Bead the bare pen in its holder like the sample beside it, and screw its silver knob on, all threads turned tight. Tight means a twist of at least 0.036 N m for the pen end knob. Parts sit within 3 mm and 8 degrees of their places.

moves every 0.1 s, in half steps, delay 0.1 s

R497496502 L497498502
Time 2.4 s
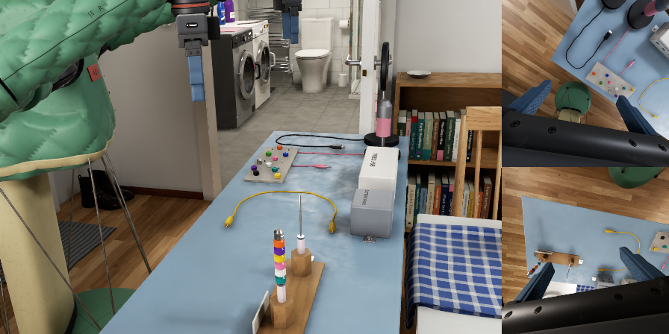C520 R474544461500600500489500599110e374544408 L525544617500600500511500401110e471505730

B500500506
B500500520
B500500538
B500500550
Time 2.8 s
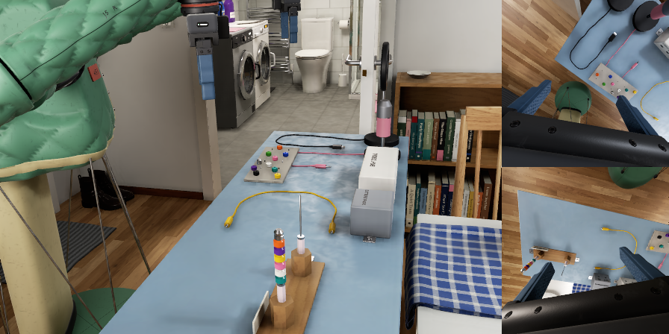C520 R480544466500600501485499599110e379544409 L524544624500600501515501401110e468505734

B500500554
B500500551
B500500538
B500500521
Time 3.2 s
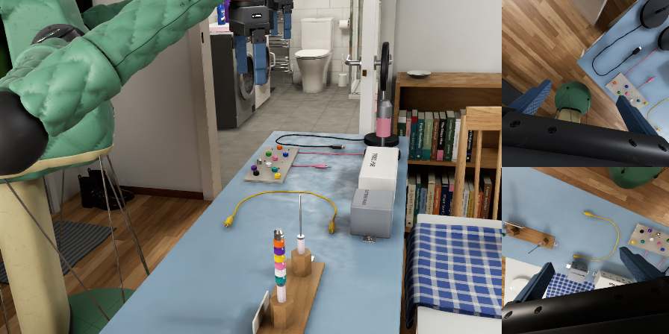C520 R498544488500600500470500596110e408544415 L519544651500600500529500404110e447505750

hold
hold
hold
hold
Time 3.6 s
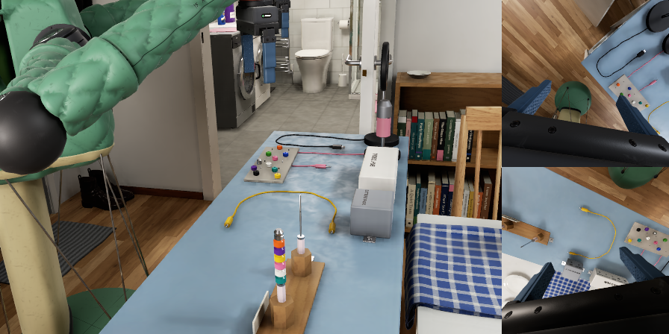C520 R501544490500600501468499595110e414545418 L518544653500600500532500405110e442504753

hold
hold
hold
hold
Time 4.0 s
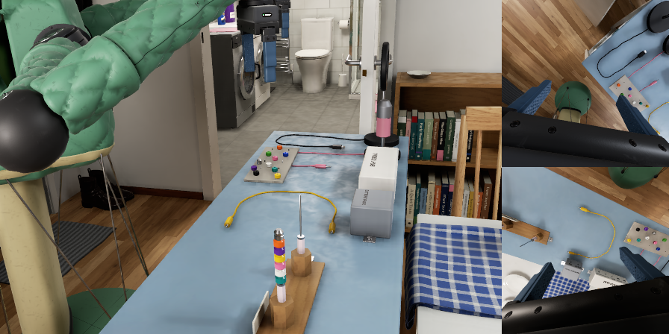C520 R501544491500600500468500595110e415544418 L518544654500600500532500405110e441505754

hold
R498508518500500500460
R502520538499500498460e525502507
R505538563499496498460e541504512
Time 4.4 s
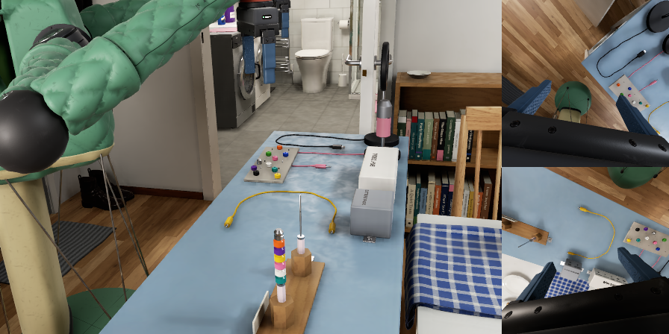C520 R501546493500600500468500595094e415544418 L518544654500600500532500405110e442505754

R507552581500490500460e549498514 Le509504491
R508566597500486500463e559490517 Le509502491
R507572603500482500500e561478520
R508574600500482500500
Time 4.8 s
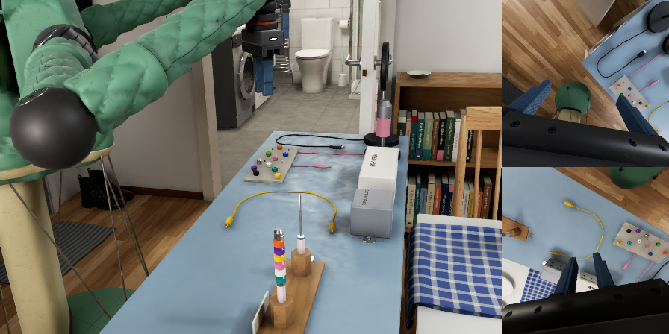C520 R503559511500600499461501592027e424544420 L518544654500600500532500405110e441504753

R507578603500482500500
R510578599502482499500e571442530 Le509502491
R507582596502482499500
R510596603502478499500
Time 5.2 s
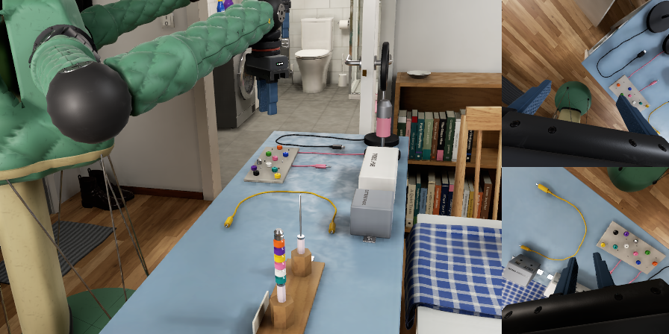C520 R506574530500600499450500587027e437537425 L518544654500600500532500405110e441504753

R508596597502480499500e592410560
R508596583502482499500
R505596573502482499500e589430569
R504594556503480500500e582442569
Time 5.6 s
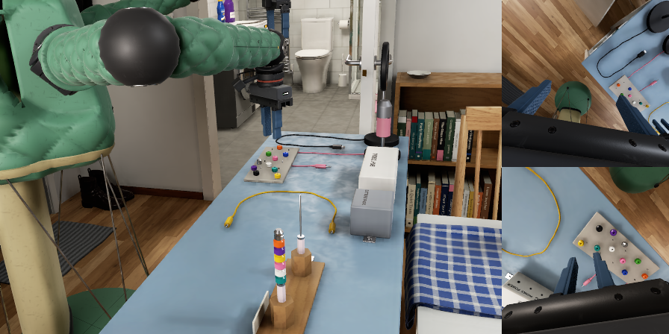C520 R508596550500600499438501578027e454520436 L518544654500600500532500405110e441504753

R502582540502482499500e569448566
R501560522502486499500e549462551
R500536510500490500500e533478533
R498516504e521492519
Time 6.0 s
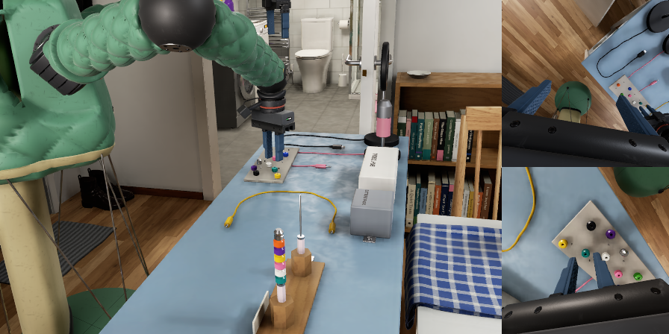C520 R509613557500600500429500570027e468509448 L518544654500600500532500405110e441504753

hold
R498498501502500499500
R498496501
R497498500
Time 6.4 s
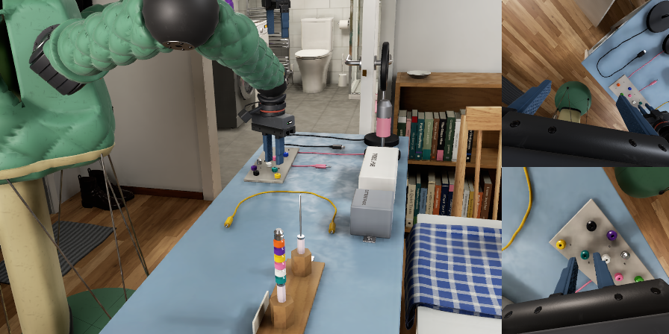C520 R509614558500600500428500569027e469508449 L518544654500600500532500405110e441504753

R498510501
R498524501
R498524501e522496521
R498518501500500500473e521488522
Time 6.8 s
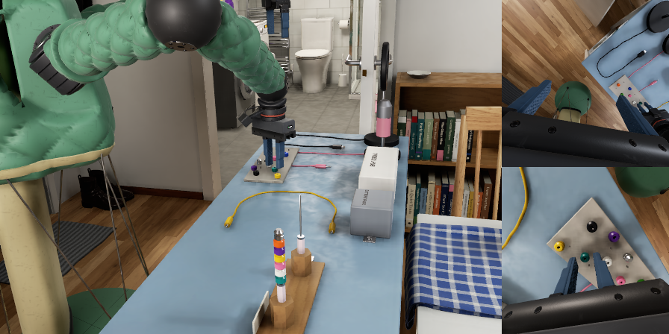C520 R509618558500600500428500569027e470508450 L518544654500600500532500405110e441504753

R498506501e516488518
R497500500
hold
hold
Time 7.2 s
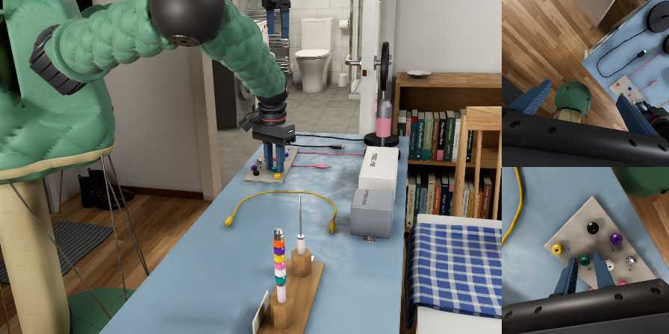C520 R509620557500600500428500569027e471507451 L518544654500600500532500405110e441504753

hold
R498494501
R498478497
R499460488
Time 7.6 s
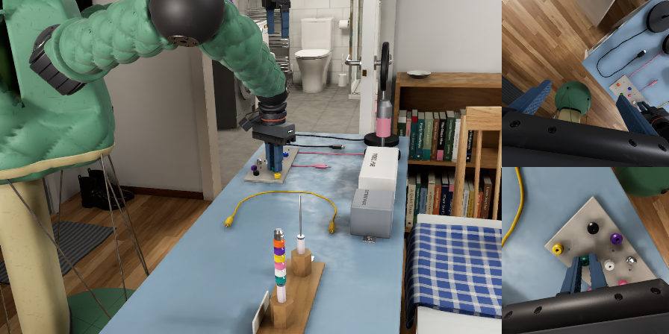C520 R509619557500600500428500569015e471507451 L518544654500600500532500405110e441504753

R499440461
R500426431
R501428408e407564419
R502436400e406590424
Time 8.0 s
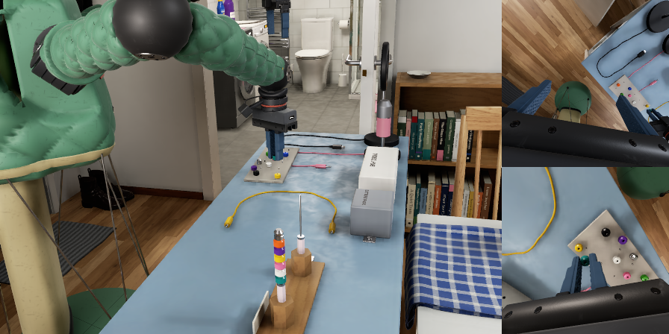C520 R510607547500600501428500569015e459511441 L518544654500600500531500405110e442504753

R504446399e413610437
R503454402e419618452
R504456399
R504456389e425620475
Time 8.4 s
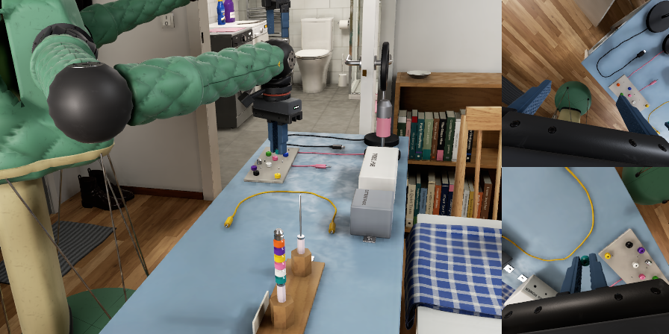C520 R511596525500600501428499569015e437536425 L518544654500600500532500405110e441504753

R504454379e430606484
R504456372e438588493
R506458370
R506464370
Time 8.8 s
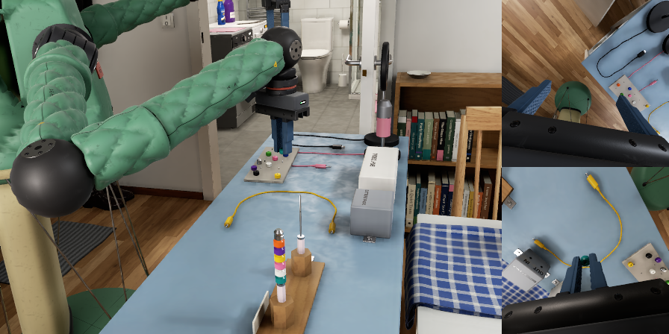C520 R512587500500600501428499569015e420564421 L518544654500600500532500405110e441504754

R506464368
R506468370e471528501
R506470370e472504495
R505472366e470484489
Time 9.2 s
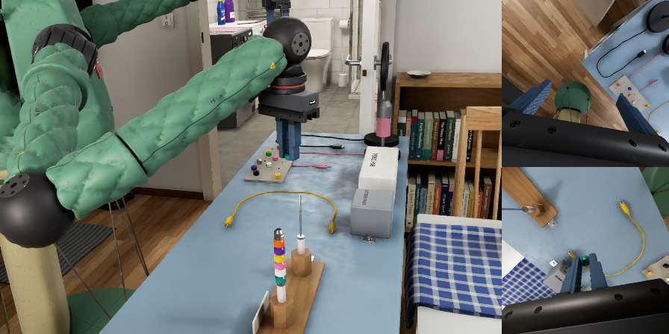C520 R514581472500600501428499569015e411577422 L518544654500600500532500405110e441504754

R504476369e471472487
R504484386e480476490
R504488403e487476492
R502492434e491470491
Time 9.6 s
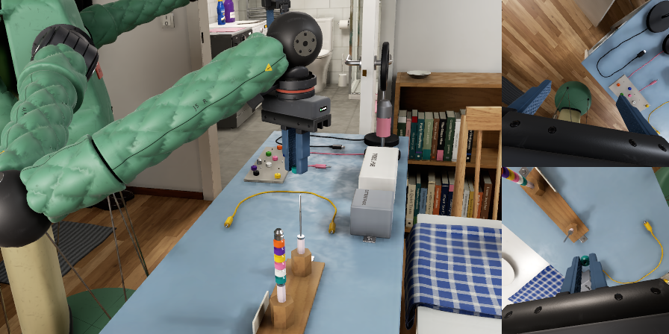C520 R515577446500600501428499569015e403575420 L518544654500600500532500405110e441504754

R500494463e493466490
R500494483
R498494494
hold
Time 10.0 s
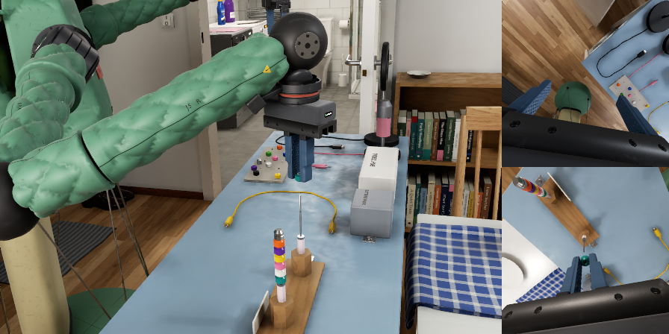C520 R515577438500600500428500569015e401571419 L518544654500600500532500405110e441504754

hold
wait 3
R497492502
R495492503
hold
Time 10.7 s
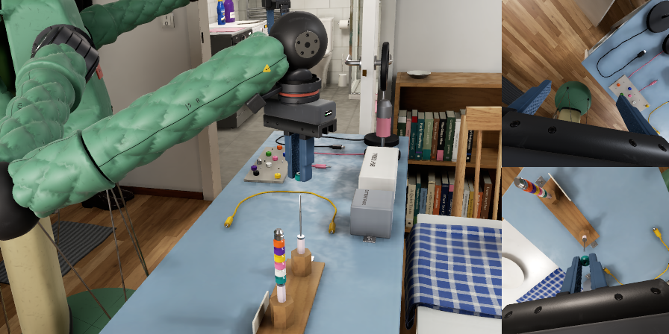C520 R515577438500600500428500569015e401571419 L518544654500600500532500405110e441504754

hold
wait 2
R497500500
R498506497
R498508497
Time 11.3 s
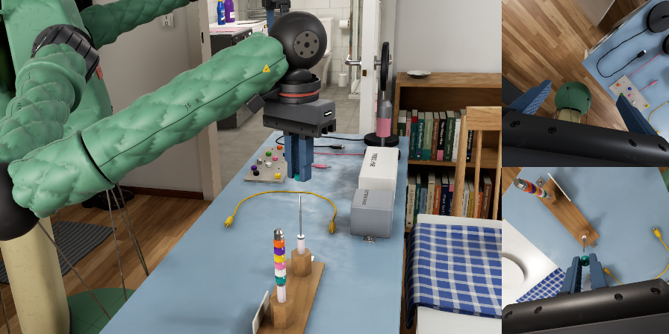C520 R515577438500600500428500569015e400571419 L518544654500600500532500405110e441504754

R496506498
R497506500
R498506501
R498506501
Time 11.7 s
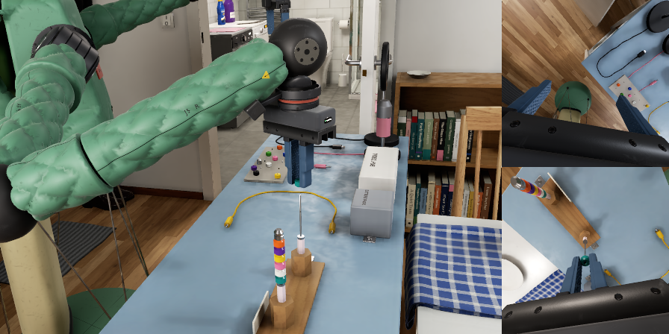C520 R515579438500600500428500569015e400572419 L518544654500600500532500405110e441504754

R496506501
R496506501
R498506501
R498506501
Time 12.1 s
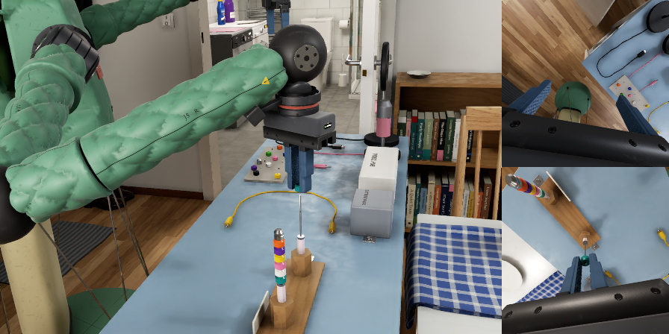C520 R515582438500600500428500569015e399573419 L518544654500600500532500405110e441504754

R497506502
R497506502
R497504502
hold
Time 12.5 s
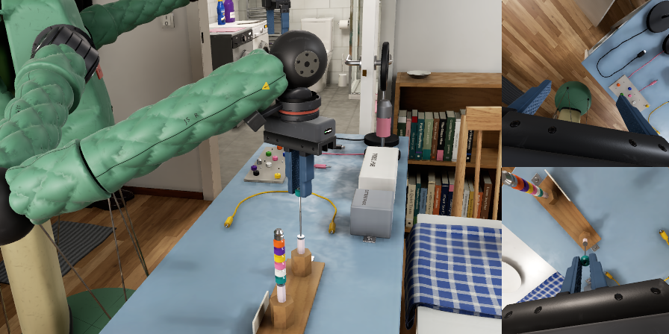C520 R515584438500600500428500569015e398573419 L518544654500600500532500405110e441504754

hold
hold
R498506501
R498520501
R497540500e494498499
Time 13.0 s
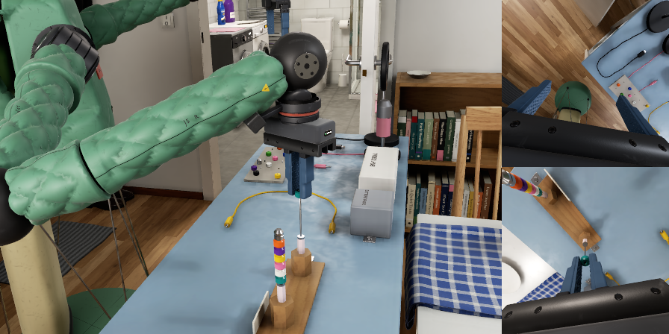C520 R515585438500600500428500569015e398574419 L518544654500600500532500405110e441504754

R497554500e490500500
R496558501e493502500
R497550502
R497536502
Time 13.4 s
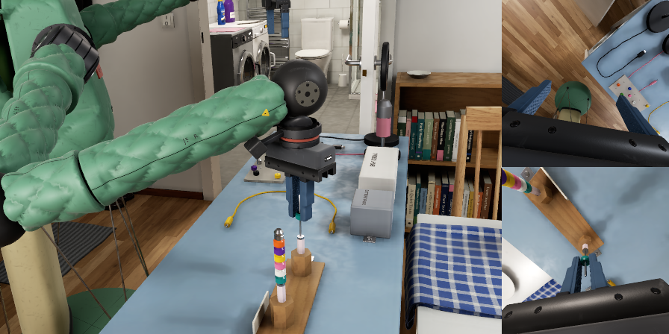C520 R515596437500600500428500569015e395575419 L518544654500600500532500405110e441504754

R498520501
R498508501
R498502501500500500513
hold
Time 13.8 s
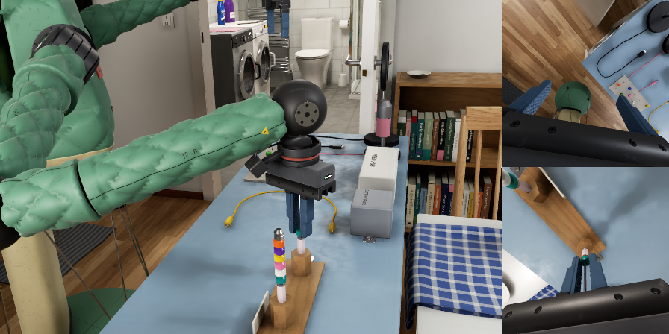C520 R515602437500600500428500569015e393577419 L518544654500600500532500405110e441504754

hold
hold
R498496504
R507494517
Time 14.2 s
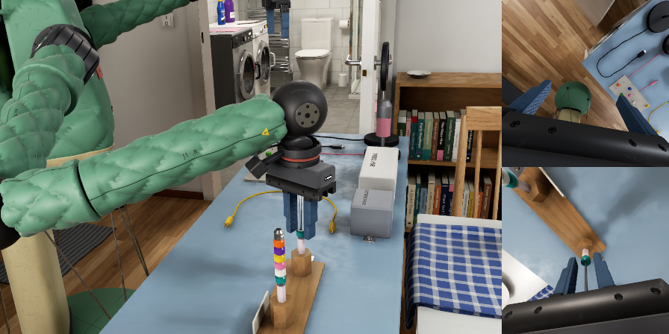C520 R515602437500600500428500569028e393576419 L518544654500600500532500405110e441504754

R517490534
R525488569
R523490601e552462497
R511494622e552458497
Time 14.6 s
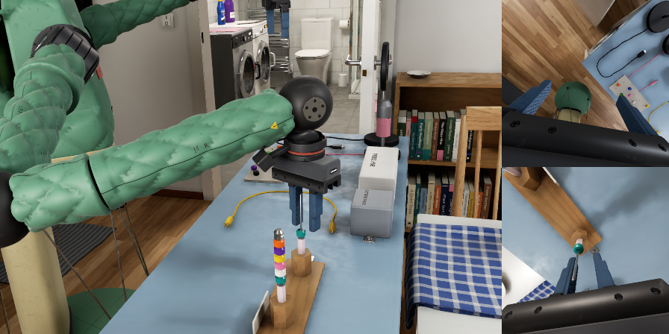C520 R519601445500600500428500569028e398574419 L518544654500600500532500405110e441504754

R500498633e550458498
R491502635e552458500
R486502635
R482506636
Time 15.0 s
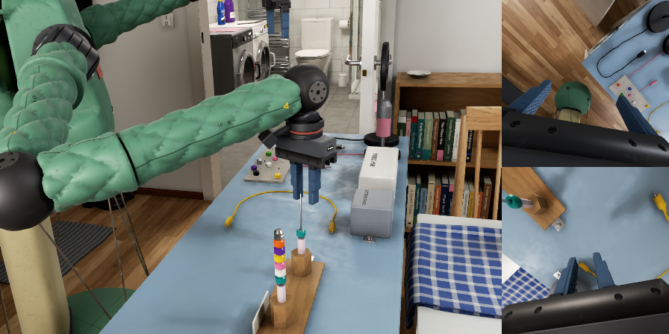C520 R520601472500600500428500569028e408566419 L518544654500600500532500405110e441504754

R480506637
R478508637
R475508634
R473510637
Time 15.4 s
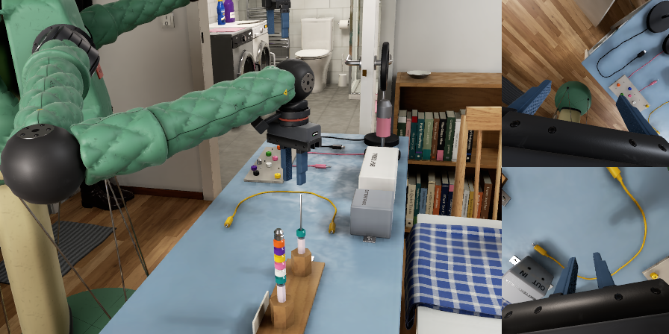C520 R517604501500600499428500569028e420556420 L518544654500600500532500405110e441504753

R473510637
R475512634e617388549
R474512635e624388566
R469518643e635390585
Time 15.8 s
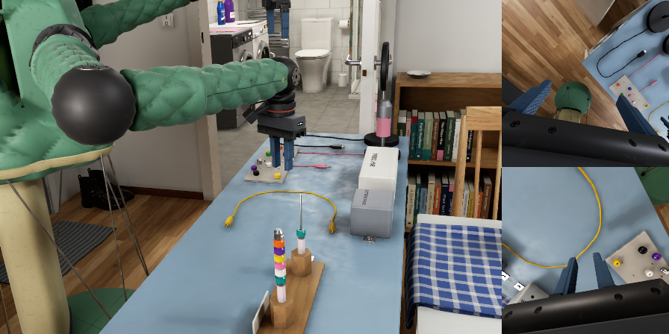C520 R512606529500600499428501569028e440535426 L518544654500600500532500405110e441504753

R471518639e634400601
R477518615e616406606
R480518596e598420602
R487516568e573440581
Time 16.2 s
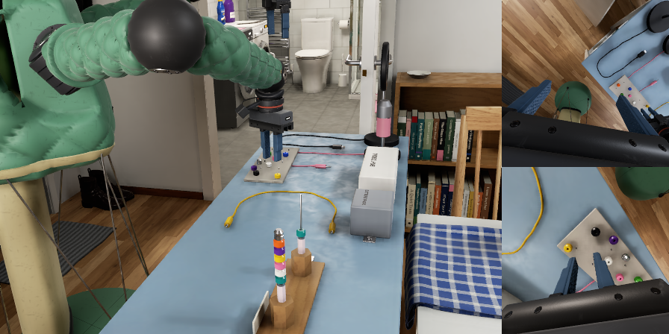C520 R507611557500600499428500570028e466514445 L518544654500600500532500405110e441504753

R490516541e551454564
R496508518e529470541
hold
hold
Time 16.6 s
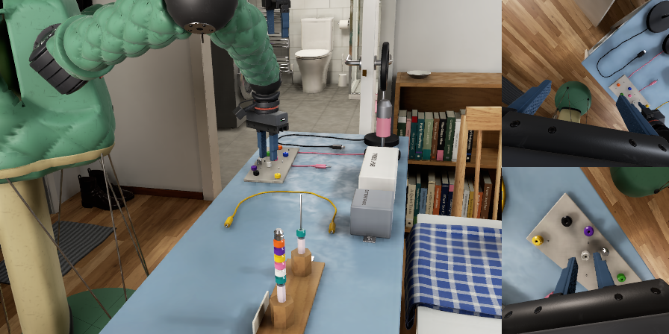C520 R505615567500600500428500569028e476503458 L518544654500600500532500405110e442504753

R498496501
R500498503
R500510503e516486523
R498520501e522474538
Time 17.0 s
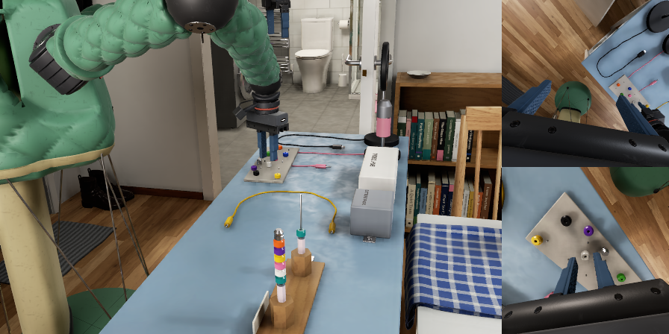C520 R505615567500600500428500569028e477503458 L518544654500600500532500405110e441504753

R497520500e521480532
R497514500499500498473e517496520
hold
R496500501500500500500
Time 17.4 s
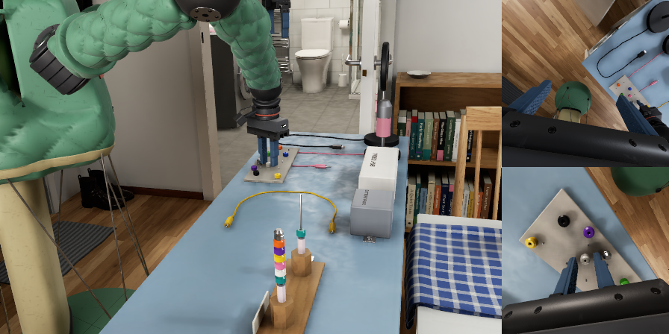C520 R506620567500600500428500570028e479499462 L518544654500600500532500405110e441504753

hold
R498496501
R499482498
R499464491
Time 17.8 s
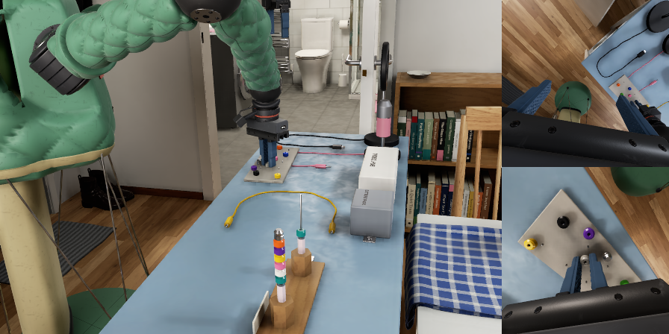C520 R505620567500600500428500570015e479499462 L518544654500600500532500405110e441504753

R500444466500496500500
R502432434500494500500
R503432412500490500500e412544408
R505436398498488501500e402570401
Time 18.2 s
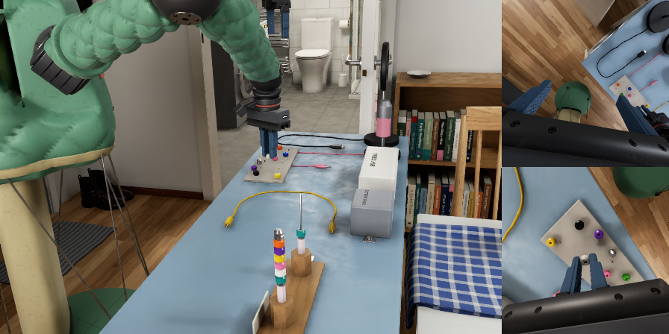C520 R506610560500600500426500568015e468500451 L518544654500600500531500405110e442504753

R505448398498488501500
R507458404497488500500
R507462411497490500500
R505464410497490500500
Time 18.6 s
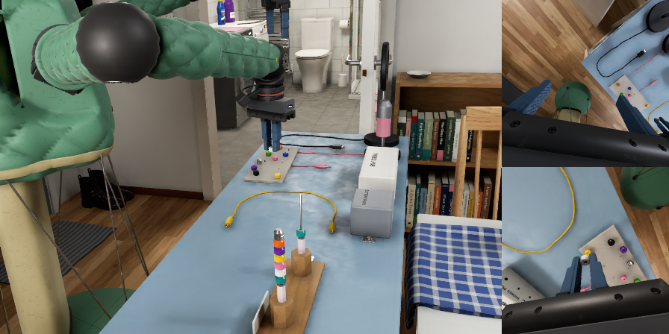C520 R508599539500600501421500561015e446520431 L518544653500600500532500405110e441504753

R504468413497490500500
R504468406497488500500e443616482
R507464389497488500500
R506464378497486500500
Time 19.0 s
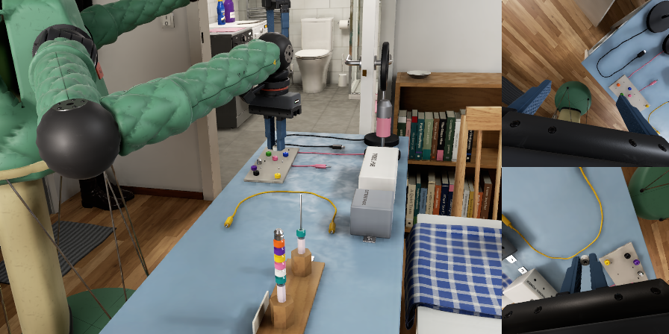C520 R509592520500600501416500554015e430552423 L518544654500600500532500405110e441504753

R507464372498486501500
R508466371497486500500e456562504
R508468374497486500500e462540502
R508470374497486500500e467524499
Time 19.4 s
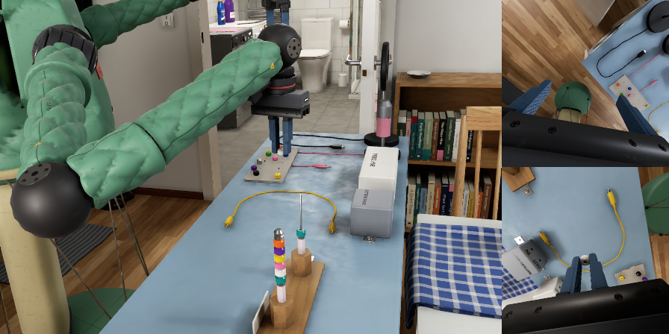C520 R511585493500600501411500545015e416575423 L518544654500600500532500405110e441504753

R508472371497486500500e468500493
R508474371497486500500e469478488
R509476368497486500500e470468485
R507482377497486500500e476472487
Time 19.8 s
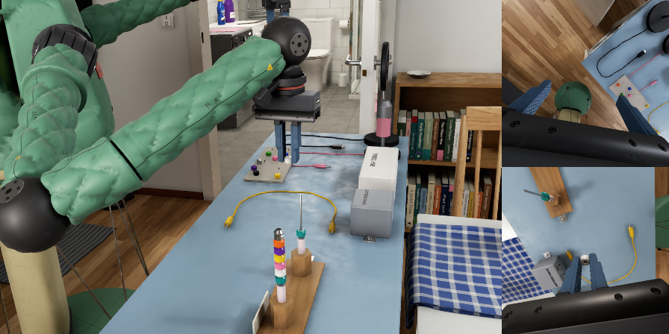C520 R513580463500600501406500534015e405577421 L518544654500600500532500405110e441504754

R506486392497486500500e487476492
R506490412497486500500e493476493
R504492440497490500500e493468490
R501494467497494500500e496466491
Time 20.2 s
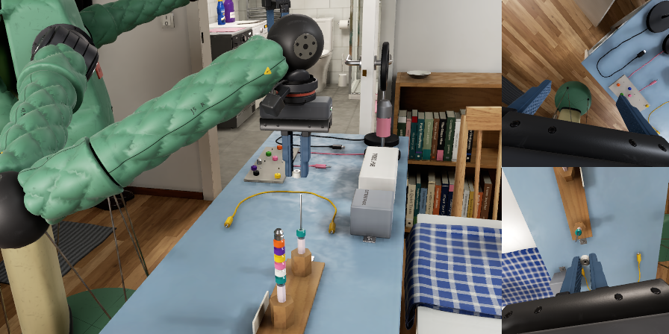C520 R515578443500600501403499525015e402575420 L518544654500600500532500405110e441504754

R500494483e501476494
Re506488498
hold
hold
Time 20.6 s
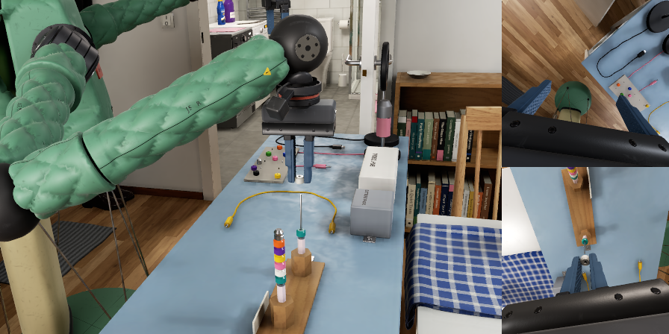C520 R515578438500600500403500523015e401572419 L518544654500600500532500405110e441504754

R498498501
R497500500
R497504500
R498506501
R498506501
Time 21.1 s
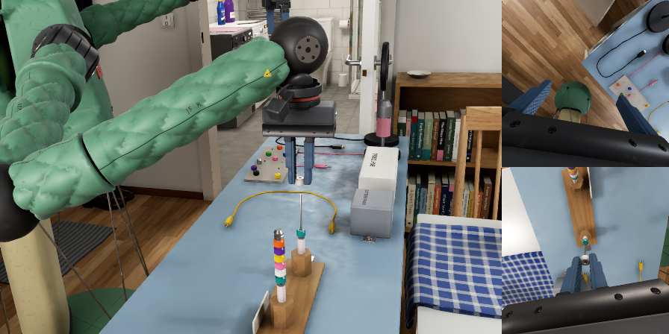C520 R516579438500600500403500523015e400572419 L518544654500600500532500405110e441504754

R498504501
R498506501
R497506502
R497506502
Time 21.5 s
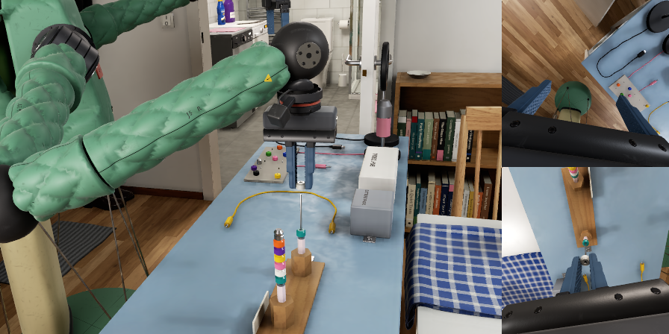C520 R516581438500600500403500523015e400572419 L518544654500600500532500405110e441504754

R497506502
R497506500
R497504500
R497504502
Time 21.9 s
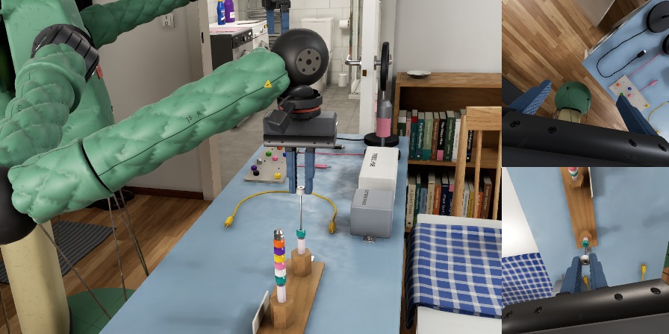C520 R516583438500600500403500523015e399573419 L518544654500600500532500405110e441504754

hold
hold
hold
R498510501
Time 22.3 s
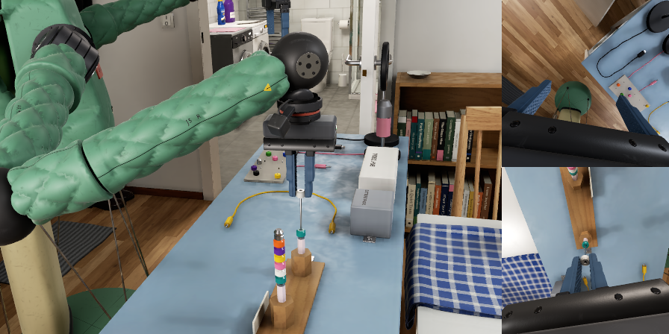C520 R516584438500600500403500523015e399573419 L518544654500600500532500405110e441504754

R497528500
R496548498e490504500
R496560501e487502499
R496550501
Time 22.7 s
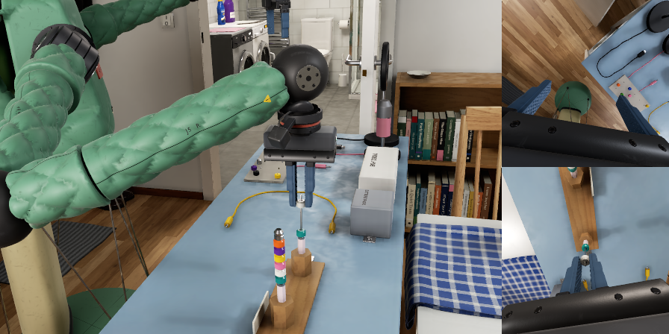C520 R516590438500600500403500523015e397575419 L518544654500600500532500405110e441504754

R496534501
R498514501
R498502501500500500512
hold
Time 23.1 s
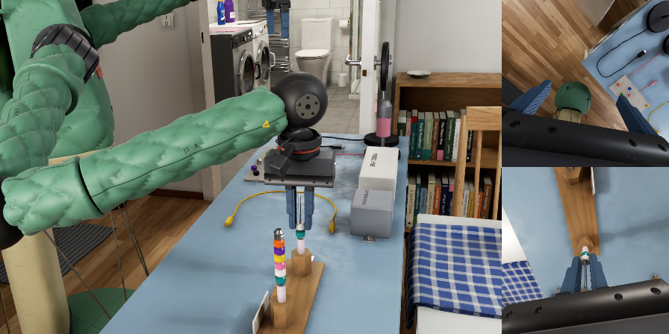C520 R515599438500600500403500523015e395576420 L518544654500600500532500405110e441504754

hold
hold
R498496504
R500492517
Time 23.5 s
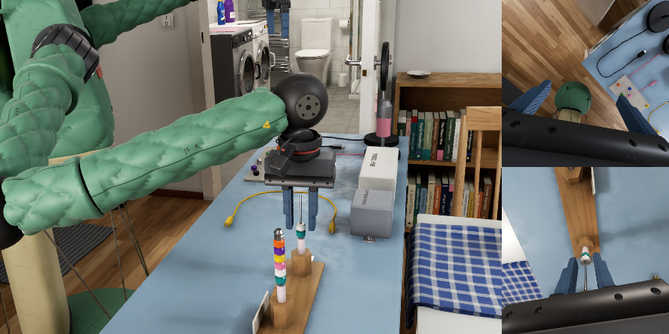C520 R515599438499600500403500523027e395576420 L518544654500600500532500405110e441504754

R502490538
R501490570499498498500
R500494599500496500500e529478496
R497496620502494499500e536470496
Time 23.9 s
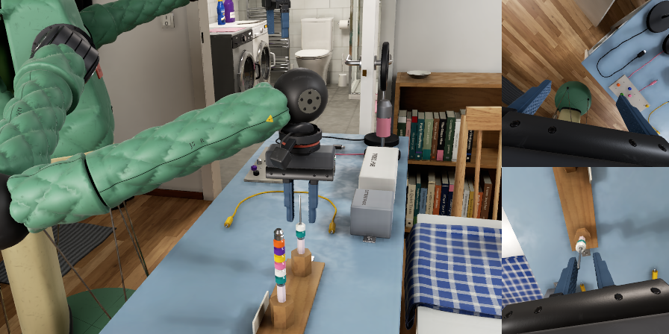C520 R516598446500600499402500522027e397576420 L518544654500600500532500405110e441504754

R494502630500492500500e545466497
R492504633500492500500e550460498
R494506635502492499500e559452500
R491508632503492500500e564444501
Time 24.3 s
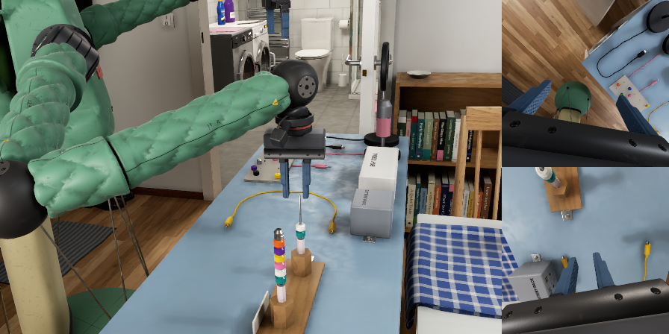C520 R516599472500600499401500517027e404570419 L518544654500600500532500405110e441504754

R491508635501492502500e576432502
R490508633500492500500e586424510
R490510633502492499500e592410515
R491510632503492500500
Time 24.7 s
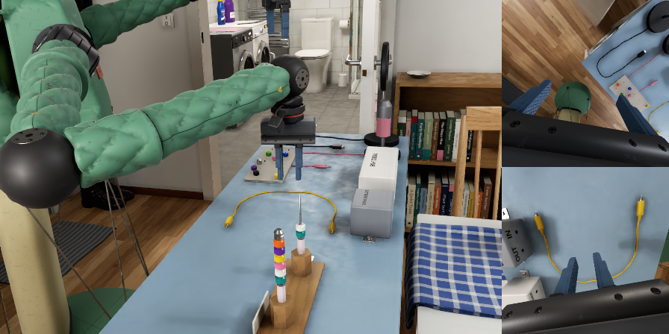C520 R515602501500600499401500511027e419557420 L518544654500600500532500405110e441504753

R491510635503490500500
R491510635502490499500
R489512636502492499500
R490514633500492500500e634390584
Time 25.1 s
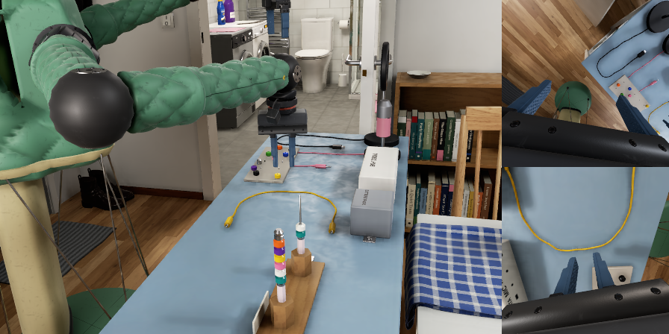C520 R513605529500600499400500505027e441535427 L518544654500600500532500405110e441504753

R490514633501492502500e632404598
R489518636503492500500e632414615
R492518629502492499500
R491518615502490499500e606424623
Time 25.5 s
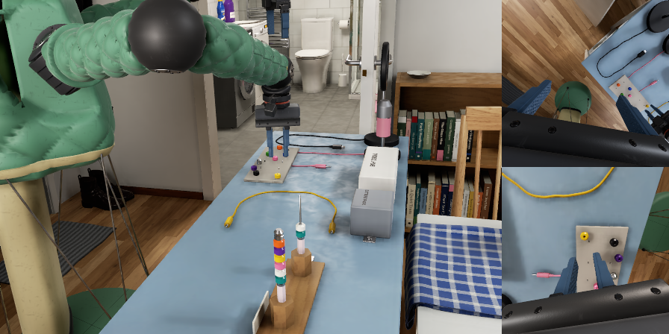C520 R511609557500600499400500499027e467514446 L518544654500600500532500405110e441504753

R491520597503490500500e588436616
R495516565e561452592
R496514540502496499500e541464567
R497506517e522480538
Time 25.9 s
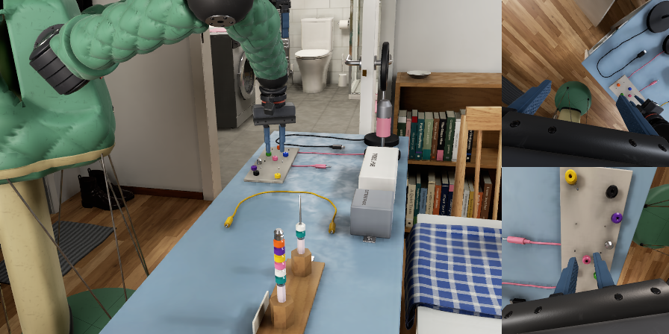C520 R510614577500600499400500493027e484500468 L518544654500600500532500405110e442504753

Re512494521
hold
R498498501
hold
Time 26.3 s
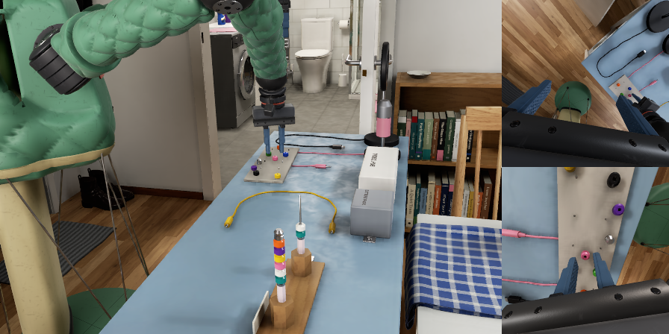C520 R510615579500600500400500492027e486497472 L518544653500600500532500405110e442504753

hold
R498510501e514490522
R497522500e518478539
R498520501e517486534
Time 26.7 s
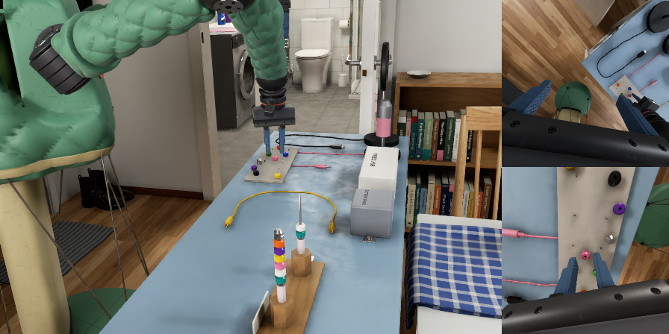C520 R510616579500600500400500492027e487496473 L518544654500600500532500405110e441504753

R498512501500500500473
R497506500
hold
hold
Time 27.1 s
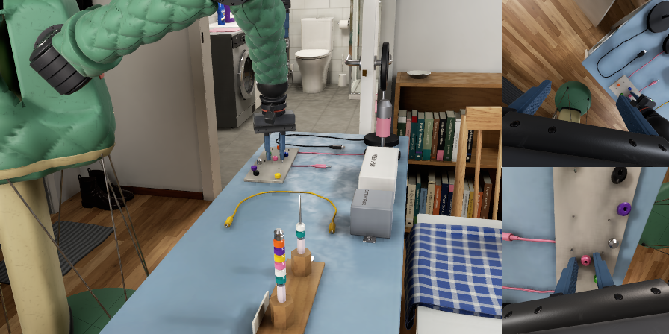C520 R510620579500600500400500492026e488494476 L518544654500600500532500405110e442504753

hold
hold
R498494501
R498480497
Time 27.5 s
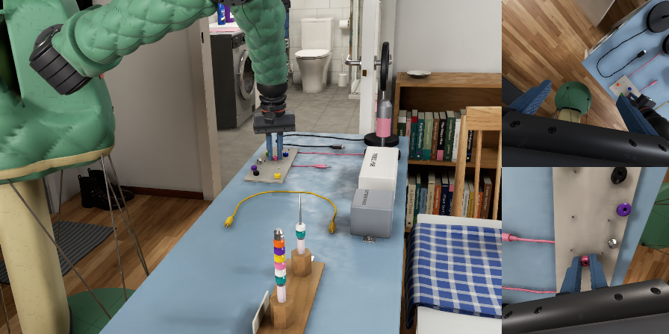C520 R510620579500600500400500492015e488494476 L518544654500600500532500405110e441504753

R497462490
R498440467
R500424441
R501420416e422514406
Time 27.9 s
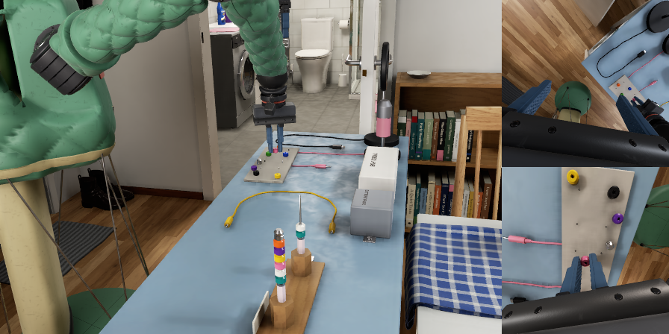C520 R511611574500600500400500492015e483492470 L518544654500600500531500405110e442504753

R501428398e414536397
R502436386e403554392
R502446386e406572403
R502452390e410592412
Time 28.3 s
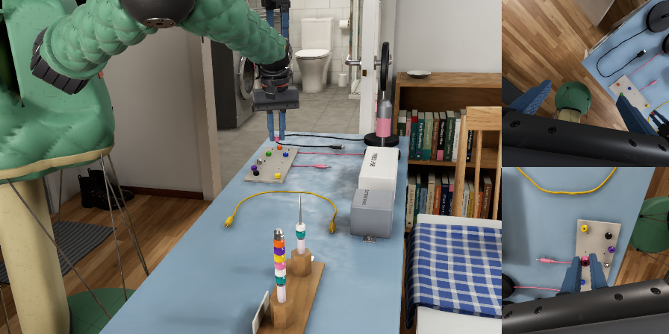C520 R511597552500600501400500492015e462499446 L518544653500600500532500405110e442504753

R503458394e420610427
R502466400
R501472406
R502474410497498500500
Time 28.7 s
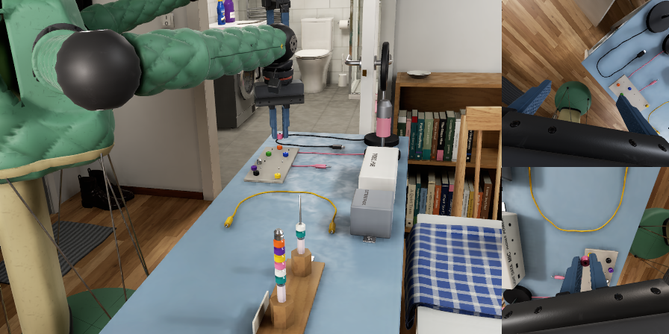C520 R512589530500600501400500492015e441526427 L518544654500600500532500405110e441504753

R502472400e447622481
R503472387e441608486
R501472371e437600491
R501472371
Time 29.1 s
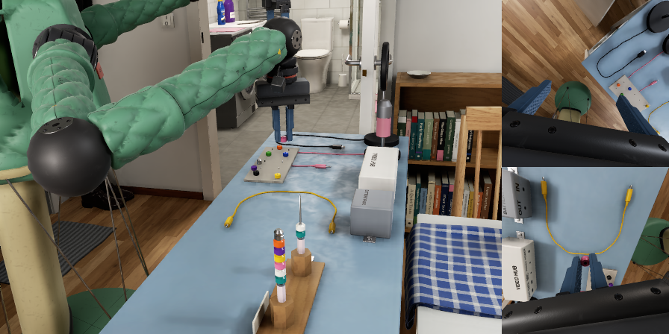C520 R513583508500600501400500491015e427556422 L518544654500600500532500405110e441504754

R501476371
R504478372
R504482372e460524496
R503484370e460492489
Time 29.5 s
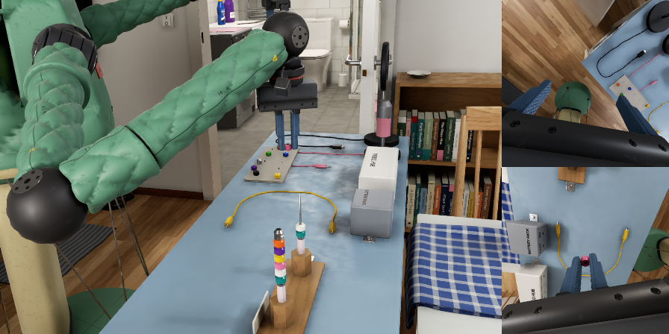C520 R514579480500600501400500491015e415576423 L518544654500600500532500405110e441504754

R501486371e461480486
R502490373497500500500e467482489
R504492382e473480490
R504494396e483484493
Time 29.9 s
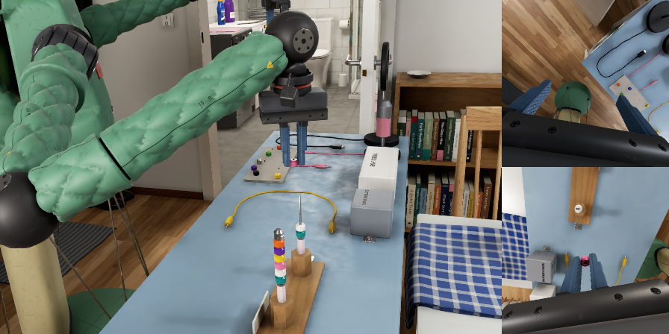C520 R515578453500600501400500491015e406576421 L518544654500600500532500405110e441504754

R502496424e490478493
R501498450e490466490
R500496476497498500500e494472492
R497496490e502482496
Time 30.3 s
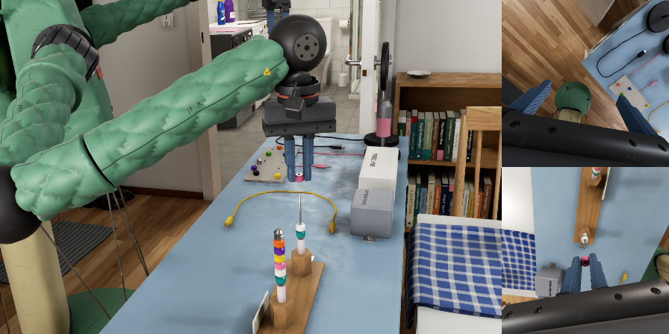C520 R515578439500600500400500491015e401573419 L518544654500600500532500405110e441504754

R498496497
hold
hold
hold
hold
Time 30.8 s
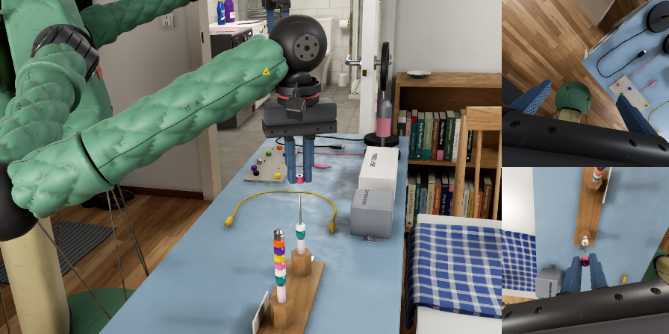C520 R515578438500600500401500490015e400571419 L518544654500600500532500405110e441504754

R497500500
R497504500
R498506497
R498506497
R497506500
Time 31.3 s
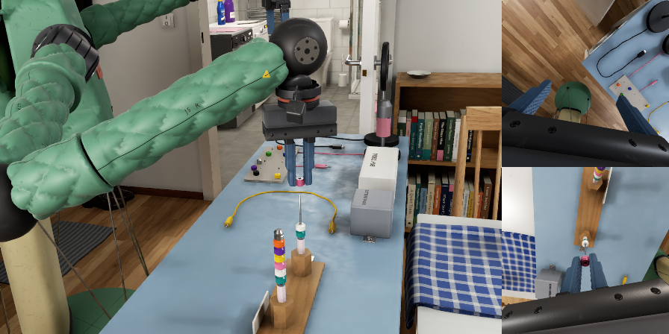C520 R515579437500600500401500490015e400572419 L518544654500600500532500405110e441504754

R497506502
R497506502
R497506500
R497506500
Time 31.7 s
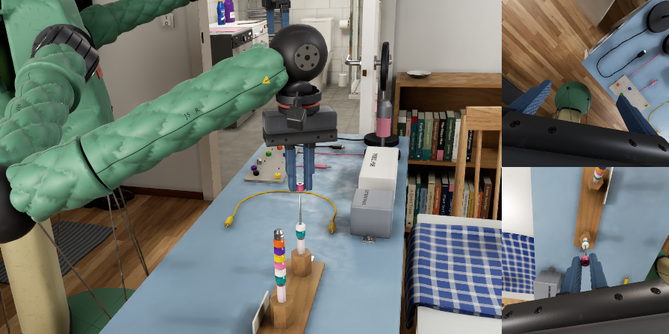C520 R515581437500600500401500490015e399572419 L518544654500600500532500405110e441504754

R497506502
R497506502
R497504502
R498500501
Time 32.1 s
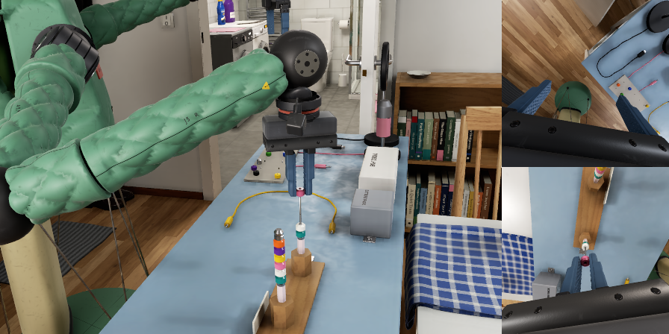C520 R515584437500600500400500490015e398573419 L518544654500600500532500405110e441504754

hold
hold
R497508502
R497522502
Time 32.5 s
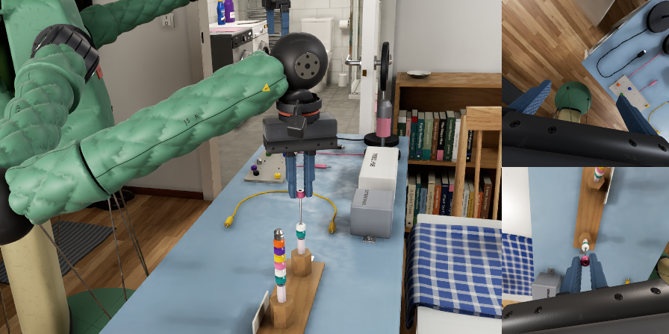C520 R515584437500600500401500490015e398573419 L518544654500600500532500405110e441504754

R497540502
R497546502
R497540502
R498524501
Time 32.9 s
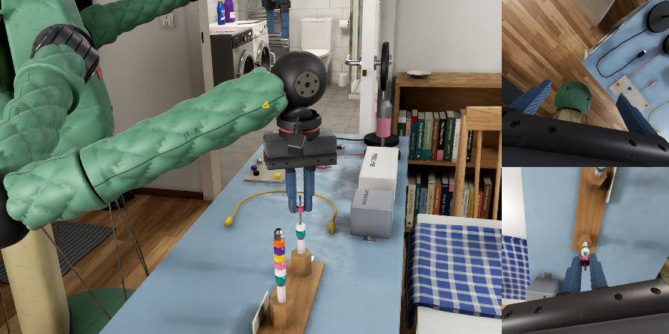C520 R515592437500600500401500490015e396575419 L518544654500600500532500405110e441504754

R498512501
R497502502500500500512e505486497
R497498502e505486497
hold
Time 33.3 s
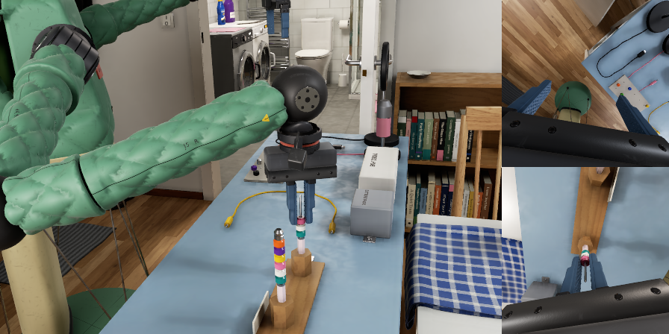C520 R515596437500600500400500490015e395576419 L518544654500600500532500405110e441504754

hold
R498496504
R497492517
R494490536
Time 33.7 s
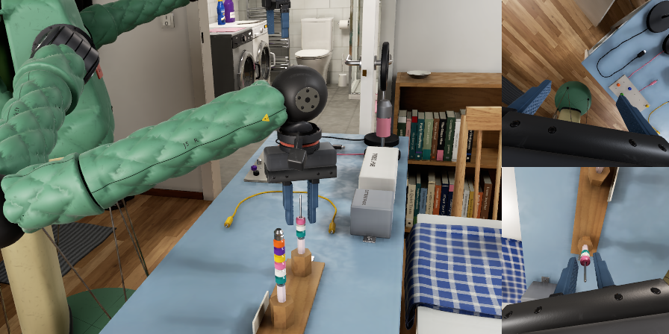C520 R515597438500600500400500490027e395575419 L518544654500600500532500405110e441504754

R492492567
R492496595
R491500615500498500500e530478498
R491508627e536470496
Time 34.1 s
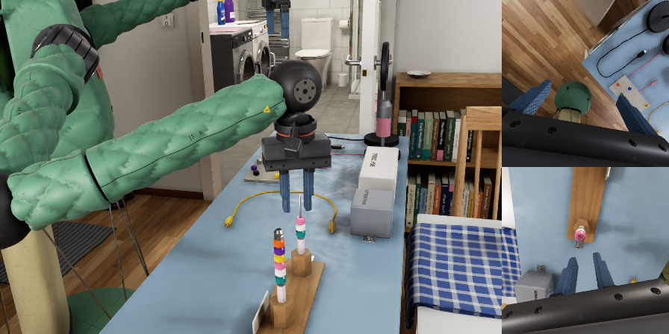C520 R515596451500600500401500490027e397575419 L518544654500600500532500405110e441504754

R492512629502496499500e542466497
R493514628502496499500e550462498
R493514628e562450500
R492516629501498502500e569440500
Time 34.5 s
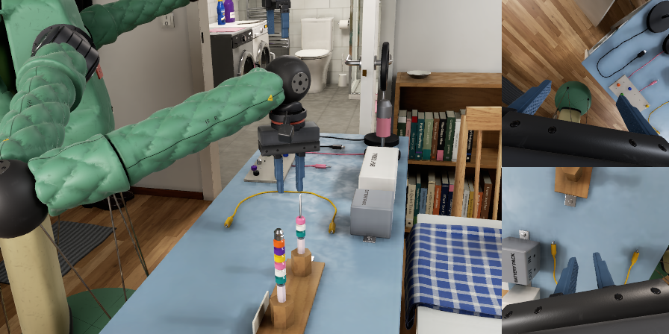C520 R513599478500600499401500488027e404569419 L518544654500600500532500405110e441504753

R492518629501496502500e580430504
R492518629502496499500e590418512
R493520628e600404519
R493522628502498499500e610392530
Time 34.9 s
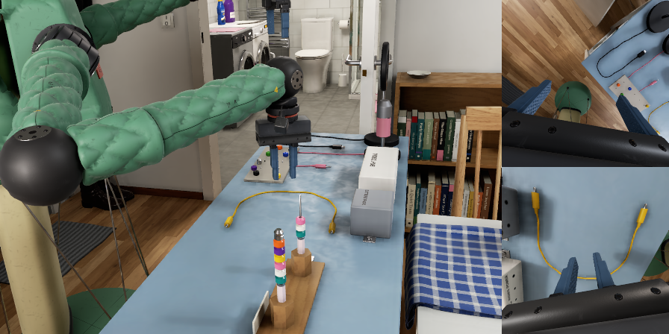C520 R512603505500600499401500485027e420556420 L518544654500600500532500405110e441504753

R492524626503496500500
R493526623503496500500
R493526611502496499500e619384567
R494524591
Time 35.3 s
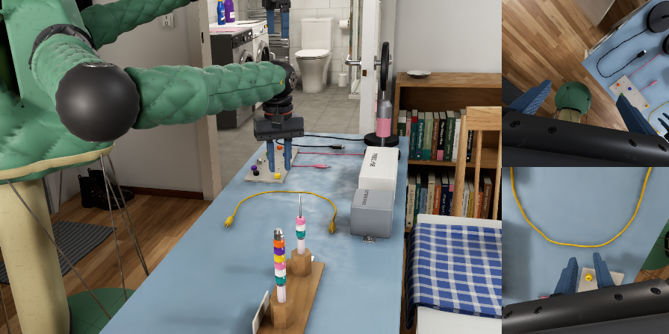C520 R511609532500600499401500483027e443534428 L518544654500600500532500405110e441504753

R496520560
R496516532501498502500e550456538
R498508514e531470527
R499500506502500499500e517484513
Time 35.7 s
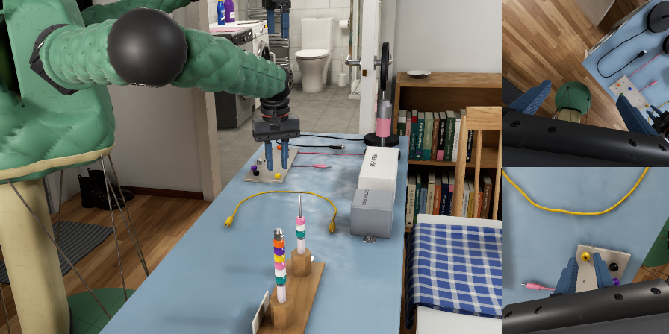C520 R510615546500600499402499482027e458519438 L518544654500600500532500405110e442504753

R498498501
hold
R498500501
R498510501
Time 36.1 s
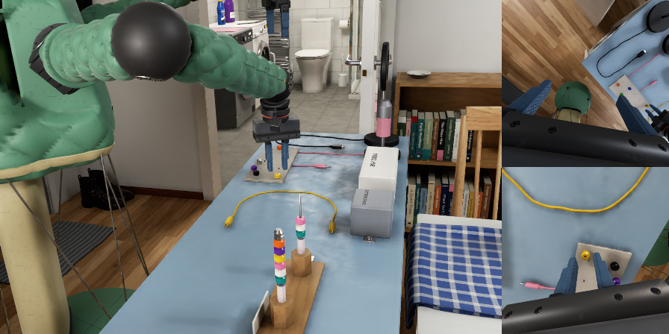C520 R510615546500600500402500482027e459518439 L518544654500600500532500405110e441504753

R497520500
R497520500
R497512500500500500473
R497504500
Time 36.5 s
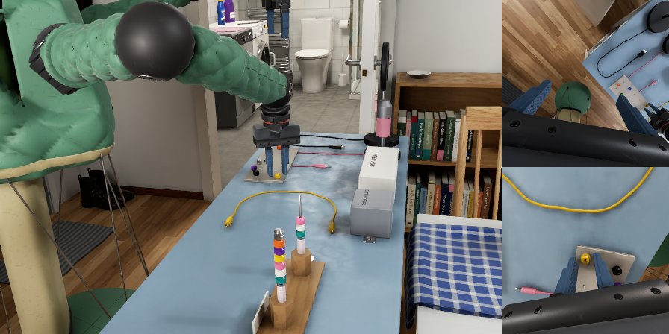C520 R510619546500600500402500482027e460518439 L518544654500600500532500405110e441504753

hold
hold
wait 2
R498494501
R498478497
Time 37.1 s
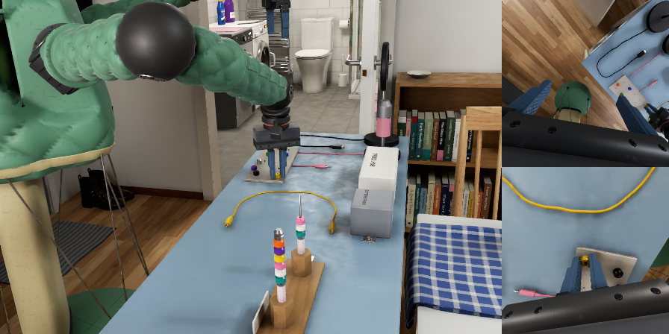C520 R510620546500600500402500482015e460518440 L518544654500600500532500405110e441504753

R498458487
R498436460
R500424431500502500500
R502426407500504500500
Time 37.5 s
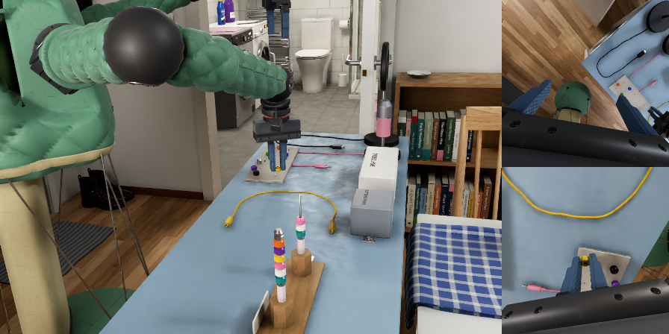C520 R511612542500600500402500482015e453521435 L518544654500600500531500405110e442504753

R503432394
R503440387497504500500
R504442379497504500500e417612473
R504446372498504501500e425600485
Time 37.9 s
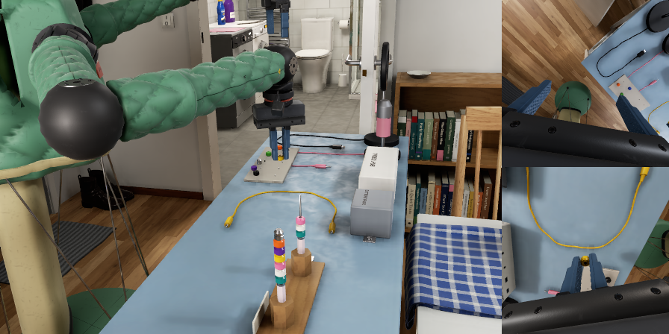C520 R512598521500600501401501484015e431546423 L518544653500600500532500405110e441504753

R503450367498504501500
R504452369497504500500
R504458369497504500500
R504460369497504500500e466534500
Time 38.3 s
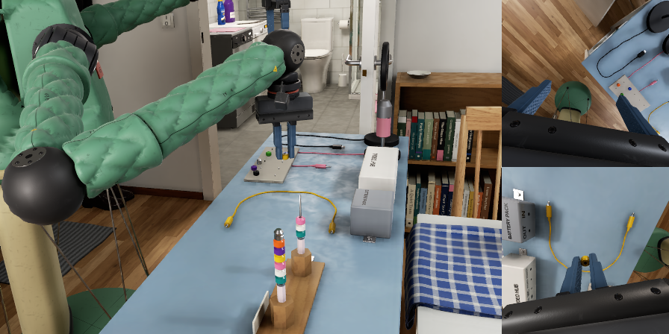C520 R513588493500600501401500487015e415569421 L518544654500600500532500405110e441504754

R503464367497506500500e470522499
R504466364e478516501
R505472363498504501500e477496495
R503478374498504501500e479480491
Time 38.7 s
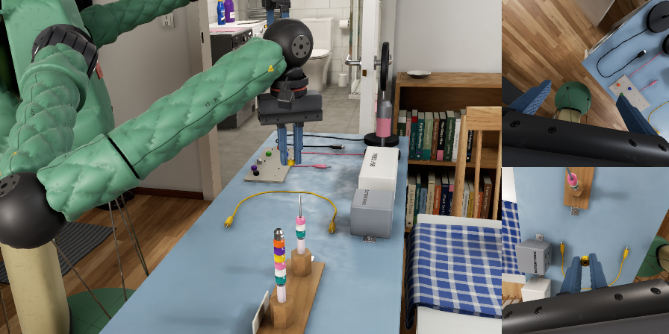C520 R514581465500600501400501490015e407577421 L518544654500600500532500405110e441504754

R502484393497504500500e484478492
R502490420497504500500e489474491
R502494452e492462489
R500494476497502500500e497470492
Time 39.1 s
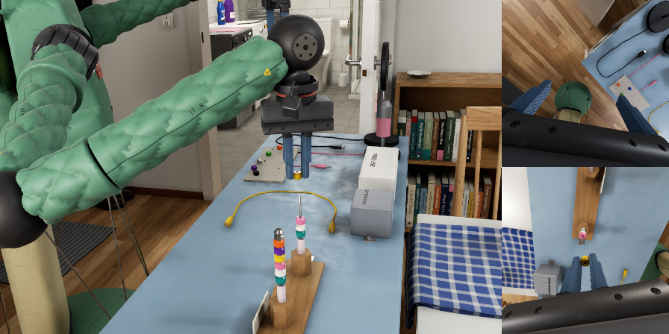C520 R515578442500600501400500493015e402575420 L518544654500600500532500405110e441504754

R497494490
hold
R499496498
hold
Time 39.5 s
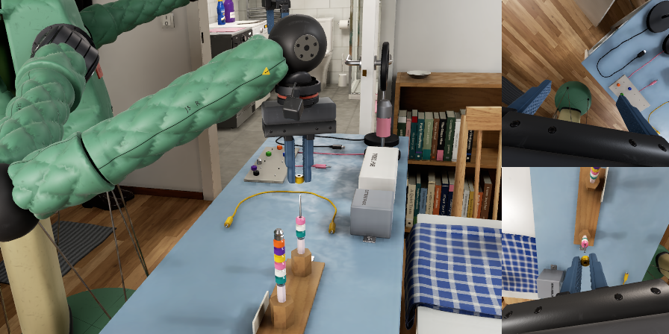C520 R515578438500600500400500494015e400572419 L518544654500600500532500405110e441504754

R498496501
hold
R497500502
R497502500
R498506497
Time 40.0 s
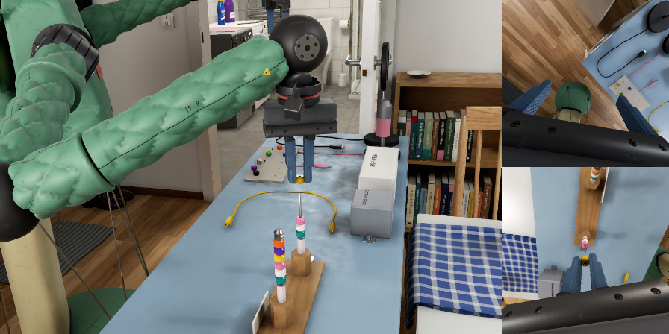C520 R515578438500600500400500494015e400572419 L518544654500600500532500405110e441504754

R499506498
R497506500
R496504501
R496506501
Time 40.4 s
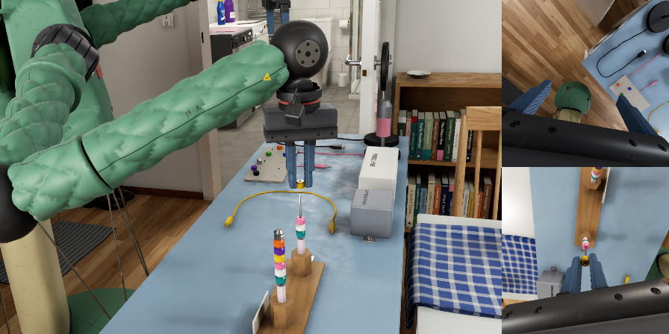C520 R515580437500600500400500494015e400572419 L518544654500600500532500405110e441504754

R498506501
R498506501
R497506502
R497506502
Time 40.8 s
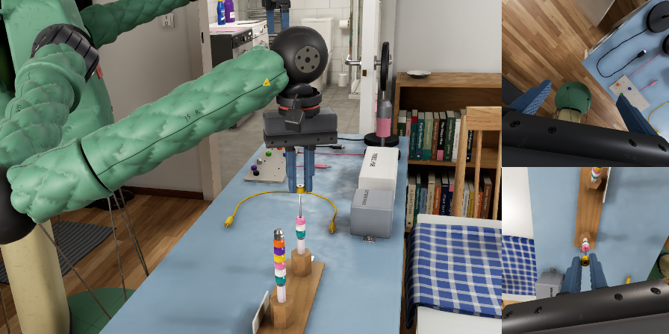C520 R515582437500600500400500494015e399573419 L518544654500600500532500405110e441504754

R497504502
R498502501
hold
hold
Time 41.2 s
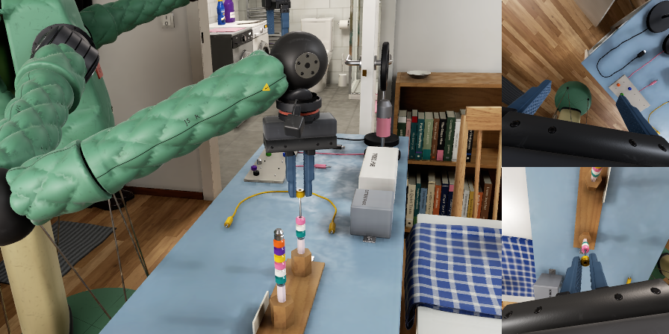C520 R515584437500600500400500494015e398574419 L518544654500600500532500405110e441504754

hold
R497504502
R497516502
R497528502
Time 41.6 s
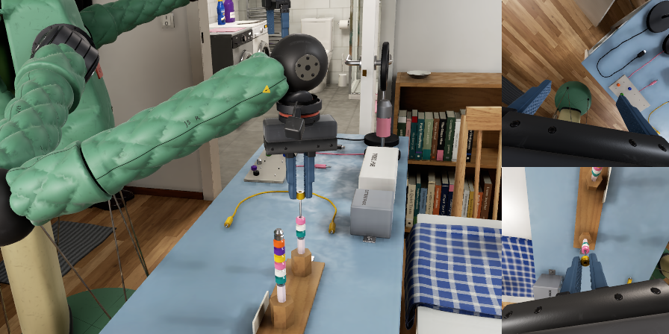C520 R515585438500600500400500494015e398574419 L518544654500600500532500405110e441504754

R498534501
R496530501
R496518501e500490497
R497508502e503490498
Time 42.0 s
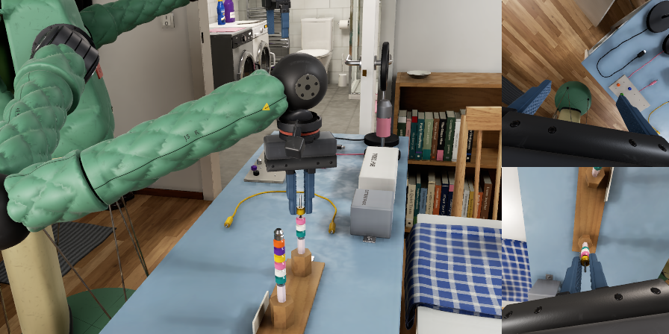C520 R515592437500600500400500494015e396576420 L518544654500600500532500405110e441504754

R498502501500500500512
R498496501
hold
hold
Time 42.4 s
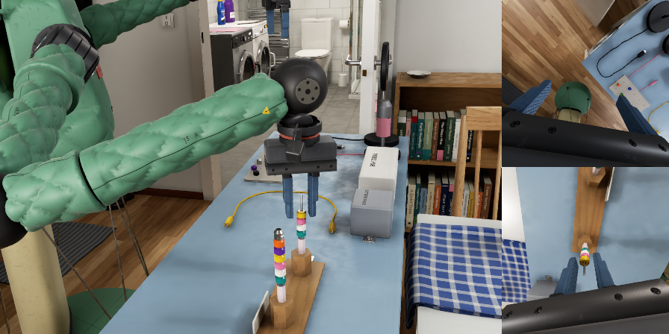C520 R515593438500600500400500494027e396575419 L518544654500600500532500405110e441504754

R496496505
R496494518
R492490537
R489492570500502500500
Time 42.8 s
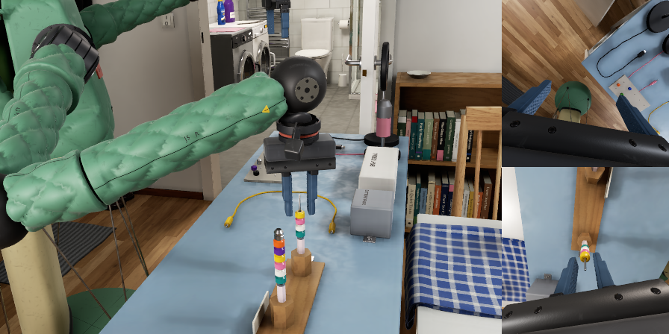C520 R515593440500600500400500494027e396575419 L518544654500600500532500405110e441504754

R484498598500504500500e516488498
R481504617500508500500e520484498
R478510627500510500500e525480497
R477512630502510499500
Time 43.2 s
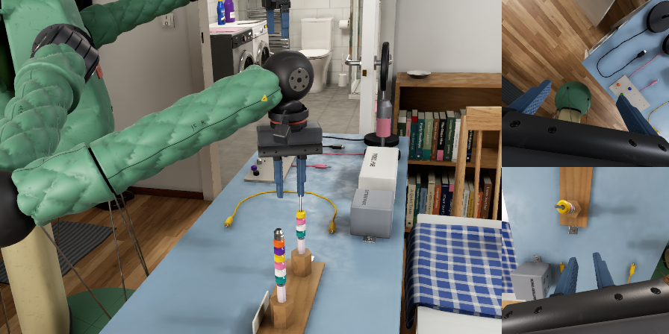C520 R512594461500600499400500498027e398574419 L518544654500600500532500405110e441504754

R477514630502510499500
R477516632502510499500
R475518634501510502500e560448498
R475518634501512502500e568436498
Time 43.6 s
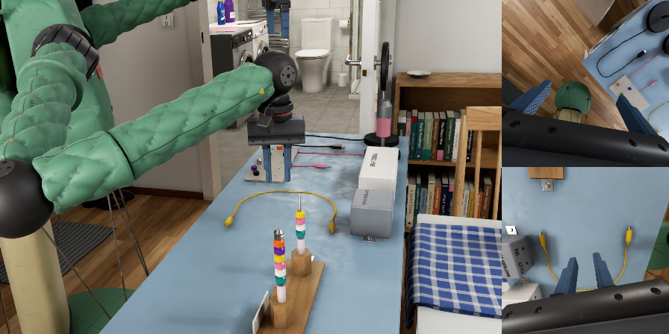C520 R508598489501600499400501505027e404571419 L518544654500600500532500405110e441504753

R476518631502510499500e577426504
R476520631502510499500
R476522631503510500500
R476520628503510500500
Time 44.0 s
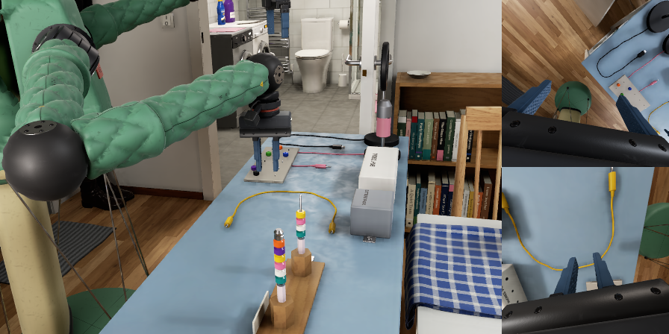C520 R503603517500600499401500513027e419556420 L518544654500600500532500405110e441504753

R477520625502510499500
R477522622502510499500e633372565
R477524620501510502500e635382575
R479524611501510502500
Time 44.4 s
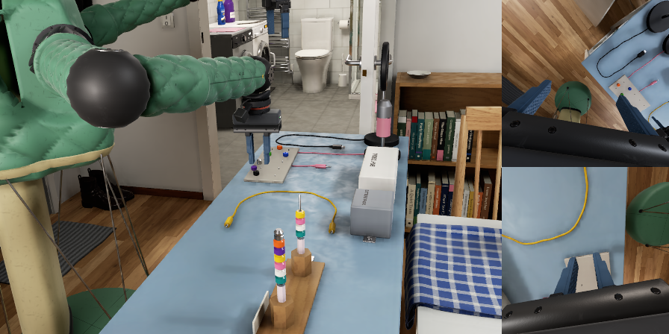C520 R498608542500600499402501521027e444532428 L518544654500600500532500405110e441504753

R481524600502510499500
R487524571502508499500
R491518546503506500500e558452557
R495510521e532464538
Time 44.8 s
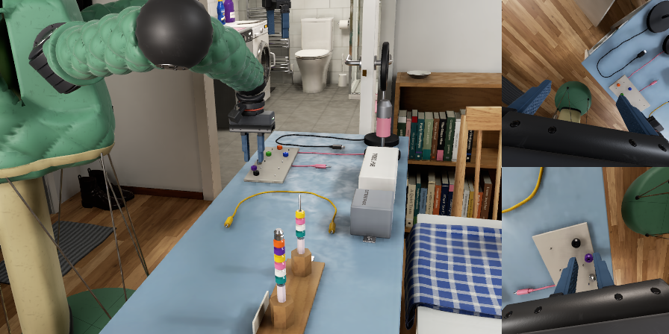C520 R495614560500600499404500527027e466515445 L518544654500600500532500405110e442504753

R497500507
hold
hold
hold
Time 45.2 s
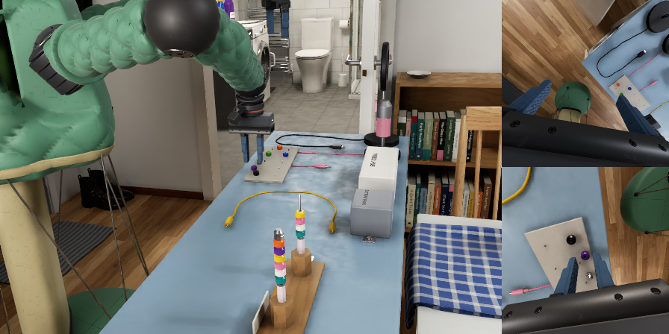C520 R495615562500600500404500528027e469511448 L518544654500600500532500405110e441504753

hold
R498510501e517482520
R497522502e524470530
R497522502e524480530
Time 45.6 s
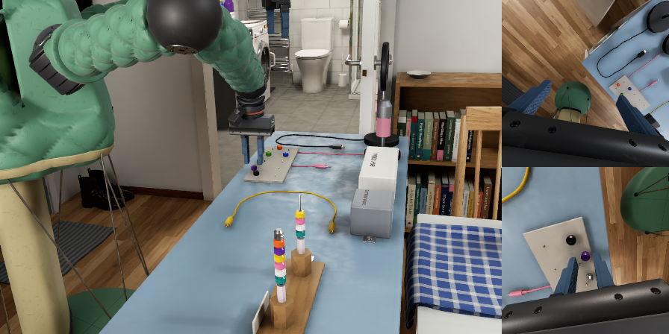C520 R495617562500600500404500528027e470510449 L518544654500600500532500405110e441504753

R498516501499500498473
hold
R497500500
hold
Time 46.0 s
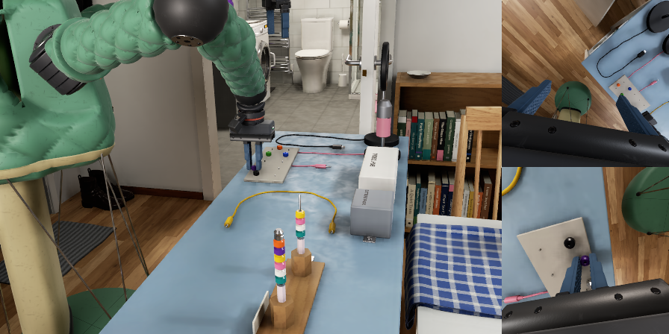C520 R495620562500600499404500528015e472507452 L518544654500600500532500405110e442504753

R497494500
R498480497
R500464490
R503444466500502500500
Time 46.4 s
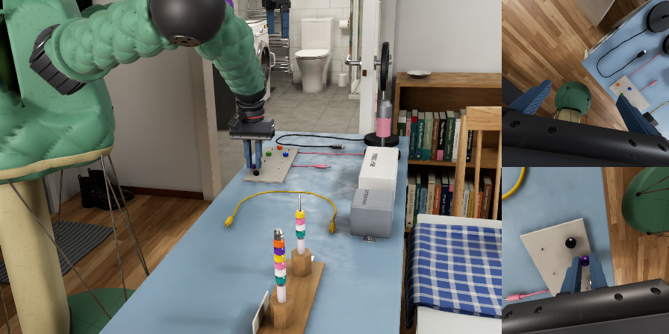C520 R495618561500600500404500528015e471507451 L518544654500600500532500405110e441504753

R506432439
R511434419e406564417
R514440406500502500500e399594417
R514450406e407612432
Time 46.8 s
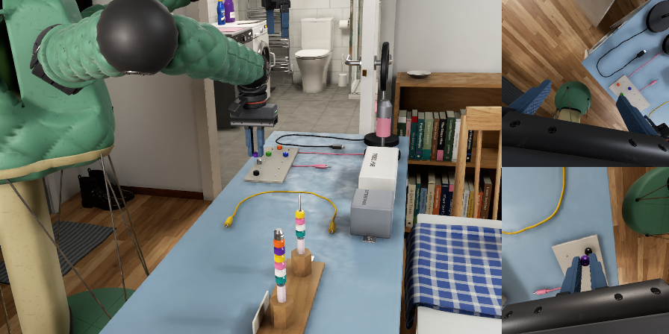C520 R497605548500600501404500529015e454516436 L518544653500600500532500405110e442504753

R514456406e411622448
R514460403497502500500
R516458395e424618476
R518456384497502500500
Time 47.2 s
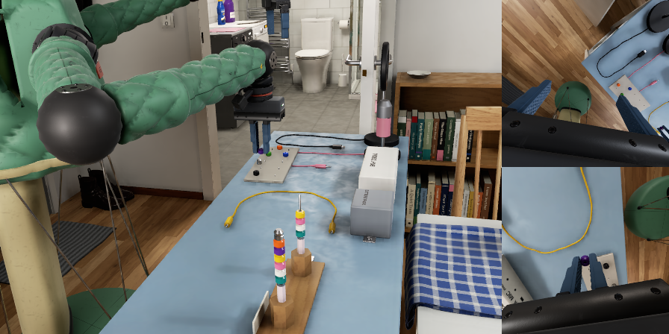C520 R501596527500600501405500530015e433544423 L518544654500600500532500405110e441504754

R517460377
R517460377497504500500
R517464380e456552500
R519466378
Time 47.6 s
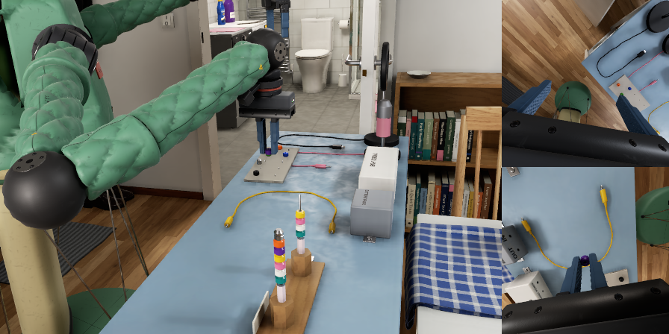C520 R505588502500600501405500532015e416568421 L518544654500600500532500405110e441504753

R520468377498502501500
R521468374
R519472373497504500500e479506498
R517474377e480484492
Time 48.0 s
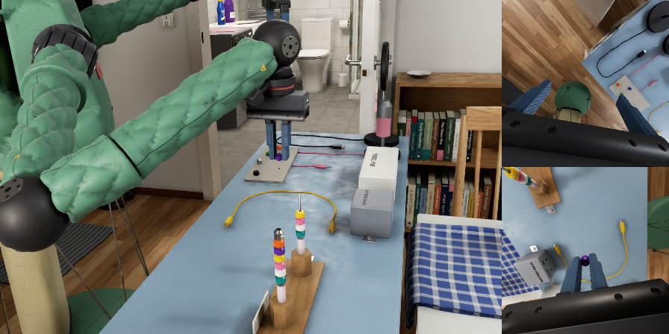C520 R509582476500600501405499532015e408578422 L518544654500600500532500405110e441504753

R517476377e480476490
R516480382497502500500e487468489
R516486395e488456487
R515490415497502500500e492462489
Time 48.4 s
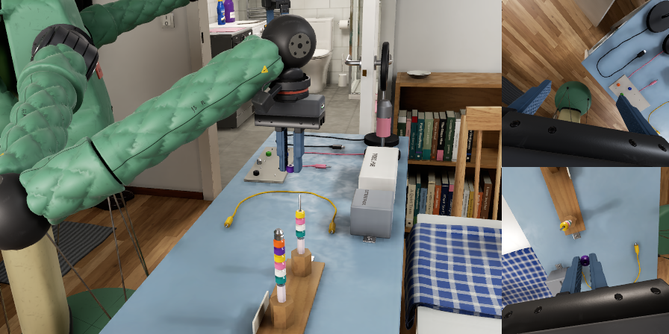C520 R513578450500600501406499534015e403576420 L518544654500600500532500405110e441504754

R509492444e501478494
R504494465e506488498
R503496483
R500496493
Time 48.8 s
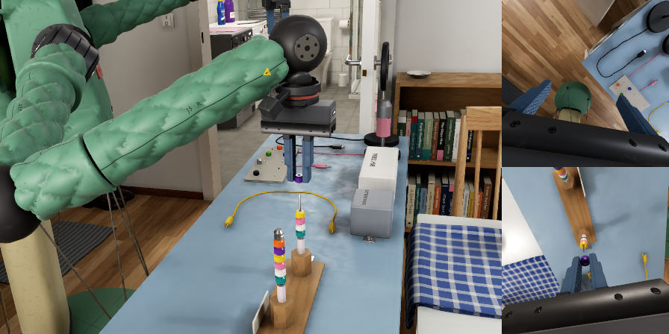C520 R515578439500600500406500535015e401572419 L518544654500600500532500405110e441504754

hold
hold
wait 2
R497500502
R496504501
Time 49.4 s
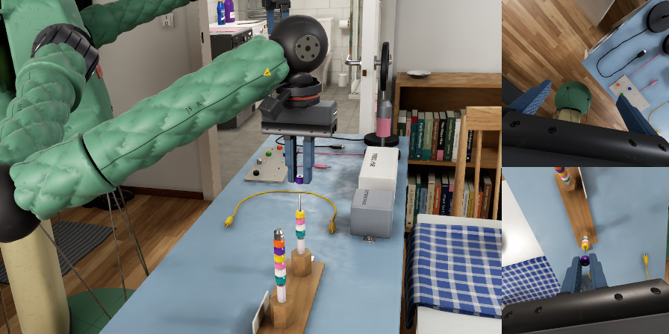C520 R516578438500600500406500535015e401572419 L518544654500600500532500405110e441504754

R496506501
R496506501
R496506501
R498506501
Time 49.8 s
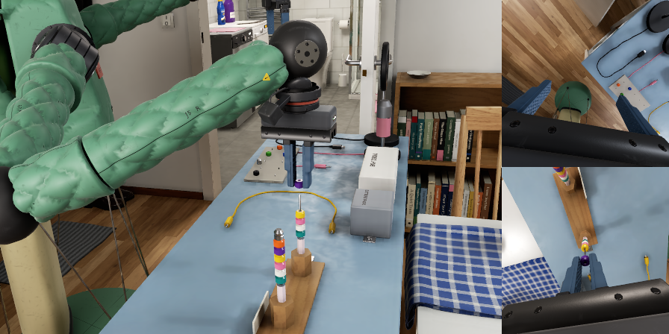C520 R515580438500600500406500535015e400573419 L518544654500600500532500405110e441504754

R498506501
R498506501
R497506502
R497504502
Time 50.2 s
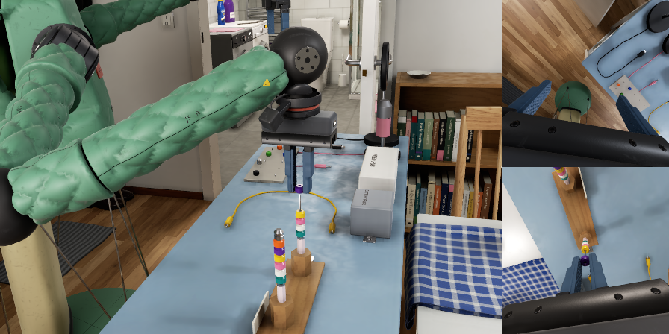C520 R515582438500600500406500535015e399574419 L518544654500600500532500405110e441504754

R497504502
R498504501
hold
hold
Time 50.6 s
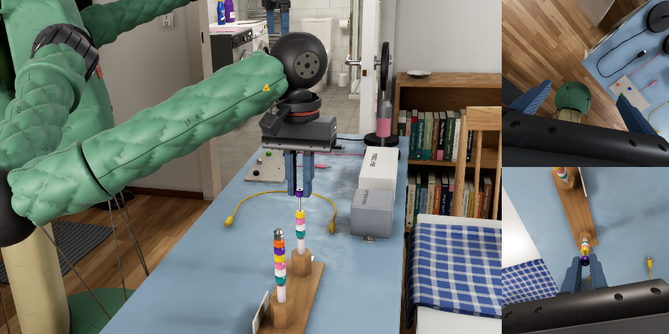C520 R515584438500600500406500535015e399574419 L518544654500600500532500405110e441504754

hold
hold
R496508501
R497522500
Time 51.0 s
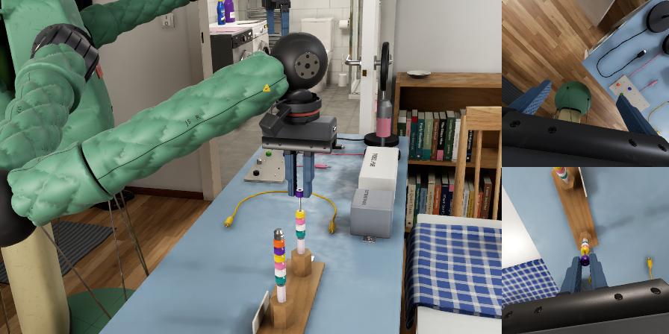C520 R515584438500600500406500535015e399574419 L518544654500600500532500405110e441504754

R498526501
R498522501
R498510501
R497502502500502500512
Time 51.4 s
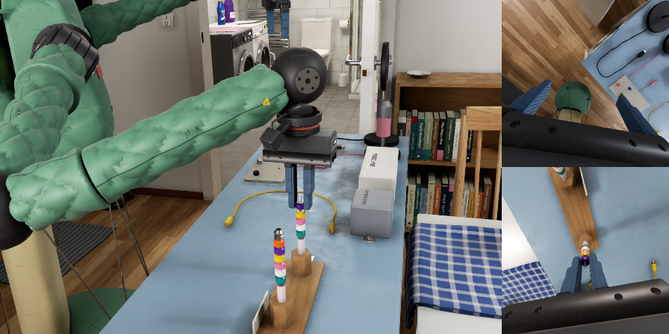C520 R515590438500600500406500535015e397576420 L518544654500600500532500405110e441504754

R497498502
hold
hold
R498496504
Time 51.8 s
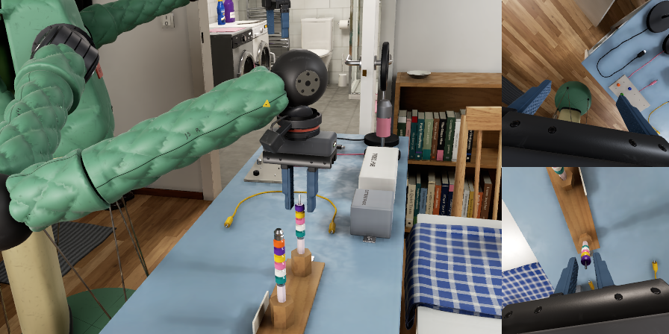C520 R515590438500600500407500536027e397576420 L518544654500600500532500405110e441504754

R502494516e512484496
R506490535e519480496
R506492567e525478497
R504496595499502498500e530476498
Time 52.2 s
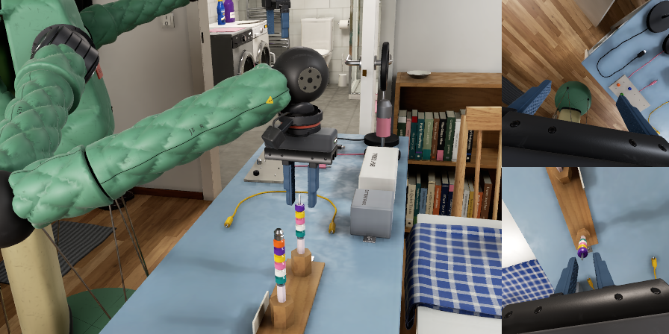C520 R516590443500600500407500536027e398575419 L518544654500600500532500405110e441504754

R502502616500504500500e538470498
R501506625502504499500e543468499
R500508630502504499500e549460499
R496512628500506500500e554454500
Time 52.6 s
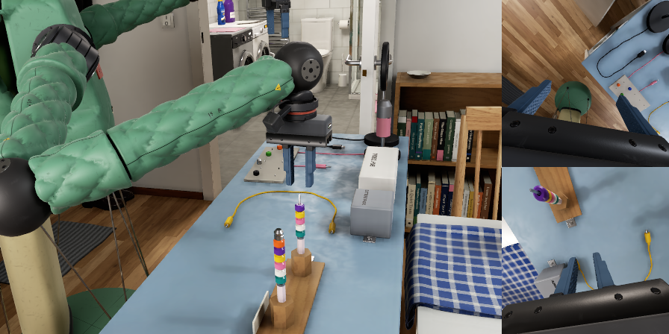C520 R518591468500600499407500538027e405570419 L518544654500600500532500405110e441504754

R496512631e563444502
R495514634503504500500e570434504
R496512631503506500500e577420508
R496514631502506499500
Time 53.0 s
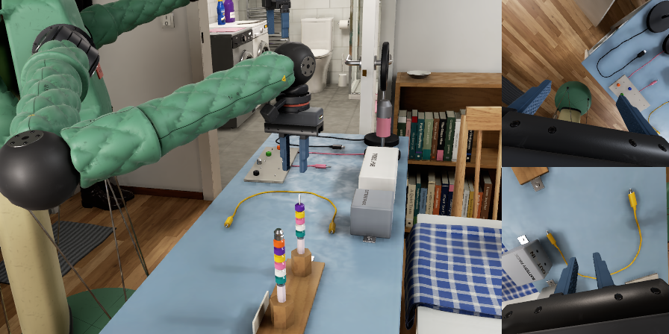C520 R517595495500600499409500541027e416560419 L518544654500600500532500405110e441504753

R494514630502504499500
R494514630502504499500
R495514627502506499500
R494516632
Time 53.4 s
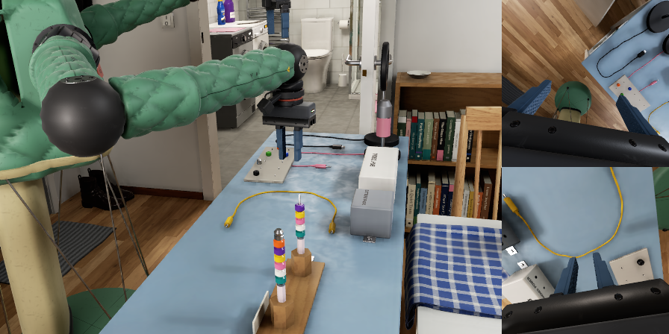C520 R517599523500600499411501545027e434541424 L518544654500600500532500405110e441504753

R494516630501504502500e622396575
R494516630501504502500e624404591
R494520630502506499500e621418600
R496518631502506499500e618428610
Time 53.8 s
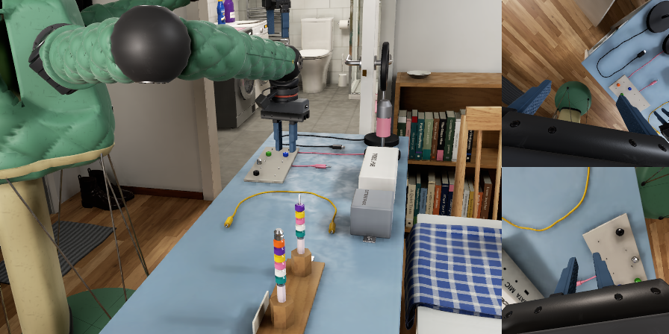C520 R516603550500600499412500548027e458519438 L518544654500600500532500405110e441504753

R494518630503504500500e613444616
R494518632502504499500e610454626
R494520630502504499500e602466631
R494522625502504499500e591472630
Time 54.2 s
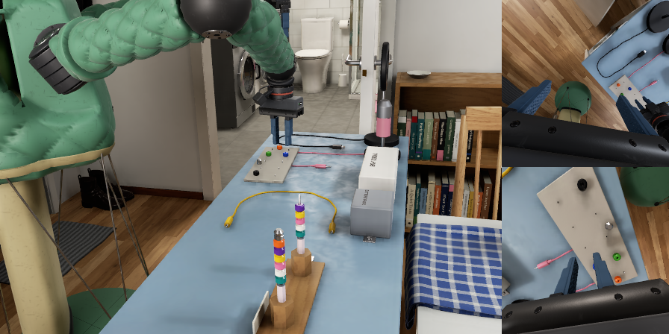C520 R515608578500600499414500551027e481506462 L518544654500600500532500405110e441504753

R495522610502504499500e574452637
R496518591502504499500e555432638
R498514563502504499500e536454602
R496512535e525492559
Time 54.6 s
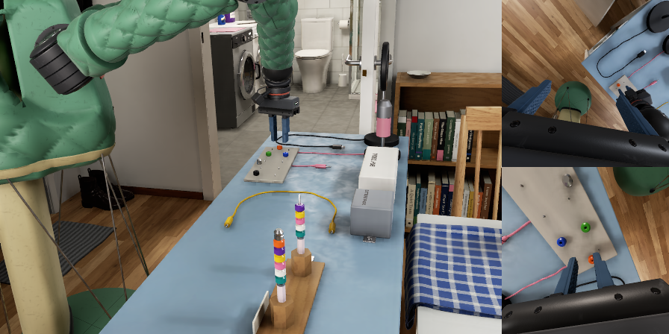C520 R515613599500600499416501554027e496494490 L518544654500600500532500405110e442504753

R498506514
R500500503
hold
hold
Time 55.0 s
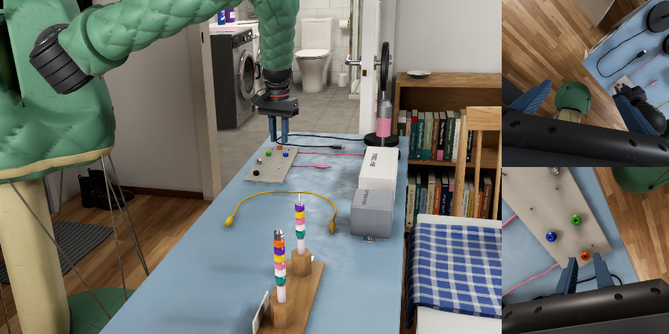C520 R514615602500600500416500554027e499492496 L518544653500600500532500405110e442504753

R498510504
R498522504
R498522501
R497514500500502500473
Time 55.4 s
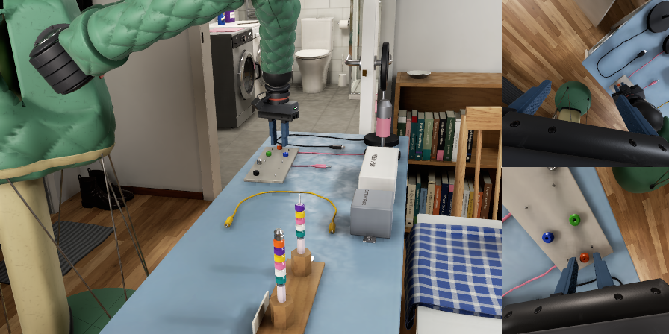C520 R515618602500600500416500554027e500493498 L518544654500600500532500405110e441504753

R497504500
hold
hold
R498494501
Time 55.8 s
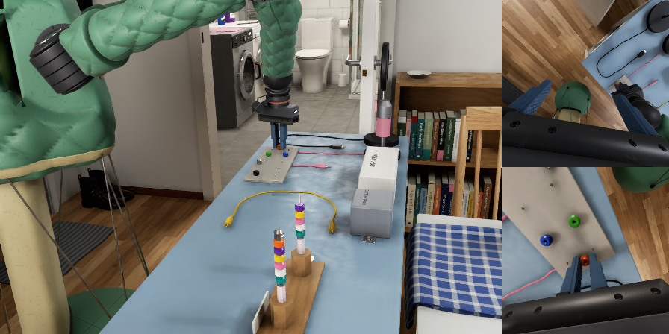C520 R515620602500600500416500555015e500494498 L518544654500600500532500405110e442504753

R499480496
R498464484
R497446455500498500500
R497436424e453498413
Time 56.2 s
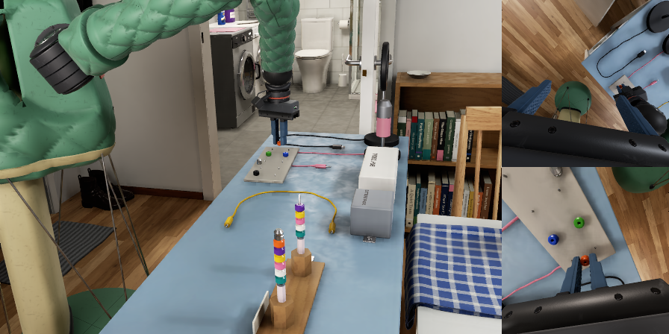C520 R515615599500600500416500555015e498492495 L518544654500600500532500405110e442504753

R498436398e437506388
R498444384498498501500e427516385
R499450378e419528381
R499454375497498500500
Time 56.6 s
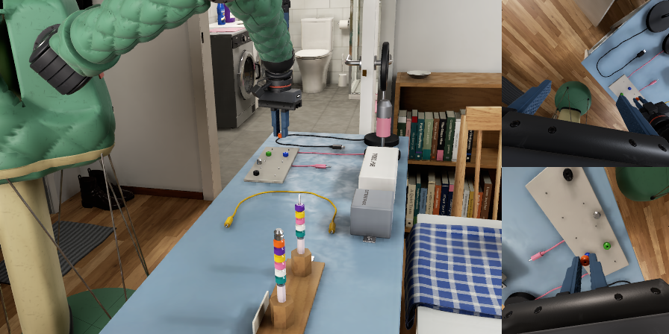C520 R515602577500600501415500553015e483492471 L518544653500600500532500405110e442504753

R499458378
R499462375497498500500e406570393
R499464372498496501500
R499468372
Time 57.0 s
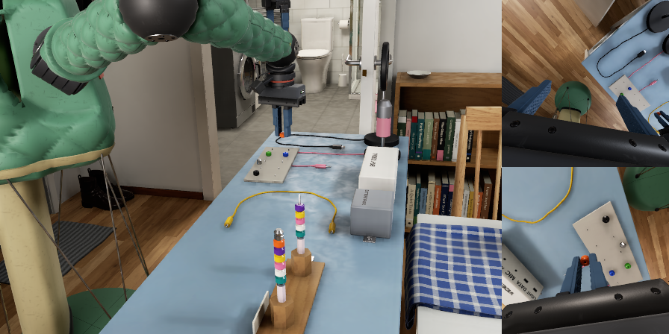C520 R515594550500600500414500552015e461504444 L518544654500600500532500405110e441504753

R500470380497498500500
R499472385
R498472388497498500500
R499474382e430630471
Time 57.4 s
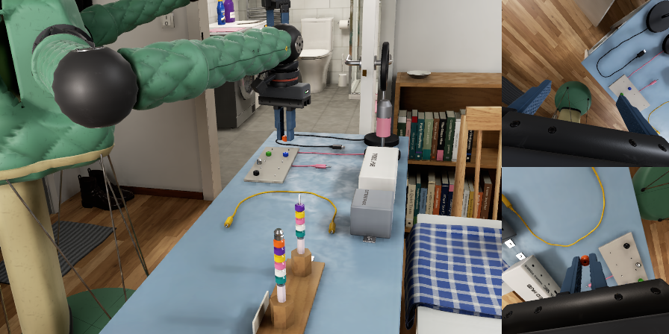C520 R515588525500600501414500550015e439531426 L518544654500600500532500405110e441504753

R500474380497498500500e432604480
R499474372
R498474371498498501500
R499476365498498501500
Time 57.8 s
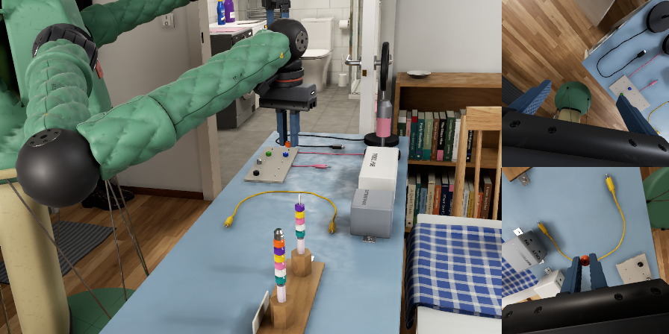C520 R515584499501600501413500549015e423560421 L518544654500600500532500405110e441504754

R501478364497498500500e456554500
R500480367496498501500e462534498
R499480365496498501500e466518497
R499482368497498500500e464494491
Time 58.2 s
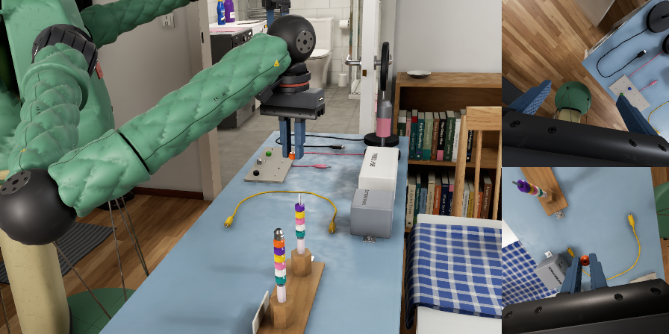C520 R515580471500600501412500547015e412575422 L518544654500600500532500405110e441504753

R498486371497498500500e467484489
R500488390497498500500e479482491
R500490414497498500500e484478492
R500492441e489470491
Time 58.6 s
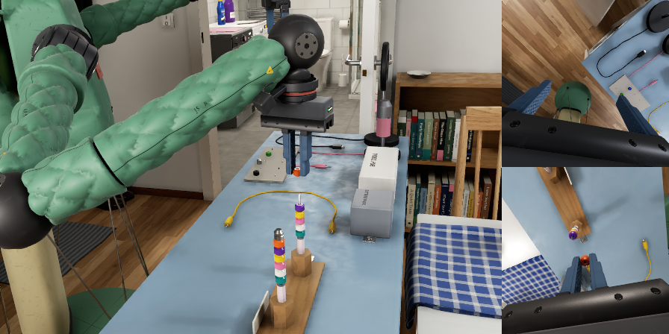C520 R515578445500600501411500546015e404576420 L518544654500600500532500405110e441504754

R500494466e493466490
R498496484
R498496494500498500500
hold
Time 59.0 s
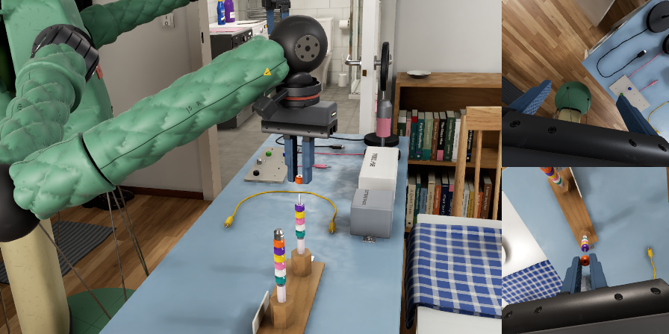C520 R515578438500600500411500545015e401572419 L518544654500600500532500405110e441504754

hold
hold
R497496502
R496502501
R496506501
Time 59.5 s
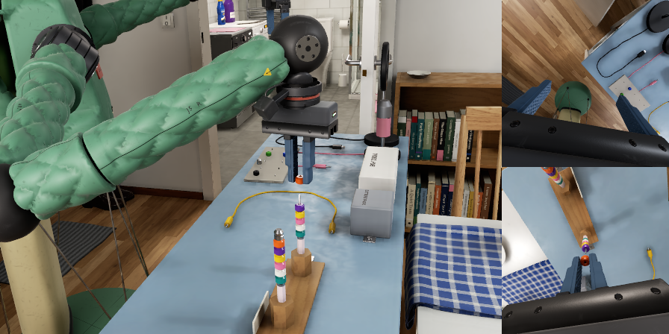C520 R516578438500600500410500545015e401572419 L518544654500600500532500405110e441504754

R496508501
R496506501
R496506501
R497508502
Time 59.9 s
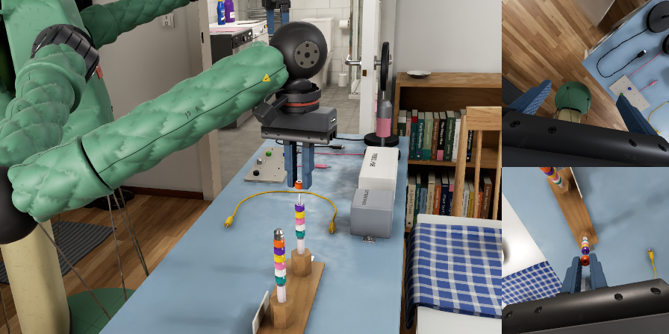C520 R515580438500600500410500545015e400573419 L518544654500600500532500405110e441504754

R497508502
R497506502
R498506501
R497508500
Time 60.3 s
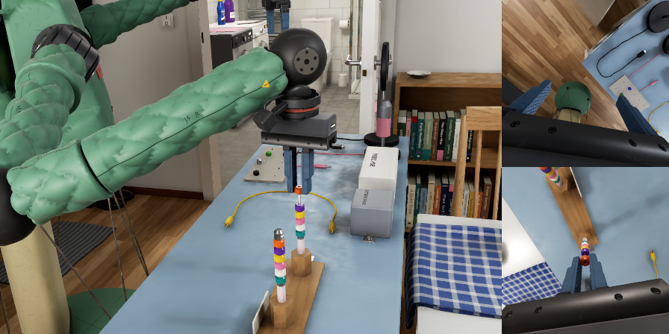C520 R515583438500600500410500545015e399574419 L518544654500600500532500405110e441504754

R496508501
R497506502
R498506501
R500506500
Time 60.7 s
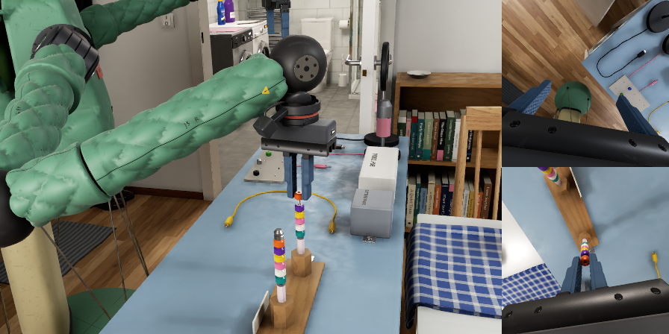C520 R515585438500600500410500545015e398574419 L518544654500600500532500405110e441504754

R500506500
R498504501
hold
R496498501
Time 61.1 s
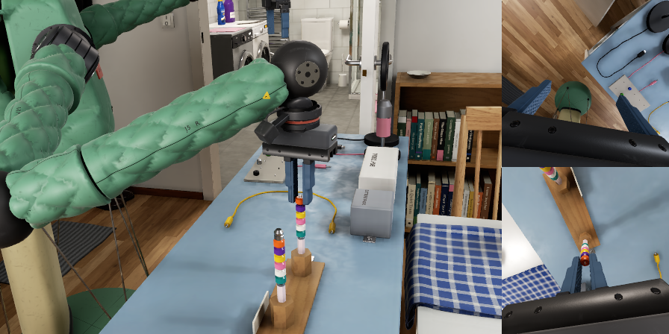C520 R515587438500600500411500545015e398575419 L518544654500600500532500405110e441504754

hold
hold
R498496501500500500511
hold
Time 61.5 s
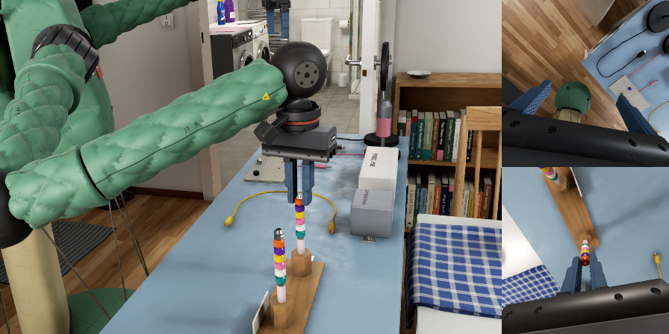C520 R515587438500600500410500545015e398575419 L518544654500600500532500405110e441504754

hold
hold
R499494508
R504490522
R505492548
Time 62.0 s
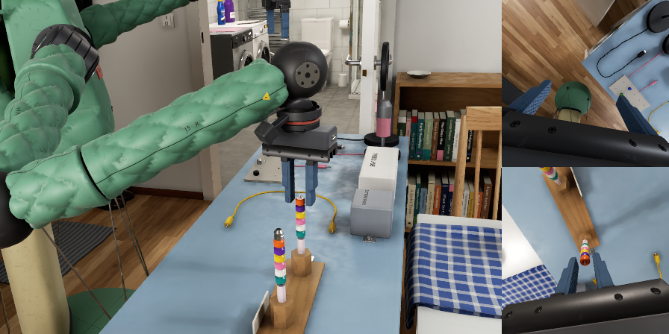C520 R515587438500600500411500545026e398575419 L518544654500600500532500405110e441504754

R502496582e525476497
R497504606500498500500e525474497
R490510623e528474497
R486514628502496499500e532476499
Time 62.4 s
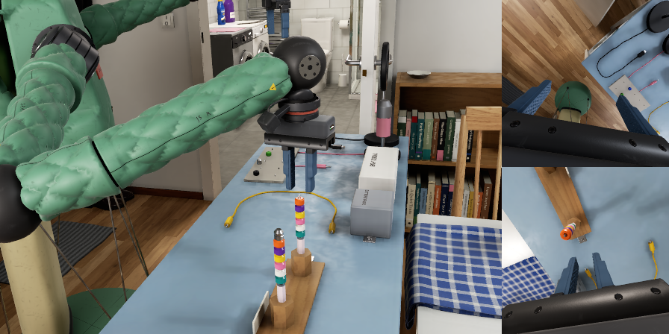C520 R516587453500600500410500544026e401572419 L518544654500600500532500405110e441504754

R483518630e537472500
R482520629500496500500e544464500
R481520627500496500500e553454502
R479520626502496499500e556448502
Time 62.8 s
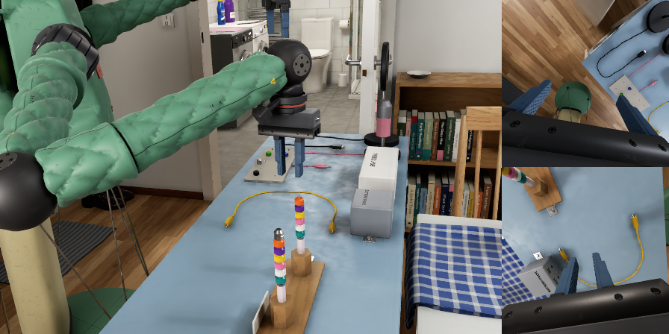C520 R514592481500600499409500542026e408567419 L518544654500600500532500405110e441504754

R478522631e565438505
R477524632503496500500e580426512
R477522630e589412517
R477524625503496500500
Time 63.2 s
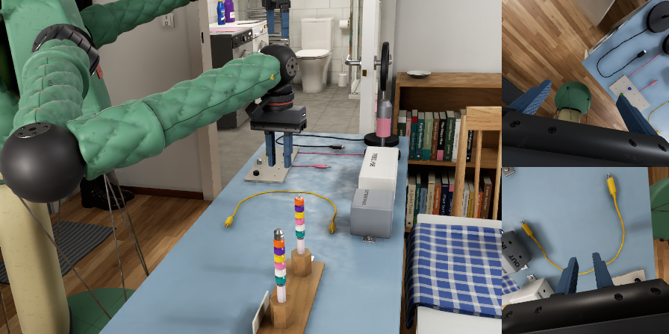C520 R510597508500600499408501539026e421555420 L518544654500600500532500405110e441504753

R476524628502496499500
R478524627502496499500
R478524627
R476528628501496502500e635394588
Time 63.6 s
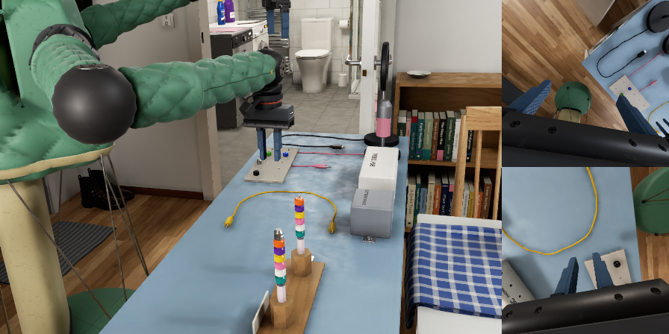C520 R505603535500600499407501537026e441534427 L518544654500600500532500405110e441504753

R476528628e634412598
R477530622502496499500e627416608
R480526606502496499500e610418613
R484522578502496499500e582436597
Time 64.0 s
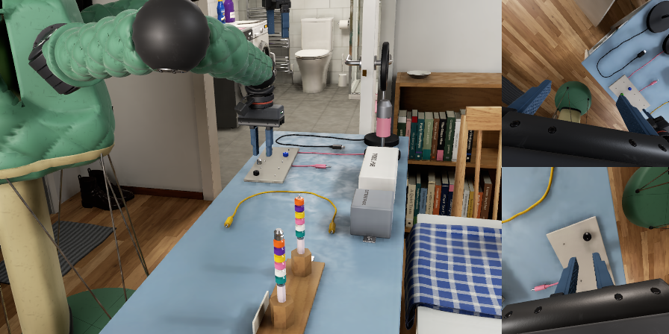C520 R501610561500600499406500535026e468514447 L518544654500600500532500405110e441504753

R491518549e556450578
R494512526e535464552
R497504510e517482524
hold
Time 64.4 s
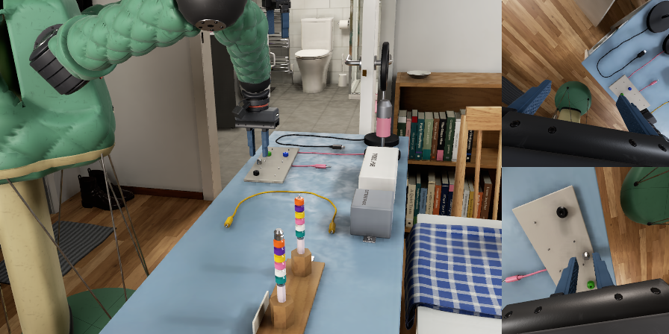C520 R499615573500600499406501533026e480502462 L518544654500600500532500405110e442504753

hold
hold
R500510503e516486526
R498522501e521474536
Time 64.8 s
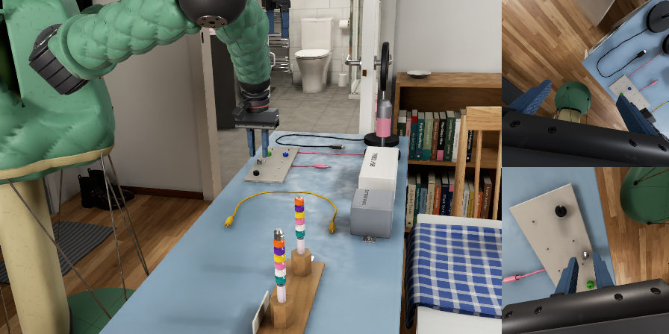C520 R499615573500600500406500533026e481501463 L518544654500600500532500405110e441504753

R498520501e520482535
R498512501500500500475
R497506500
hold
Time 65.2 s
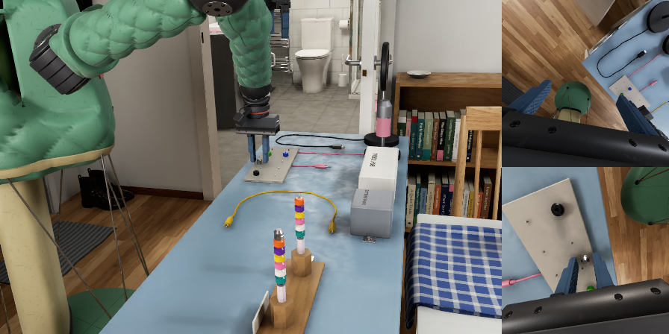C520 R499619573500600500406500533026e483497467 L518544654500600500532500405110e441504753

hold
R498494501
R498480497
R498462487500496500500
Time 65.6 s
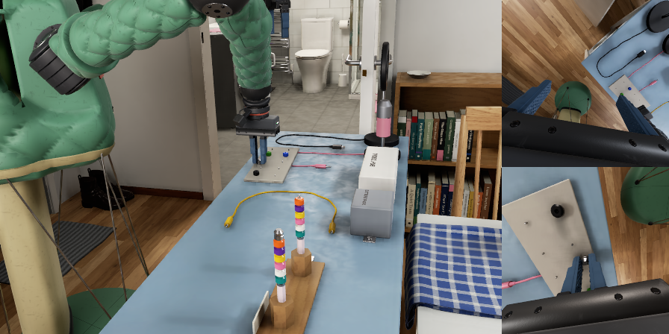C520 R499620573500600500406500533013e483498467 L518544654500600500532500405110e441504753

R501442457500484500500
R505430428500472500500e421520411
R508430405500468500500e404544397
R510440394498468501500e399566397
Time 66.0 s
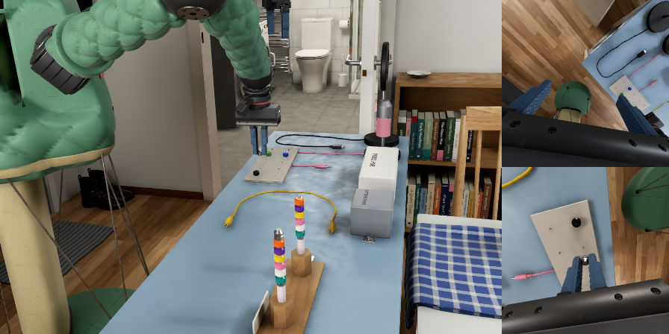C520 R500609564500600500403500522013e470499454 L518544654500600500531500405110e442504753

R513450395497468500500e402586405
R512460403497472500500
R510464407497474500500
R507468411497474500500
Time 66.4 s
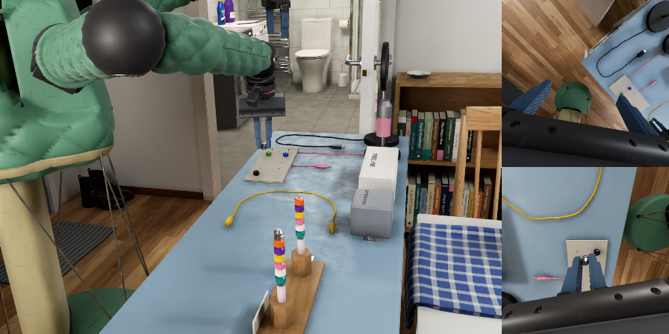C520 R503599543500600501400500500013e447518432 L518544653500600500532500405110e441504753

R507468411497474500500
R509470410497474500500e439622477
R510468397498472501500e437602484
R512466383497470500500e436584489
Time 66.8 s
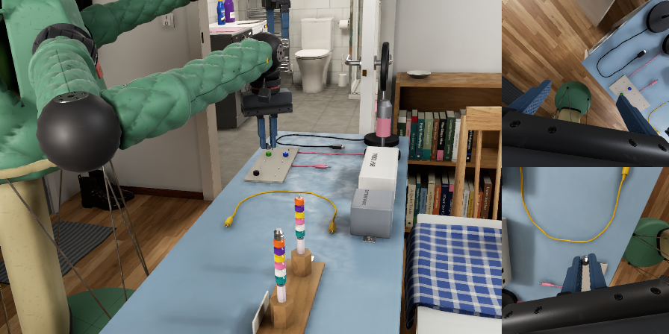C520 R505592524500600501402500480013e430550423 L518544654500600500532500405110e441504753

R512464373497466500500e440580496
R513464367497464500500e444570498
R514468365497464500500e454556501
R513470367497464500500e461540501
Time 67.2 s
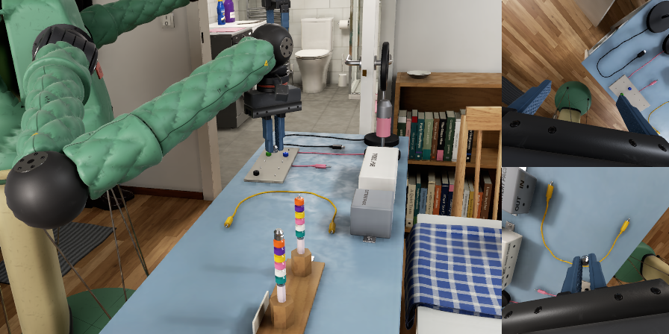C520 R508585498500600501410500457013e415571421 L518544654500600500532500405110e441504754

R515472366497464500500e468526501
R514474369497464500500e472500495
R513478367497464500500e473482490
R514480365497464500500e473472487
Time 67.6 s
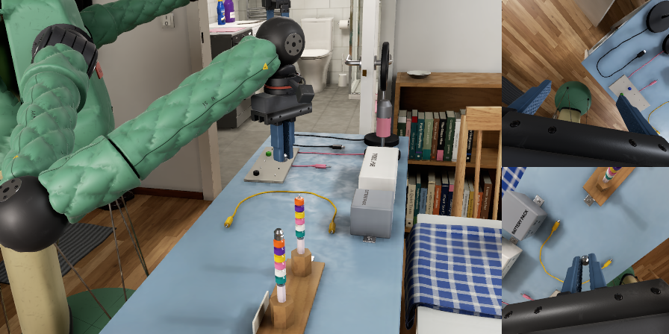C520 R511581470500600501424501435013e407578422 L518544654500600500532500405110e441504754

R513484380497464500500e483476490
R511488399497464500500e493480493
R508492428497464500500e494472492
R505494455497466500500e493464490
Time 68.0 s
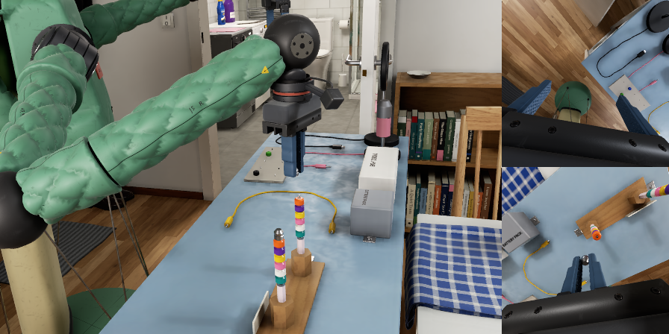C520 R514578445500600501444501417013e402575420 L518544654500600500532500405110e441504754

R501494477499478498500e497470492
R497496490
hold
hold
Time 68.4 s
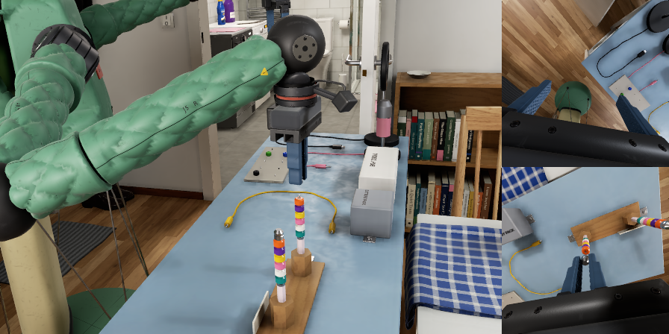C520 R515578438500600500458500409013e399571419 L518544654500600500532500405110e441504754

hold
hold
R498500501
R498504501
R498506501
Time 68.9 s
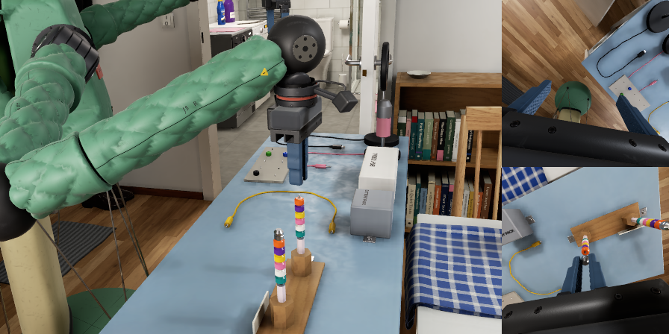C520 R515578438500600500458500409013e399571419 L518544654500600500532500405110e441504754

R498506501
R497506500
R496506501
R497508502
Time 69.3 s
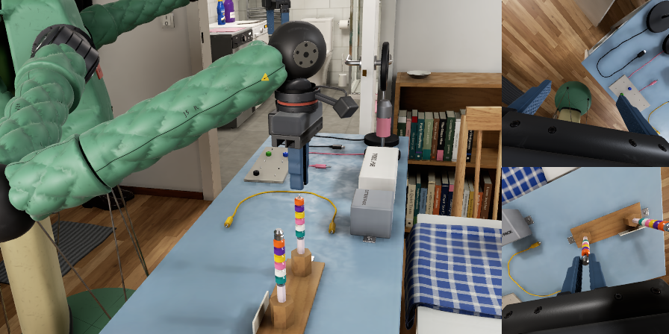C520 R515580438500600500458500409013e399572419 L518544654500600500532500405110e441504754

R497506502
R498506501
R498506501
R498506501
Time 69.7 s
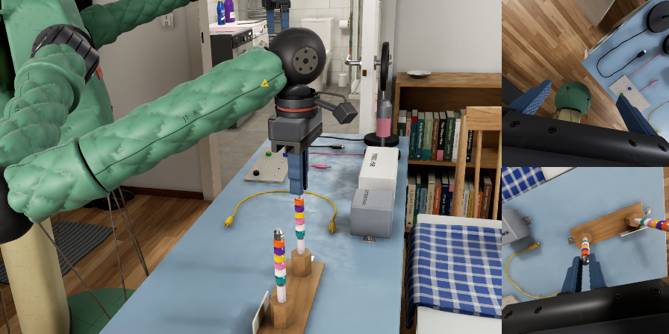C520 R515583438500600500458500409013e398573419 L518544654500600500532500405110e441504754

R496504501
R496502501
R498496501
R498496501
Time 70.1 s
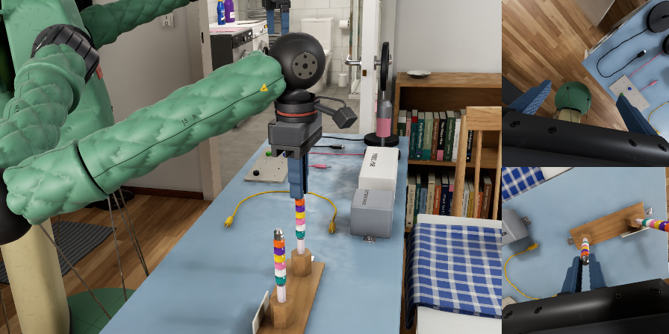C520 R515584438501600500458501409013e397573419 L518544654500600500532500405110e441504754

hold
R497496502
hold
hold
R498496501500516500500
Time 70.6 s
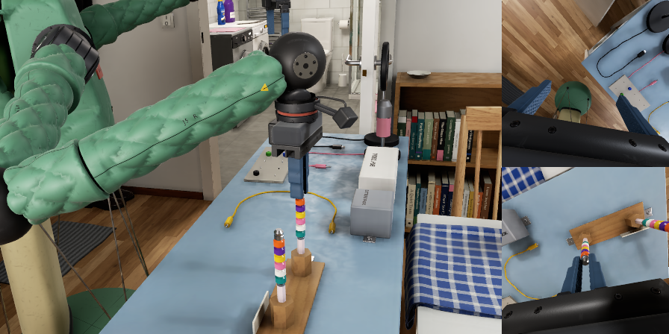C520 R515584438500600500458500409013e398573419 L518544654500600500532500405110e441504754

R498498501500538500500
R498498501500570500500
R498498501500596500500e510496500
R498498501500612500500
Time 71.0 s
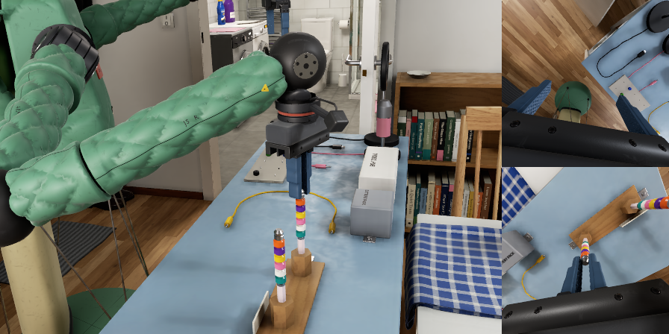C520 R515584438500600500422500438013e398574419 L518544654500600500532500405110e441504754

R496498501500616500500
R496498501500612500500
R497498500500612500500e511500502
R498498501500614503500
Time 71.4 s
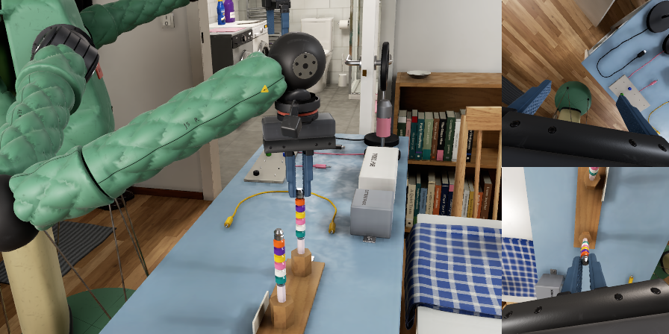C520 R515584438501600500400501507013e399577420 L518544654500600500532500405110e441504753

R497498502501614502500
R496498501500614500500e512508503
R496498501500612500500
R496498501500612500500e512506503
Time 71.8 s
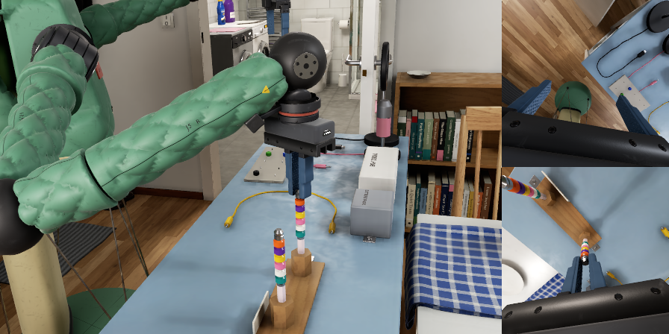C520 R515584438500600500438500579013e400579421 L518544654500600500532500405110e441504754

R497498502500614500500
R497496502500612500500e510498500
R498496501500614500500e505488497
R497496500500614500500e506490498
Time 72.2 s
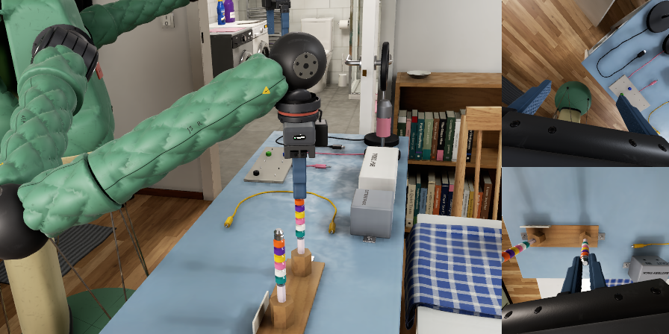C520 R515584438500600500518500598013e401581422 L518544654500600500532500405110e441504754

R496496501500612500500e507494500
R496496501500614500500e506494498
R497496502500612500500e506492498
R497496502500612500500e509492499
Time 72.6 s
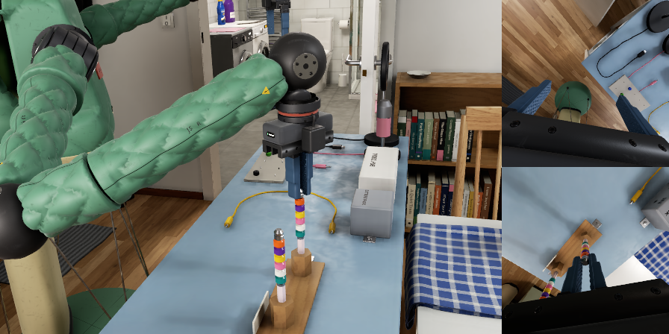C520 R515584438500600500585500553013e401581421 L518544654500600500532500405110e441504754

R498496501500614500500e509490499
R497496500500612500500e506492498
R496496501500614500500e506490498
R497496502500612500500e506492498
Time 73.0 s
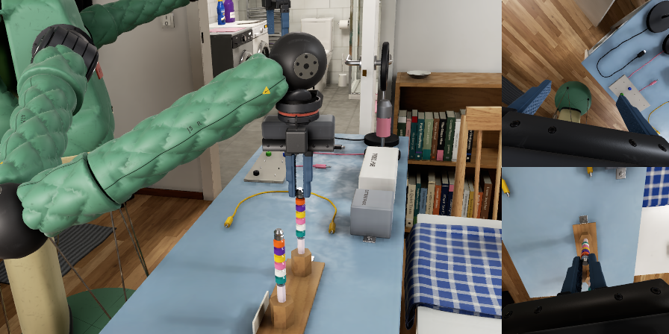C520 R515584438500600500596500472013e401581421 L518544654500600500532500405110e441504754

R497496502500604500510e510496500
R498496501500566500509
R498496501500526500500
hold
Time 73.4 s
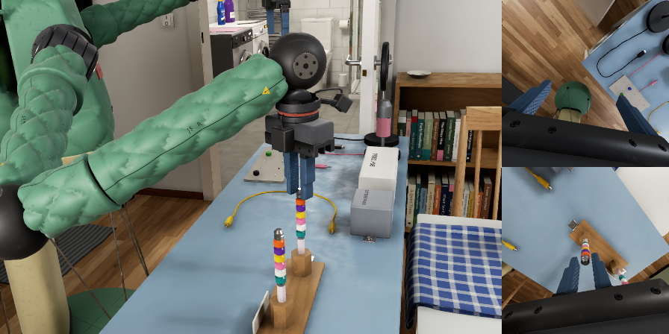C520 R515584438500600500563500422022e401581422 L518544654500600500532500405110e441504754

R496496501500492500500
R496496501500454500500e501482494
R497496502500414500500
R497496502500394500500
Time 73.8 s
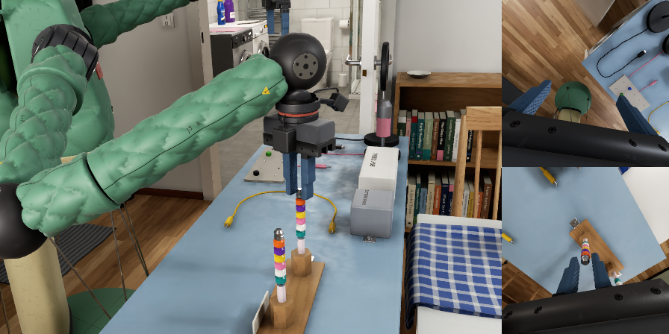C520 R515584438500600500578500438022e401581421 L518544654500600500532500405110e441504754

R498496501500392500500e503478493
R498496501500390500500
R497496502500390500500
R497496502500390500500e504478495
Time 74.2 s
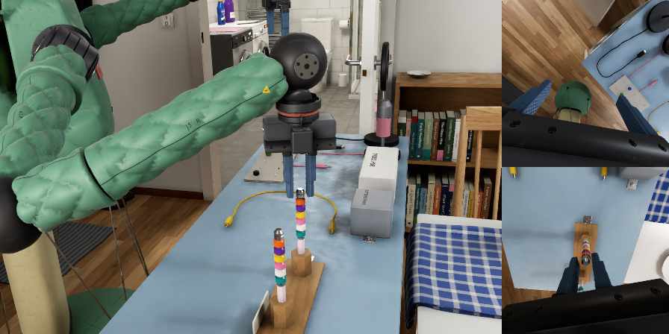C520 R515584438500600500599500514022e400578420 L518544654500600500532500405110e441504754

R498496501500392500500
R497496500499390498500
R497496500499392498500e502484496
R497496502500392500500
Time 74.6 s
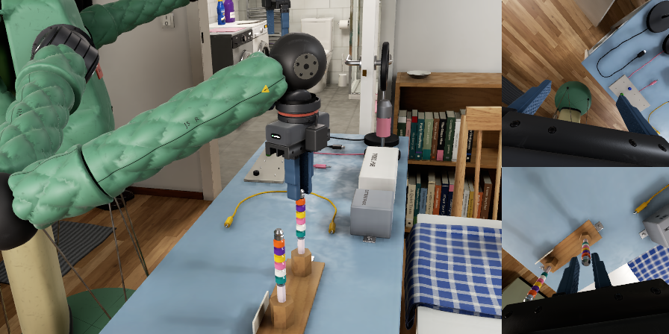C520 R515584438500600500559500581022e399576420 L518544654500600500532500405110e441504754

R497496502498390501500
R498496501498388501500e506480495
R498496501500390500500
R497496502500390500500e502484496
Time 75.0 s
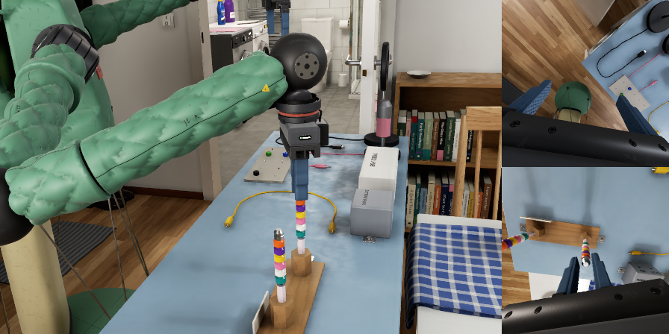C520 R515584438500600500481500598022e398573419 L518544654500600500532500405110e441504754

R497496502500394500500
R498496501500392500500e505482497
R497496500500392500500
R496496501500392500500
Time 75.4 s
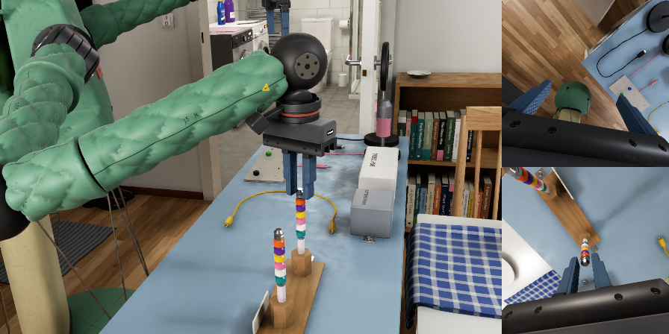C520 R515584438500600500416500554022e398571418 L518544654500600500532500405110e441504754

R497496502500392500500e505484497
R498496501499390498500
R498496501499392498500
R497496502500390500500e505484497
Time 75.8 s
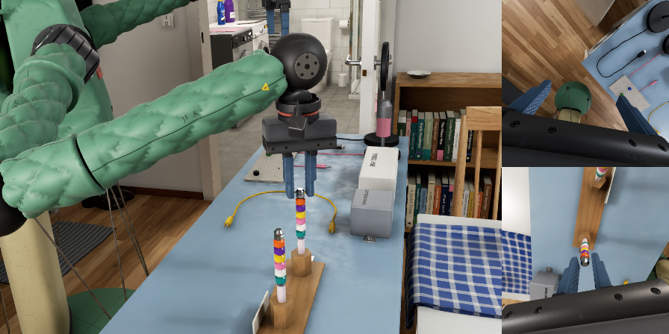C520 R515584438500600500403500477022e397570418 L518544654500600500532500405110e441504754

R497496502500392500500
R497496502500392500500
R498496501500396500500e506488498
R497496500500434500500
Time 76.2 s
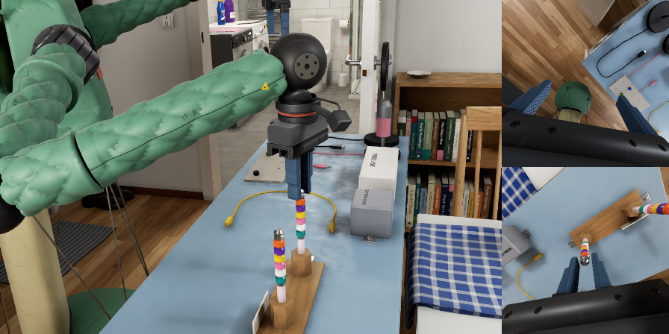C520 R515584438500600500449500414022e397569418 L518544654500600500532500405110e441504754

R496496501500478500500
hold
R498496501499500498478
hold
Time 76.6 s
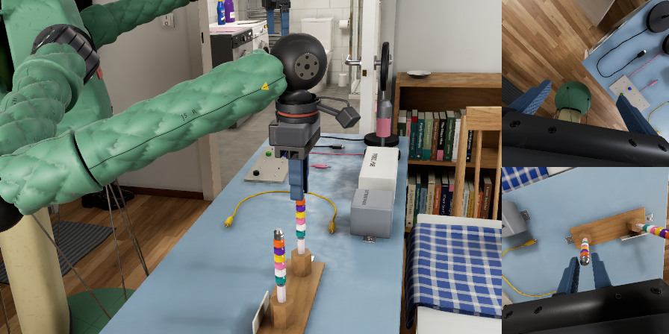C520 R515584438500600500466500406022e396568418 L518544654500600500532500405110e441504754

R497496502500500500500
hold
hold
hold
R498496501500546500500
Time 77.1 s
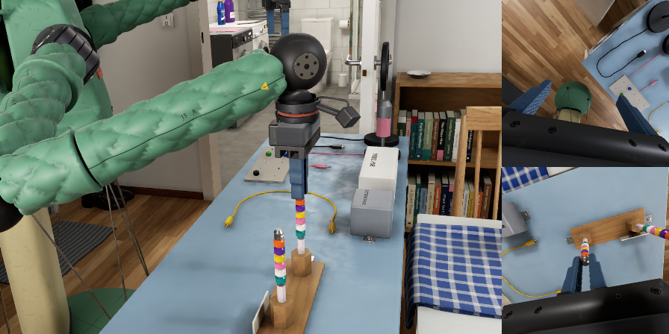C520 R515584438500600500466500406013e396568417 L518544654500600500532500405110e441504754

R498496501500594500500e510496500
R497496502500612500500
R497496502500612500500
R497496500500612500500e510500500
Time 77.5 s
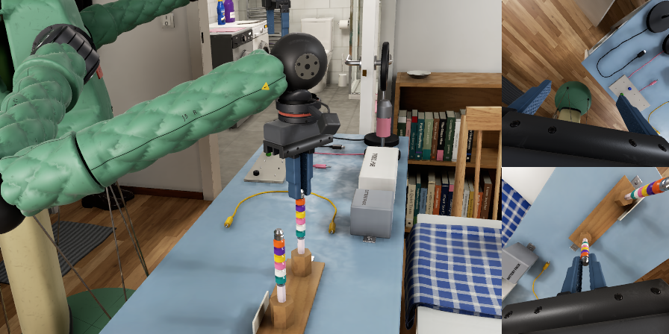C520 R515584438500600500417500445013e397569418 L518544654500600500532500405110e441504754

R497496500500614500500
R497496502500616500500e510498500
R497494502500612500500
R496494501500612500500
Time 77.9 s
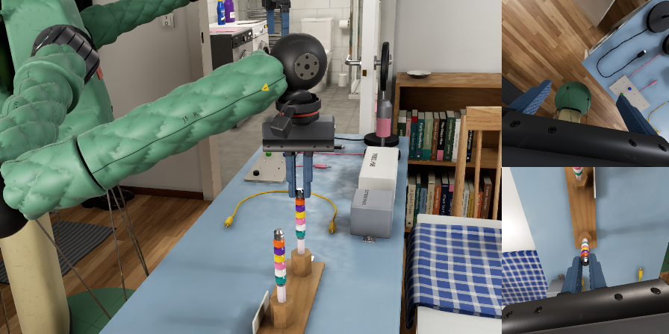C520 R515584438500600500403500525013e397570418 L518544654500600500532500405110e441504754

R496496501500614500500e511500502
R497496502500614500500
R497496502500610500500e513496501
R498496501500614500500
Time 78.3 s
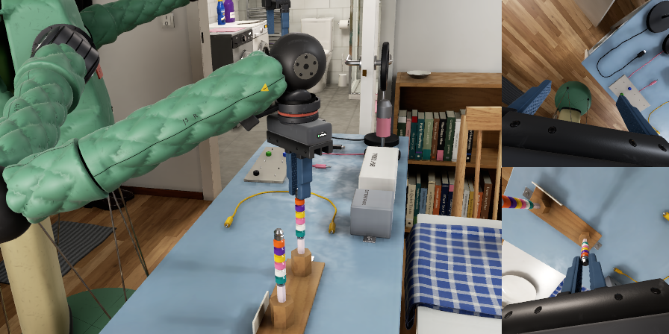C520 R515584438500600500454500589013e397572419 L518544654500600500532500405110e441504754

R498496501500614500500
R497496500500612500500e511500502
R496496501500612500500
R496496501500612500500e511502502
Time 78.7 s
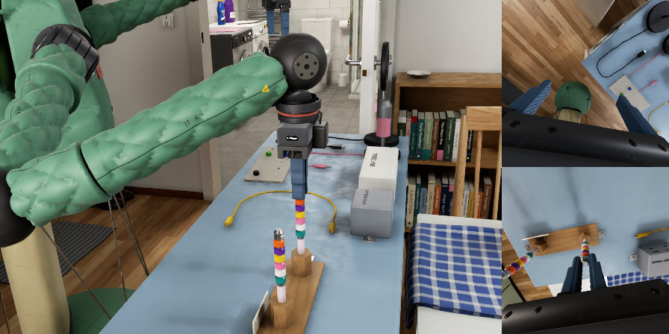C520 R515584438500600500535500594013e398574419 L518544654500600500532500405110e441504754

R497496502500614500500
R498494501500612500500e513500501
R498494501500614500500
R496496501500614500500e511502502
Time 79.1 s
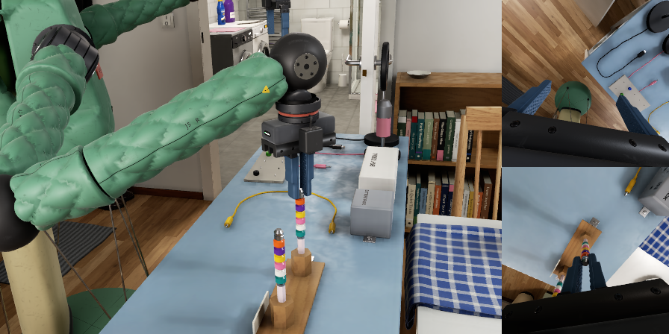C520 R515584438500600500593500536013e399577420 L518544654500600500532500405110e441504754

R496496501500612500500
R496496501500614500500e512504503
R497496502500612500500
R497496502500612500500e511500502
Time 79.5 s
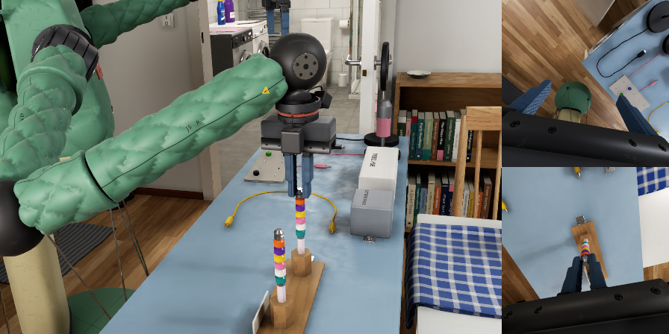C520 R515584438500600500590500456013e400579421 L518544654500600500532500405110e441504754

R497496502500608500510
R498496501500566500509
R498496501500524500500
hold
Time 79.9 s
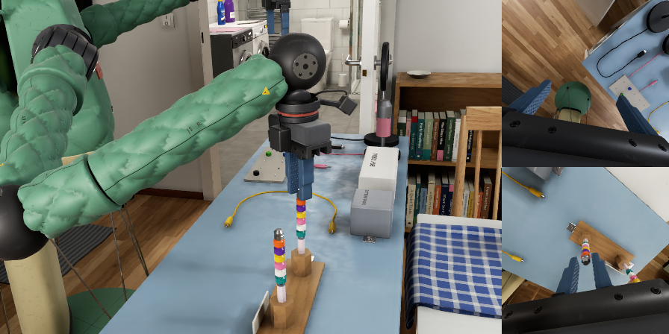C520 R515584438500600500548500412022e401582422 L518544654500600500532500405110e441504754

R497496502500492500500
R496496501500452500500e504480495
R496496501500412500500
R498496501500392500500
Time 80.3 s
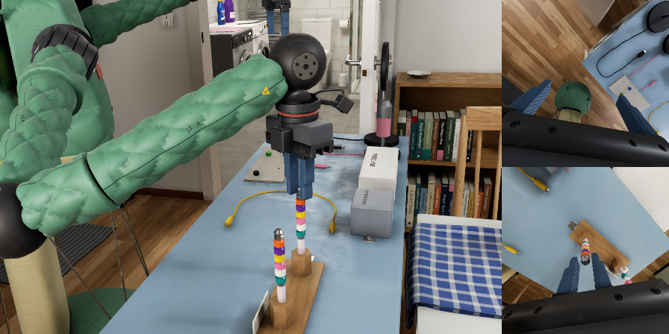C520 R515584438500600500567500426022e401581421 L518544654500600500532500405110e441504754

R498496501500388500500e503478493
R498496501500386500500
R497496502500386500500
R497496502500384500500e504480495
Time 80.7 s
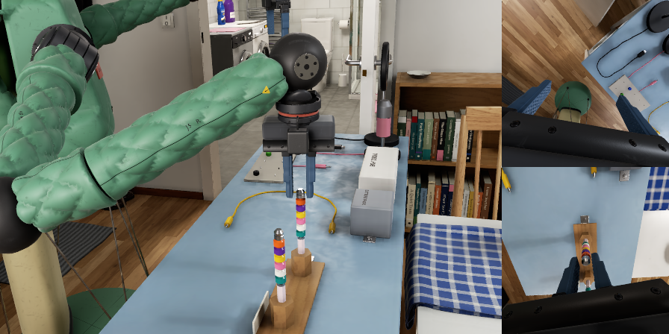C520 R515584438500600500600500499022e400578420 L518544654500600500532500405110e441504754

R496496501500388500500
R497494500499388498500e504478495
R498496501499388498500
R497496502498388501500
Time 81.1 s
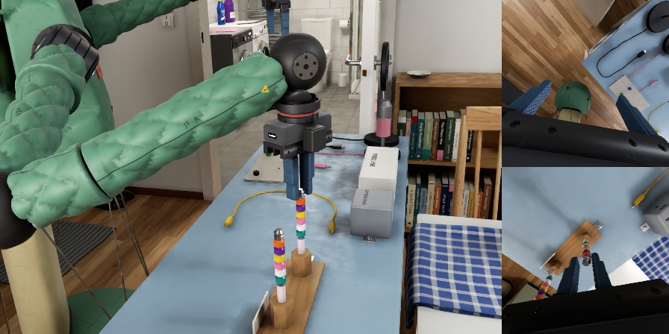C520 R515584438500600500568500573022e399575420 L518544654500600500532500405110e441504754

R497496502498386501500e506480495
R498496501500386500500
R498496501500388500500e505482497
R498496501500386500500
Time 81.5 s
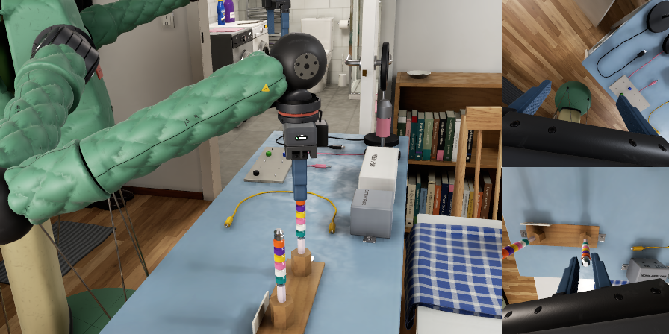C520 R515584438500600500491500600022e398573419 L518544654500600500532500405110e441504754

R497496502500386500500e505482497
R496496501500388500500
R496496501500388500500
R498496501500386500500e505484497
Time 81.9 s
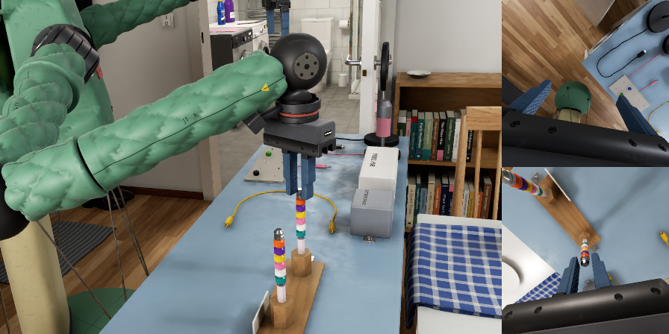C520 R515584438500600500420500560022e397571418 L518544654500600500532500405110e441504754

R498496501499388498500
R497496502499388498500e505482497
R497496502500386500500
R498494501500388500500
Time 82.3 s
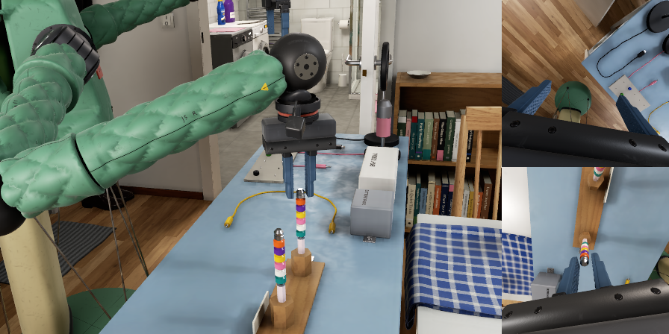C520 R515584438500600500402500481022e397569418 L518544654500600500532500405110e441504754

R498496501500386500500e509488499
R496496501500386500500
R496496501499394498500e506486498
R497496502499436498500
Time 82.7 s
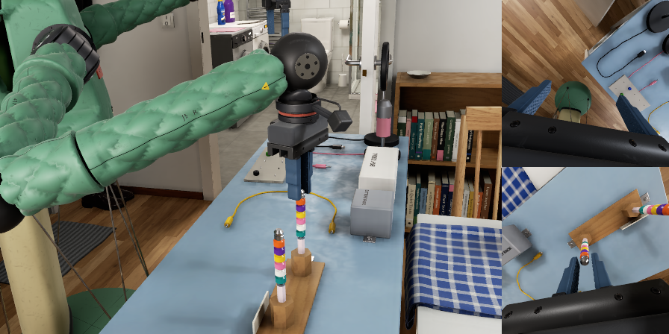C520 R515584438500600500448500414022e397568418 L518544654500600500532500405110e441504754

R497496502500474500500
R498496501
R498496501500500500478
hold
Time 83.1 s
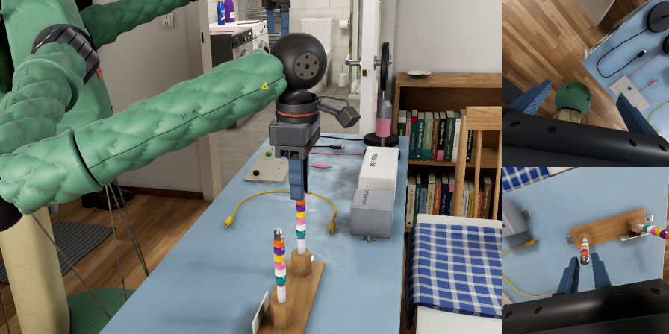C520 R515584438500600500467500406022e396568417 L518544654500600500532500405110e441504754

hold
hold
hold
hold
R498496501500546500500
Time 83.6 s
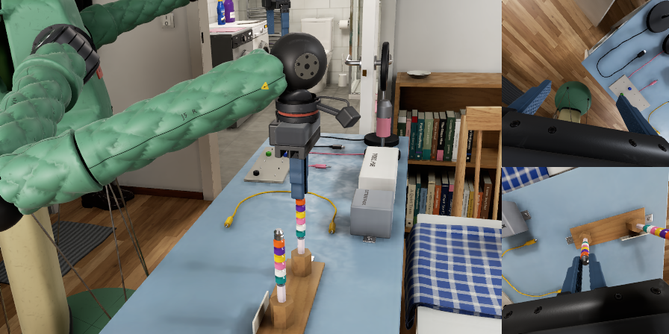C520 R515584438500600500467500406013e396568417 L518544654500600500532500405110e441504754

R498496501500594500500e510498500
R496496501500614500500
R496496501500612500500e510498500
R496496501500614500500
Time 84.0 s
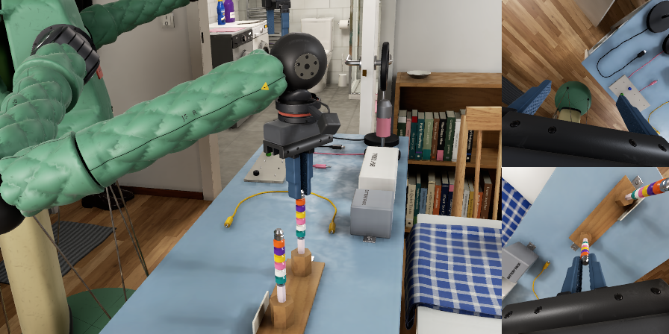C520 R515584438500600500417500445013e396569418 L518544654500600500532500405110e441504754

R498496501498614501500e513496501
R498496501498614501500
R497496502500614500500e510496500
R496496501500614500500
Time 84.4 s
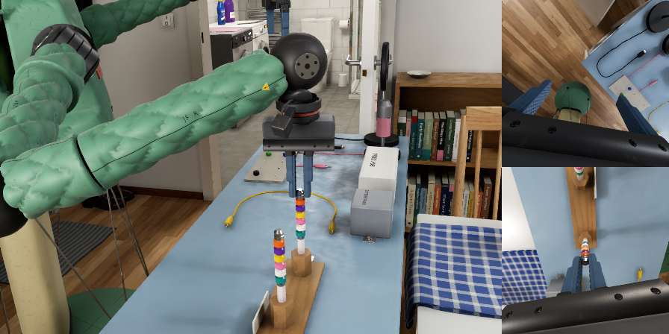C520 R515584438500600500403500525013e397570418 L518544654500600500532500405110e441504754

R496496501500612500500
R497496500500612500500e514502502
R498496501500614500500
R497496502500614500500e510496500
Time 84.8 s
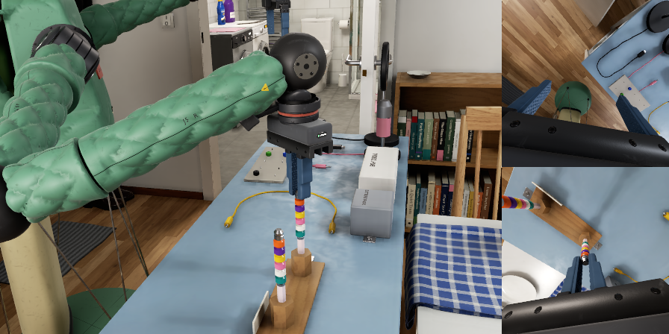C520 R515584438500600500454500589013e397572419 L518544654500600500532500405110e441504754

R497496502500612500500
R496496501500614500500
R497496500500614500500e511502502
R498496501500614500500
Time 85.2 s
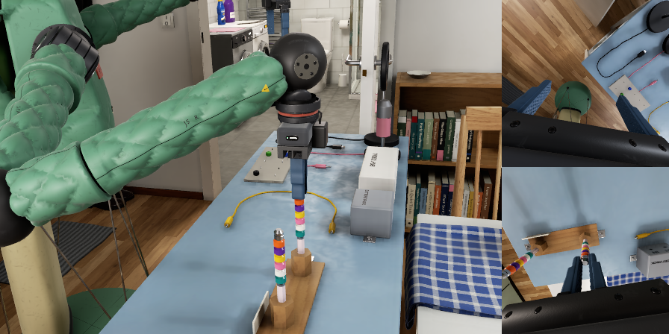C520 R515584438500600500536500593013e398574419 L518544654500600500532500405110e441504754

R497496502500612500500e510498500
R497496502500614500500
R496496501500612500500
R497496500500612500500e514500502
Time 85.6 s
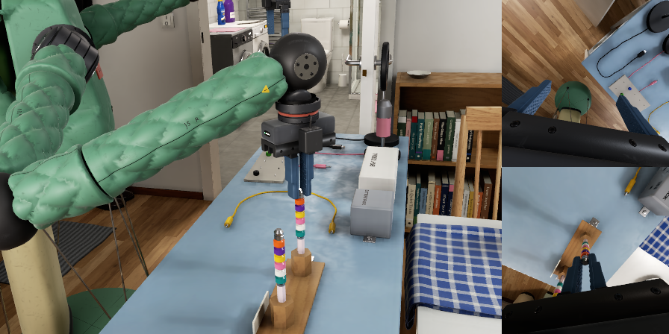C520 R515584438500600500593500537013e399576420 L518544654500600500532500405110e441504754

R498496501500614500500
R497496502500612500500
R497496502500612500500e512506503
R497496502500614500500
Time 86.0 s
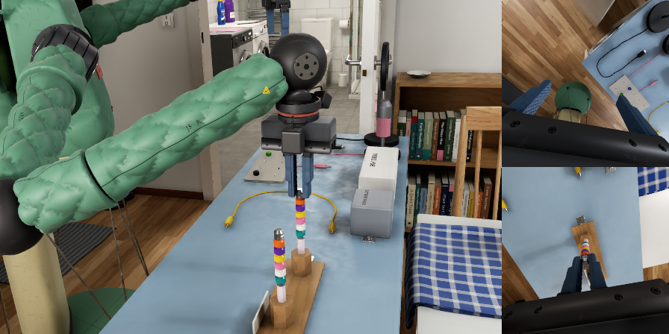C520 R515584438500600500590500455013e400579421 L518544654500600500532500405110e441504754

R496496501500606500510e511502502
R496496501500566500509
R498496501500524500500
R498494501
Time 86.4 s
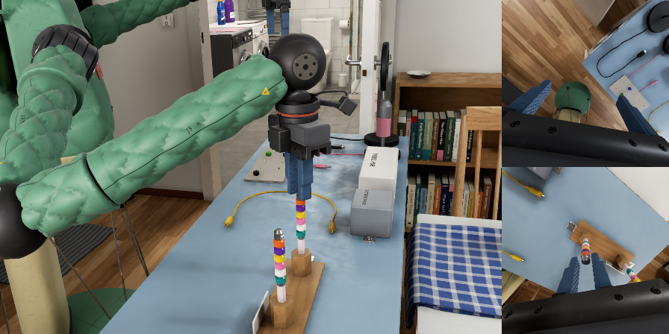C520 R515584438500600500547500412022e401581421 L518544654500600500532500405110e441504754

R498496501500492500500
R497496502500452500500
R497496502500410500500e504480495
R498496501500390500500
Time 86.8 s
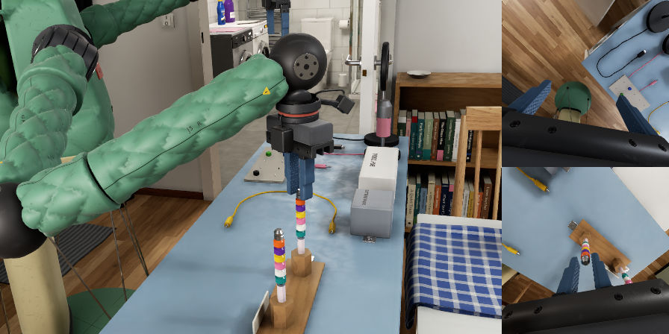C520 R515584438500600500566500425022e401580421 L518544654500600500532500405110e441504754

R497496500500388500500
R496496501500386500500e501480494
R497496502500388500500
R497496502500388500500e504480495
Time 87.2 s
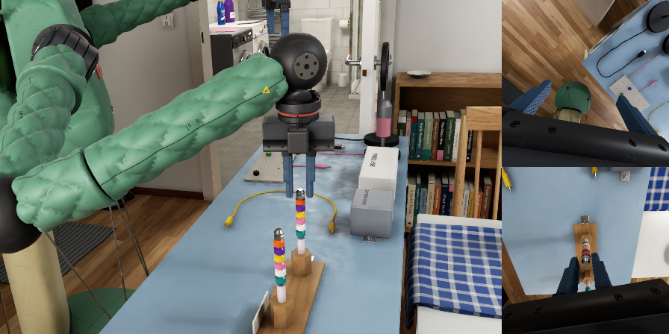C520 R515584438500600500600500499022e400578420 L518544654500600500532500405110e441504754

R498496501499390498500
R498496501499386498500e501480494
R497496502500386500500
R497494502498388501500
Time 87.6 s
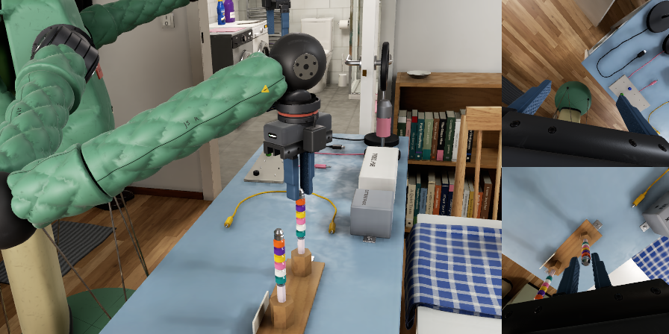C520 R515584438500600500568500574022e399575420 L518544654500600500532500405110e441504754

R498496501500388500500e506478495
R498496501500386500500
R496496501500390500500
R496496501500390500500e505484497
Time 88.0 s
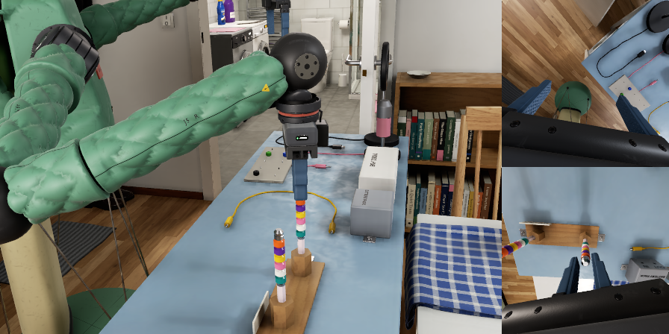C520 R515584438500600500490500600022e398573419 L518544654500600500532500405110e441504754

R498496501500388500500
R498496501499388498500
R497496502499388498500e505482497
R496496501498388501500
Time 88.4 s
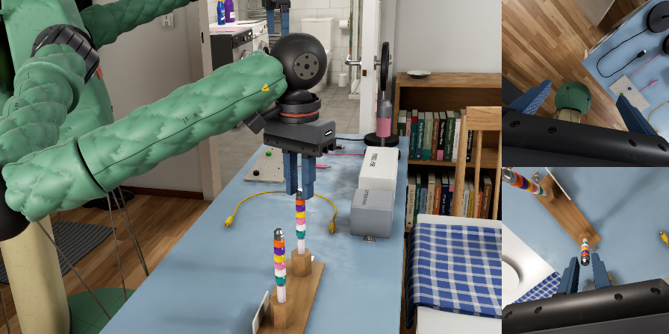C520 R515584438500600500420500560022e397572418 L518544654500600500532500405110e441504754

R497496502498394501500
R498496501500434500500
hold
hold
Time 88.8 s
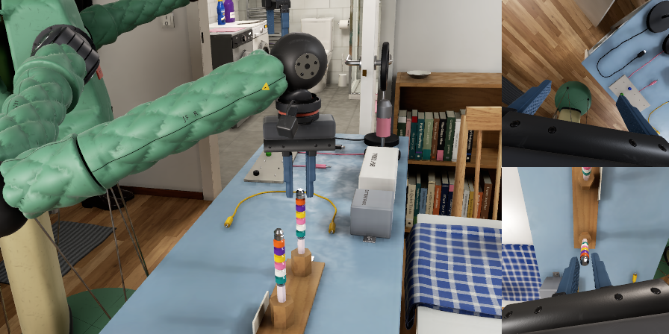C520 R515584438500600500400500503022e397570418 L518544654500600500532500405110e441504754

R497496502500500500478
hold
hold
hold
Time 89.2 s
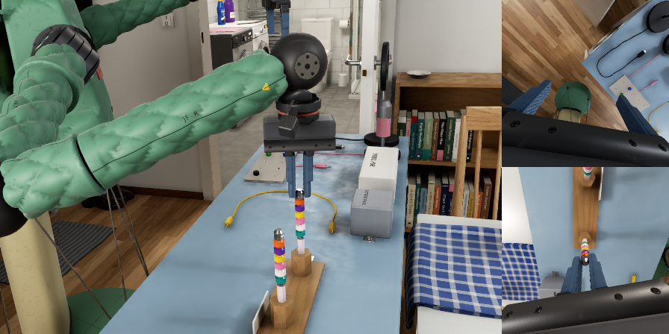C520 R515584438500600500400500503013e397570418 L518544654500600500532500405110e441504754

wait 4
R497496500
hold
hold
hold
R496496501499546498504e504494499
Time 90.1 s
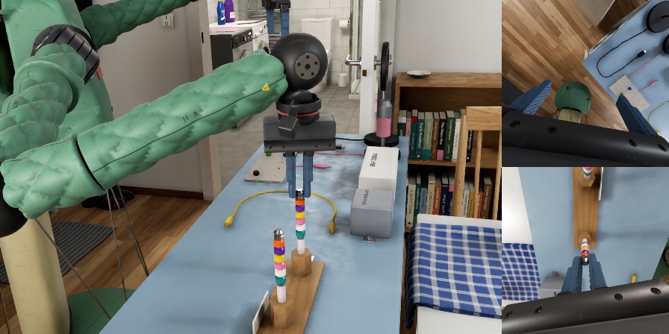C520 R515584438500600500400500503013e397570418 L518544654500600500532500405110e441504754

R496496501499592498500
R498496501500612500500e511502502
R498496501500610500500
R498496501500612500500e510498500
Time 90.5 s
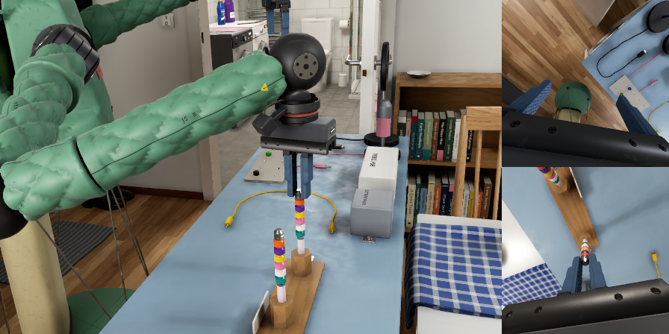C520 R515584438500600500416500554013e397571418 L518544654500600500532500405110e441504754

R497496500499612498500
R496496501499614498500e508502501
R497496502500614500500
R498496501500612500500e513496501
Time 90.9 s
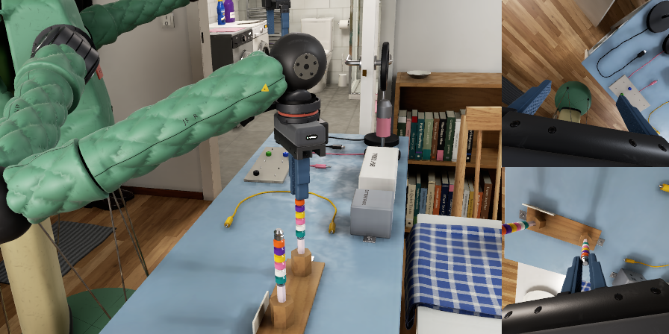C520 R515584437500600500484500599013e398573419 L518544654500600500532500405110e441504754

R498496501500612500500
R497496502500612500500
R497496502500608500500e511504502
R496496501500600500500
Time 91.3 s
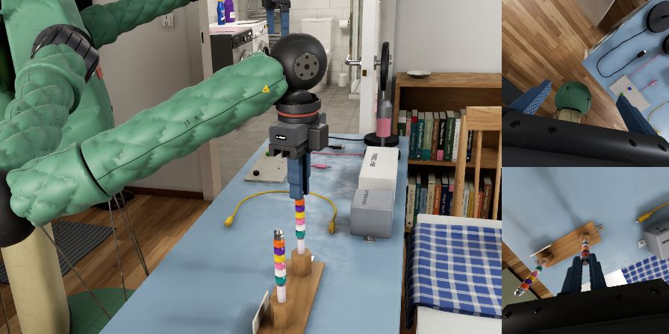C520 R515584438500600500562500578013e399575419 L518544654500600500532500405110e441504754

R497496500500588500500e507496500
R498496501499570498500e501476494
R497496502499560498500e500470493
R497494502500548500500
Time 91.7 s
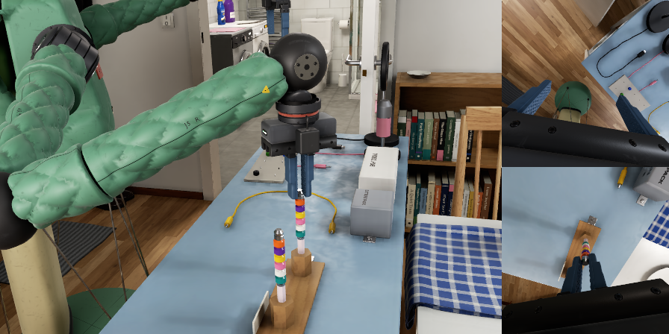C520 R515584437500600500597500525013e398574419 L518544654500600500532500405110e441504754

R498494501500536500500
R498496501500518500500
R497496502500506500500
hold
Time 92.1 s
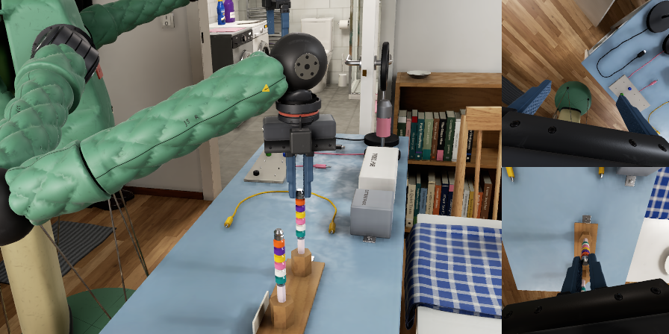C520 R515584437500600500600500498013e398573419 L518544654500600500532500405110e441504754

hold
R496496501500514500500
R496496501500528500500
R497496502500534500500e509492499
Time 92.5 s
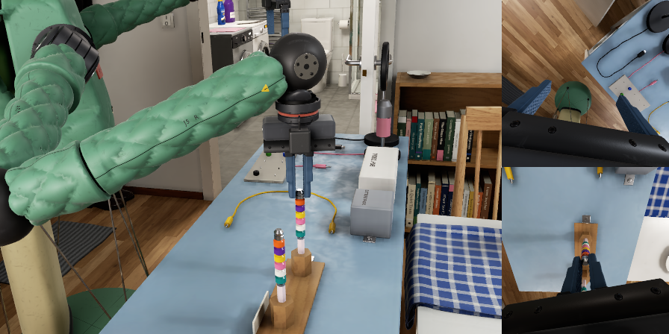C520 R515584438500600500600500494013e398574419 L518544654500600500532500405110e441504754

R498496501500536500500
R498496501500536500500
R496496501500532500500
R496496501500520500500
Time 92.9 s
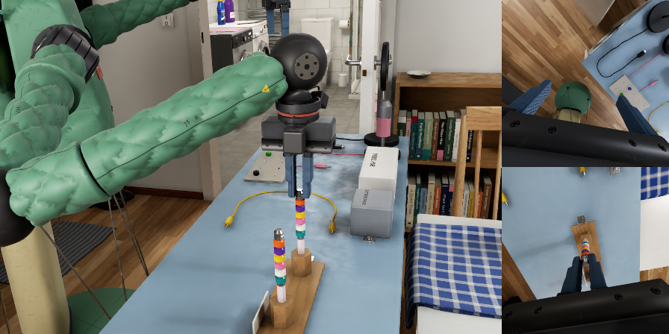C520 R515584438500600500595500469013e398574419 L518544654500600500532500405110e441504754

hold
hold
R497496502500500500517
hold
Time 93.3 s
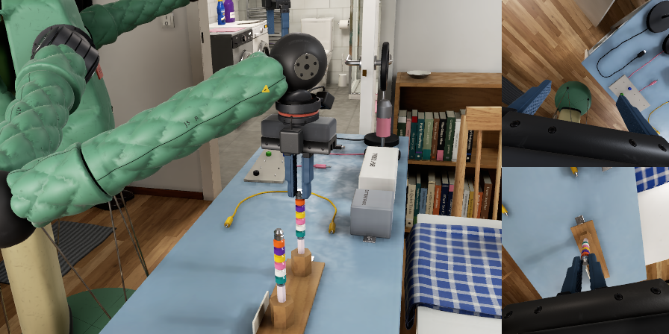C520 R515584438500600500592500460013e398575419 L518544654500600500532500405110e441504754

hold
hold
R498492501500500500515
R497482502
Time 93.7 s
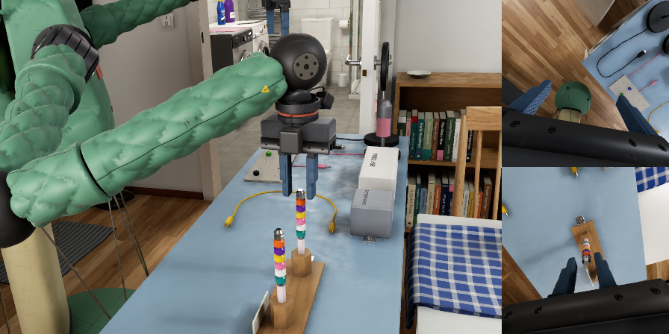C520 R515584438500600500592500460030e398575419 L518544654500600500532500405110e441504754

R495466503500500500540
R490442507500500500540e516476496
R485424513499500498540e513454491
R476424522499500498525e501440487
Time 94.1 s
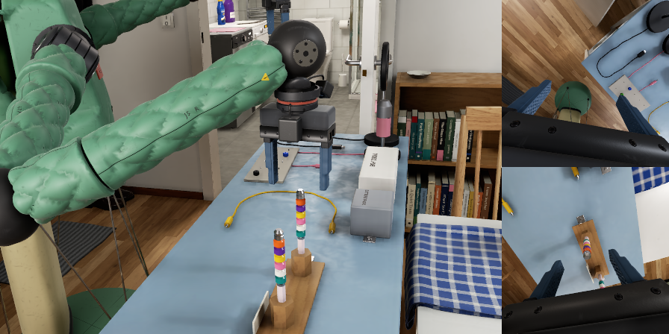C520 R514578438500600500592500460085e400573419 L518544654500600500532500405110e441504754

R473432527500500500500e496440488
R475450523e496452491
R481470518e498468494
Re503484498
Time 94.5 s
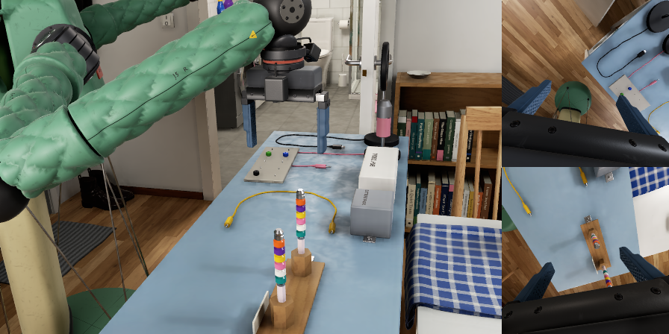C520 R510564443500600500592499460110e398563417 L518544654500600500532500405110e441504754

R495494503
hold
hold
hold
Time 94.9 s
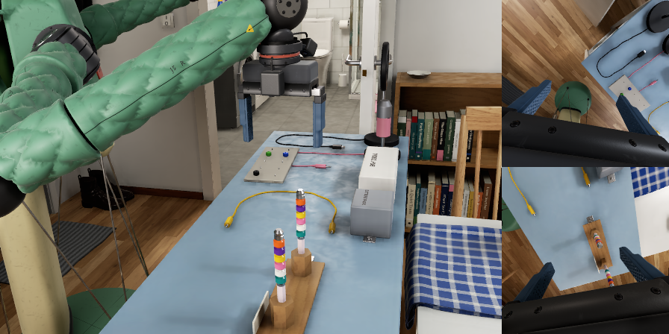C520 R509563444500600500592500460110e397561416 L518544654500600500532500405110e441504753

hold
hold
hold
hold
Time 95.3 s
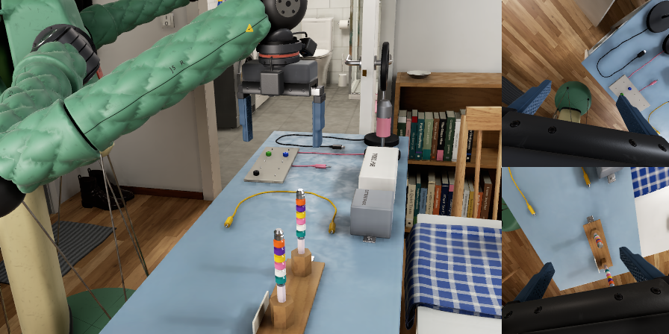C520 R509563444500600500592500460110e397561416 L518544654500600500532500405110e441504754

hold
hold
hold
hold
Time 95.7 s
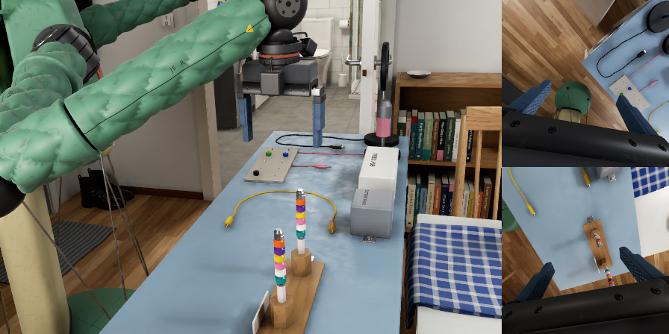C520 R509563444500600500592500460110e397561416 L518544654500600500532500405110e441504754

done
